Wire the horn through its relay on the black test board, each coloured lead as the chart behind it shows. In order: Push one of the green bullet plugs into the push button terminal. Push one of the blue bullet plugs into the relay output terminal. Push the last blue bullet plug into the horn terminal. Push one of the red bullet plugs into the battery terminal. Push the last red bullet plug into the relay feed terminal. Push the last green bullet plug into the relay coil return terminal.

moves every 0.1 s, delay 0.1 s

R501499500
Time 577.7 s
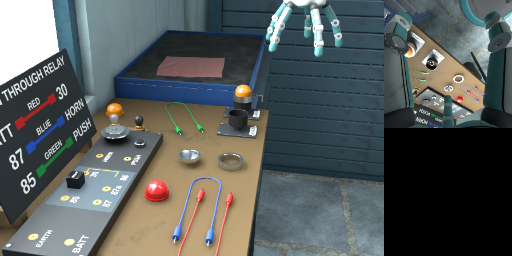C526 R562571524500600500462500407158t500410647i585472647m553573647r447573647l415472647e632446484

B503504500
B510515500
B519528500
B525538500
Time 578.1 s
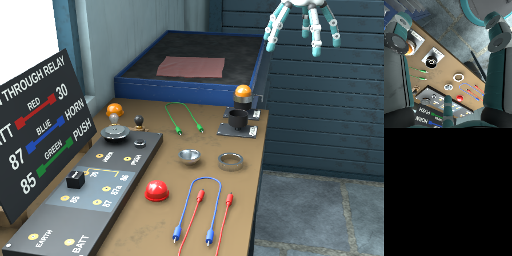C526 R557570521500600500462500407158t500410647i585472647m553573647r447573647l415472647e626446480

B528542500
B526540500
B521531500
B512518500
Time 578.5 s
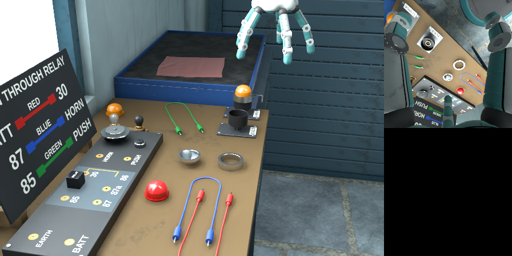C526 R538571508501600500462501407158t500410647i585472647m553573647r447573647l415472647e609446468

hold
hold
hold
hold
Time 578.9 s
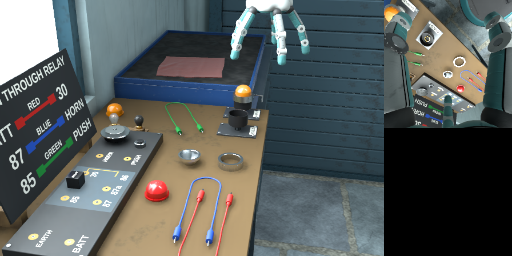C526 R539570508500600500462500407158t500410647i585472647m553573647r447573647l415472647e609446467

hold
hold
hold
hold
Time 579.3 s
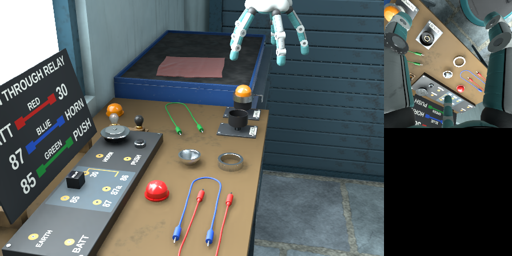C526 R538571507500600500462500407158t500410647i585472647m553573647r447573647l415472647e608446467

R498501502500504500500t500501500i499500500m499499500r501499500l501500500
R493504503500510500500t500505500i495502500m497496500r503496500l505502500
R486507505499518500500t500508500i492503500m495494500r505494500l508503500
R481509506499524501500t500510500i491503500m494492500r506492500l509503500
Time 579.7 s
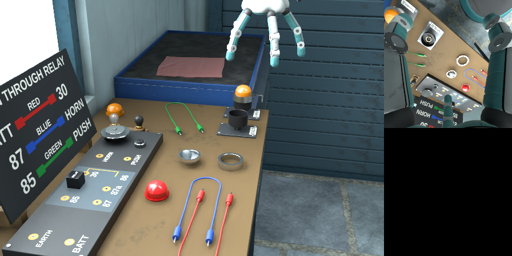C526 R534572509501600499449500414154t500415647i581474647m550569647r450569647l419474647e604447469

R477511508500527501500t500510500i490503500m494492500r506492500l510503500
R476511508500529501500t500508500i490503500m494491500r506491500l510503500
R477511508499530501500t500506500i490503500m494491500r506491500l510503500
R477511508499530501500t500505500i490503500m494491500r506491500l510503500
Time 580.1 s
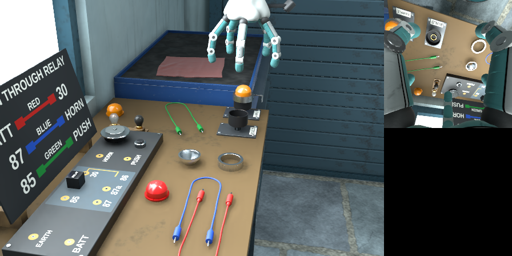C526 R523578512499600499417499444130t500426647i569478647m542558647r458558647l431478647e594452474

R477512508500529501500t500506500i490503500m494491500r506491500l510503500
R477512508500529501500t500507500i490503500m494491500r506491500l510503500
R476511508500530501500t500508500i489504500m493491500r507491500l510504500
R476511508500530502500t500508500i489504500m493491500r507491500l511504500
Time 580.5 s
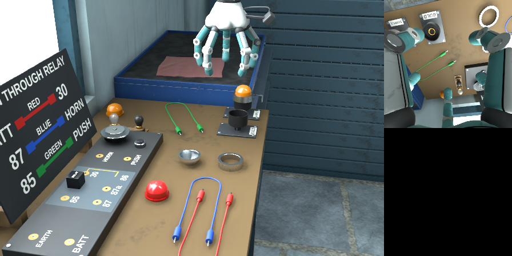C526 R512583515498600499401498486108t500434647i557481647m535548647r465548647l443481647e585457479

R476511508500529502500t500508500i489504500m493491500r507491500l511504500
R477511508500529501500t500508500i489503500m493491500r507491500l511503500
R477512508501530501500t500508500i489503500m493490500r507490500l511503500
R478513508501530501500t500509500i489504500m493490500r507490500l511504500
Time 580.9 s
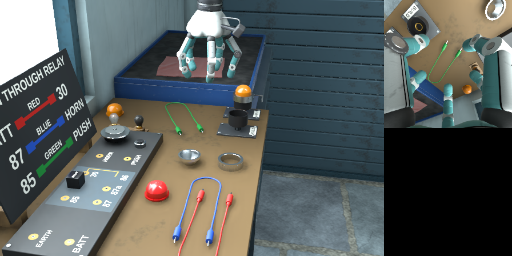C526 R501589518497600501405497531084t500444647i544485647m527538647r473538647l455485647e576464482

R480515507500530501500t500510500i488504500m493490500r507490500l512504500
R482518506500530501500t500511500i488504500m493490500r507490500l512504500
R485521505501529501500t500511500i494502500m496495500r504495500l506502500
R487523504501529501500t500512499i495502499m497496499r503496499l506502499
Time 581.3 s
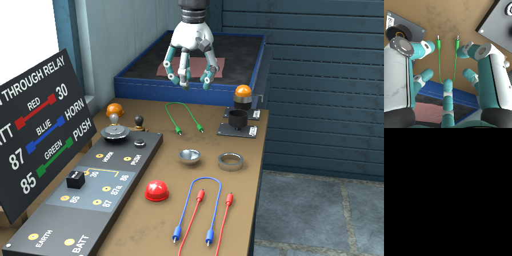C526 R493597521497600503428496570058t500456647i532490647m520527647r480527647l468490647e568472485

R488524504501530501500t500511499
R489524504501530501500t500504499i492502498m495494498r505494498l507502498
R491525503501527501500t500515493i476508488m485479488r515479488l524508488
R493525503501522501500t500501500i500500501m500500501r500500501l500500501
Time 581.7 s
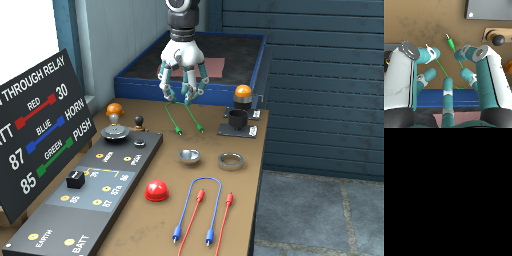C526 R487608523498600505465495593038t500467645i523492644m514520644r486520644l477492644e560481487

R496521502500515501500t500501501i506498502m504505502r496505502l494498502
R499514501500508501500i511496505m507509505r493509505l489496505
R500506500t500500502i506498502m504505502r496505502l494498502
R501502500500501500500t500501501
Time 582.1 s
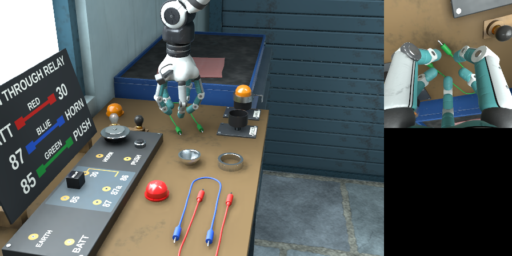C526 R486615523499600506479494598043t500468646i527491646m517523646r483523646l473491646e557486488

hold
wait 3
R502498500
R502497500
hold
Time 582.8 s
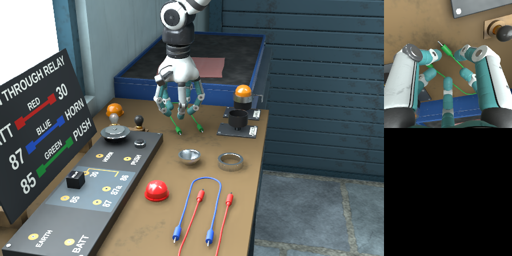C526 R486615523499600506480494598044t500469647i528491647m518524647r482524647l472491647e557485488

hold
hold
R501504500t500497500i504499500m502503500r498503500l496499500
R501509500t500496500m503504500r497504500
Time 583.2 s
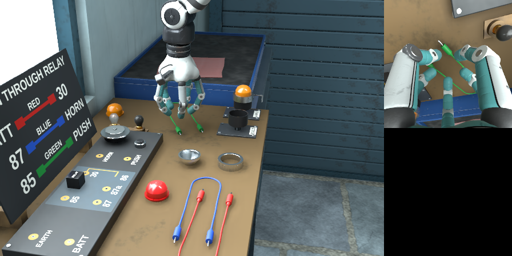C526 R486616523499600506480494598046t500469647i529491647m518525647r482525647l471491647e557486488

R500516501i504499500l496499500
R499519501
R500519500
R500515500
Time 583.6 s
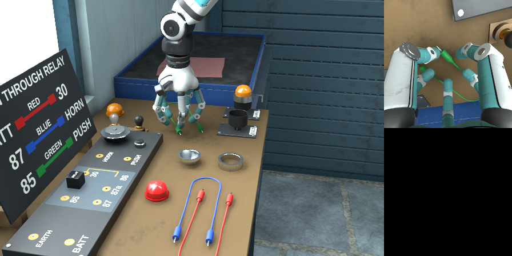C526 R485624523499600506480494598053t500465647i533490647m520528647r480528647l467490647e554491489

R501511500
R501507500
R501504500
R501502501
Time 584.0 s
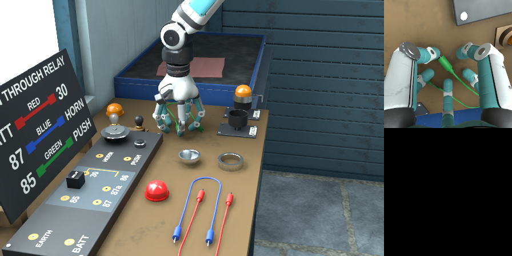C526 R485628523499600506480494598054t500465647i533490647m521528647r479528647l467490647e553494490

R501501501
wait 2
Rm494491502r506491502
hold
Rm494491501r506491501
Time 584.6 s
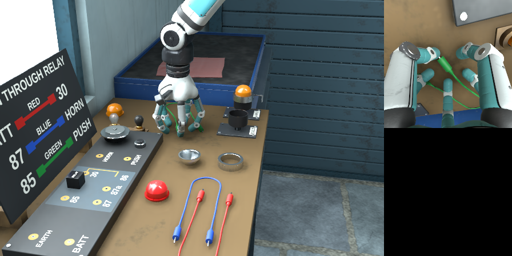C526 R485628523499600505480495598049t500465647i533490647m519525648r481525648l467490647e553494490

Rm492489499r508489499
Rm493491498r507491498
hold
hold
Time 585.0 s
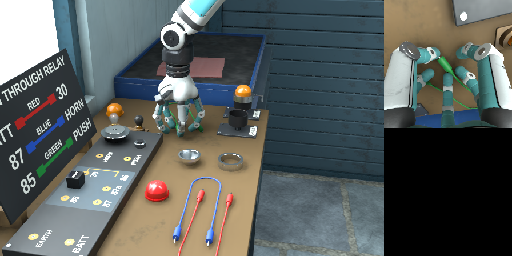C526 R485628523499600505480495598030t500465647i533490647m510514648r490514648l467490647e553494490

hold
hold
R501500501497500500500
R501499502493500499500
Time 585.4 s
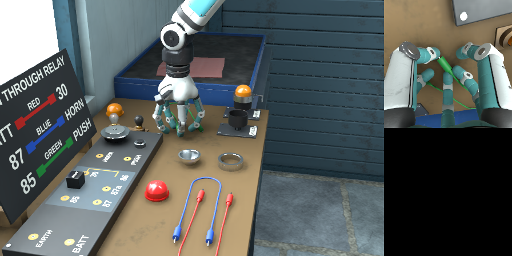C526 R485628523499600505480495598027t500465647i533489647m509512647r491512647l467490647e553495490

R501497503488500497500
R501495504483500497500
R500494504481500497500
R501495504482500497500
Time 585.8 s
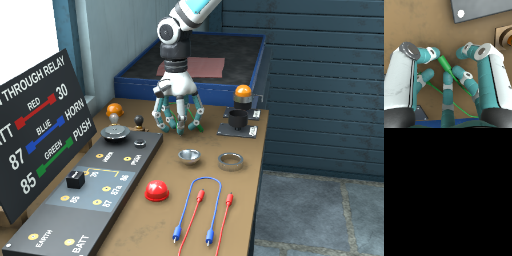C526 R485627524503599484480516597027t500465647i533490647m509512647r491512647l467490647e553502497

R501495503482500497500
R500495503482500497500
R501497503485500497500
R501498502490500498500
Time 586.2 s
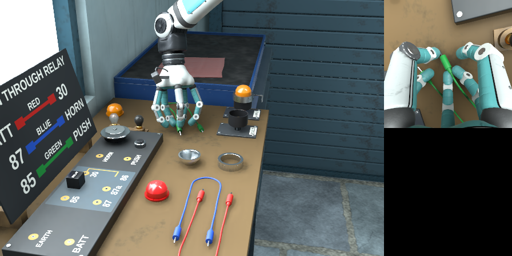C526 R485625524508591459481542589027t500465647i533490647m509512647r491512647l467490647e553515504

R501498501495500499500
R501498499498500500500
hold
hold
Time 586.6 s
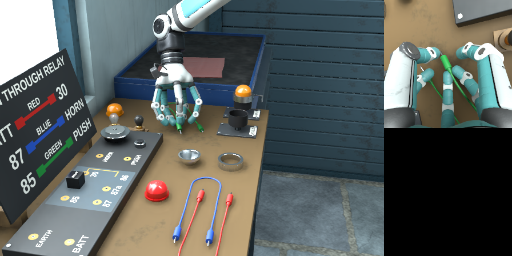C526 R485624524510587453482548586027t500465647i533490647m509512647r491512647l467490647e553518505

hold
hold
Rt500504500i497501500m497497500r503497500l503501500
R501498500t500505500i495501500m497496500r503496500l505501500
R501497500t500505500m496495500r504495500
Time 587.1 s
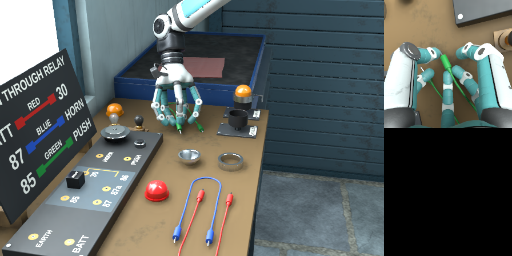C526 R485624524510588453482548586023t500468647i531490647m508511647r492510647l469490647e553518505

Rt500505500i495501500m496495499r504495499l505501500
Rt500505500i495502500m495494501r505494501l505502500
Rt500505500i495502500m496495501r504495501l505502500
Rt500505500i495502500m495494500r505494500l505502500
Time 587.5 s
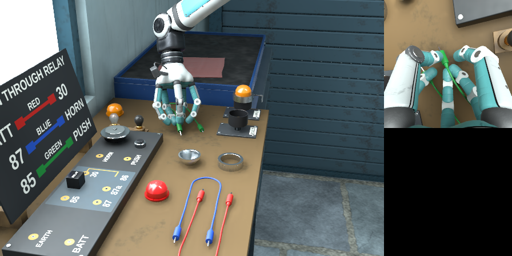C526 R485624524510588453482548586012t500474647i525492647m506506650r494506650l475492647e553518505

Rt500505500i495502500m494494498r506494498l505502500
Rt500505500i495502500l505502500
Rt500505500i495502500m494496497r506496497l505502500
Rt500505500i495502500l505502500
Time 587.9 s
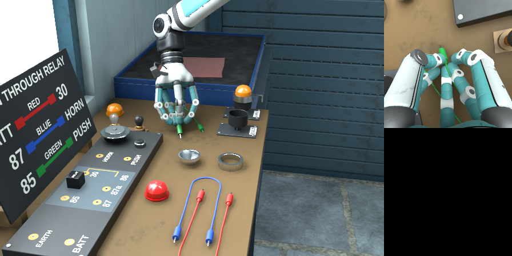C526 R485624524510588453482548586005t500480647i520494647m506502650r494502650l480494647e553518505

Rt500506500i494502500l506502500
Rt500506500i494502500l506502500
Rt500506500i494502499l506502499
Rt500501500i493502499r504501500l508502499
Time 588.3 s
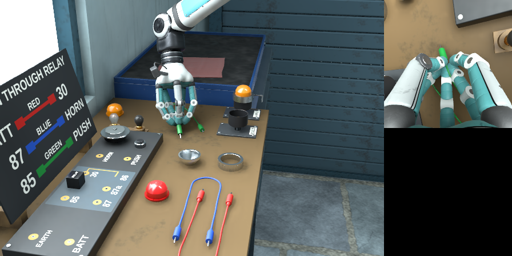C526 R485624524510588453482548586002t500486647i516495648m506503650r495502650l484495648e553518505

Ri492502498m496500499r504500499l508502498
Rt500499499i492503498l508503498
R501498500i491503498l509504499
Ri490504499l510504500
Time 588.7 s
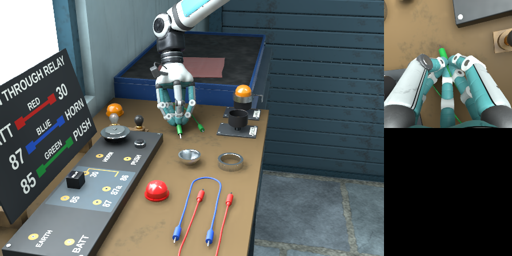C526 R485624524510588453482548586003t500486647i513495649m506504651r495505650l488495649e553518505

R501497500i489504499l511504499
R501492500502500501500i488505498l511505497
R501487501504500501500i489506497l511505496
R501484501505500501500t500501499i491505496m495496497r504495497l508505496
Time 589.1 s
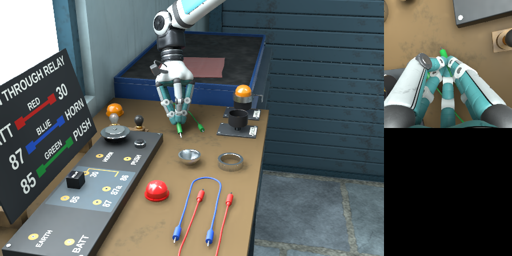C526 R485621525509589455482546587006t500485647i509494652m507506651r495506651l491495652e553514505

R501484500505500501500t500509496i482508490m488486491r510486491l518508490
R501486501505500501500t500502500i495504498m495495497r503496498l505504498
R501489501504500501500t500505500i495504498m493493496
Rt500506500m495496498
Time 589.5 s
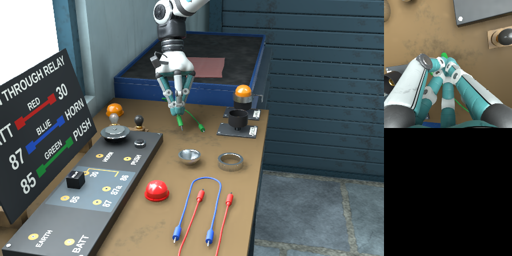C526 R485615525507592462481539590005t500486647i508495651m507507651r496506651l493496651e555505502

R501497500t500507499
Rt500508499
Rt500509498
Rt500509498
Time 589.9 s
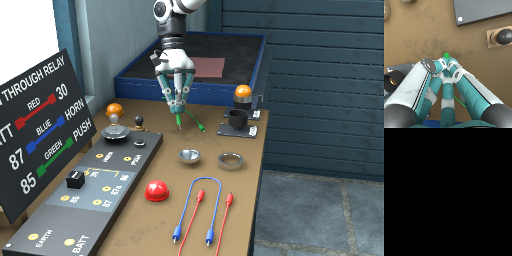C526 R485615525507592462481539590004t500489649i509497651m506508652r495507651l492498651e555505502

Rt500511498
Rt500513495i485505493m490487493r509488493l514504493
R499493497502501500500t500512493i483505492m489485492r510486492l516505492
R497484492505502501500t500511492r510486492l516505492
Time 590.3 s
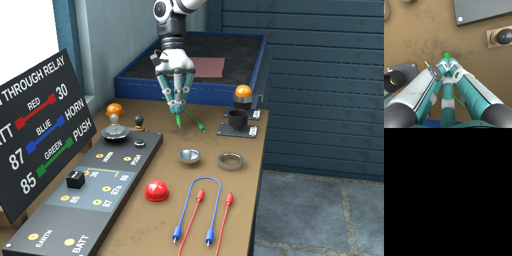C526 R485614525507593463482538591001t500492650i508497651m506507651r495507651l493498651e555504502

R493475483509502502500t500511493
R489472474512504502500
R483478464514505502500
R479487456516505502500
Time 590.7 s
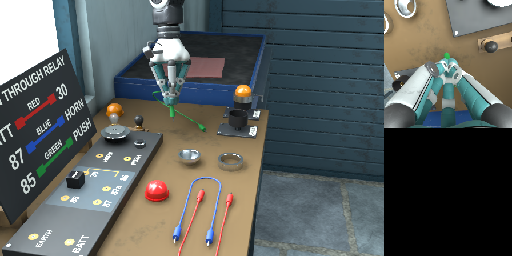C526 R479604515502598479486521597003t500491649i509498651m507508652r496508651l492498651e556489490

R476494451516505501500
R475497450516505501500
R475499450516505501500
R476500450515505501500
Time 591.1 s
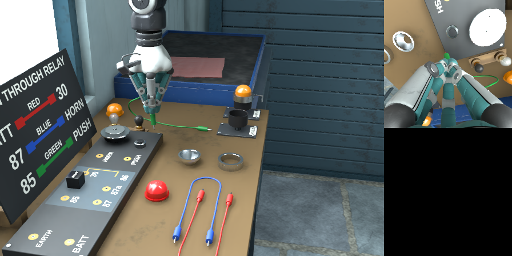C526 R468603493500600503493497600003t500491649i509498651m507508652r496508651l492498651e553485473

R478503453514504501500
R480506459512504501500
R486507472509503501500
R493507484505502501500
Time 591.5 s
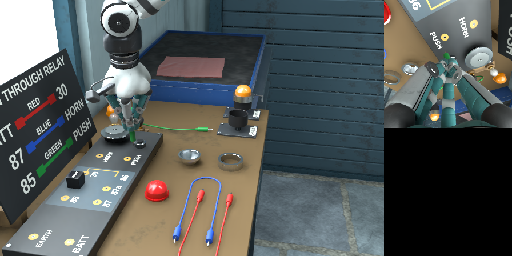C526 R460606476500598522499478598003t500491649i509498651m507508652r496508651l492498651e547491460

R498504493
hold
hold
hold
hold
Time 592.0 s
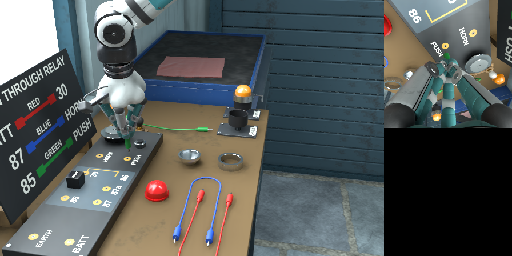C526 R459607474499597523500477597003t500491649i509498651m507508652r496508651l492498651e547493458

R500500499
R498501497499499501500
R498502496
R498502496499500501500
hold
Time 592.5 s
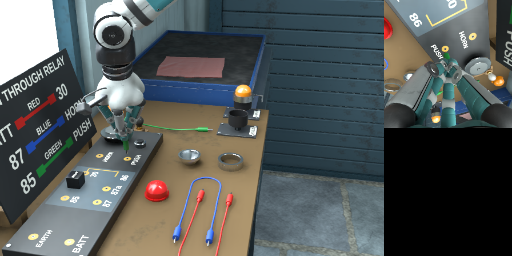C526 R458608473498598522499478598003t500491649i509498651m507508652r496508651l492498651e546494458

hold
hold
hold
R502501501
R503503502
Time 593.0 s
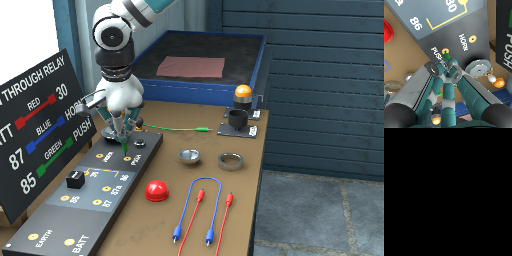C526 R457609472498598522499478598003t500491649i509498651m507508652r496508651l492498651e546494458

R503503503
R503503503
R503503503
R503503504
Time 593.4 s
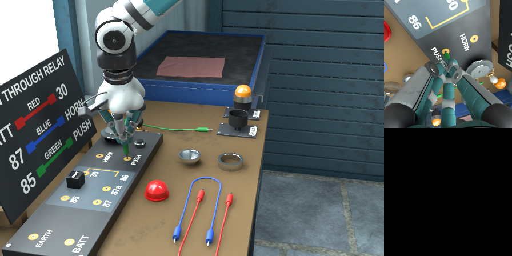C526 R458611473498598522499478598003t500491649i509498651m507508652r496508651l492498651e546495458

R502503503
R502503503
R502502502
R502503500
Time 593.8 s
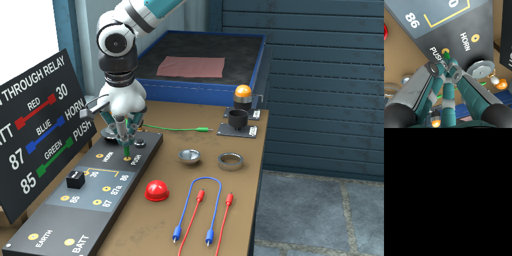C526 R458612474498598522499478598003t500491649i509498651m507508652r496508651l492498651e546495459

R501504499
R500504498
hold
hold
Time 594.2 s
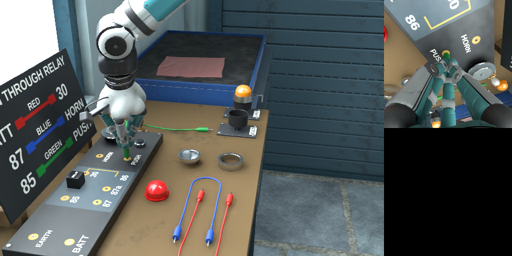C526 R458613474498598522499478598003t500491649i509498651m507508652r496508651l492499651e545496459

hold
R502502500
R502504500
R502508500
R502511500
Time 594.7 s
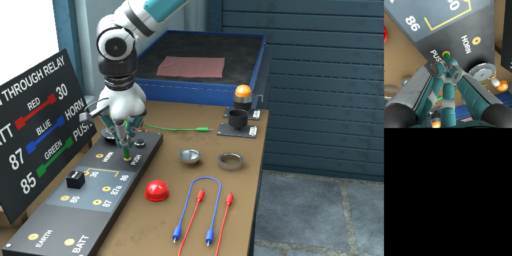C526 R458614474498598522499478598002t500492649i508498651m506508652r496508651l492499651e545497459

R502512500
R502511500
R502511499
hold
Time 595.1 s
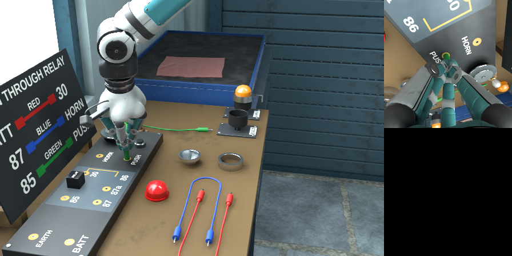C526 R458615474498597522500478598001t500493648i507498651m506508651r496508651l493500650e544498459

Rt500511494i483505492m489485491r510484491l517503492
Ri482505491m488483490r511483490l518503491
R502510500t500512493i480506490m487482489r512482489l520504490
R502509500t500513492i479506488m486481488r513481488l521504489
R502507499t500512493i482505490m488484490r511484490l518504490
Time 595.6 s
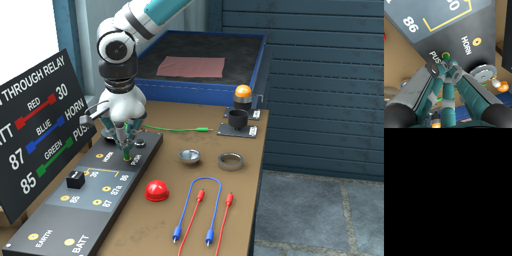C526 R458615474498597522500478597000t500493648i507498651m506507651r496507651l493500651e544498459

R502503499t500510495i485504493m490486492r509486492l515503493
R502500499
R502498500
R502497499l516504492
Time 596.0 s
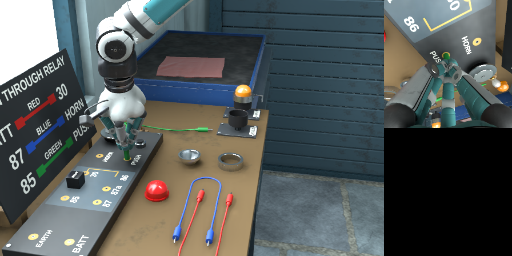C526 R458614474498598522499478598001t500492649i508497651m506507651r495507651l492498651e545497459

R502497499
hold
hold
Rt500510494m489486492r509486492l516504492
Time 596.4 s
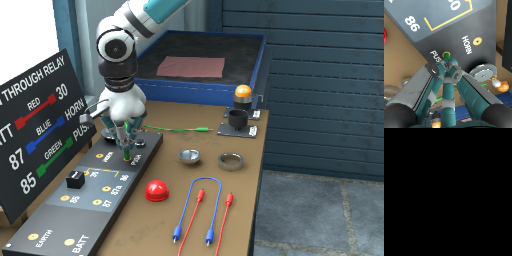C526 R458614474498598522499478598002t500492649i509497651m506508652r495508651l491498651e545497459

R501499500t500503497i492502496m494493496r504493496l508502496
Rt500486500i508497498m504506498r494506498l492497498
R501500500t500479498i519493496m511516495r487516496l481493495
R501499500t500479499i523492496m514521496r484520496l478493497
Rt500488498i518494497m512517495r487517495l484495497
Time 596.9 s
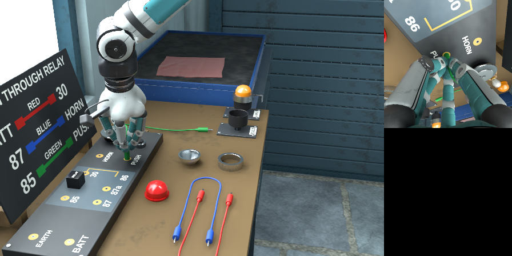C526 R458615473498598522499478598021t500477648i515495648m510513648r490513649l483494648e545497459

R502497500m506508499r494508498
R502497501r499502499
R501495501m500499501
R501492500r501499501
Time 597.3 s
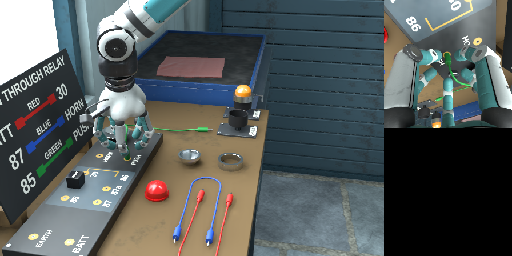C526 R458614473498598522499478598046t500470646i529491647m519525646r481525646l471491646e545496459

R501483499
R502473498m499500500
R505467492499501500500
R509466484498502500500
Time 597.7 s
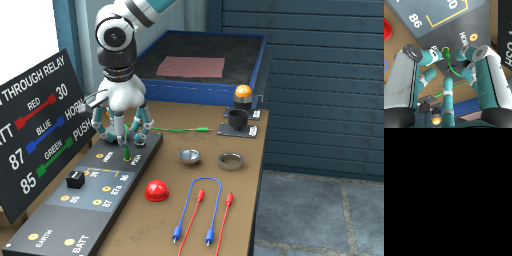C526 R458605472498598521500479598045t500470646i529491647m518525647r482525647l471491646e548490458

R516475473497502499500
R522487463497503499500
R525495456497503500500
R526498454497503500500
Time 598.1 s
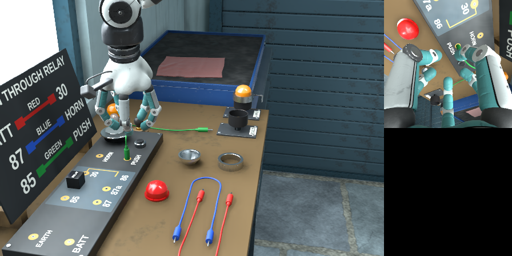C526 R466597459499598518503482598045t500470646i529490647m518525647r482525647l471491646e554480452

R527499453496503500500
R527499453496503500500
R527500454497503499500
R526503455497503499500
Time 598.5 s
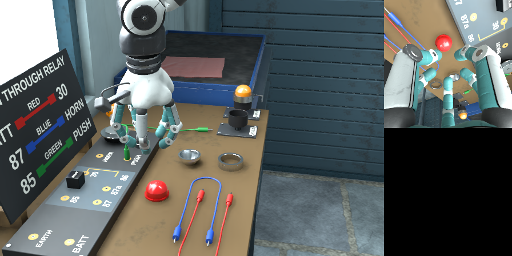C526 R478597438500599513508487599045t500470646i529490647m518525647r482525647l471491646e560474444

R523511459496503500500
R521521464496503500500
R517531472497503500500
R513536480497502500500
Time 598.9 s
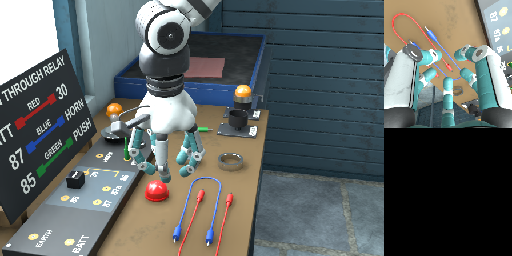C526 R487604420501600508512492599045t500470646i529490647m518525647r482525647l471491646e561476437

R507530488
R504520495498501500500
R502509499
hold
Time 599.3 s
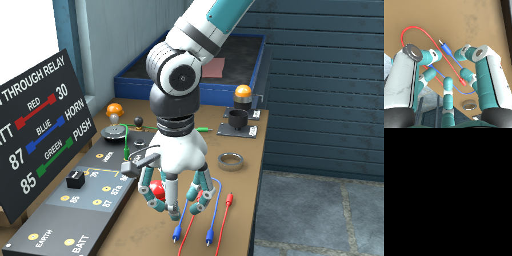C526 R490616416501600506514494599045t500470646i529490647m518525647r482525647l471491646e558480435

hold
R501503501t500498500i501500500m501501500r499502500l498499500
R500508501t500496500i504499500m502503500r497503500l496499500
R499514501501499500500t500496500
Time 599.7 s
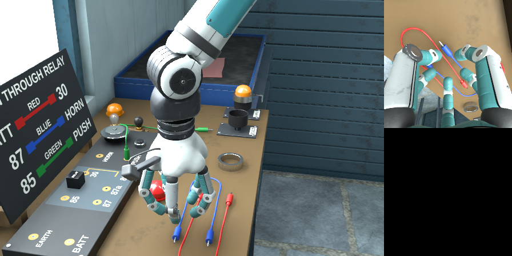C526 R490617416501600506514494599046t500469646i530490647m518525647r482525647l471490646e557482435

R499518502m502502500r498502500
R500518501500499501500
R500513501
R500509501
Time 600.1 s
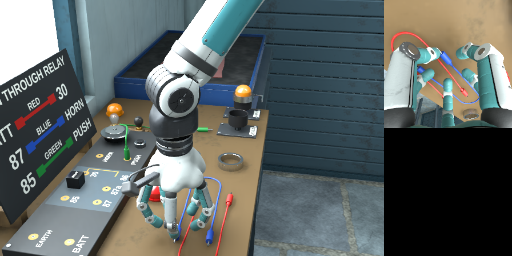C526 R489625416501600506513494599053t500466646i533489647m520528647r480528647l467490646e554487434

R501507501
R501505500
R501502500
hold
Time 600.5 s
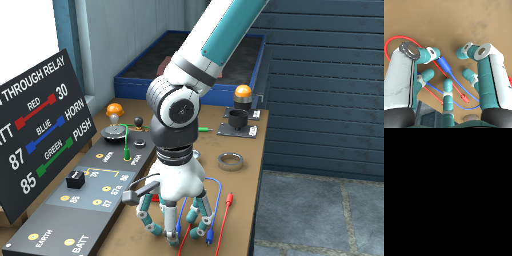C526 R489628416500600506513494599053t500466646i533489647m520528647r480528647l467489646e553488433

R502500501
hold
hold
Rm494491500r507492500
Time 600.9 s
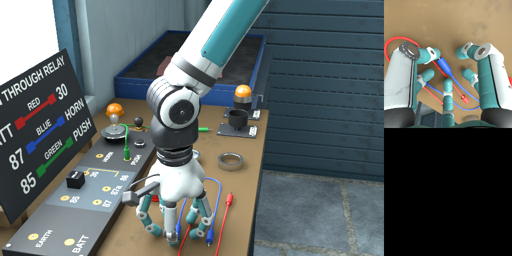C526 R489628416500600506513494599053t500466646i533489647m520528647r480528647l467489646e553488433

Rm494491502r507492502
Rm494491501r506491501
Rm493491500r507490500
Rm493491498r507490498
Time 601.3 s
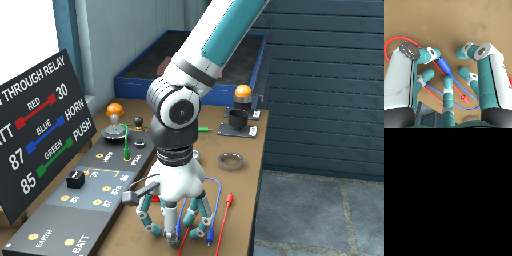C526 R489628416500600506513494599040t500466646i533489647m515519648r485521649l467489646e553488433

Rr506492498
Rm497496499
hold
hold
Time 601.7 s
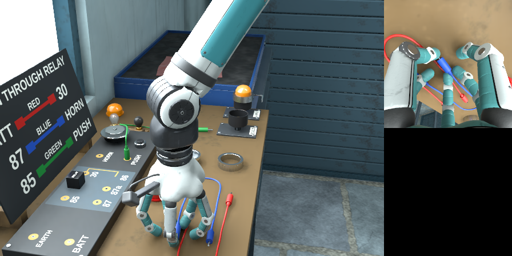C526 R489628416500600506513494599027t500466646i533489647m509512647r491513647l467489646e553488433

R502499501497500500500r501498499
R502499502493499501500r502497499
R501498503488499502500
R502496503485500502500r501499500
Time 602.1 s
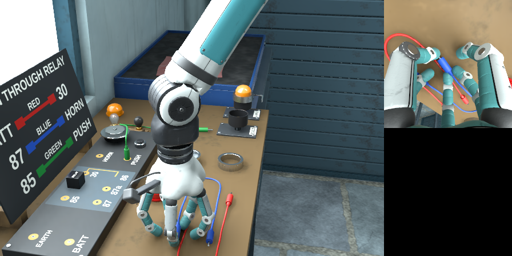C526 R489628416500600498512502599026t500466646i533489647m509512647r492511646l467489646e553487437

R502495504484500502500r500501500
R501496504483500502500r499501500
R501497504483500503500
R501497504483500503500
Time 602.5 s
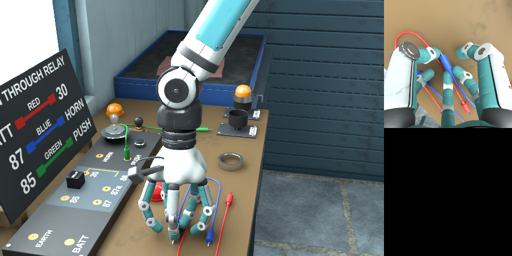C526 R489627417497597474512526596026t500465646i533489647m509512647r492511646l467489646e552485445

R502496503483500502500
R501497503484500502500
R501498502487500502500
R501498502490500502500
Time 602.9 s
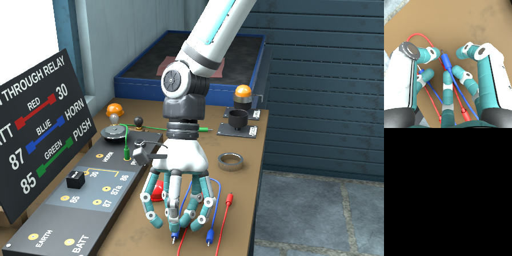C526 R489626418494588452511548587026t500465646i533489647m509512647r492511646l467490646e550487452

hold
hold
hold
hold
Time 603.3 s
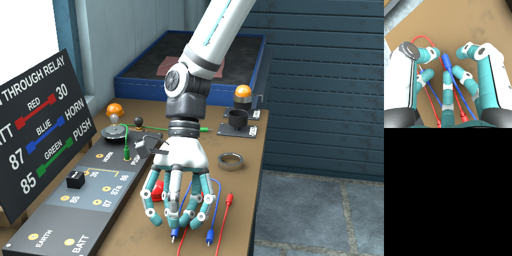C526 R489625418493584447511554584026t500465646i533489647m509512647r492511646l467490646e550487454

R501497500t500501500i498500500m499498500r501499500l501500500
Rt500505500i495501500m497496500r503496500l504501500
R502497500
Rt500505500i495502500m496495499r503496500l504501500
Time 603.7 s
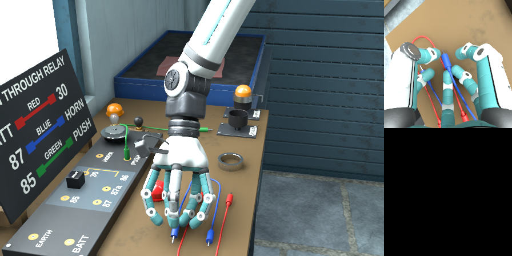C526 R489625418493584447511554584020t500469646i530490647m507509647r493509647l470490647e550487454

R501498501t500505500i495502500m495494501r504495500l505502500
Rt500505500i495502500m495494502r504495502
Rt500505500i495502500m495494501r505494501l505502500
Rt500505500i495502500m495494498r505494499l505501500
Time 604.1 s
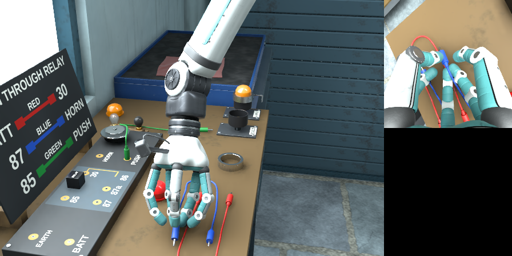C526 R489625418493584447511554584011t500475646i524492647m505506651r494506650l475492647e550487454

Rt500505500i495502500r506494497l505501500
Rt500505500i494502500m494496497l505501500
Rt500505500i494502500l505502500
Rt500505500i494502500l505502500
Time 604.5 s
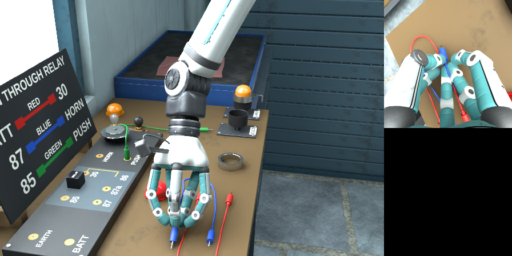C526 R489625418493584447511554584004t500481647i519494647m506501649r495501649l480493647e550487454

Rt500505500i494502499m494499498r504501500l505502500
Rt500505500i493502499l505502500
Rt500500499i492502498l506502499
Rt500499499m496501499l507502499
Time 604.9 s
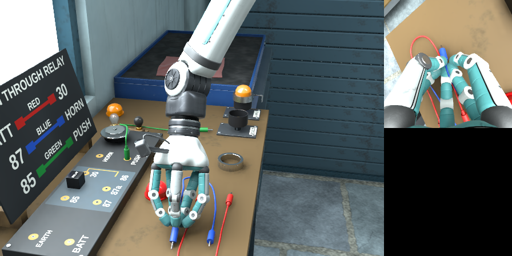C526 R489624418493584447511554584002t500484647i516495648m505501649r494502650l483494648e550487454

Ri491503498l507502498
Rl508503498
R501497500i491503498l509503498
R501495500i488504499
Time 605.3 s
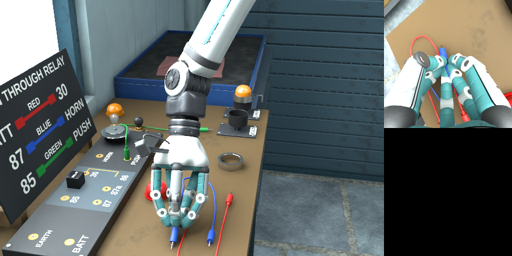C526 R489624418493584447511554584003t500483646i514495650m505502649r494502650l485494649e550486454

R501490501502500500500l511504499
R501486502504500500500i487506496l512505499
R502483502505500500500i487507495l513506497
R502483501505500499500l513507495
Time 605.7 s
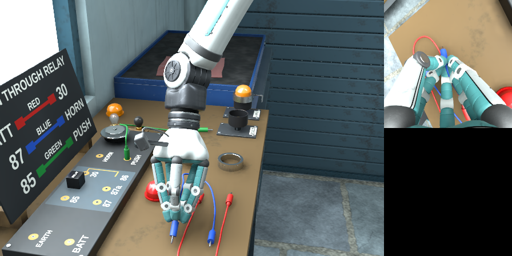C526 R489619418493587451511550586004t500483646i511494652m505503650r494503650l488493653e553482453

R501486501504500499500t500504498i486507493m493494496r508494495l515508492
R501489502503500500500t500511495i475511485m486484488r515484488l525511485
R501493501502500500500t500502501i490506496m497499499r504499499l508506497
Ri493506497
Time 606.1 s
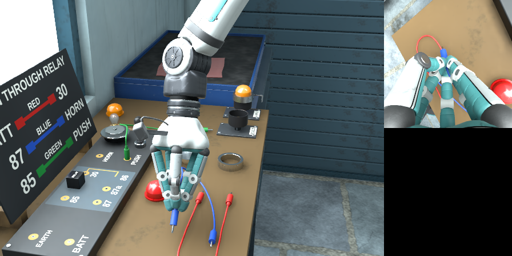C526 R489615419494589455511545588000t500487645i510493652m505502650r495503650l491493652e556478452

Rt500504498i481510490m489490492r511489492l518511490
Rt500512493i469513481m482478483r518478483l530514482
Rt500517489i461515473m477471475r523470475l536516474
Rt500502502i493505497m496499499r503498499l504505498
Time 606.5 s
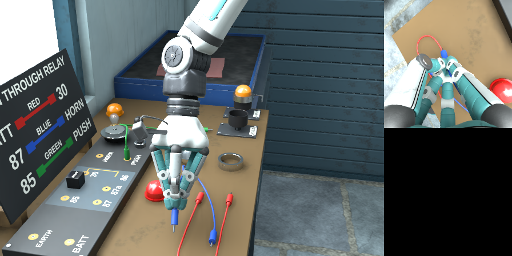C526 R489615418494589455511545589000t500488645i509493652m506503650r496503650l493494651e556478452

Rt500500502
Rt500504497i482510490m488489492r510488492l517509491
R499493501503499499500t500513491i469513481m480477482r518476482l529512481
R495485502507497499500t500518488i462515473m475470474r522469474l537515473
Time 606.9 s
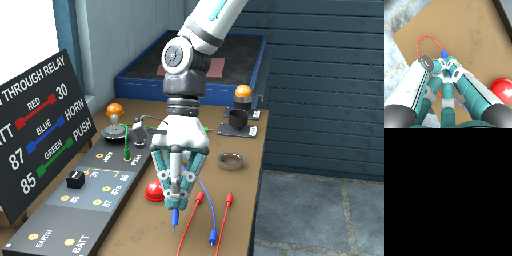C526 R489614419495590457511544589000t500489645i509493652m506504650r496504650l492495651e556478451

R488477503513495499500t500517489m476472475r522471475
R482471505518494498500
R474473508523493498500
R465481511526492499500
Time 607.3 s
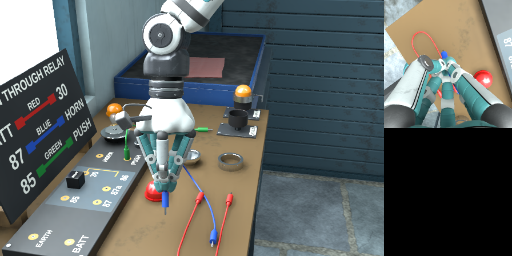C526 R481604421499598481503519598000t500489645i508493651m507502650r497503649l492496651e558476446

R457489513527492500500r521473476
R452496515528492501500
R453504515527492502500l536514474
R458510513524493502500
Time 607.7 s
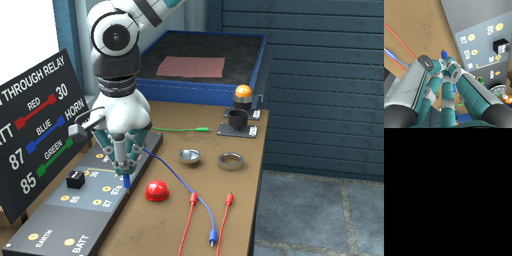C526 R460602428498598521491479597000t500489645i508493652m507502650r497503649l492495651e549493438

R468512510518494502500
R481512507511496502500
R492508504506498501500
R499504502
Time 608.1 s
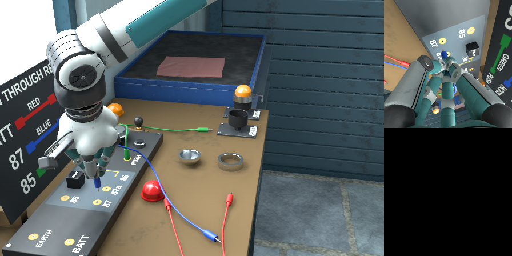C526 R450606432495592539486461591000t500489645i508494651m507502650r497503649l493496651e544508434

R501501501
R501499500500500501500
hold
hold
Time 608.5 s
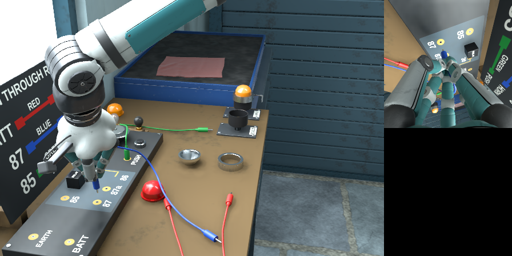C526 R449607431494592539486460591000t500489645i508494651m507502650r497503649l493496651e544509433

R501501500496499501500
R501502499492499501500
R500503499491500501500
R500503499492500501500
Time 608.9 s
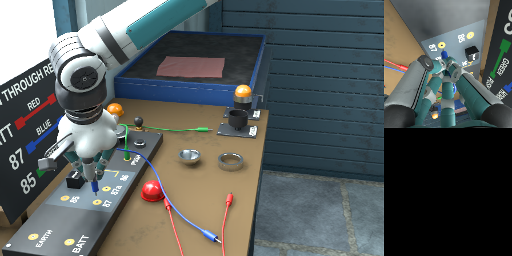C526 R449608431493595531486468594000t500489645i508494651m507502650r497503649l492496651e544506435

R500501500495500501500
hold
R502499500
hold
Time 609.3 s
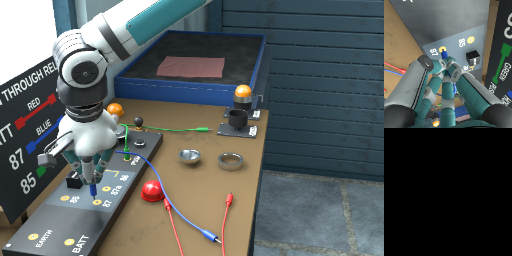C526 R449609430492596527486472595000t500489645i508493652m507502650r497503649l492496651e544505437

hold
hold
R502500502
R503501503
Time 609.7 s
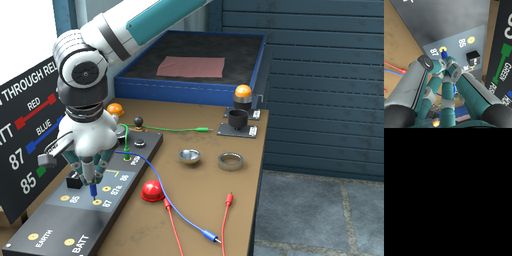C526 R449609430492596527486472595000t500489645i508493652m507502650r497503649l492496651e544505437

R503502503
R502503503
R502503504
R502503504
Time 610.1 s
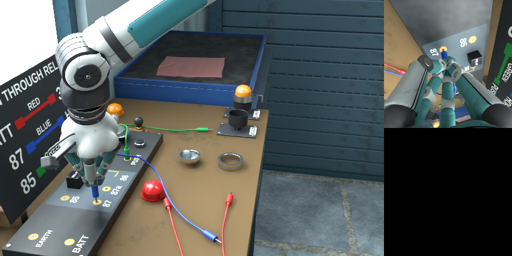C526 R449611432492596527486472595000t500489645i508494651m507501650r497503649l493496651e544506437

R502502503
R503502503
R502502502
R502503500
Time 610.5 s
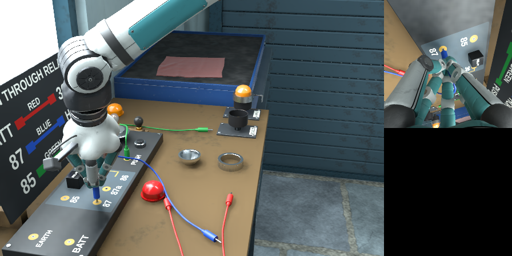C526 R450612433492596527486472595000t500489645i508492652m507502650r497503649l493496651e544506437

R501504499
R501504498
hold
hold
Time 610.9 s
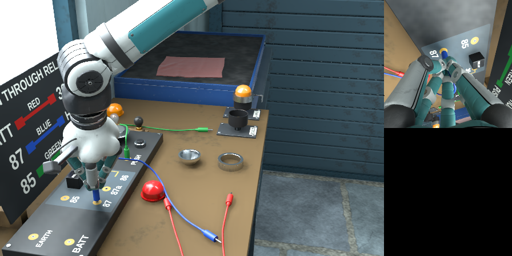C526 R449613432492596527486472595000t500490645i508493652m507501650r497502649l493496651e543507437

R502501500
hold
hold
R501502501
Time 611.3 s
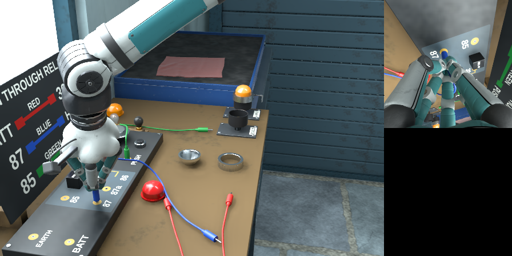C526 R450613432492596527486472595000t500490645i509493652m507500649r498502649l493496651e543507437

R501503501
R502505501
R502508501
R502510501
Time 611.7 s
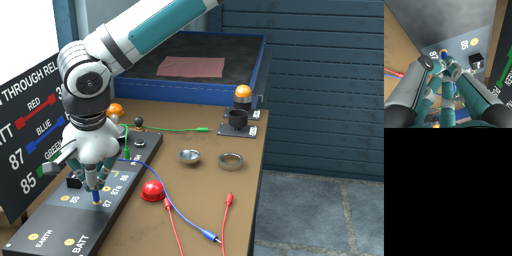C526 R449614432491596527486472595000t500490645i509492652m508500649r498502648l493496651e543508437

R503512501
R503514501
R503515501
Rt500515490i463517474m475476477r518475478l535514475
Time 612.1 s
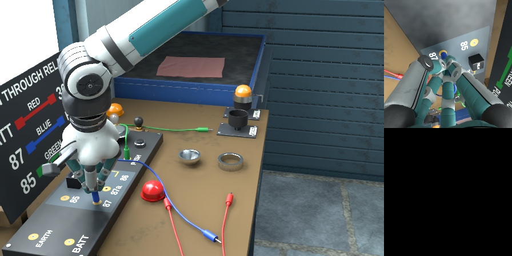C526 R449614432491596527486472595000t500490645i509493652m508501650r498502648l493497651e543509437

Rt500512493i468515479m478480482r516479483l530511480
Rt500512493i467516478m477479481r516478482l532511479
Rt500513492i465517477m476478479r517476481l533511478
Rt500514491i464517475m475476478r517475479l534512476
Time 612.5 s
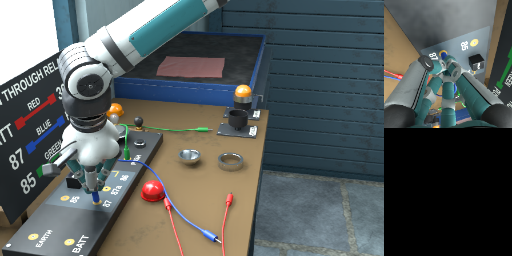C526 R449614432491596527486472595000t500491645i509491652m509501650r499503649l492497651e543509437

R503514501t500515491i463518474m474475477r518474478l536512475
R504515502t500513492i466517477m475477479r516475480l534511478
R505516502t500513492i465516476m475476478r516473479l533509477
R505518503t500513491i463517474m474475476r517472477l534508476
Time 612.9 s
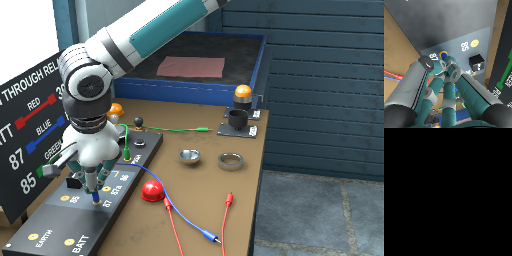C526 R449615432491596527487472595000t500492644i508493651m509501650r501505649l494501650e543508437

R505520503t500514491i463517473m473474475r517471476l535508475
R503517502r517470476
R503517502
Rt500509494i467515478m476478480r512473481l530504481
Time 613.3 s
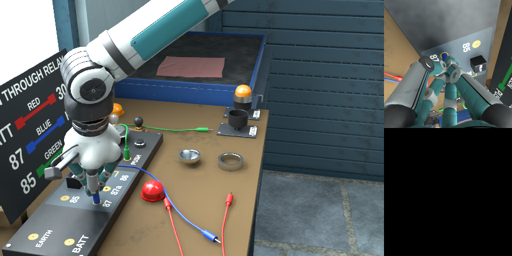C526 R449616432490596527487472595000t500494643i508492651m510502650r503507649l494503649e543509437

Rt500505497i474513484m480483486r508478487l523502487
Rt500501500i481511490m484489491r504483492l517501492
Rt500499502i484510492m485492493r502486494l514499494
R503514503t500499501i482511490m484491492r502484493l515498493
R504510503i480512490m484490492r502483493l516498493
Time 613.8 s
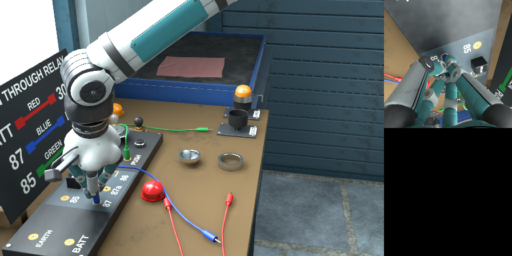C526 R449617432491596527487472595001t500494643i510491652m510502650r504509649l494505649e543509437

R504506503t500501500i479513489m483489491r503482492l517498492
R503500503t500502500i477513488m482487490r504480491l519499491
R503495502t500503499i476514487m481487489r505480490l520500490
R503492502t500504498i474515485m480486488r506479489l521500489
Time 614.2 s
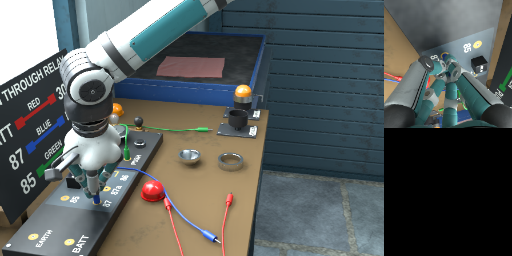C526 R450616432492596527486472595002t500493643i510490652m510501650r504508649l494504649e543508437

R502491502t500505497i473516484m479485487r506478488l522501488
Rt500506497i472516483m479484486r507478487l523502487
Rt500507496i471517482m478484485r508477486l524503486
Rt500504498i476516486m481489489r505482490l519502490
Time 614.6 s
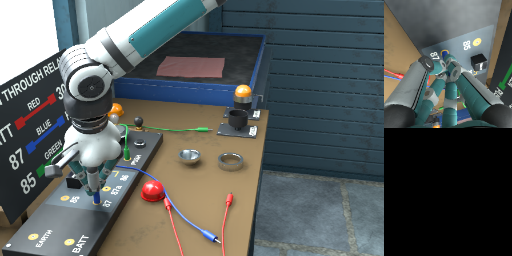C526 R450615433492596527486473595002t500492644i510489652m511499650r504506649l495502649e543507437

Rt500501500i482514491m485495494r501487495l513500494
Rt500499500i484512492m488495495r500489496l510500495
R502497500t500491502i496508496m495504499r493498500l498496500
R502498500t500482502i512503496m504518499r484512499l480490501
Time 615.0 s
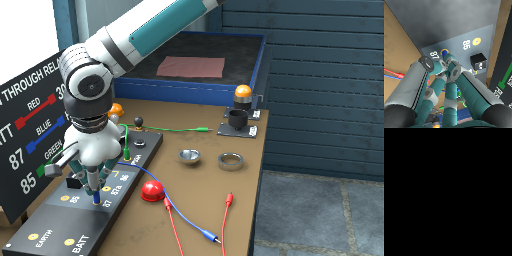C526 R450615432492596527486472595003t500491644i510489652m511500650r504508649l495502649e543507437

R501499500t500479502i521499496m512525499r482517497l479490497
R502501500t500483502i519498496m512525495r483517497l477491498
R502501500i513499497m506515497r489511498l487495497
R502499500m500506499
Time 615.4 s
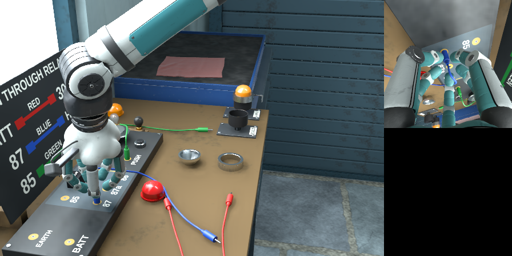C526 R450615432492596527486472595040t500471646i526489648m519521647r486522647l475492648e543507437

R502498501
R502496501
R501495501
R501490500
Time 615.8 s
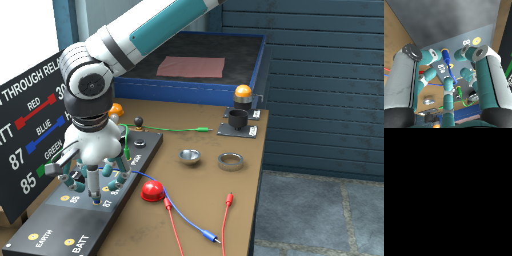C526 R450614432492596527486472595045t500469647i529491646m518525647r482525646l471490646e544506437

R502482499
R504474497499498500500
R508467496499495499500
R516468494498493499500
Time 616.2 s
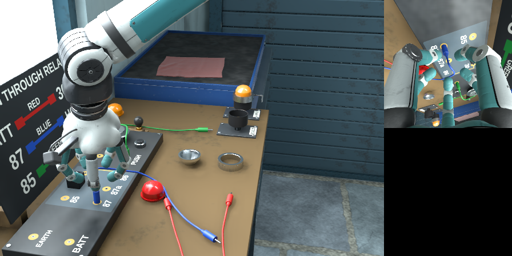C526 R451605431492596526484473595045t500469647i529491646m518525647r482525646l471490646e546498437

R527477490497490499500
R537487488496488498500
R544494486496487497500
R547498485496487497500
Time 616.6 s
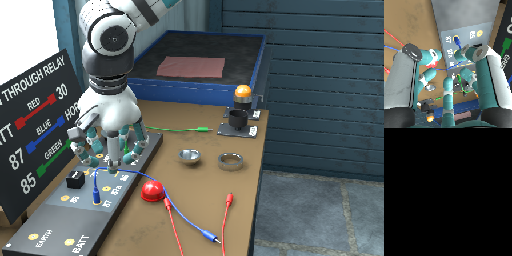C526 R463597427490598520468478592045t500469647i529491646m518525647r482525646l471490646e556481438

R548499485496487497500
R547499486496487497500
R546502486496487497500
R543508486496487496500
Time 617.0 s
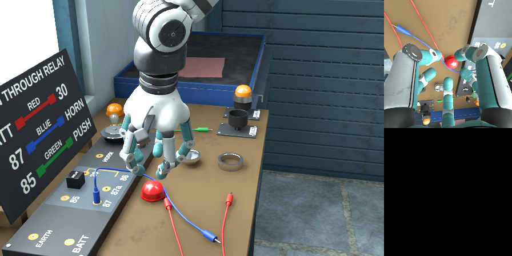C526 R484597420491599512449485585045t500469647i529491646m518525647r482525646l471490646e567470437

R538518488497487496500
R531527490497488497500
R524533493497489497500
R517532495498491497500
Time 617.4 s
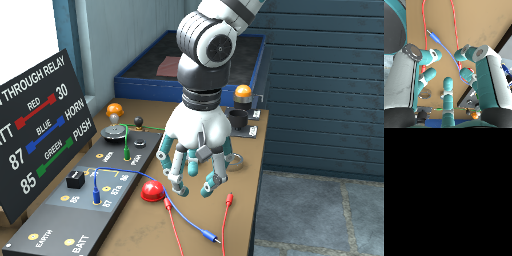C526 R499607415494600506433491574045t500469647i529491646m518525647r482525646l471490646e567470435

R510524497499495498500
R505514499499498499500
R502505501499499500500
R501500501
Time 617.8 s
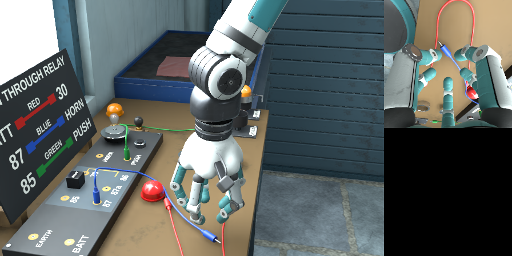C526 R503616414496600504428494569045t500469647i529491646m518525647r482525646l471490646e564473434

hold
hold
R500503500t500497500i503499500m502503499r498503500l496499500
R500508500500501500500t500496500i504499500r497503500
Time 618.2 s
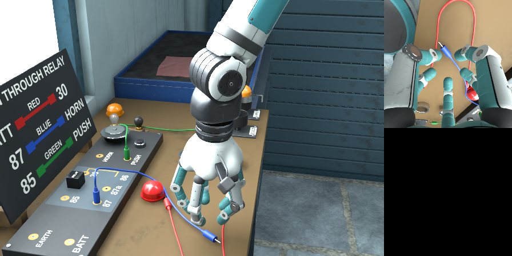C526 R503617414496600504428494569046t500469647i529491646m518525647r482525646l471490646e564474434

R500514501m502503500
R500518501500501501500
R500516501500501501500
R501513500
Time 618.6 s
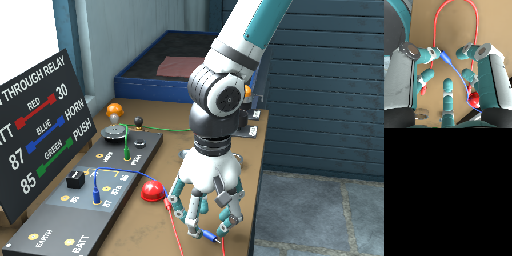C526 R502624414495600504429494570053t500465647i533490646m520528647r480528646l468489646e560478432

R502509500
R501507500
R501504501
R501502501
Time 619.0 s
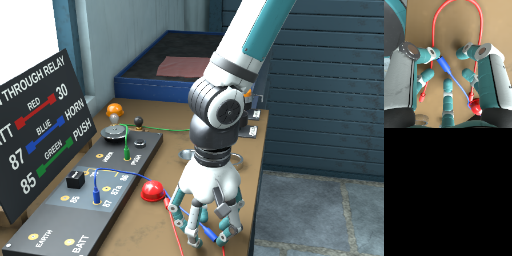C526 R502628414495600504429494570053t500465646i533490646m520528647r480528646l467489646e559480432

hold
R501501501
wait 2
Rm494491501r506492501
hold
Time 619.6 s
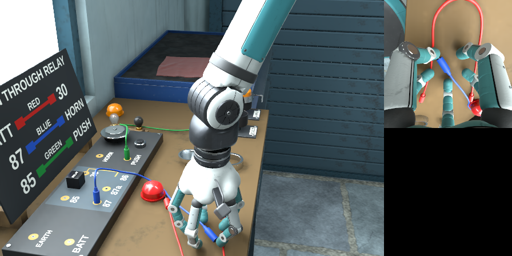C526 R502628414496600504429494570053t500465646i533490646m520528647r480528646l467489646e559481432

Rm494491501r506492501
Rm493490499r507491500
Rm493491498r507490499
Rr506492499
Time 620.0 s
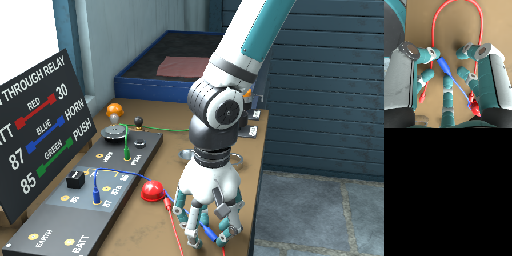C526 R502628414496600504429494570036t500465646i533490646m512517648r487518648l467489646e559481432

Rm497496499
hold
hold
R501500502498500498500r502498499
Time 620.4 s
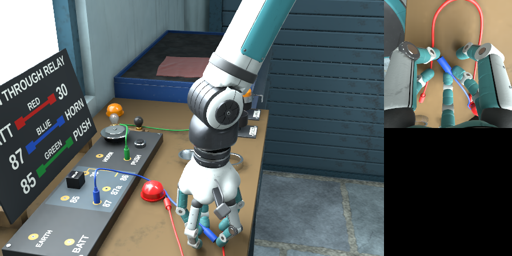C526 R502628414496600504429494570027t500465646i533490646m509512647r491512647l467489646e559481432

R501500502495500495500
R500498503492500492500r503497498
R499496503489500490500
R498496503488500489500r500500499
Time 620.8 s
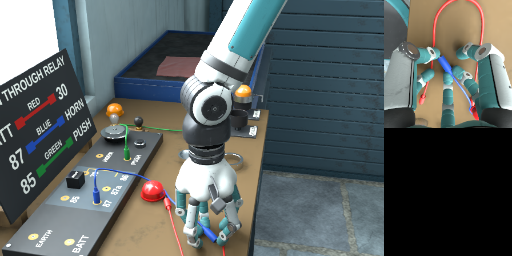C526 R502628414505600495429507570025t500465646i533490646m509511647r493510646l468490646e556483436

R499496502488500489500r499501500
R499496502488500488500r499502501
R499496503488500488500r499501501
R499497503488500489500
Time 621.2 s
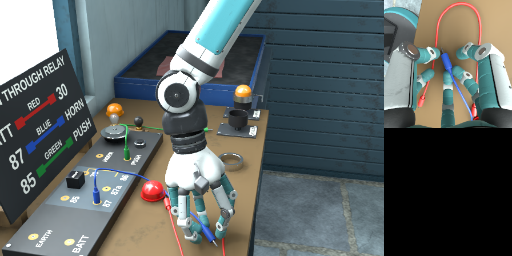C526 R502626414523595478433532567026t500465647i533490646m509511647r492511646l468490646e550489442

R499497502488500489500
R500497502490500491500
R500497502493500494500
R500498501496500497500
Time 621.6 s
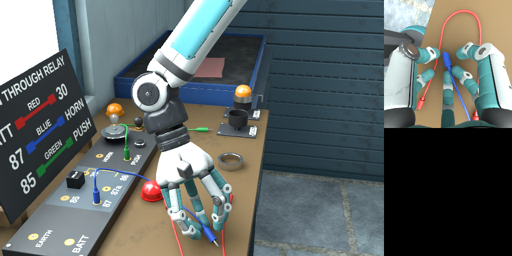C526 R501625415537586463439552560026t500465647i533490646m509511647r492511646l468490646e546496447

R501499501
hold
hold
R501498500t500502500i499500500m499499500r501499500l501500500
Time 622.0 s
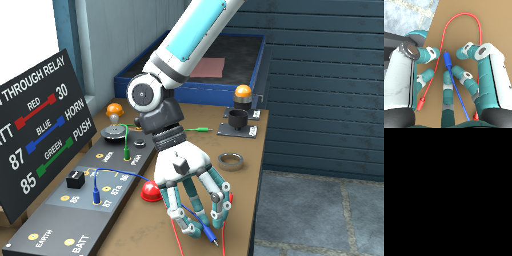C526 R501625415538584461440554559026t500465647i533490646m509511647r492511646l468490646e546496447

R501497500t500505500i496501500m497496500r503496500l504501500
hold
Rt500505500i496501500m496496500r503496500l504501500
Rt500505500i496501500m500501499r504495500l504501500
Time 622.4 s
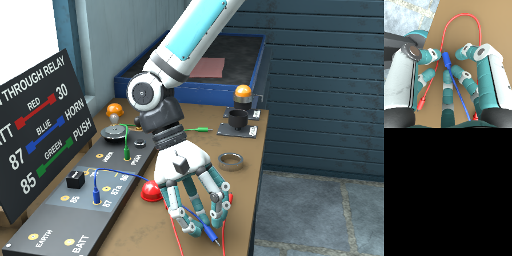C526 R501624415538584462440554559020t500470646i530491646m508509647r493509647l471490646e546496447

Rt500505500i496501500m500501499r505494501l504501500
Rt500505500i496501500r506494500l504502500
Rt500505500i496501500r506494499l504502500
Rt500505500i496501500l504502500
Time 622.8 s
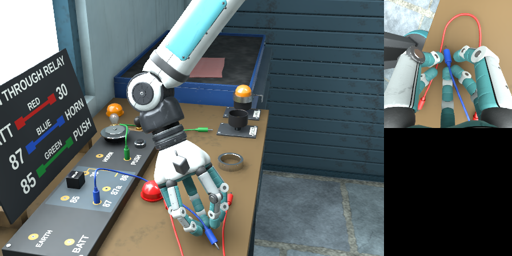C526 R501624415538584462440554559013t500476647i526492646m508510647r496504649l475492646e546496447

Rt500505500i496501500r504496498l504501500
Rt500505500i496501500l504501500
Rt500505500i496502500l504501500
Rt500505500i496502500l505501500
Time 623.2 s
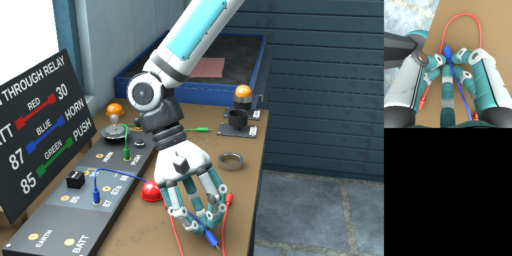C526 R501624415538584462440554559006t500482647i521493646m509510647r499500648l479493646e546496447

Rt500505500i496502500l505501500
Rt500505500i495501500l505502500
Rt500505500i495501500l505502500
R501498501t500506500i495501500r499502501l505502500
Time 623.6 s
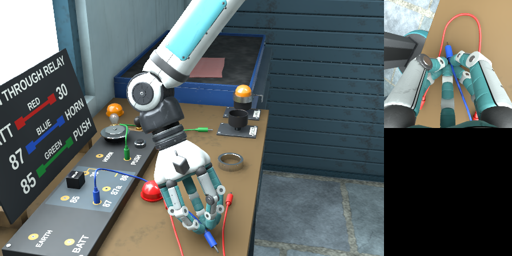C526 R501624415538584462440554559003t500487647i517495647m508510647r499500648l484495647e546496447

Rt500506500i495502500l505502500
R501497501t500507499i494502500l506502500
R501495500501500501500t500508498i493502499l507502499
R501490501502500502500t500509499i498499499l509502500
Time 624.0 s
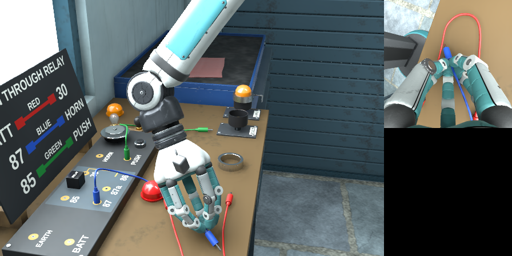C526 R501624415538584462440554559002t500490649i514497648m508512648r498503649l487496649e546495447

R501486501503500503500t500509499l510503500
R501484501503500503500l512503498
R501484501503500503500t500508497l512503496
R501486501503500503500t500509496i493501497m496495497r502494497
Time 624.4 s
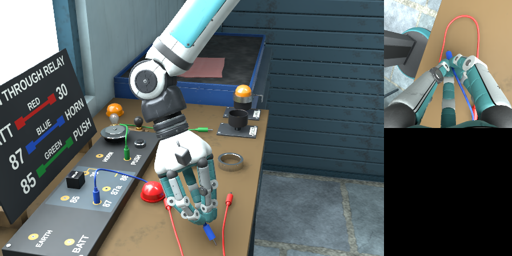C526 R501618415534587465438549561003t500493650i514496648m509513648r498506650l489498652e550488447

R501488501503500502500t500516492i485504492m491487492r508485492l521505489
R501493501t500522487i477507485m485480484r514476483l531507480
Rt500526484i473508481m483477481r517473479l536509475
Rt500520489i481506488m487484488r512480486l529506483
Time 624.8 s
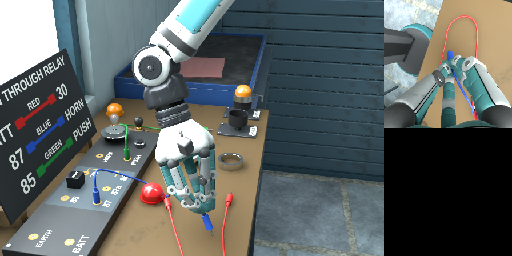C526 R501614415532589468437545563000t500496649i511497647m508510647r500504649l490500651e551486446

Rt500515492i487504492m491489492r508485491l521504489
Rt500511494i492502495m493494495r504490495l516502492
R501498501500500501500t500512494
R502496505500501501500m493493495l516503492
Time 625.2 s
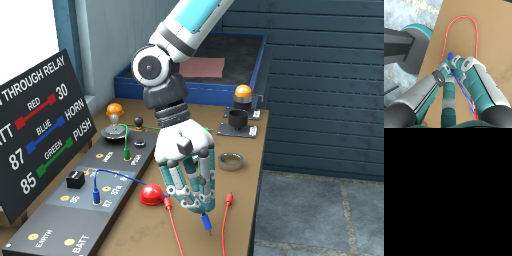C526 R501614415532589468437545563000t500494650i511497647m509510647r500504649l490499652e552485446

R502494510501502501500
R502490518502503502500
R502485525503504502500
R502481533504505502500
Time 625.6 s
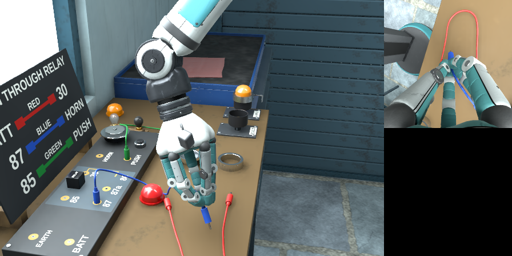C526 R501611421529591469438543566000t500494650i511497647m509510647r500504649l490499652e554481450

R502478538505506503500
R501477542505507504500
R499477543506508504500
R495479543506508503500
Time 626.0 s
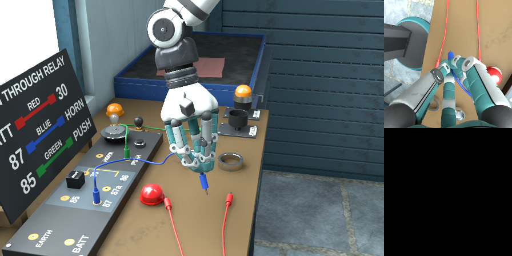C526 R500602438521594473444535575000t500494650i511497647m509510647r500504649l490499652e561472457

R489482542506507503500
R483485542506507503500
R479486541506508502500
R475488538506508502500
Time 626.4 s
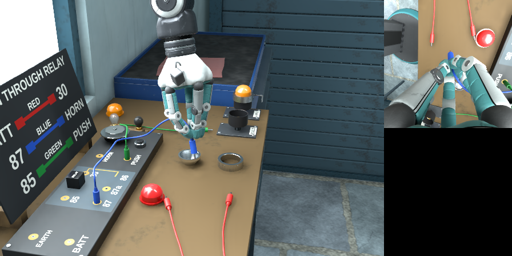C526 R493595457514597479451525584000t500494650i511497647m509510647r500504649l490499652e563470464

R471491534507507503500
R467493528507507503500
R463494523506508502500
R458496517506508502500
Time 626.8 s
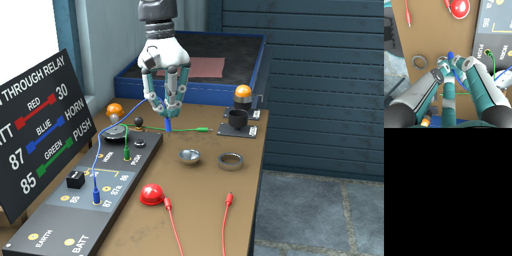C526 R479592471509599487461516591000t500494650i511497647m509510647r500504649l490499652e558476467

R456498512507507502500
R456503508507507502500
R457508506507507502500
R462515506506507502500
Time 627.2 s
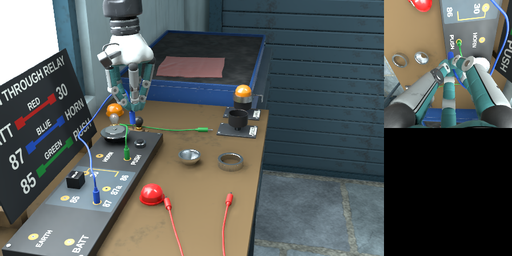C526 R459593476506600496471506596000t500494650i511497647m509510647r500504649l490499652e547492467

R467519505505507502500
R475521504505505502500
R482520503504504502500
R489515502
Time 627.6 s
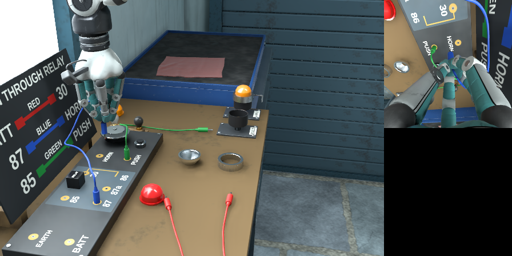C526 R445601478504600503480498598000t500494650i511497647m509510647r500504649l490499652e540512466

R495510501501501501500
R499504501
hold
hold
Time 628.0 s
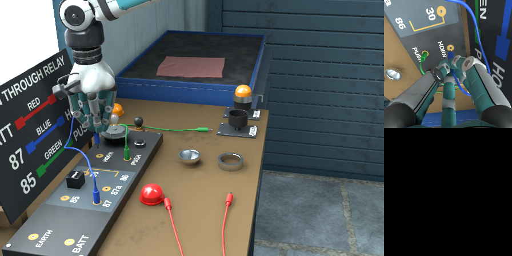C526 R442606478504600504482496598000t500494650i511497647m509510647r500504649l490499652e539517466

R501500499502500500500
R501502498504500500500
R501505497505500499500
R501506497506500499500
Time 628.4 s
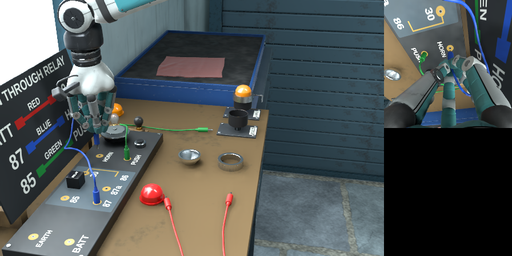C526 R442606477504600508482493598000t500494650i511497647m509510647r500504649l490499652e539519464

R501506496506500499500
R501503497505500499500
hold
hold
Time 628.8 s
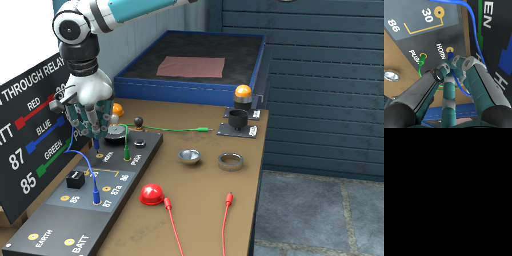C526 R442609476506599516482485597000t500494650i511497647m509510647r500504649l490499652e538523461

hold
hold
R502500501
R503502502
R503503503
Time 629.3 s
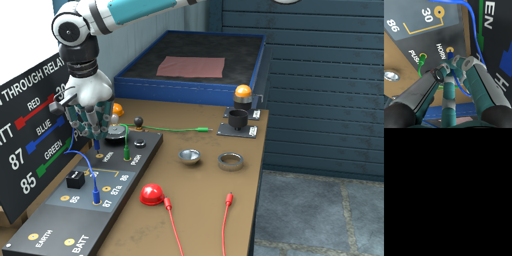C526 R442610476506599516482485597000t500494650i511497647m509510647r500504649l490499652e538523462

R503503503
R503503503
R503503503
R503503503
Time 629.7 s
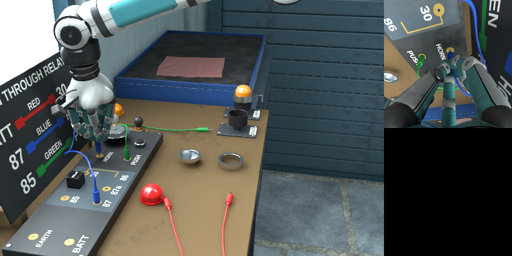C526 R443611478506599516482485597000t500494650i511497647m509510647r500504649l490499652e538523462

R503502503
R503503502
R503504501
R502505499
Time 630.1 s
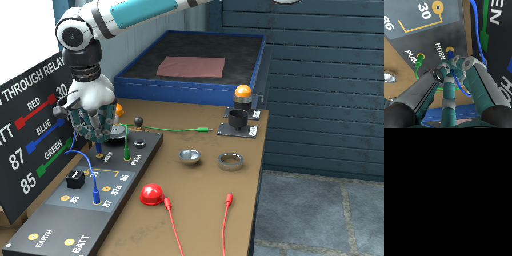C526 R443612478505599516482485597000t500494650i511497647m509510647r500504649l490499652e538523462

R501505498
R502505499
hold
hold
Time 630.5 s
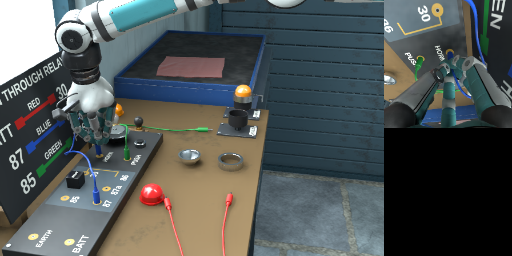C526 R442613478505599516482485597000t500494650i511497647m509510647r500504649l490499652e538525462

R503504501
R503506501
R503509500
R504512500
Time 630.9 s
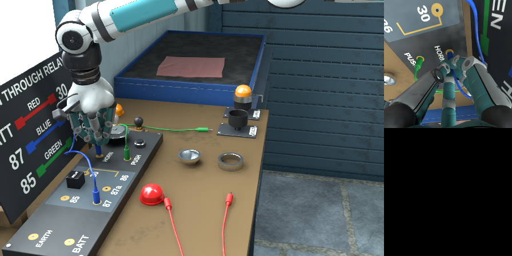C526 R442614478505599516482485597000t500494650i512497646m509510647r500504649l490499652e538525462

R504513501
R504514501i491502496
hold
hold
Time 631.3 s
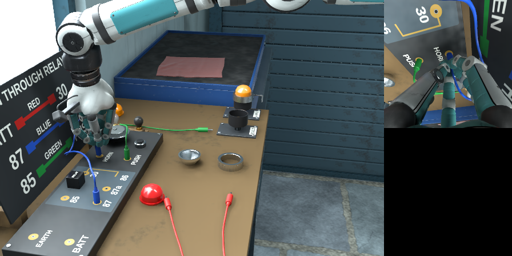C526 R442614478504599516482485597000t500494650i511497646m508510647r499505649l489499652e538526462

R505514501
R505515501
R506517501
R506519500
R505519501
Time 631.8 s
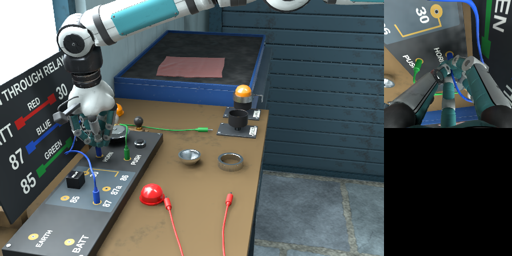C526 R443616478504599516482485597000t500495649i511497646m507510646r498504650l488499652e538527462

R504517501t500512494i491503496m495492495r507489493l519503491
R504517501t500513493i490504494m494491494r508488492l520504490
Rt500514493i489504494m494490494r509487492l522504489
Ri488504493m493489493r510485490l523504488
R504516501t500515492i486504493m493487493r511484490l524505487
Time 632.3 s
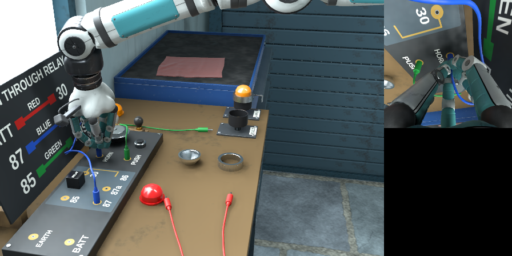C526 R443616478504599517482484597000t500496649i511497645m506511646r498505650l489499652e538527462

Rt500516491i485505492m492486492r511483488l526505486
R504513501t500517491i484505491m492485491r512481487l527505485
R504510501t500518490i483505490m491484490r513480487l528506484
R504504501t500519489i482506489m490484489r513479486l529506483
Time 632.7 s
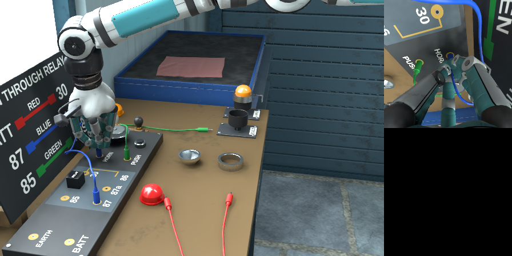C526 R443616478504599516482485597000t500496649i511496646m506510646r498505650l489499652e538527462

R504499501t500520488i481506488m489483488r514478484l530507482
R503496501t500522488i480507487m489482487r515477483l532507481
R503494501t500522487i479507486m488481486r516477482l533508480
R503494501t500523486i477507484m487480484r517476481l534508478
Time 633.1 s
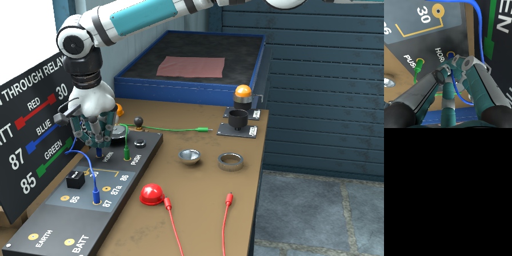C526 R443615478506599516482485597000t500496649i511497646m507510646r498505650l490499652e538525462

Rt500518491i483505490m490485490r512481487l527506485
Rt500513493i489503494m493490494r508487492l520503490
Rt500511494i492502495m495493495r506489494l516502492
Ri492502496m494492495
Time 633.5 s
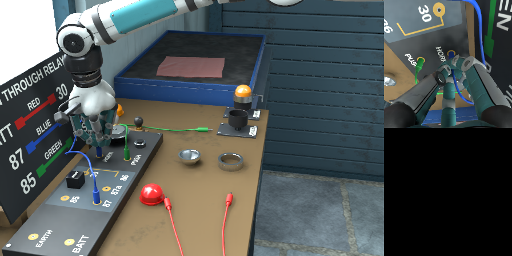C526 R443615478506599516482485597000t500495650i512496647m508511647r499506650l489500652e538524462

Rt500510495i492503496m495493495r505490495l515502493
Rt500499499i501500498m499500497r498499499l505499496
R502499500t500488498i512497500m506509499r488512499l486493499
R502500500t500476497i517495499m509514499r482520499l482492495
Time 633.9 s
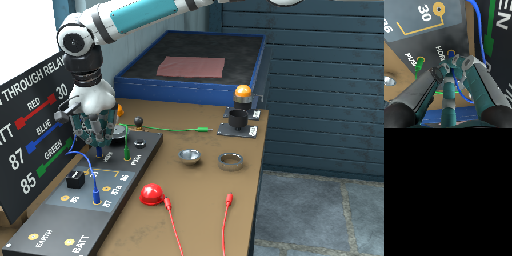C526 R443615478506599516482485597005t500492649i514495646m510513646r498506650l487497651e538524462

Rm509513500r484519496l484493495
Rm507510501
R501498500t500494499m504506500
Rm503504501
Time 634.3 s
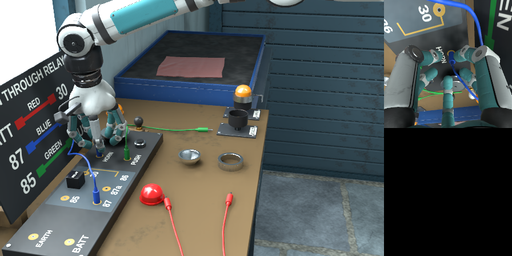C526 R443615478506599516482485597044t500470647i528491646m518525646r483524646l472491646e538524462

R502496501t500499500
R502494501
R502490501
R502482501m500502500
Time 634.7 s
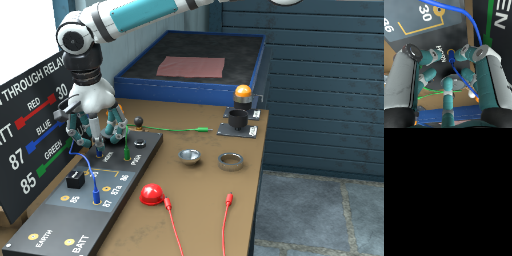C526 R443613478506599516482485597047t500469647i529491646m520526647r482525646l471490646e538523462

R502473501500498500500m500501500
R504466500500493500500m499500500
R506465498499487501500m499499500
R512471494499480501500m499498500
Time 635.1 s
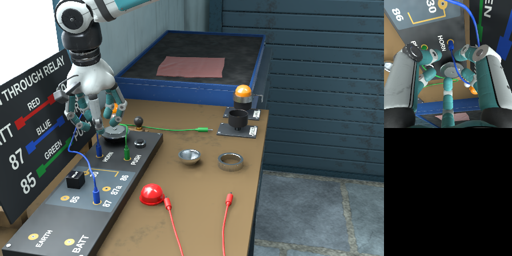C526 R444600478503599516472485595047t500469647i529491646m519527647r482525646l471490646e540510462

R520481490499475500500m499498500
R527490486499472500500
R532497484499471500500
R534499483499471500500
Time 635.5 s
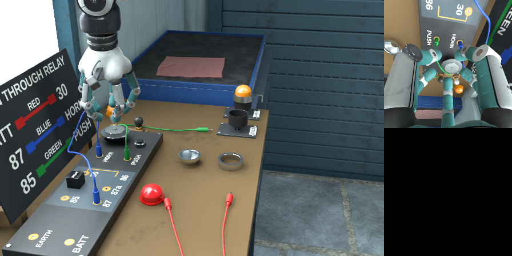C526 R454595472496599515436486575046t500469647i529491646m518525647r482525646l471490646e549489460

R534499484498471499500
R533499484498471499500
R533499483499471499500
R533499483499471499500
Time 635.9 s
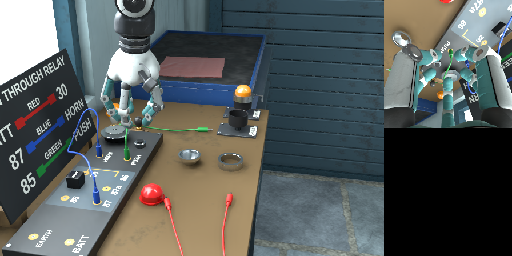C526 R468595464491599510409488540046t500469647i529491646m518525647r482525646l471490646e559475458

R533499483498471499500
R533499484498471499500
R533499484499471499500
R533499483499471499500
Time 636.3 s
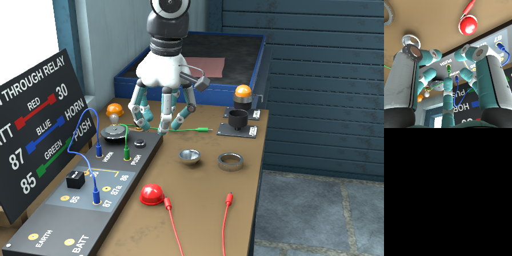C526 R483595457489599504401489497046t500469647i529491646m518525647r482525646l471490646e567466456

R532499483499470499500
R532499484499470498500
R532500484500471498500
R532501484500471499500
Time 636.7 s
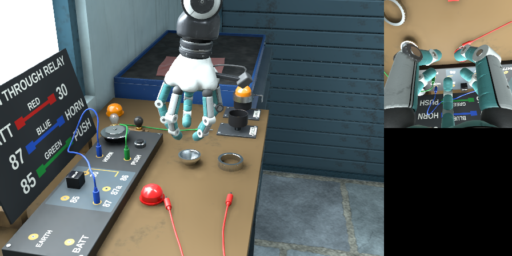C526 R497595449490600499411491454046t500469647i529491646m518525647r482525646l471490646e575460454

R530504484499471499500
R526510487499471498500
R523518489500470498500
R520525490501470499500
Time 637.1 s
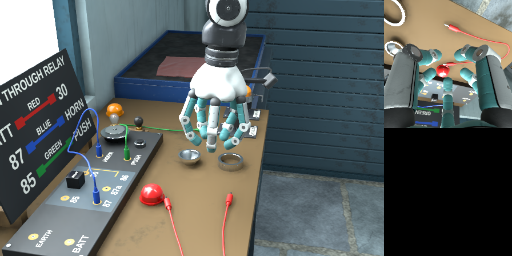C526 R508600443494600495440492420046t500469647i529491646m518525647r482525646l471490646e577459453

R517529491501472499500
R514530493500475499500
R510528495500480499500
R507521498500487499500
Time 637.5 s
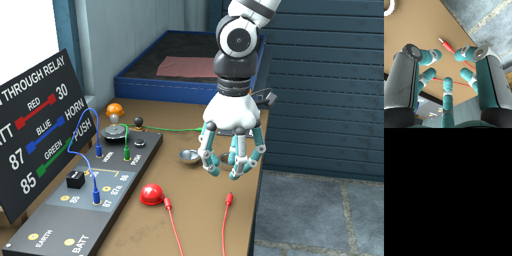C526 R514613440498600494474494404046t500469647i529491646m518525647r482525646l471490646e570464450

R504513499500493500500
R502505500
R501501501
hold
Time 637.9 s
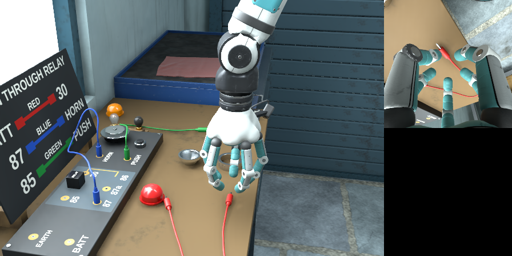C526 R515617440498600494480494402046t500469647i529491646m518525647r482525646l471490646e567466450

hold
R501503500t500497500i503499500m502502500r499502500l497499500
R500508500r498502500
R500513500500501500500
R500516500
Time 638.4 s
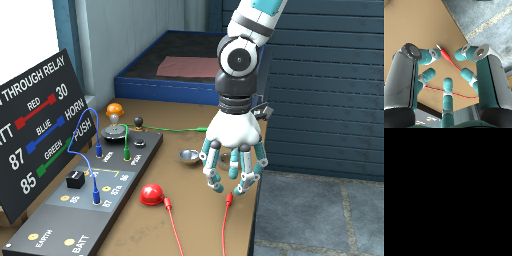C526 R514620440498600494479494402050t500467647i531490646m520526647r481526646l469490646e565469450

R500515500
R500512500
R500508500
R501506500
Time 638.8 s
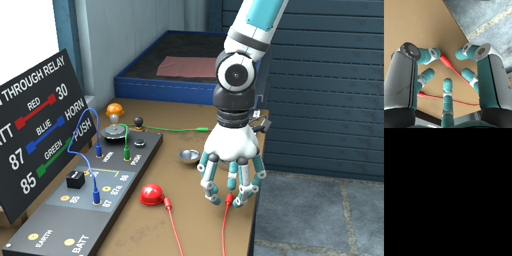C526 R514626439499600494479494402051t500466647i532490646m520527647r480527646l468489646e561473449

R501504501
R501503501
hold
Rt500499500
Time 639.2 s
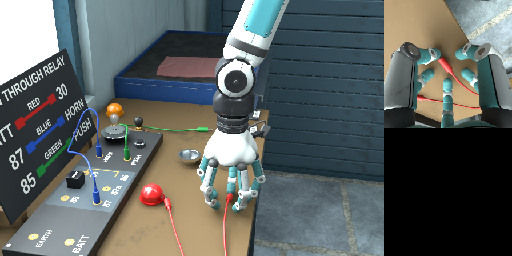C526 R514628439498600494479494402051t500467646i532490646m520527647r480527646l468489646e560474449

hold
hold
R502500500m493492501r507492501
hold
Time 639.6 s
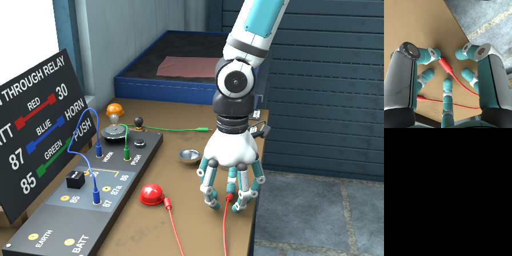C526 R514628439498600494479494402051t500467646i532490646m520527647r480527646l468489646e560474449

Rm493491501r507492501
Rm493489499r507490500
Rm494491498r506491499
hold
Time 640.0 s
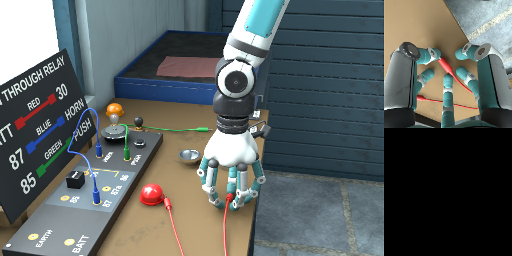C526 R514628439498600494479494402033t500467646i532490646m512516648r488517648l468489646e560474449

Rm498497499
hold
Rm499499500
Rm498498499
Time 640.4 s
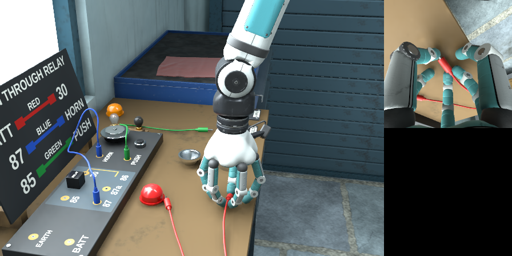C526 R514628439498600494479494402026t500466646i532490646m509512647r491512647l468489646e560474449

Rm497498499
Rm497497499
Rr501499499
R502499500503500499500r502498499
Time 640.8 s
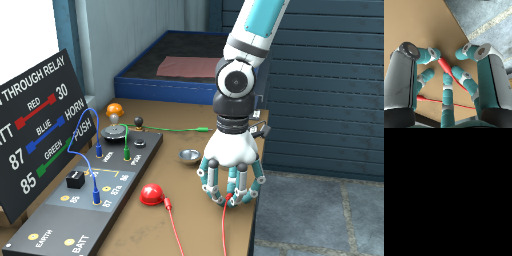C526 R514628439498600494479494402025t500466646i532490646m508511647r491512647l468489646e560474449

R502499499507500498500m499499498
R501498497511500497500m500501498r503498499
R500497497514501496500m502502499r502499499
R500496498516500496500m502502501r500501500
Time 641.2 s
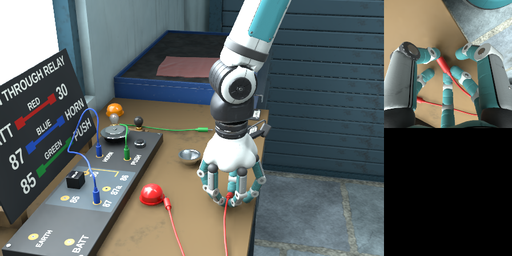C526 R514628439503599510478510403024t500466646i532490646m507510645r493510646l468489646e560475443

R500496498516500497500
R500497497516500497500
R500497497517500496500
R500497498517500496500r499500500
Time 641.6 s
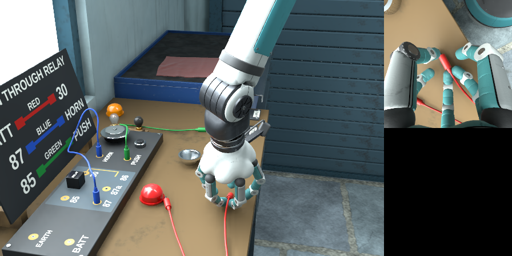C526 R514626438508594534480535409026t500466646i532490646m509512646r492511646l468489646e558480434

R500497498516500497500
R501497498513500498500
R501498499509500498500
hold
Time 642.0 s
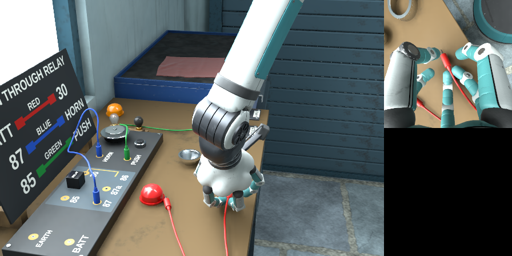C526 R514625438511585552482553417026t500466646i532490646m509512646r491511646l468489646e557486427

R501499500501500500500
hold
R502499500500500500500
Rt500501500i499500500m499499500r501499500l501501500
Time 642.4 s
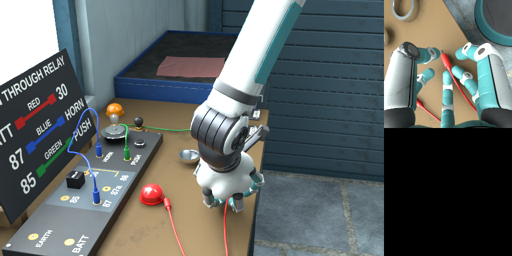C526 R514625438512584553482554418026t500466646i532490646m509512646r491511646l468489646e557486427

R501498501t500505500i496501500m497496500r503497500l504502500
R501497501
Rt500505500m497496500r503496500l504501500
Rt500505500i496501500m496495499r504496499l505501500
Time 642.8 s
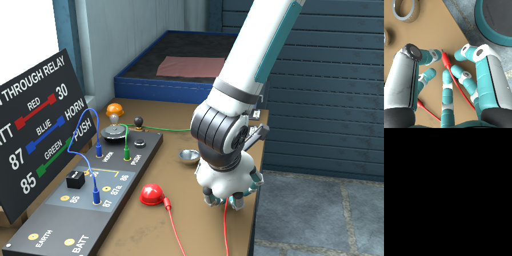C526 R514625438512584553482554418020t500471646i529491646m508509647r492509647l472491646e557486427

Rt500505500i496501500m495495500r505495500
Rt500505500m494494501r505495501l505501500
Rt500505500i496502500m497499499r502500499l505502500
R501498501t500505500i496502500l505502500
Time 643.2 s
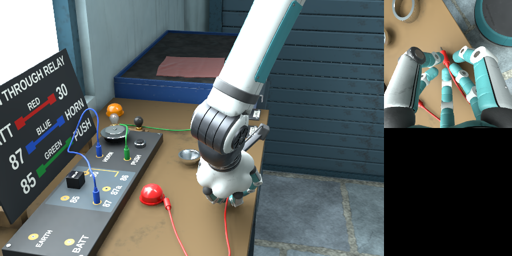C526 R514625438512584553482554418012t500477646i525492646m507506650r492505650l477492647e557486427

Rt500505500l505502500
Rt500505500i496501500m498501498l505502500
R501499500t500505500i496501500l505502500
Rt500505500i496501500l505502500
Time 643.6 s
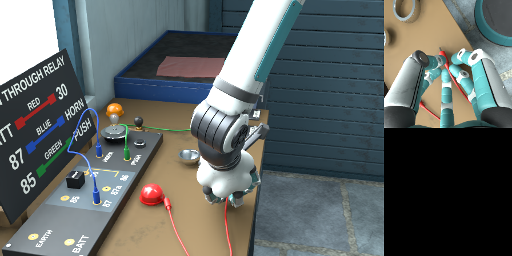C526 R514624438512584553482554418009t500483647i521493646m507507648r492507647l482494647e557486427

Rt500505500i496501500l505502500
Rt500505500i496501500l506502500
Rt500505500i496501500l506502499
Rt500505500i495502500l507502499
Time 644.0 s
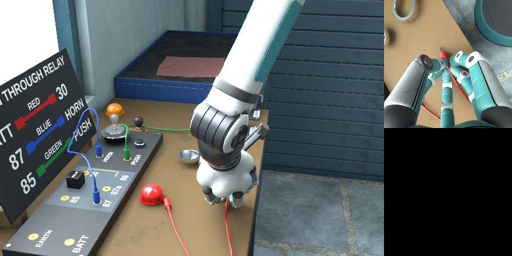C526 R514624438512584553482554418006t500489647i516495647m508508648r493508648l487496648e557486427

Rt500505500i495502500l507502499
Rt500505500i495502500l508503500
R501497500t500506499i494502499l509503500
R501495500499500500500t500507499i494502499l511503498
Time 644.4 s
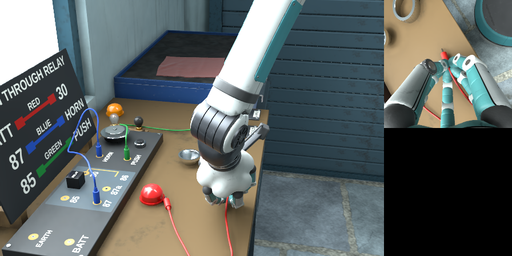C526 R514624438512584553482554418005t500492648i513496648m508509648r493509648l489497651e557485427

R501491500497500501500t500508499i493502499l511503497
R501486500496500501500i491502501l511503496
R501483500496500501500i490502500
R502484500495500501500t500505498i488503498
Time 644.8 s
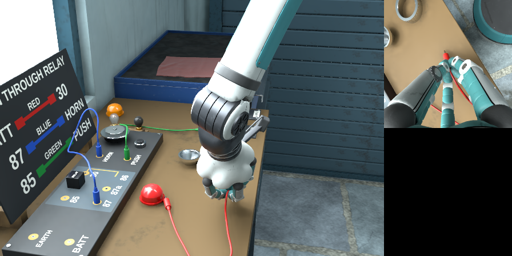C526 R514619437511587549481550415005t500494650i511498652m508510649r493510649l490498652e560480429

R501486499496500501500
R501488499497500501500t500512494i484504491m492489493r507490493l517503492
R501493500
hold
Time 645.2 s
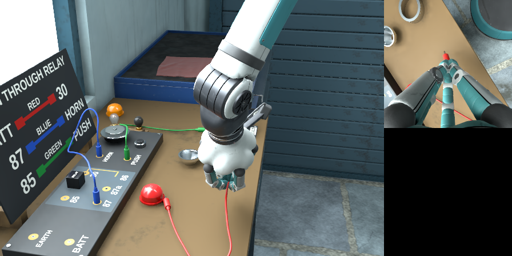C526 R513615437509589544481545413003t500495650i507500650m507510648r493510648l490499652e563476432

hold
hold
R500495496499501500500
R500490491498502501500
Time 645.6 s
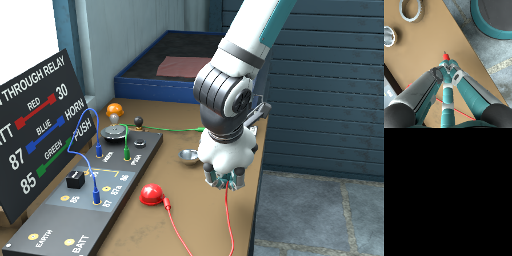C526 R513614436510589544480545413004t500494650i508500651m506511649r493510648l490499652e563476432

R499484485497503501500
R498478479496503501500
R497472472494504502500l515503493
R497467467493506502500
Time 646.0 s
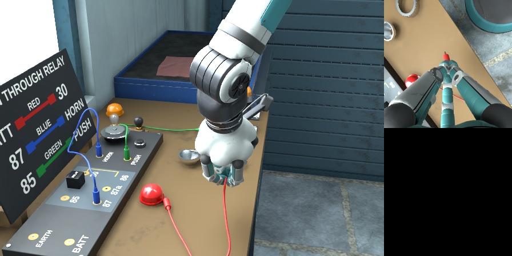C526 R512605427510592538475539411003t500495649i507502650m505510648r492509648l492499651e568471431

R496464464492506502500
R495463462492506503500
R494464461492507503500
R492466460492507503500
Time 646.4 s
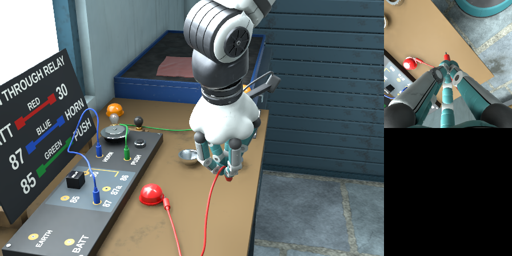C526 R510590409509596526465527410004t500495650i508502650m505511648r492510648l491499651e575465430

R488470459492506503500
R485474458492506503500
R481478457492507504500
R479481457493507504500
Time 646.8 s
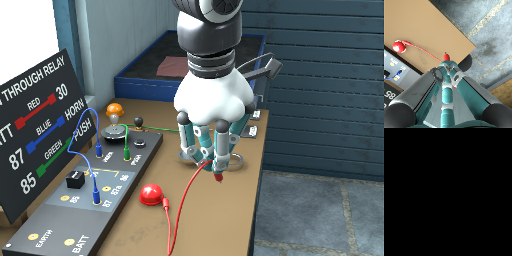C526 R503578390506599514455515412004t500495649i507502650m504511648r492510648l490499651e576466427

R478484458493506504500i488500494
R476486462492506504500
R475492472492506505500
R473498484493506505500
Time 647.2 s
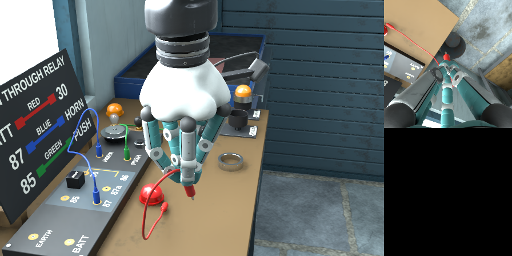C526 R492573373501600503446503416004t500495650i507502650m504511648r492509648l490500651e571472423

R471506498493506505500
R469513511493507505500
R468520522493507506500
R466523529493506506500
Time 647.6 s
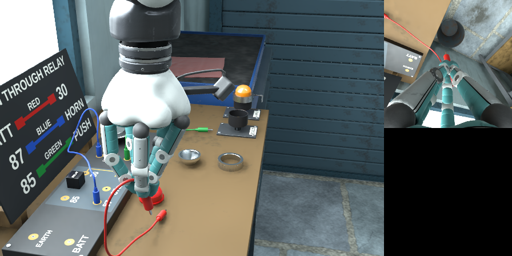C526 R478579376494600493438491422004t500495650i507502650m504511648r492509648l490500651e565477425

R466525533494506506500
R466525533494506506500
R467525533494506507500
R468526532494507507500
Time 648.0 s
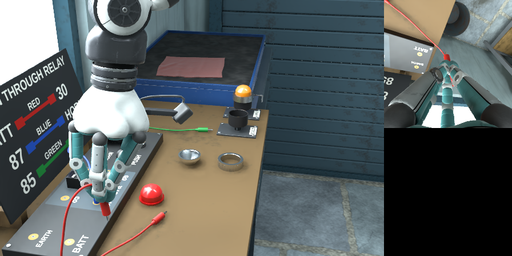C526 R461591389485598484433478429004t500494650i507502650m504511648r492509648l490500651e557483431

R470527530494506506500
R472527528495505505500
R477524523496505505500
R483519517497504504500
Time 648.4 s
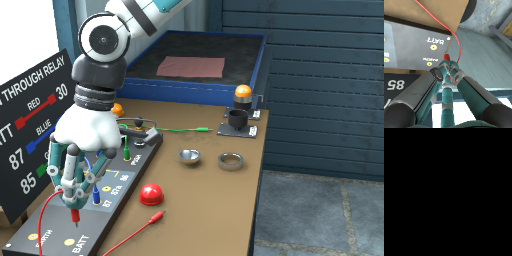C526 R448603401476595479429468437004t500494650i507502650m504511648r492509648l490499651e549492437

R490514511499502503500
R495509506
R499504503
hold
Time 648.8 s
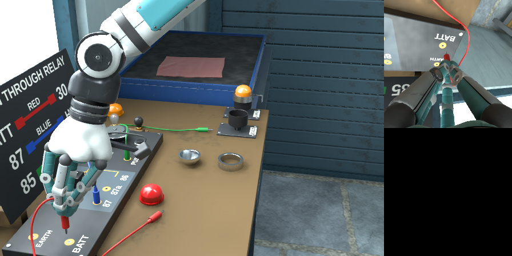C526 R445608404474594478429466439004t500494650i507502650m504511648r492509648l490499651e547497438

hold
R502499500
hold
R503500500500501501500
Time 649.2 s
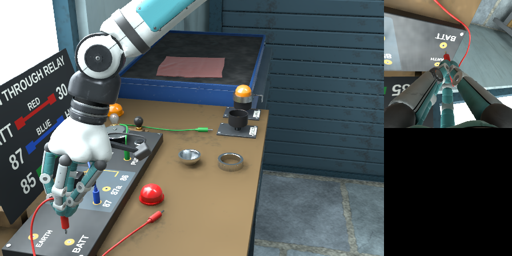C526 R445608404474594478429466439004t500494650i507502650m504511648r492510648l490499651e547497438

R504501500501501501500
R505503500502500501500
R505505500503500501500
R505504500503501501500
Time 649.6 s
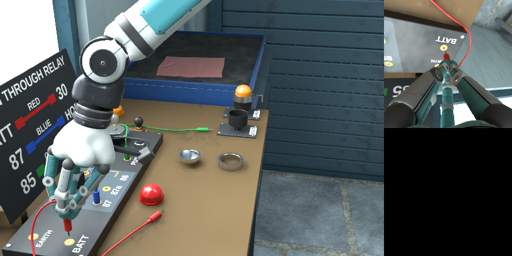C526 R446610404472594481429466438004t500494650i507502650m504511648r492509648l491500651e548496437

R505503500502501501500
hold
hold
hold
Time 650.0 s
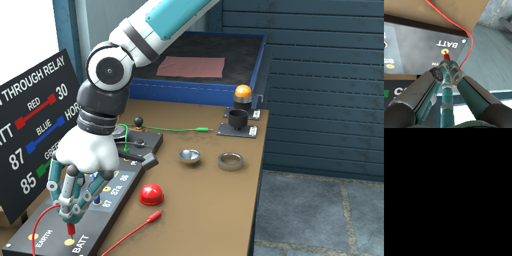C526 R447611404471594483428467439005t500494650i507502650m504511648r492509648l491500651e548496437

R499500501
R498502501
R497503501
R497503501
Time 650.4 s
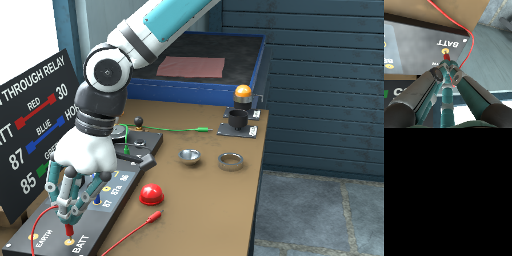C526 R446612404471594483428467438005t500494650i507502650m504511648r492510648l491500651e547497437

R497503500
R498503500
R499503500
R499503500
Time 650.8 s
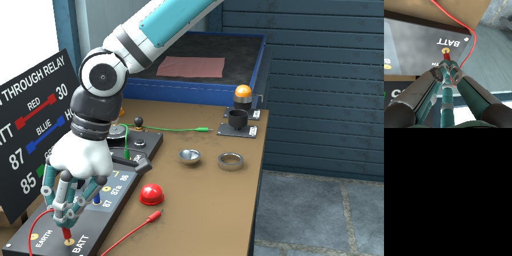C526 R444613404471594483429467439005t500494650i507502650m504512648r492510648l491499651e546500436

R501504500
R502505501
R504506501
R505507501
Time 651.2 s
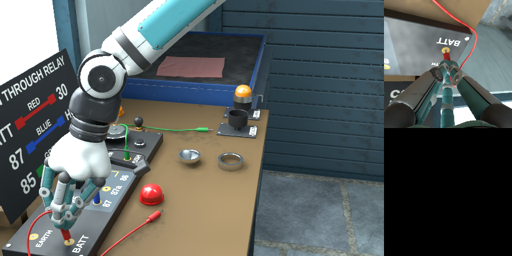C526 R444614404470594483429466439005t500494650i507502650m504512648r492510648l491500651e546500436

hold
hold
R503504501
hold
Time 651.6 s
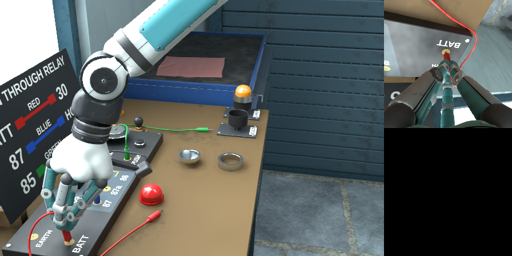C526 R444614404470594483429466439005t500494650i507502650m504512649r492510648l491499651e546500436

hold
R503505501
R504506501
R505507500
R505509500
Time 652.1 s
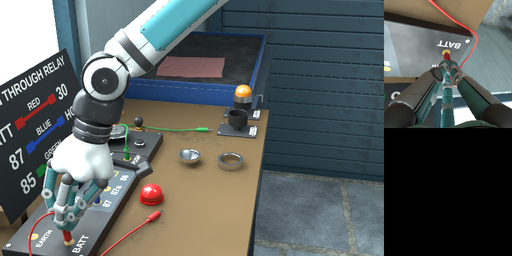C526 R444615404470594483429466439005t500494650i507502650m504512648r491510648l491500651e546500436

R504512501
R504514501
R504515501
R504516501
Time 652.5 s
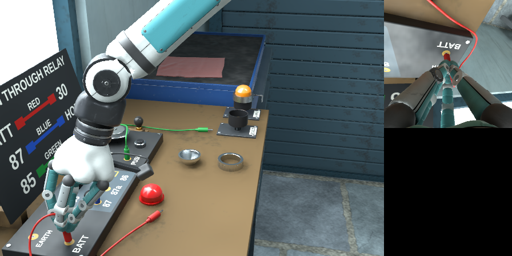C526 R444615404469594482429465439005t500495650i507502650m504513648r491510648l491500651e546501436

R504516501
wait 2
R505517501
hold
R506519501
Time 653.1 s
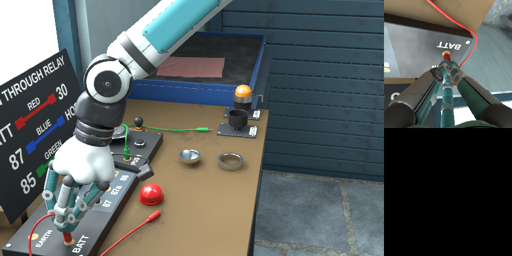C526 R445616404469593482429465439006t500495649i507503650m504513648r491511648l491501651e546501436

R505521501
R504519500
R504520500
hold
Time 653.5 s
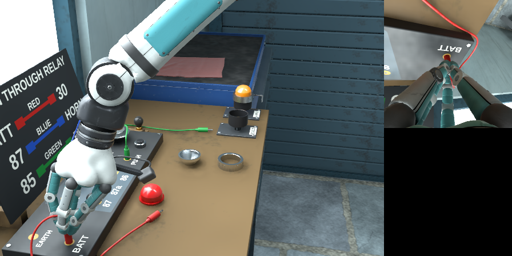C526 R445617404469593482429465439006t500495649i507503650m504514649r491511648l491500651e546501436

hold
R503518500
R503515500
R503512500
R504508500
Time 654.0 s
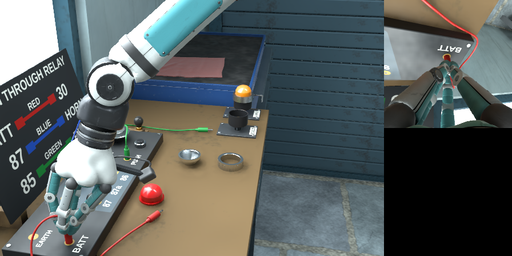C526 R445617404469594483429465439006t500495649i507503650m504513649r491511648l491501651e546501436

R504503500
R503500501
R503498501
R503496500t500512494i486499493m495485492r510488493l517502492
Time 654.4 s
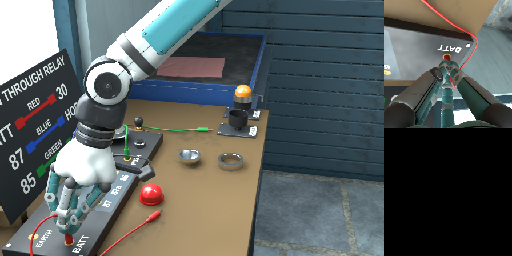C526 R445616404471594483429467439006t500495650i507503650m504513649r491510648l491500651e546500436

Rt500513493i485500492m494484491r511487492l519502491
Rt500514493i484500491m494483491r511486491l520503490
Rt500515492i482501490m493482490r512486490l521504489
Rt500516492i481501490m492482489r513485489l523504488
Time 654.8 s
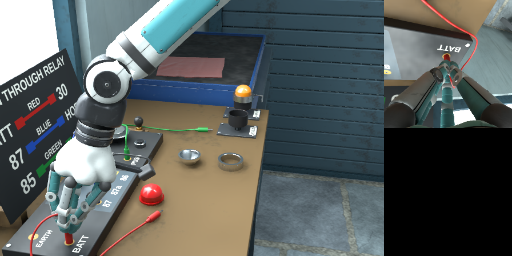C526 R446616404471594483428467439005t500495650i507503650m503512648r491509649l491500651e546500436

Rt500516491i481502489r513485488
Rt500507495i491499494m497489492r508492492l514502493
R502499501t500489499i509493499m506503497r498505497l495496497
R502500501t500478498i520490497m513512498r492514498l480491498
Rt500479498i524489499m514513499r491516499l481491495
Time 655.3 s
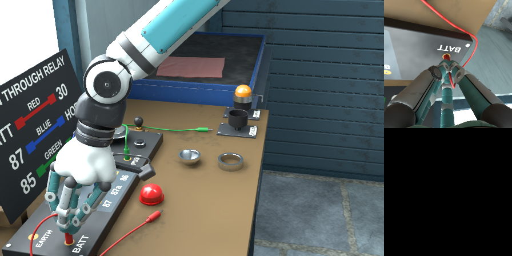C526 R445616404471594483428467439010t500490649i509501649m505513646r490511647l489498651e546500436

Rt500483498i517492498m512511500r491514500
R501498500m506505500r496507500
R501498500m502501501r499502500l496499500
R501497500m500500501
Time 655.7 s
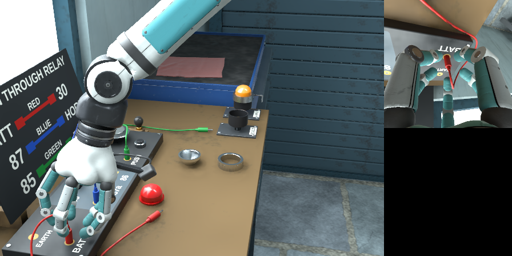C526 R446616404471594483428467439045t500470647i528491646m518525646r482525646l472491646e546500436

R502495501
R502492501
R503484501
R504475502501499499500
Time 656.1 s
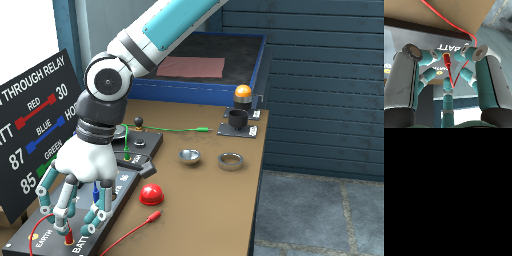C526 R446614404471594483428467439045t500469647i529491646m518525647r482525646l471491647e547497437

R508467505502497498500
R513464509502495497500
R523471516503493495500
R532483522504491493500
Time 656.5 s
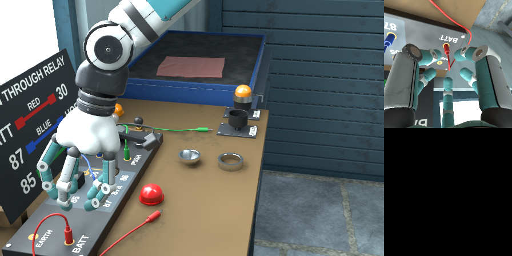C526 R450600407475596484431471434045t500469647i529491646m518525647r482525646l471491647e552487439

R538494525504491493500
R540502526505490493500
R537513525505490493500
R532523522505490494500
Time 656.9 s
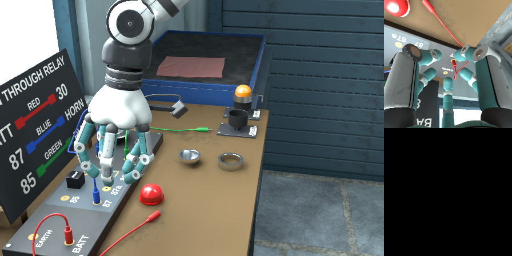C526 R466599418487598488439483423045t500469647i529491646m518525647r482525646l471491647e557479443

R526531517505491494500
R519535512505493495500
R511529508503495497500
R506519504502498499500
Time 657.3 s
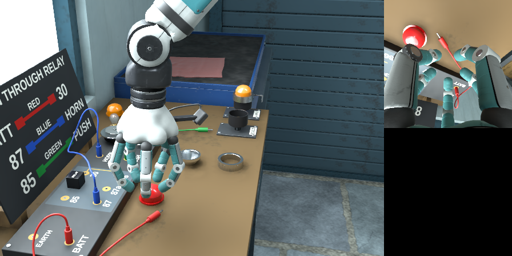C526 R476613425496600494448493415045t500469647i529491646m518525647r482525646l471491647e554483443

R503508502501499500500
hold
hold
R501503500500502500500t500498500i502499501m501502500r499501501l498499500
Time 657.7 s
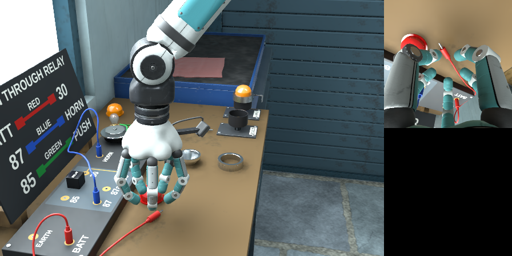C526 R477617426497600495450494414045t500469647i529491646m518525647r482525646l471491647e553484443

R500508500500504500500t500497500i504499501m502503500r498502501l497499500
R499514500500506500500i503499500r498502500l497499500
R499517500500507500500
R500515500499505500500
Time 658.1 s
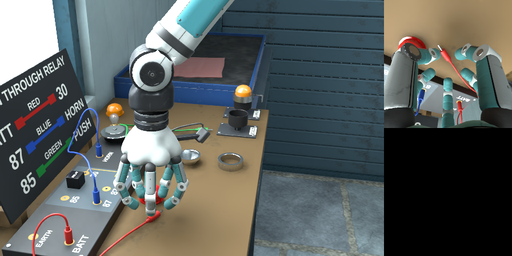C526 R476622425497600495444494417051t500467647i531490647m520527647r481527647l469490647e550488442

R500512500499503500500
R500509500
R501507500
R501503501
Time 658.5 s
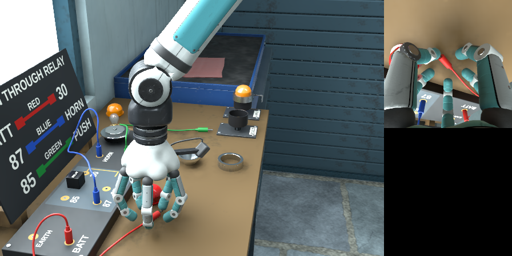C526 R476627425497600495440494420052t500466647i532490646m520527647r480527646l468490647e549492442

R502502501
hold
hold
Rt500499500
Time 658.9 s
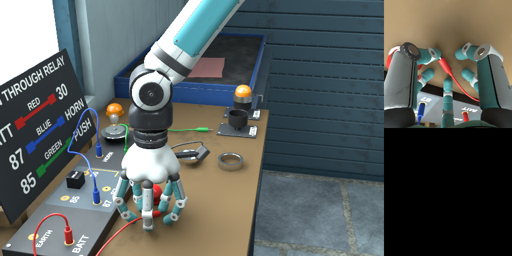C526 R476628425497600495441494420051t500467646i532490646m520527647r480527646l468490647e548492442

hold
Rm493491500r507491500
Rm494491502r506491502
Rm494491501r506491501
Rm493490499r507491500
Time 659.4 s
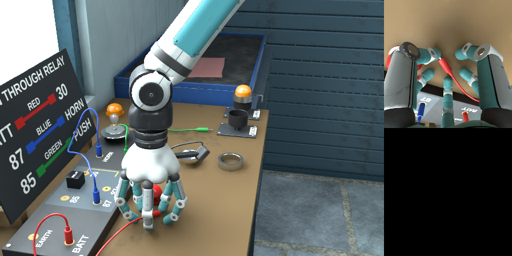C526 R476628425497600495441494420041t500467646i532490646m516521648r485521648l468490647e548492442

Rm493491498r506492499
hold
Rt500499501r503496499
hold
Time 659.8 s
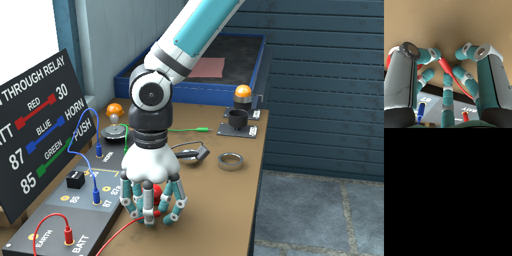C526 R476628425497600495441494420027t500467646i532490646m509512647r491513647l468490647e548492442

hold
Rr501498499
Rr502497498
Rm499499499
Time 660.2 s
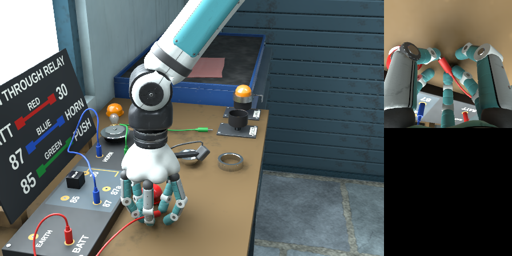C526 R476628425497600495441494420026t500467646i532490646m509512647r491512647l468490647e548492442

Rr502497497
Rm498499499r502498498
R501500500501500499500r501499499
R501499499504500497500r500501501
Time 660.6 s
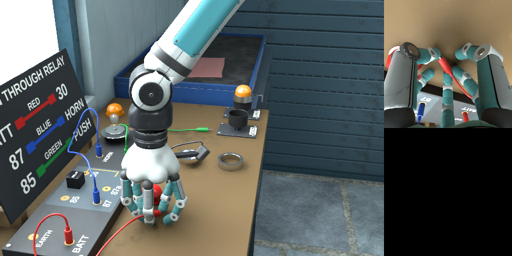C526 R476628425497600495441494420024t500466647i532490646m508511646r493510645l468490647e548492442

R500497499507500495500
R500495498510500493500m501501501r499502502
R499494498512500491500
R499494498513500490500
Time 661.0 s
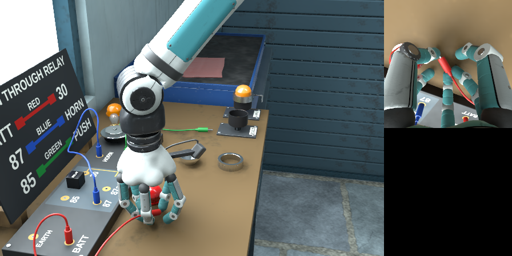C526 R476627425506600508441510420026t500466647i532490646m508511646r492512647l468490647e547498437

R499494498513500490500
R500494498513500490500r500499499
R500494498512500491500
R500495499509500494500
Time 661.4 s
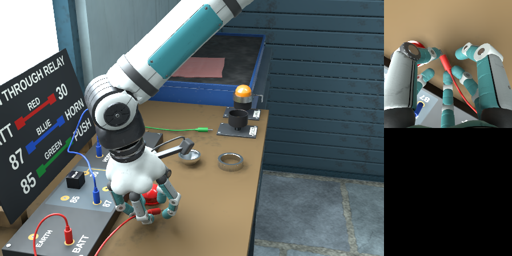C526 R476625424521594527444534424026t500466647i532490646m509512647r491512647l468490647e544510432

R501497500506500496500
hold
hold
hold
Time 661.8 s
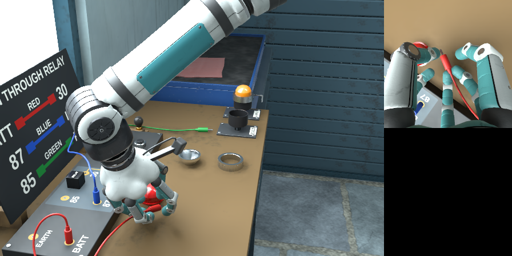C526 R475624424525591534446542427026t500466647i532490646m509512647r491511647l468490647e543514430

R501497500t500504500i498501500m498497500r502498500l503501500
R501496500t500506500i496501500m497495500r503496500l505502500
Rt500506500m496495499
Rt500506500i496501500m496494499r504496500l505502500
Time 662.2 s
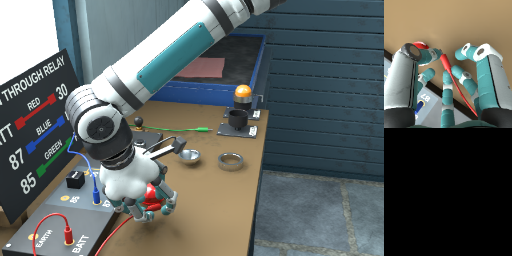C526 R475623424525591534446542427020t500470647i530490646m507510648r492510647l471491647e543514430

Rt500506500i496502501m495494502r504495501l505502500
Rt500506500i496502500m496495502r505495502l505502500
Rt500506500i495502500r504495501l506502500
Rt500506500i494502500m496495498r504495499l506501500
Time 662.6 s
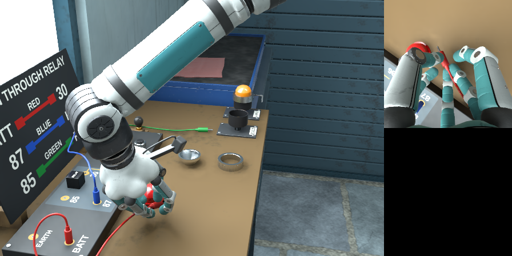C526 R475623424525591534446542427010t500477647i525492647m505506651r495506650l476493647e543514430

Rt500506500m495495497r505494497l506501500
Rt500501500i495502500m496499499l506502500
Rt500500499i494502499r503498498l506502499
Ri494502500r503499499l506502500
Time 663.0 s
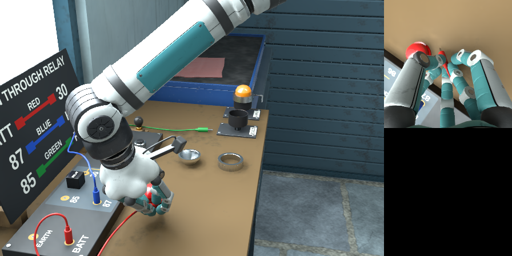C526 R475623424525591534446542427005t500480648i520494647m505502650r495504650l483494647e543514430

Ri494501500l506502499
Ri495501500l506502499
Ri493502499l507503499
Ri493503499l507503499
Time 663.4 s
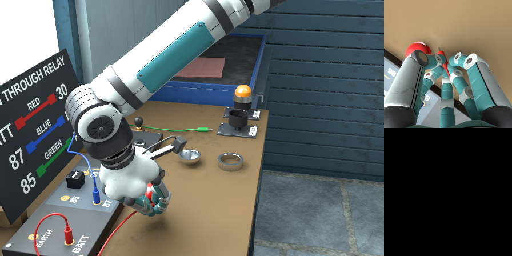C526 R475623424525591534446542427006t500480647i515495648m505503650r494505651l486495648e543514430

Ri492503499l508503499
Ri491503498l510504500
R501498501i489504500l505503498
R501497501t500501500m497498499l505503497
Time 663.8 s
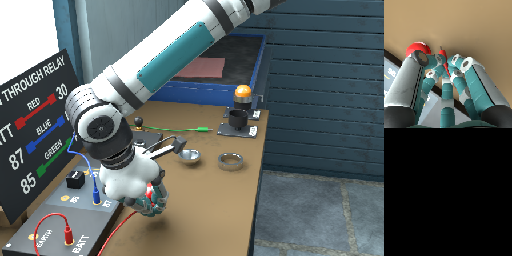C526 R475623424525591534446542427008t500480647i513495650m505505650r494506651l489495652e543514430

R501493500498500501500t500508496i484506489m489488492r511486491l517507489
R502489500497500502500t500515492i474510478m483479484r518477483l528510483
R501486500496500503500i474509479
R500485499496500504500t500510495i476510481l527511484
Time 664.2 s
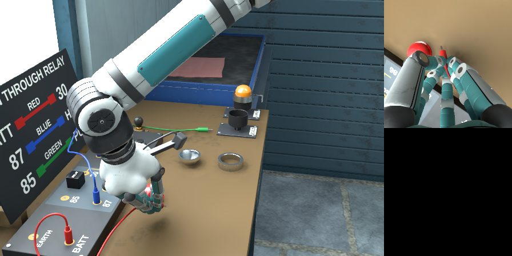C526 R475620424524592531445539426001t500487644i510494650m504503650r494505651l491495650e545508432

R500486499496500504500l526511483
R501489500497500502500i478510484
R501493500l526511483
Rm483480484l527511483
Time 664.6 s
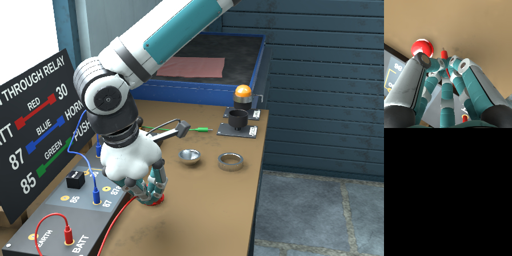C526 R475615424520594526444533424000t500488643i508495648m505503650r495505650l491495651e546503433

hold
R502499501
hold
hold
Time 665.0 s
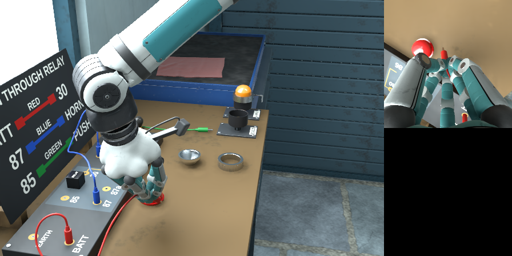C526 R475615423520594526444533424000t500489643i508494648m505502650r495505650l491495651e546503433

R501495504499503502500
R500492508498506503500
R500486514496510505500
R500481519495514506500
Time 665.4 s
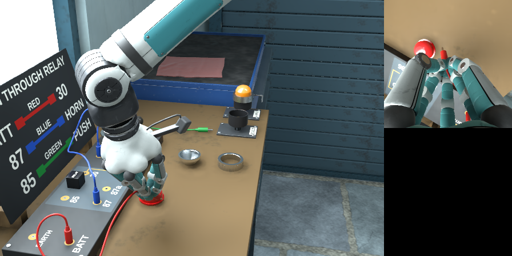C526 R474613426519595523438530427000t500489643i508494648m505503650r495505650l491495651e547498436

R499475525495519509500
R498472529495522511500
R495471530495524512500
R491473529495526512500
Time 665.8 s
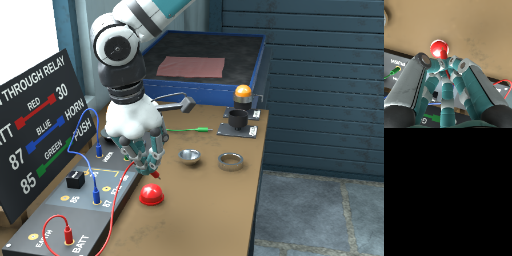C526 R473603436509599511416514448000t500489643i508493648m505503650r495505650l491495651e553484446

R484479527496526513500
R478484524498525514500t500507496i477511483m482479483r518477482l528512481
R472490521500525514500t500508495i476512482m481478481r519476481l529512480
R467495519501526514500t500506497i479510485m482481485r517478484l527511483
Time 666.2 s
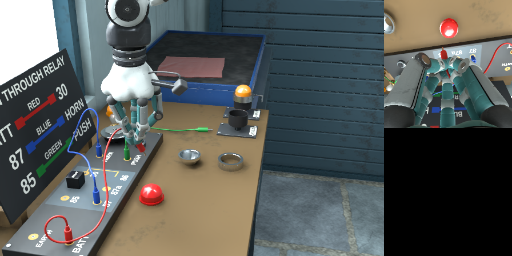C526 R464595447492600505402493484000t500489643i508494648m506502650r496505650l491495651e555479452

R465502517503526514500t500507496i478511483m481480483r518477482l528511481
R465508516504525513500t500509495i475512481m479477480r519475480l531512479
R469514513504524512500t500511493i473513478m478475477r520473477l533513476
R473519511505522512500i472514477m477475476r520472476l535514474
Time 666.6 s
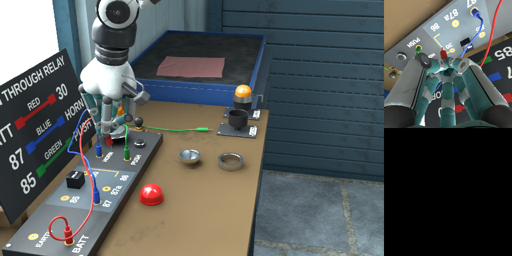C526 R447597455477596515406474521000t500489643i508493648m506501649r497504649l491495651e550487451

R480520509505518510500l535514475
R486519506504513507500
R491515504503508504500m477475477r520473477
R496511503502505502500t500509494i475513480m479478480r518476480l531513478
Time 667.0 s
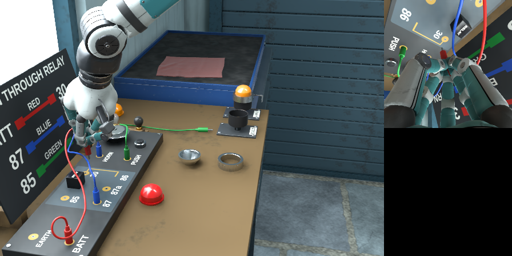C526 R438606458471592527418461541000t500489643i508493648m506501649r497503649l491495651e545498449

R499505502t500506497i479512485m482482485r515480485l527511483
R501500501500500501500
Rt500507496
Rl527512482
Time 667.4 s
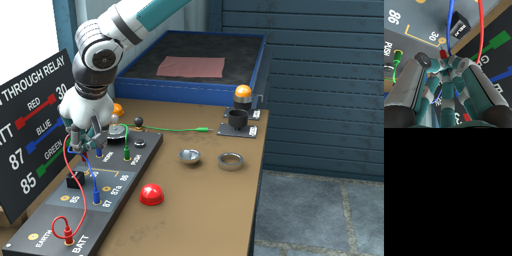C526 R437608459470591529419460543000t500488643i508492648m506502649r497503649l491494652e544499449

R501499500500500501500
R502501499499500503500
R503503498499499504500
R504504497499499505500
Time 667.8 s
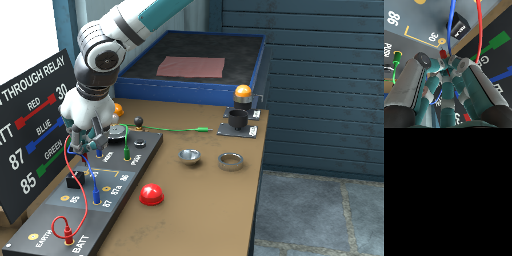C526 R437609458468590528420458544000t500488643i508492648m506502649r497503649l491494651e545498449

R504505496498499505500
hold
hold
hold
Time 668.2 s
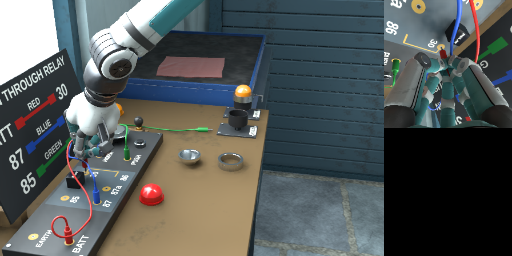C526 R438610457463589526422455543000t500488643i508492648m506502649r497503649l491494651e545496449

hold
R502500502
R501502503
R500503504
R499503504
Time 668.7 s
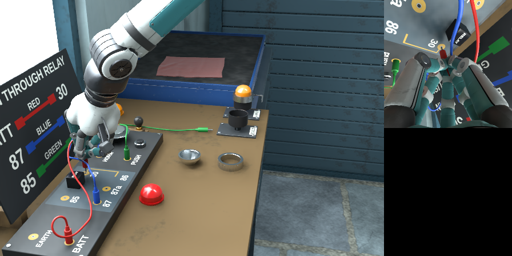C526 R438611458463589526422455543000t500488643i508492648m506502649r497503649l491494651e545497449

R499503505
R499503504
R499502503
R500503503t500508495i477513483m481480483r516479483l528512481
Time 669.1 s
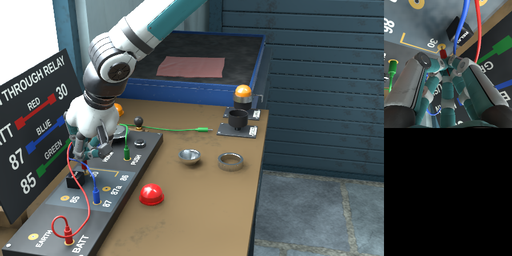C526 R437613459463589526422455543000t500488643i508492648m506502649r497503649l491494651e544499450

R501503502t500510495i475514481m479478481r518477481l531513479
R502504501t500511493i473514478m478476478r520474478l533514476
R503505500t500512493i471515477m477474477r520473477l535515475
R504506499
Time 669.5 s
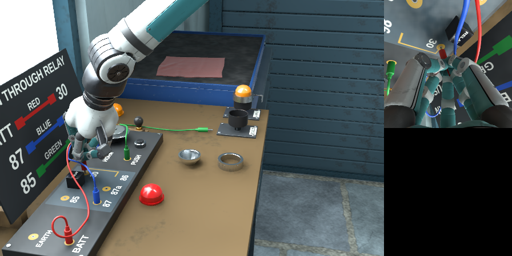C526 R437613459463589526422455543000t500489643i508492648m506502649r497503649l492495651e544499450

hold
Rl535514474
R502503501
hold
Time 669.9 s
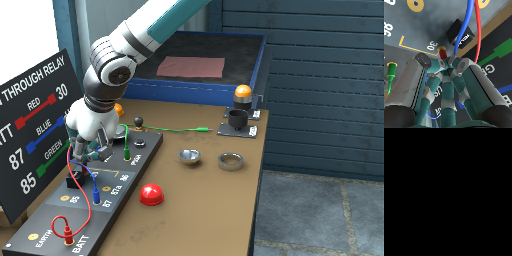C526 R437614459463589526422455543000t500489643i508492648m506501649r497503649l492495651e544500450

R503503501
R503504501
R503506501
R504509501
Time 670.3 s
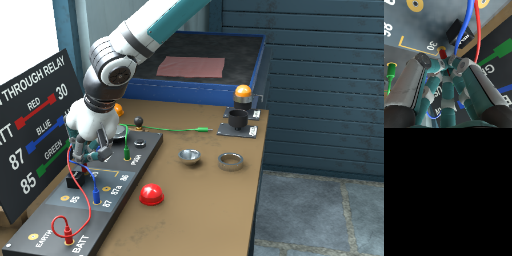C526 R437614459462589526422454543000t500489643i508492648m506502649r497503649l492495651e544500450

R504513501
R504514501
R503514501
R503512501
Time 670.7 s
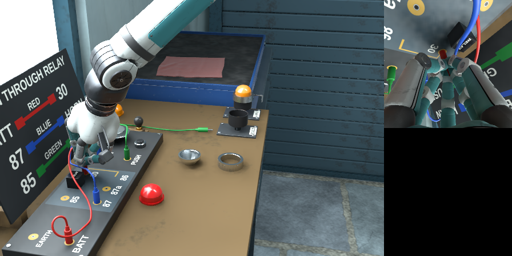C526 R437616459462589526422454543000t500489643i508492648m506502650r497503649l492495651e543501450

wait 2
R503510502
R503508502
R503504501
R503500501
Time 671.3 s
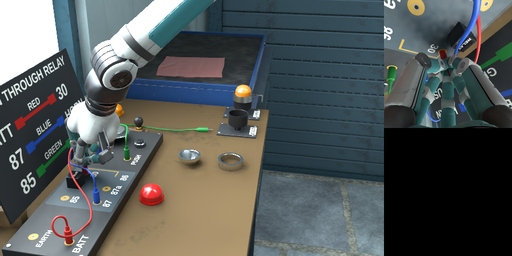C526 R437616459462589526422454543000t500489643i508492648m506502650r497503649l492495651e543501450

R503498501
R503497501
R503496501
hold
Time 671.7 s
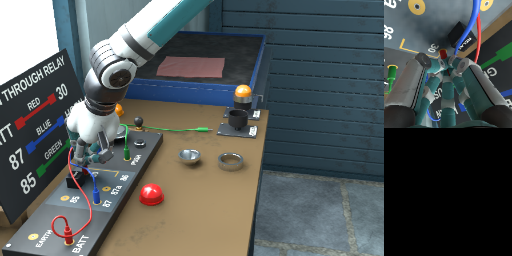C526 R437616459463589526422455543000t500489643i508492648m506502650r497503649l492495651e544500450

hold
R502497501t500511493i472513478m477475477r519474478l534514475
R502498501t500504496i482510485m485485486r512484486l522510483
R502499501t500491501i503502495m500506496r497504496l495501496
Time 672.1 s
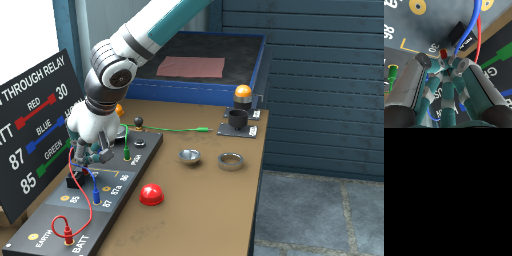C526 R437616459463589526422455543000t500489643i508492648m505501649r497503649l492495651e544500450

Rt500482503i519497498m513523499r485521499l481496495
Rt500480505i522497500m513525497r483522497l478495498
R501496500t500487503i519497502m514526497r484521498l483495499
R499495499m511521497r493509499
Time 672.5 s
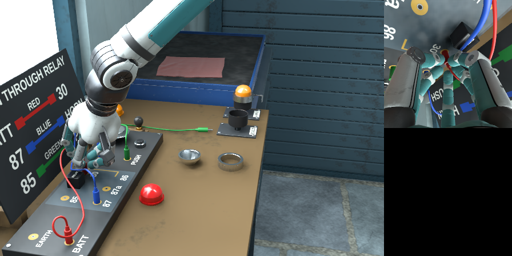C526 R438616460463589527422455543033t500471646i523491646m514515645r486520647l476492647e544500450

R499495499t500499500i506499501m508518498l497499499
R500495500t500501500m506513500
R501493500m503508501
R502485500i499500500m502504502
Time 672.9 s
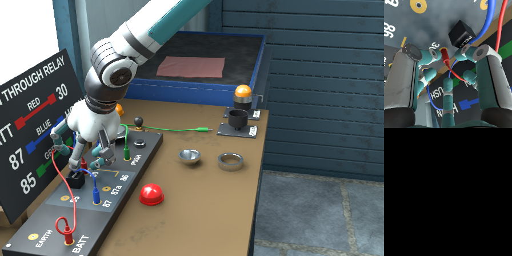C526 R438615459463589526422455543051t500469647i531490647m522532643r482525646l471491647e544499450

R503475500m500502503
R504465502499499500500m499500504
R508459505498498499500m498498503
R514462513498496497500m498498503
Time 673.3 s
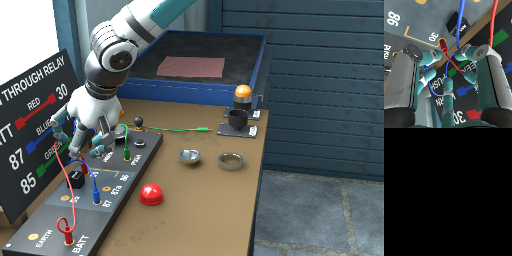C526 R439603459463589525421455543051t500470647i530490646m522532646r482525646l471490647e549489451

R523473521498495496500m497494500
R530486530497495495500m497494500
R535494535496495495500m498495499
R538499538497494495500
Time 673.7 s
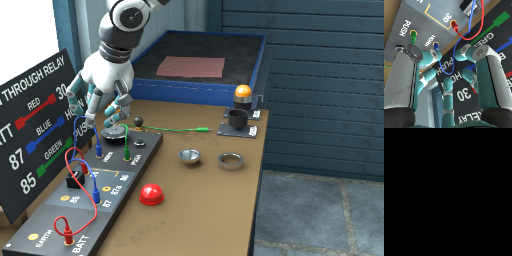C526 R449594470467592519416462538047t500470647i529490646m519527647r482525646l471490647e556478459

R538499538497494495500
R538499538497494495500
R538499538497494494500
R538499538498494494500
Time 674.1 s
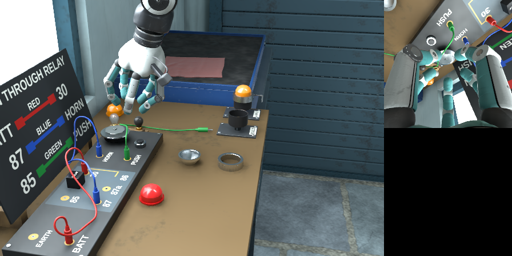C526 R466594486472595512410470532046t500470647i529490646m518525646r482525646l471490647e564471468

R538499538498495494500
R538500538498495494500
R537500538498494495500
R536503537498494495500
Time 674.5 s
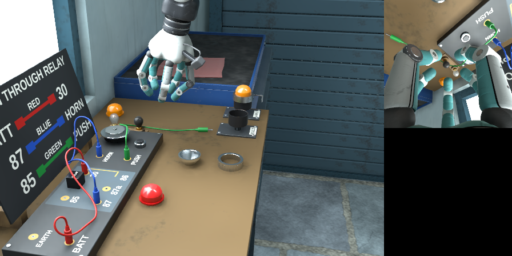C526 R482594503480598507405479525046t500470647i529490646m518525646r482525646l471490647e570467476

R534508534498494494500
R529520529498494494500
R524531524499495494500
R518537519499495495500
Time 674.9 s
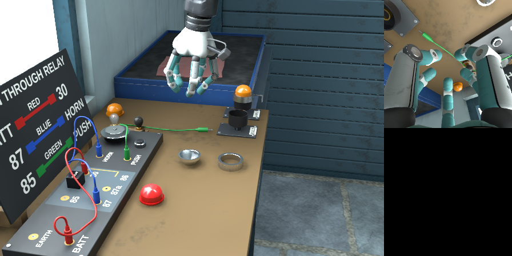C526 R495601517488599502402487516046t500470647i529490646m518525646r482525646l471490647e570470485

R513538514499495496500
R509531508500497497500
R505520503500499498500
R502509501
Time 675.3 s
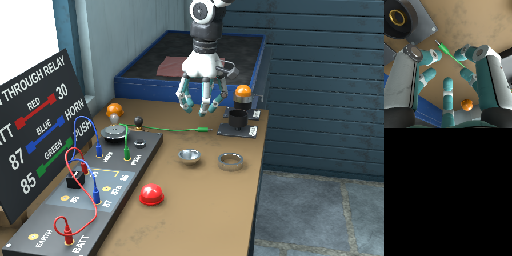C526 R500616522494600500401494511046t500470647i529490646m518525646r482525646l471490647e564478490

hold
hold
hold
R502500500500499500500t500504500i497501500m498498500r501498501l503501500
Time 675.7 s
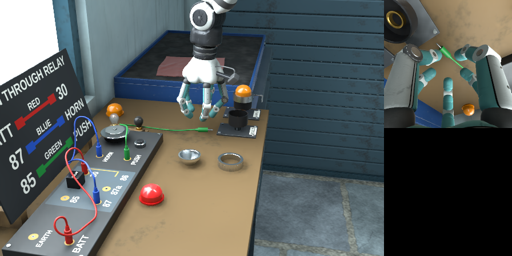C526 R500617523494600500401494511046t500470647i529490646m518525646r482525646l471490647e564478490

R503502500500498499500t500507500i494502500m496495500r503495501l506502500
R504504500500498498500t500510500i491503500m494492500r505493500l509503500
R505504500500497497500t500508500i489504500m493491500r507491500l511504500
R505504500500497497500i495502500m497496500r504495500l505502500
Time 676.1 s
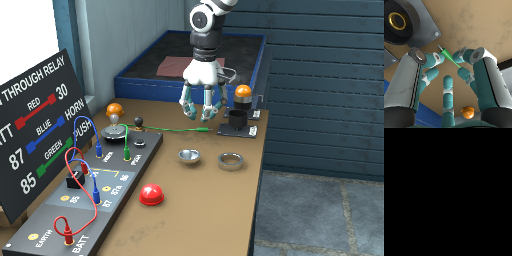C526 R502619523497600500400497507029t500479647i522493647m513518647r486519647l478493647e563480491

R505505500500497498500t500504500i495502500m497496500r503496500l505502500
R503508500500497498500t500502499i497501499m498497499r502497499l503501499
R502510500t500508496i489504494m493490494r507490494l511504494
R501511500t500501500i498501500m499498500r502498500l502500500
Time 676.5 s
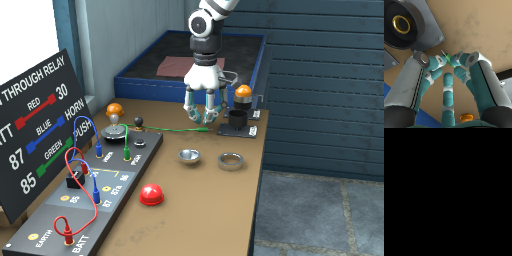C526 R503623522500600500400500504017t500484646i516495646m509513646r490514646l485495646e562482491

R501511500t500505497i493502496m496494496r505494496l507502496
R501508500t500509495i488504492m493490492r508490492l513504492
R499504500t500499501i501499501m501501501r500500501l499500501
R494501499t500498502i502500502m501501502r499501502l498500502
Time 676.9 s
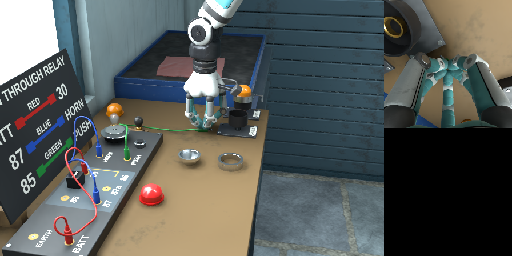C526 R502626523500600500400500504006t500488644i510497642m506509643r494509643l491497643e560485492

R490500498r499501502
R489501498t500496502i504499502m503504503r498503502l496499502
R491501499m503504503
Rt500496502
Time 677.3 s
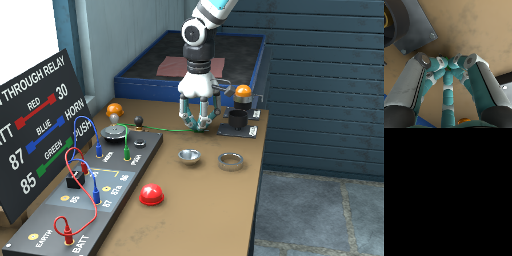C526 R498626522500600500400500504014t500485646i514495646m509512646r491512646l486496646e558487491

R500501500t500496502m501501501
Rm500500499
hold
Rt500494502i502499500m501501499r499502500l498499500
R502499500t500489502i505498500m503505500r496505500l494498500
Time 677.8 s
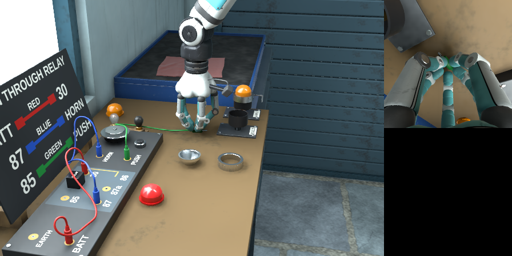C526 R497626522500600500400500504017t500484646i516495646m510513646r490513647l484495646e558487491

R502495500t500484502i508497500m505507500r495507500l491497500
R501490500t500482501i510497500m506509500r493509500l489496500
R501486500500500501500t500491499i510497500m506508500r494508500l490497500
R500486500500500502500t500499499i507498501
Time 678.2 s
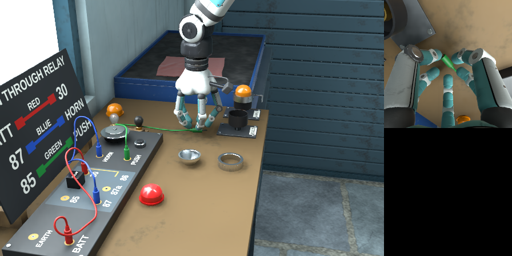C526 R497623522499600500400499504043t500466647i525492646m516522646r484522646l474492646e559484491

R499487500500500503500t500504499
R497488501500500503500
R497490501500500503500
R498493501
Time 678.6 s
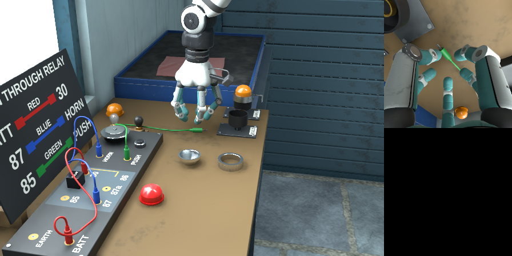C526 R496618522495600500400495504045t500469647i529491647m518525646r482524646l471491646e562481490

R499495500500500502500
hold
hold
hold
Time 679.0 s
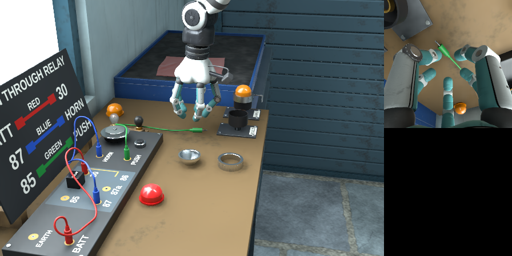C526 R495617522493600500400493504045t500469647i529491647m518525646r482525646l471491646e562480490

R502503500t500497500i503499500m502503500r498503500l497499500
R502508500
R503514501500499500500t500497500
R503517501
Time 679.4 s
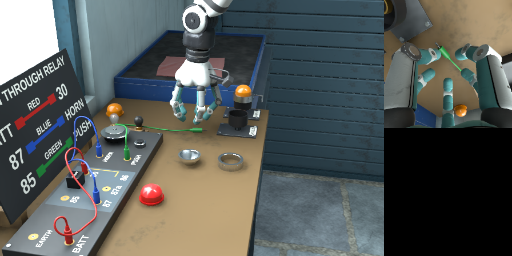C526 R496621522494600500400493503051t500467647i531490647m520527646r480527646l468490646e561482490

R503516500i501500500
R503512500
R502509500
R501507500
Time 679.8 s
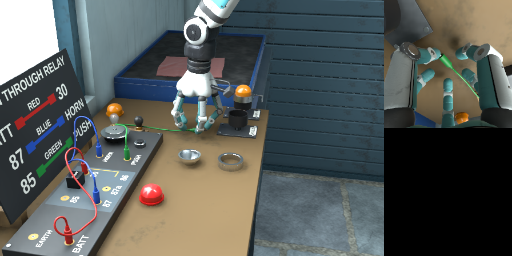C526 R496627522493600500400493503052t500466647i532490647m520527646r480527646l468490646e559486492

R500504500
R500502500
R501501500
R501501500499499500500
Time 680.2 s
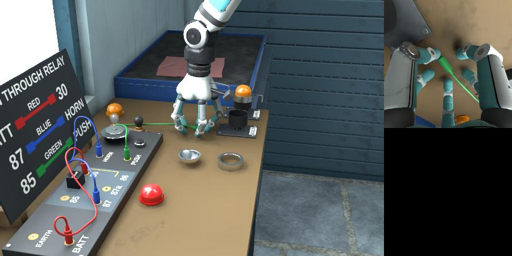C526 R496628522494600500400494503052t500466646i532490647m520527646r480527646l468490646e558487492

hold
R501501500500500500500
hold
Rt500499501
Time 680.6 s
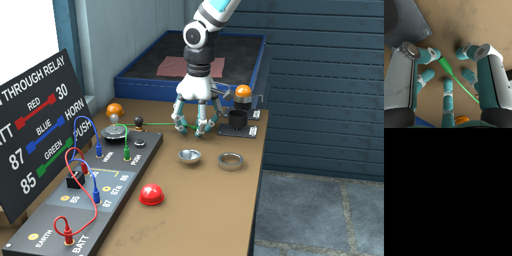C526 R496628522494600500400494502052t500467646i532490647m520527646r480527646l468490646e558487492

hold
Rm493491501r507490501
Rm494491502r506491502
Rm494491501r506491501
Rm493490500r508490499
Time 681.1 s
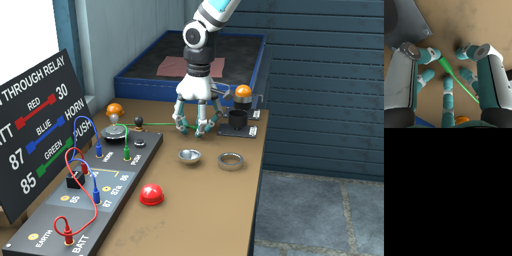C526 R496628522494600500400494502041t500467646i532490647m515521648r485521648l468490646e558487492

Rm493491499
Rr505494499
Rr502497499
Rm499499499
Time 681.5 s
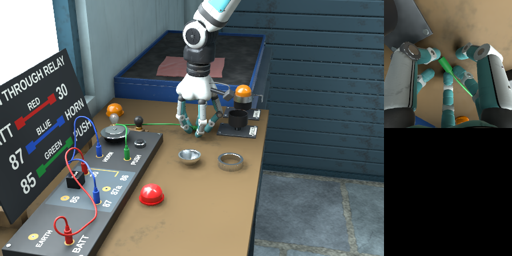C526 R496628522494600500400494502027t500466646i532490647m509512648r491513647l468490646e558487492

hold
Rm499499499
Rm499499498
Rm499498498
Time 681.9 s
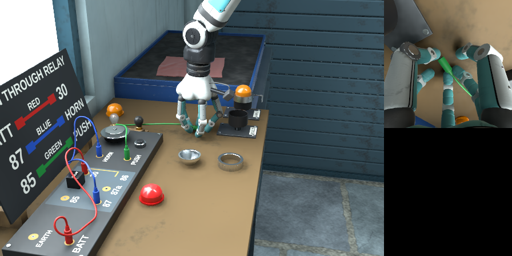C526 R496628522494600500400494502026t500466647i532490647m509512647r491512647l468490646e558487492

Rm499498498
hold
R500500500500500499500m499500500
R500499500500500496500m500500501
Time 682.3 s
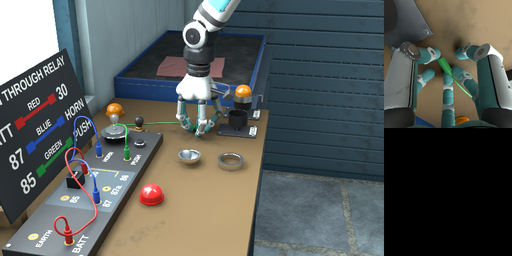C526 R496628522495600500400495502025t500466647i532490647m508511645r491512647l468490646e558487492

R499498500499500491500m500501502
R498495500499500487500m500501501
R498494500500500485500
R498494500500500484500
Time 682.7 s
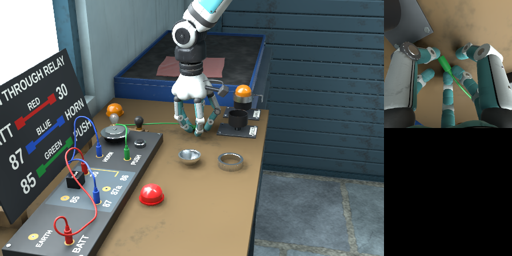C526 R496627522510599499401510502026t500465647i532490647m508512647r491512647l468490646e554493491

R498494500499500484500
R498494501499500484500
R499495501500500485500
R499496500500500489500
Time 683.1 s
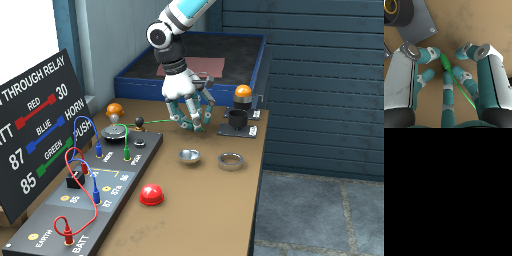C526 R495624522534594499406534502026t500465647i532490647m508512647r491512647l468490646e548505490

R500497500500500493500
hold
hold
hold
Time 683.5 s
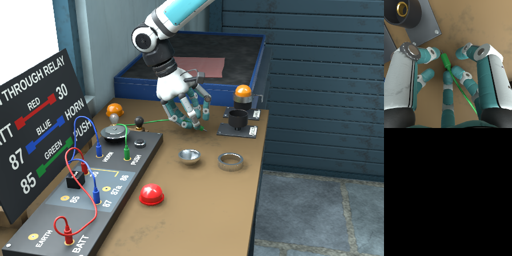C526 R495624522543590499410543502026t500465647i532490647m508512647r491512647l468490646e547510490

R501498500t500503500i497501500m499498500r501498500l501500501
R501497500t500506500i495502500m497495500r503496500l504501501
Rt500506500i495502500
Rt500506500i494502500m496495500r504495500l506502500
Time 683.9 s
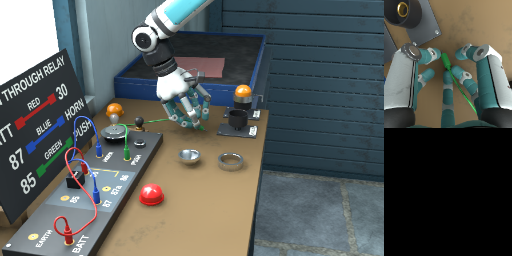C526 R495623522542591499409542502022t500469647i529491647m508510648r492510647l469490647e547509490

Rt500506499i494501499m494494501r505494500l506502499
Rt500506500i494501500m494493501r506494501l506502500
Rt500506500i495502500m493493499r507493499l506502500
Rt500505500i495502500m493493496r508494497l505502500
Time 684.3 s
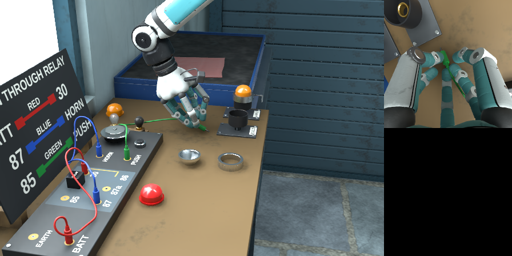C526 R495623522542591499409542502012t500476647i523492647m507506651r492506651l476492647e547509490

Rt500506500i495502500r508495497l506502500
Rt500506500i495502500r505500499l506502500
Rt500506500i495502500l506502500
Rt500506499i494502499l506502499
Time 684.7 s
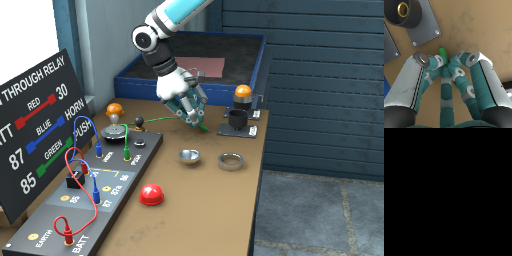C526 R495623522542591499409542502005t500484647i519494647m507502650r494502650l482494647e547509490

Rt500506500i493502499l507502499
R501498500t500505500i493502499m492497497l507502499
Rt500505500i492503499m494500499l507502499
Rt500506500i492503498l508503499
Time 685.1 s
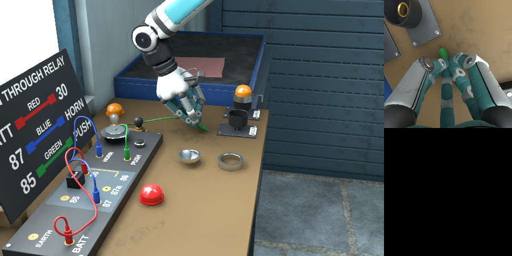C526 R495623522542591499409542502001t500490647i516494649m507504651r494504650l485495648e547509490

Rt500506500i491504498l509503498
Rt500506499i490504500m495497498l510504500
Rt500507500i489504500l512504499
Rt500507499i487504497l512504497
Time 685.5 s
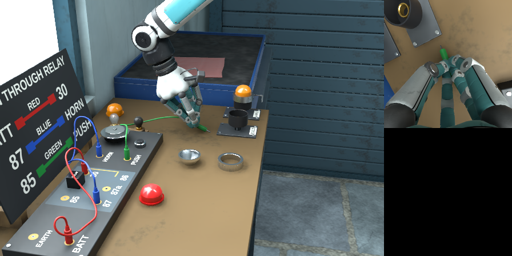C526 R495623522542591499409542502001t500494648i513496651m507507652r493507651l488496652e547509490

R501494500500500502500t500506498l513504495
R501489500500500504500t500511494i482506491m489487492r511487492l518506491
R501486501500500505500t500511494
R500485501500500506500
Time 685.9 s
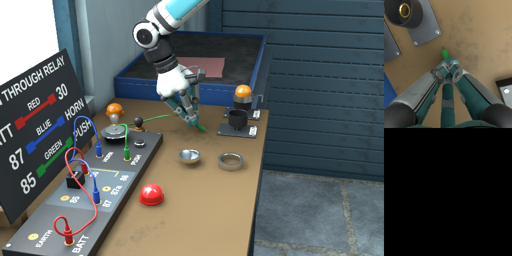C526 R495620522539592499408539502000t500496649i510497652m507508652r494508652l489497652e549503490

R500486501500500505500
R500489500500500504500
R501494500
hold
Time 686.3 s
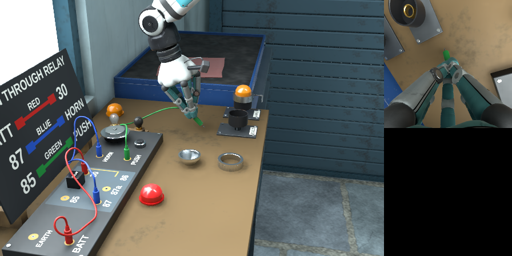C526 R494615522532595499405532502000t500496649i510497652m507508652r494508652l489497652e551497489

hold
hold
R500494502
R500487504500501502500
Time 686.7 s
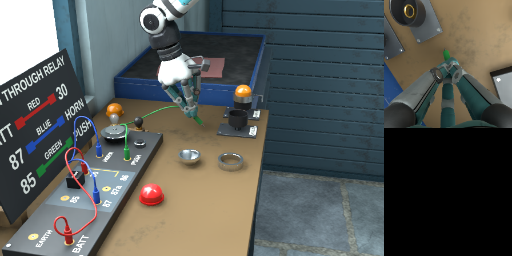C526 R494614522533595499405533502000t500496649i510497652m507508652r494508652l489497652e551497489

R499478506500502503500
R498470507501503504500
R497463508501504505500
R495457508501504506500
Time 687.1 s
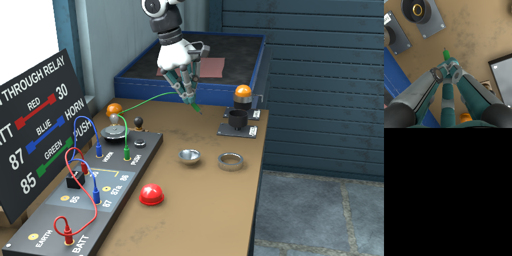C526 R492602525526596499404527507000t500496649i510497652m507508652r494508652l489497652e556489489

R491458502501504506500
R487464493501505507500
R482471482501505507500
R478477473501505507500
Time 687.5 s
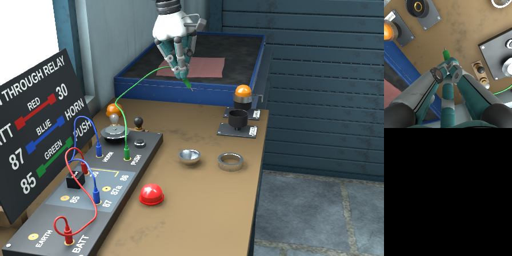C526 R486587522516599499402516514000t500496649i510497652m507508652r494508652l489497652e560480486

R474484464501505507500
R472488459501505507500
R472491457502505506500
R472493457502504507500
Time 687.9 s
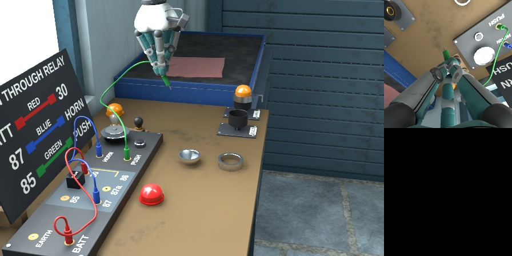C526 R474581505507600500403506522000t500496649i510497652m507508652r494508652l489497652e559478477

R472496456502504507500
R473498456502505507500
R474502456502505507500
R474504455502505507500
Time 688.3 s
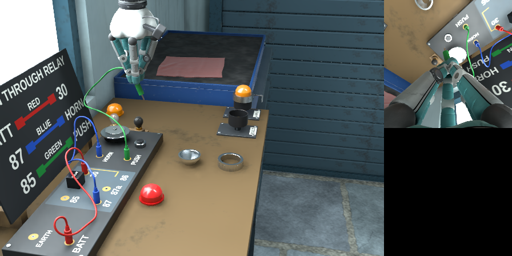C526 R461581485497600504404496528000t500496649i510497652m507508652r494508652l489497652e556479468

R474506455502505507500
R474506455502504507500
R475507455502504507500
R474507455503505507500
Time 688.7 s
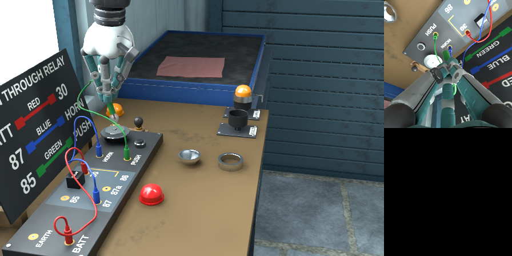C526 R449584464487599508407485535000t500496649i510497652m507507652r494508652l489497652e552484458

R475507455503505507500
R475508455503505507500i482506491m488485491r511485491l519505491
R478511459503505507500t500512494i481506490m487484490r512484490l520506490
R481515464503504507500t500513493i479506489m486483489r513483489l522506489
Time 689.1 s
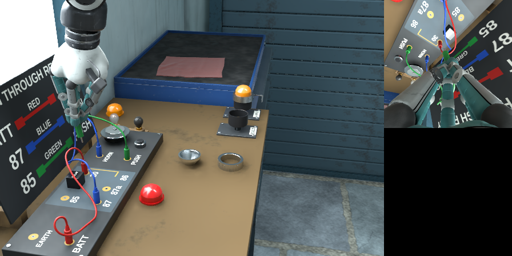C526 R438589445479597514412475541000t500496649i510497652m507507652r494507652l489497652e547493448

R487520472503504506500i478507488m485482488r514482488l523507488
R493525480503504506500t500512494i480506490m487484490r513484490l521506490
R498527489502503505500t500510495i484505492m489487492r510487492l517505492
R502525495501502504500
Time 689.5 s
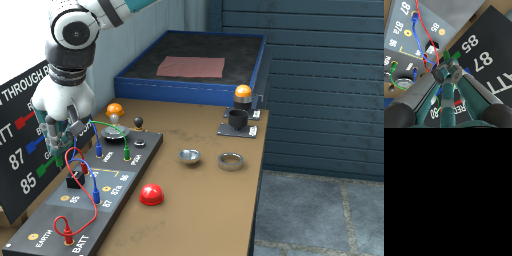C526 R433599435472594520417466545000t500496649i510497652m507507652r494507651l490497652e544502441

R504519499i482506491m488486491r511486491l518505491
R504513501501501501500t500512494i481506491m487485491r512485491l520506491
R502506501t500513493i479507490m486484490r513484490l521507489
Ri478508489m485483489r514483489l523507488
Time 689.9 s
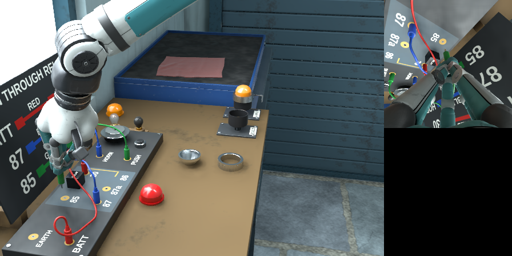C526 R434606435470593521419464546000t500496649i510496652m507507651r494507651l490497652e544504440

Rt500515492i476508488m485482488r514481488l524508488
Rt500515491i475508486m484480486r515480486l525508486
Rt500516491i474509486m483480486r516479486l526508486
R503501500498500499500
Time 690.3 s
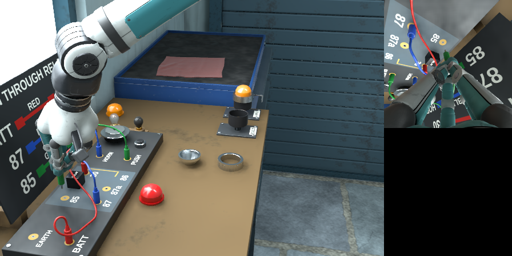C526 R434606435470593521419464546000t500496649i510496652m506506651r494507651l490497652e544504440

R504503498497499498500t500511494i482506491m488486491r511486491l519506491
R504504498496499498500t500510495i483506492m489488492r510488492l517506492
R503504498496500498500
R503502500
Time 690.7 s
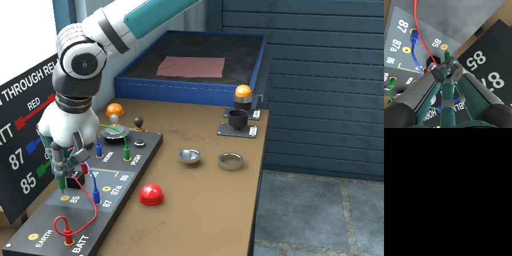C526 R435608434473595516417469547000t500496649i511496652m506507651r493507651l489496652e543505441

hold
hold
hold
R501499500
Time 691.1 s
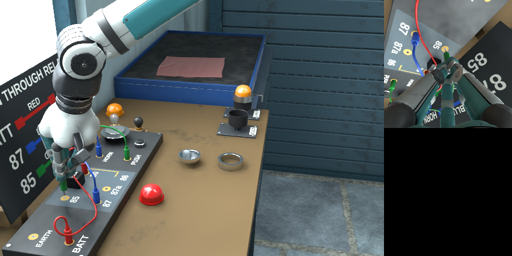C526 R435609434473595516417469547000t500496649i511496652m506507651r493507652l489496652e543505441

hold
R502500500
R502502500
R502503500r512487492
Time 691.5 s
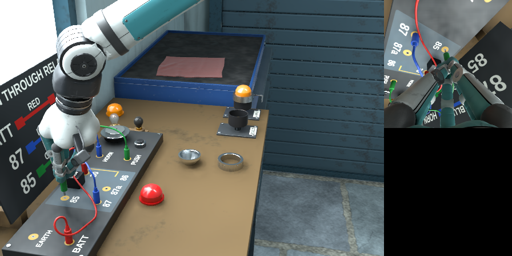C526 R435609433473595516417469547000t500496649i511496652m506507651r493507652l489496652e543506441

R501503502
R500503503
R499503504
R499502504
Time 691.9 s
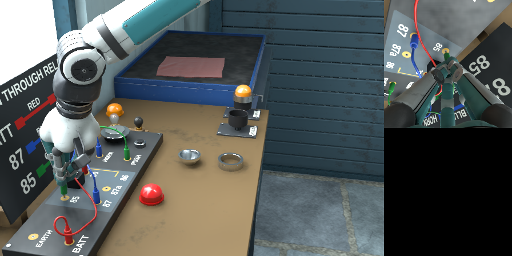C526 R435611434473595516417469547000t500496649i511496652m506506651r493506651l489496652e542508442

R500503503
R501504502
R502504501
R502505499
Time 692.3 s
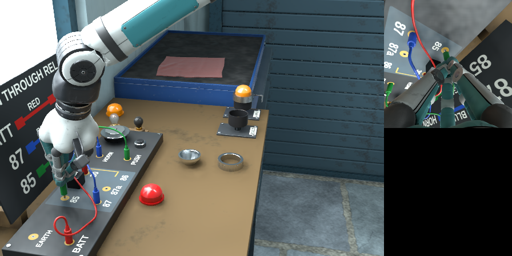C526 R434612435473595516417469547000t500496649i511496652m506506651r493506651l489496652e542509442

R503506498
R503505498
hold
hold
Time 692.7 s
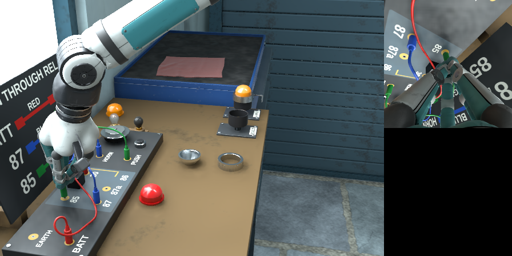C526 R434613434473595516417469547000t500496649i511496652m506506651r493506651l489496652e542509442

R503503501
hold
hold
R502504501
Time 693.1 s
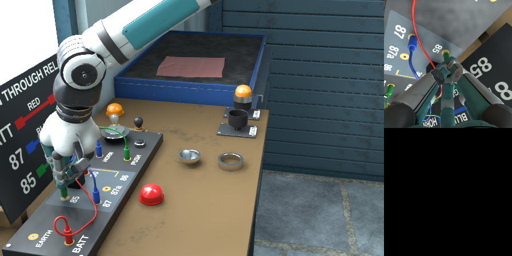C526 R434613434473595516417469547000t500496649i511496652m506506651r493506651l489496652e542509442

R501504502
R501506502
R501508502
R502511502
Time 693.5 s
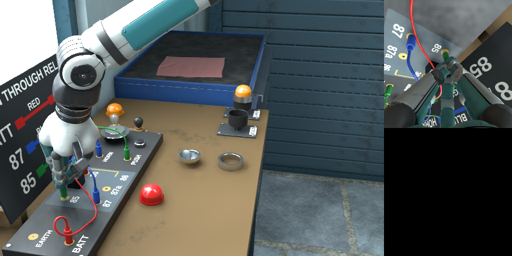C526 R434613435473595516418468547000t500496649i511496652m506506651r493506651l489496652e541510442

R503513502
R503515501
R503516501
R504516501
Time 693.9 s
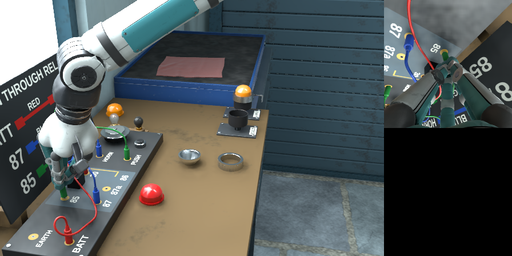C526 R433614435472595516418468547000t500496649i511496652m506506651r493507651l489496652e541511442

hold
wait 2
R504518502
R505520502
R505522502
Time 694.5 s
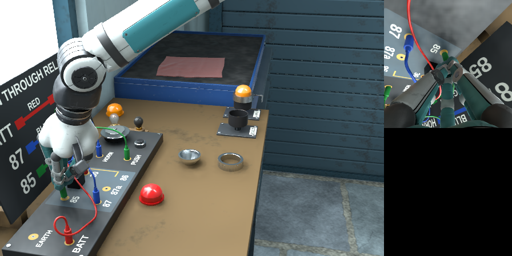C526 R433614435471594516418467547000t500496649i511496652m506506651r493507651l489496652e541511442

R505524502
R503520503
R503521503
hold
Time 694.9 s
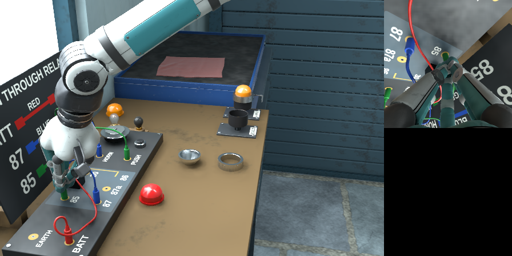C526 R434615435471594516418467547000t500496649i511496652m506506651r493507652l489496652e541512441

hold
R503518503
R503516503
R503512503
R503508503
R503504503
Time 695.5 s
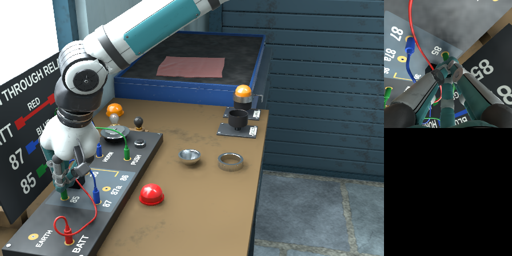C526 R434615435472595516418468547000t500496649i511496652m506506651r493507652l489496652e541511442

R503500503
R503498502
R503497502
hold
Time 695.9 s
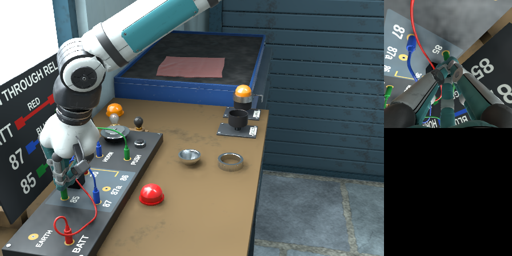C526 R434614435473595516417469547000t500496649i511496652m506506651r493507651l489496652e542510442

R502498501
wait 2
Rt500507496i486505493m492490494r509490494l514505493
R501499501t500494499i498501497m500501498r502501497l502501497
R501500501t500480499i514496497m509515498r492514498l486496497
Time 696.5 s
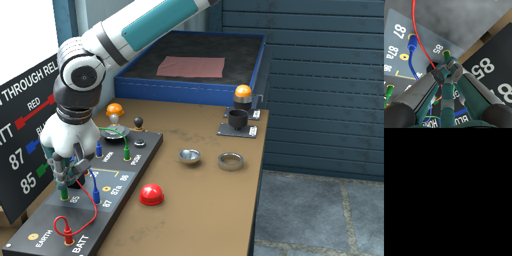C526 R434614435473595515417469547000t500496649i511496652m506506651r493506651l489496652e542509442

Rt500475499i521494497m514521498r487521498l479494497
Rt500477500i516496495m513521494r488520494l484496495
Rt500489498m508513496r492512496
R502498500m502504498r498504498
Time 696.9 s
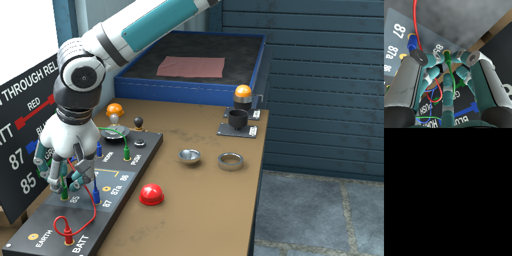C526 R434614435473595516417469547042t500471648i527491648m517523647r483523647l474491648e542510442

R502497500t500499499r500500501
R502493500m499499501
R502490500
R502484500
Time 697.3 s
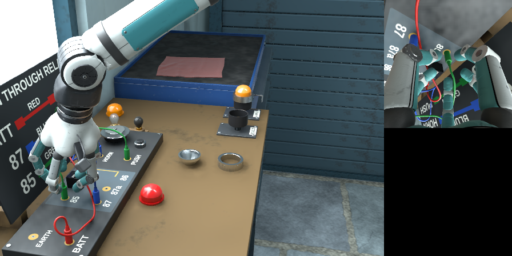C526 R434613435473595516417469547046t500470647i529491647m518526646r482525647l472491646e542508442

R503479500m500499500
R504475500
R505474500
R505473500
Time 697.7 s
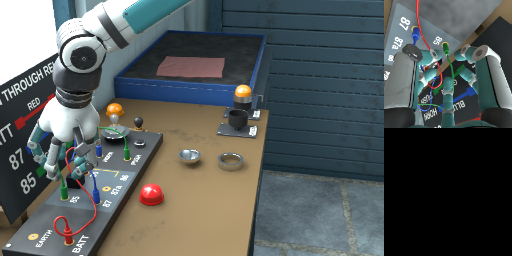C526 R435604435473595516417469547045t500470647i529491647m518525646r482525647l471491646e544501442

R509473499
R517472497
R525470496
R531469495
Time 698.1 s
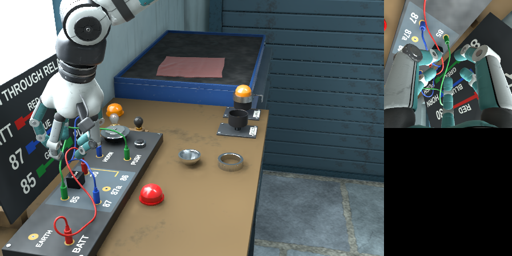C526 R440592434473595516417469547045t500470647i529491647m518525646r482525647l471491646e551488442

R532470494
R526477495
R517485497
R508493499
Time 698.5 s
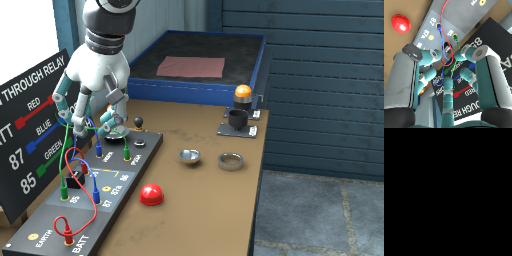C526 R452581432473595516417469547045t500470647i529491647m518525646r482525647l471491646e559476442

hold
hold
R502499501
hold
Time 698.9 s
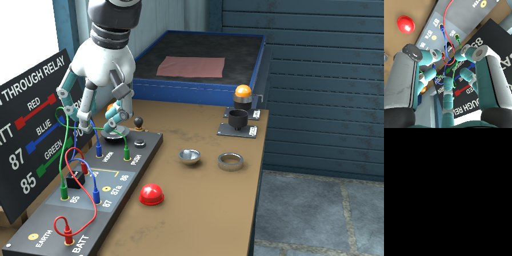C526 R453580431473595516417469547045t500470647i529491647m518525646r482525647l471491646e560476442

hold
hold
hold
hold
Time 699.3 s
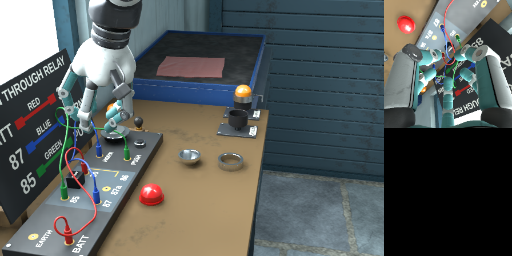C526 R453580431473595516417469547045t500470647i529491647m518525646r482525647l471491646e560475442

hold
hold
hold
hold
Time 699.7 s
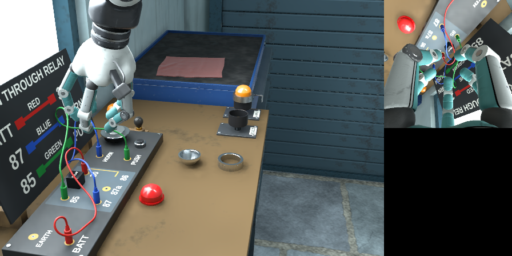C526 R453580431473595516417469547045t500470647i529491647m518525646r482525647l471491646e560475442

done
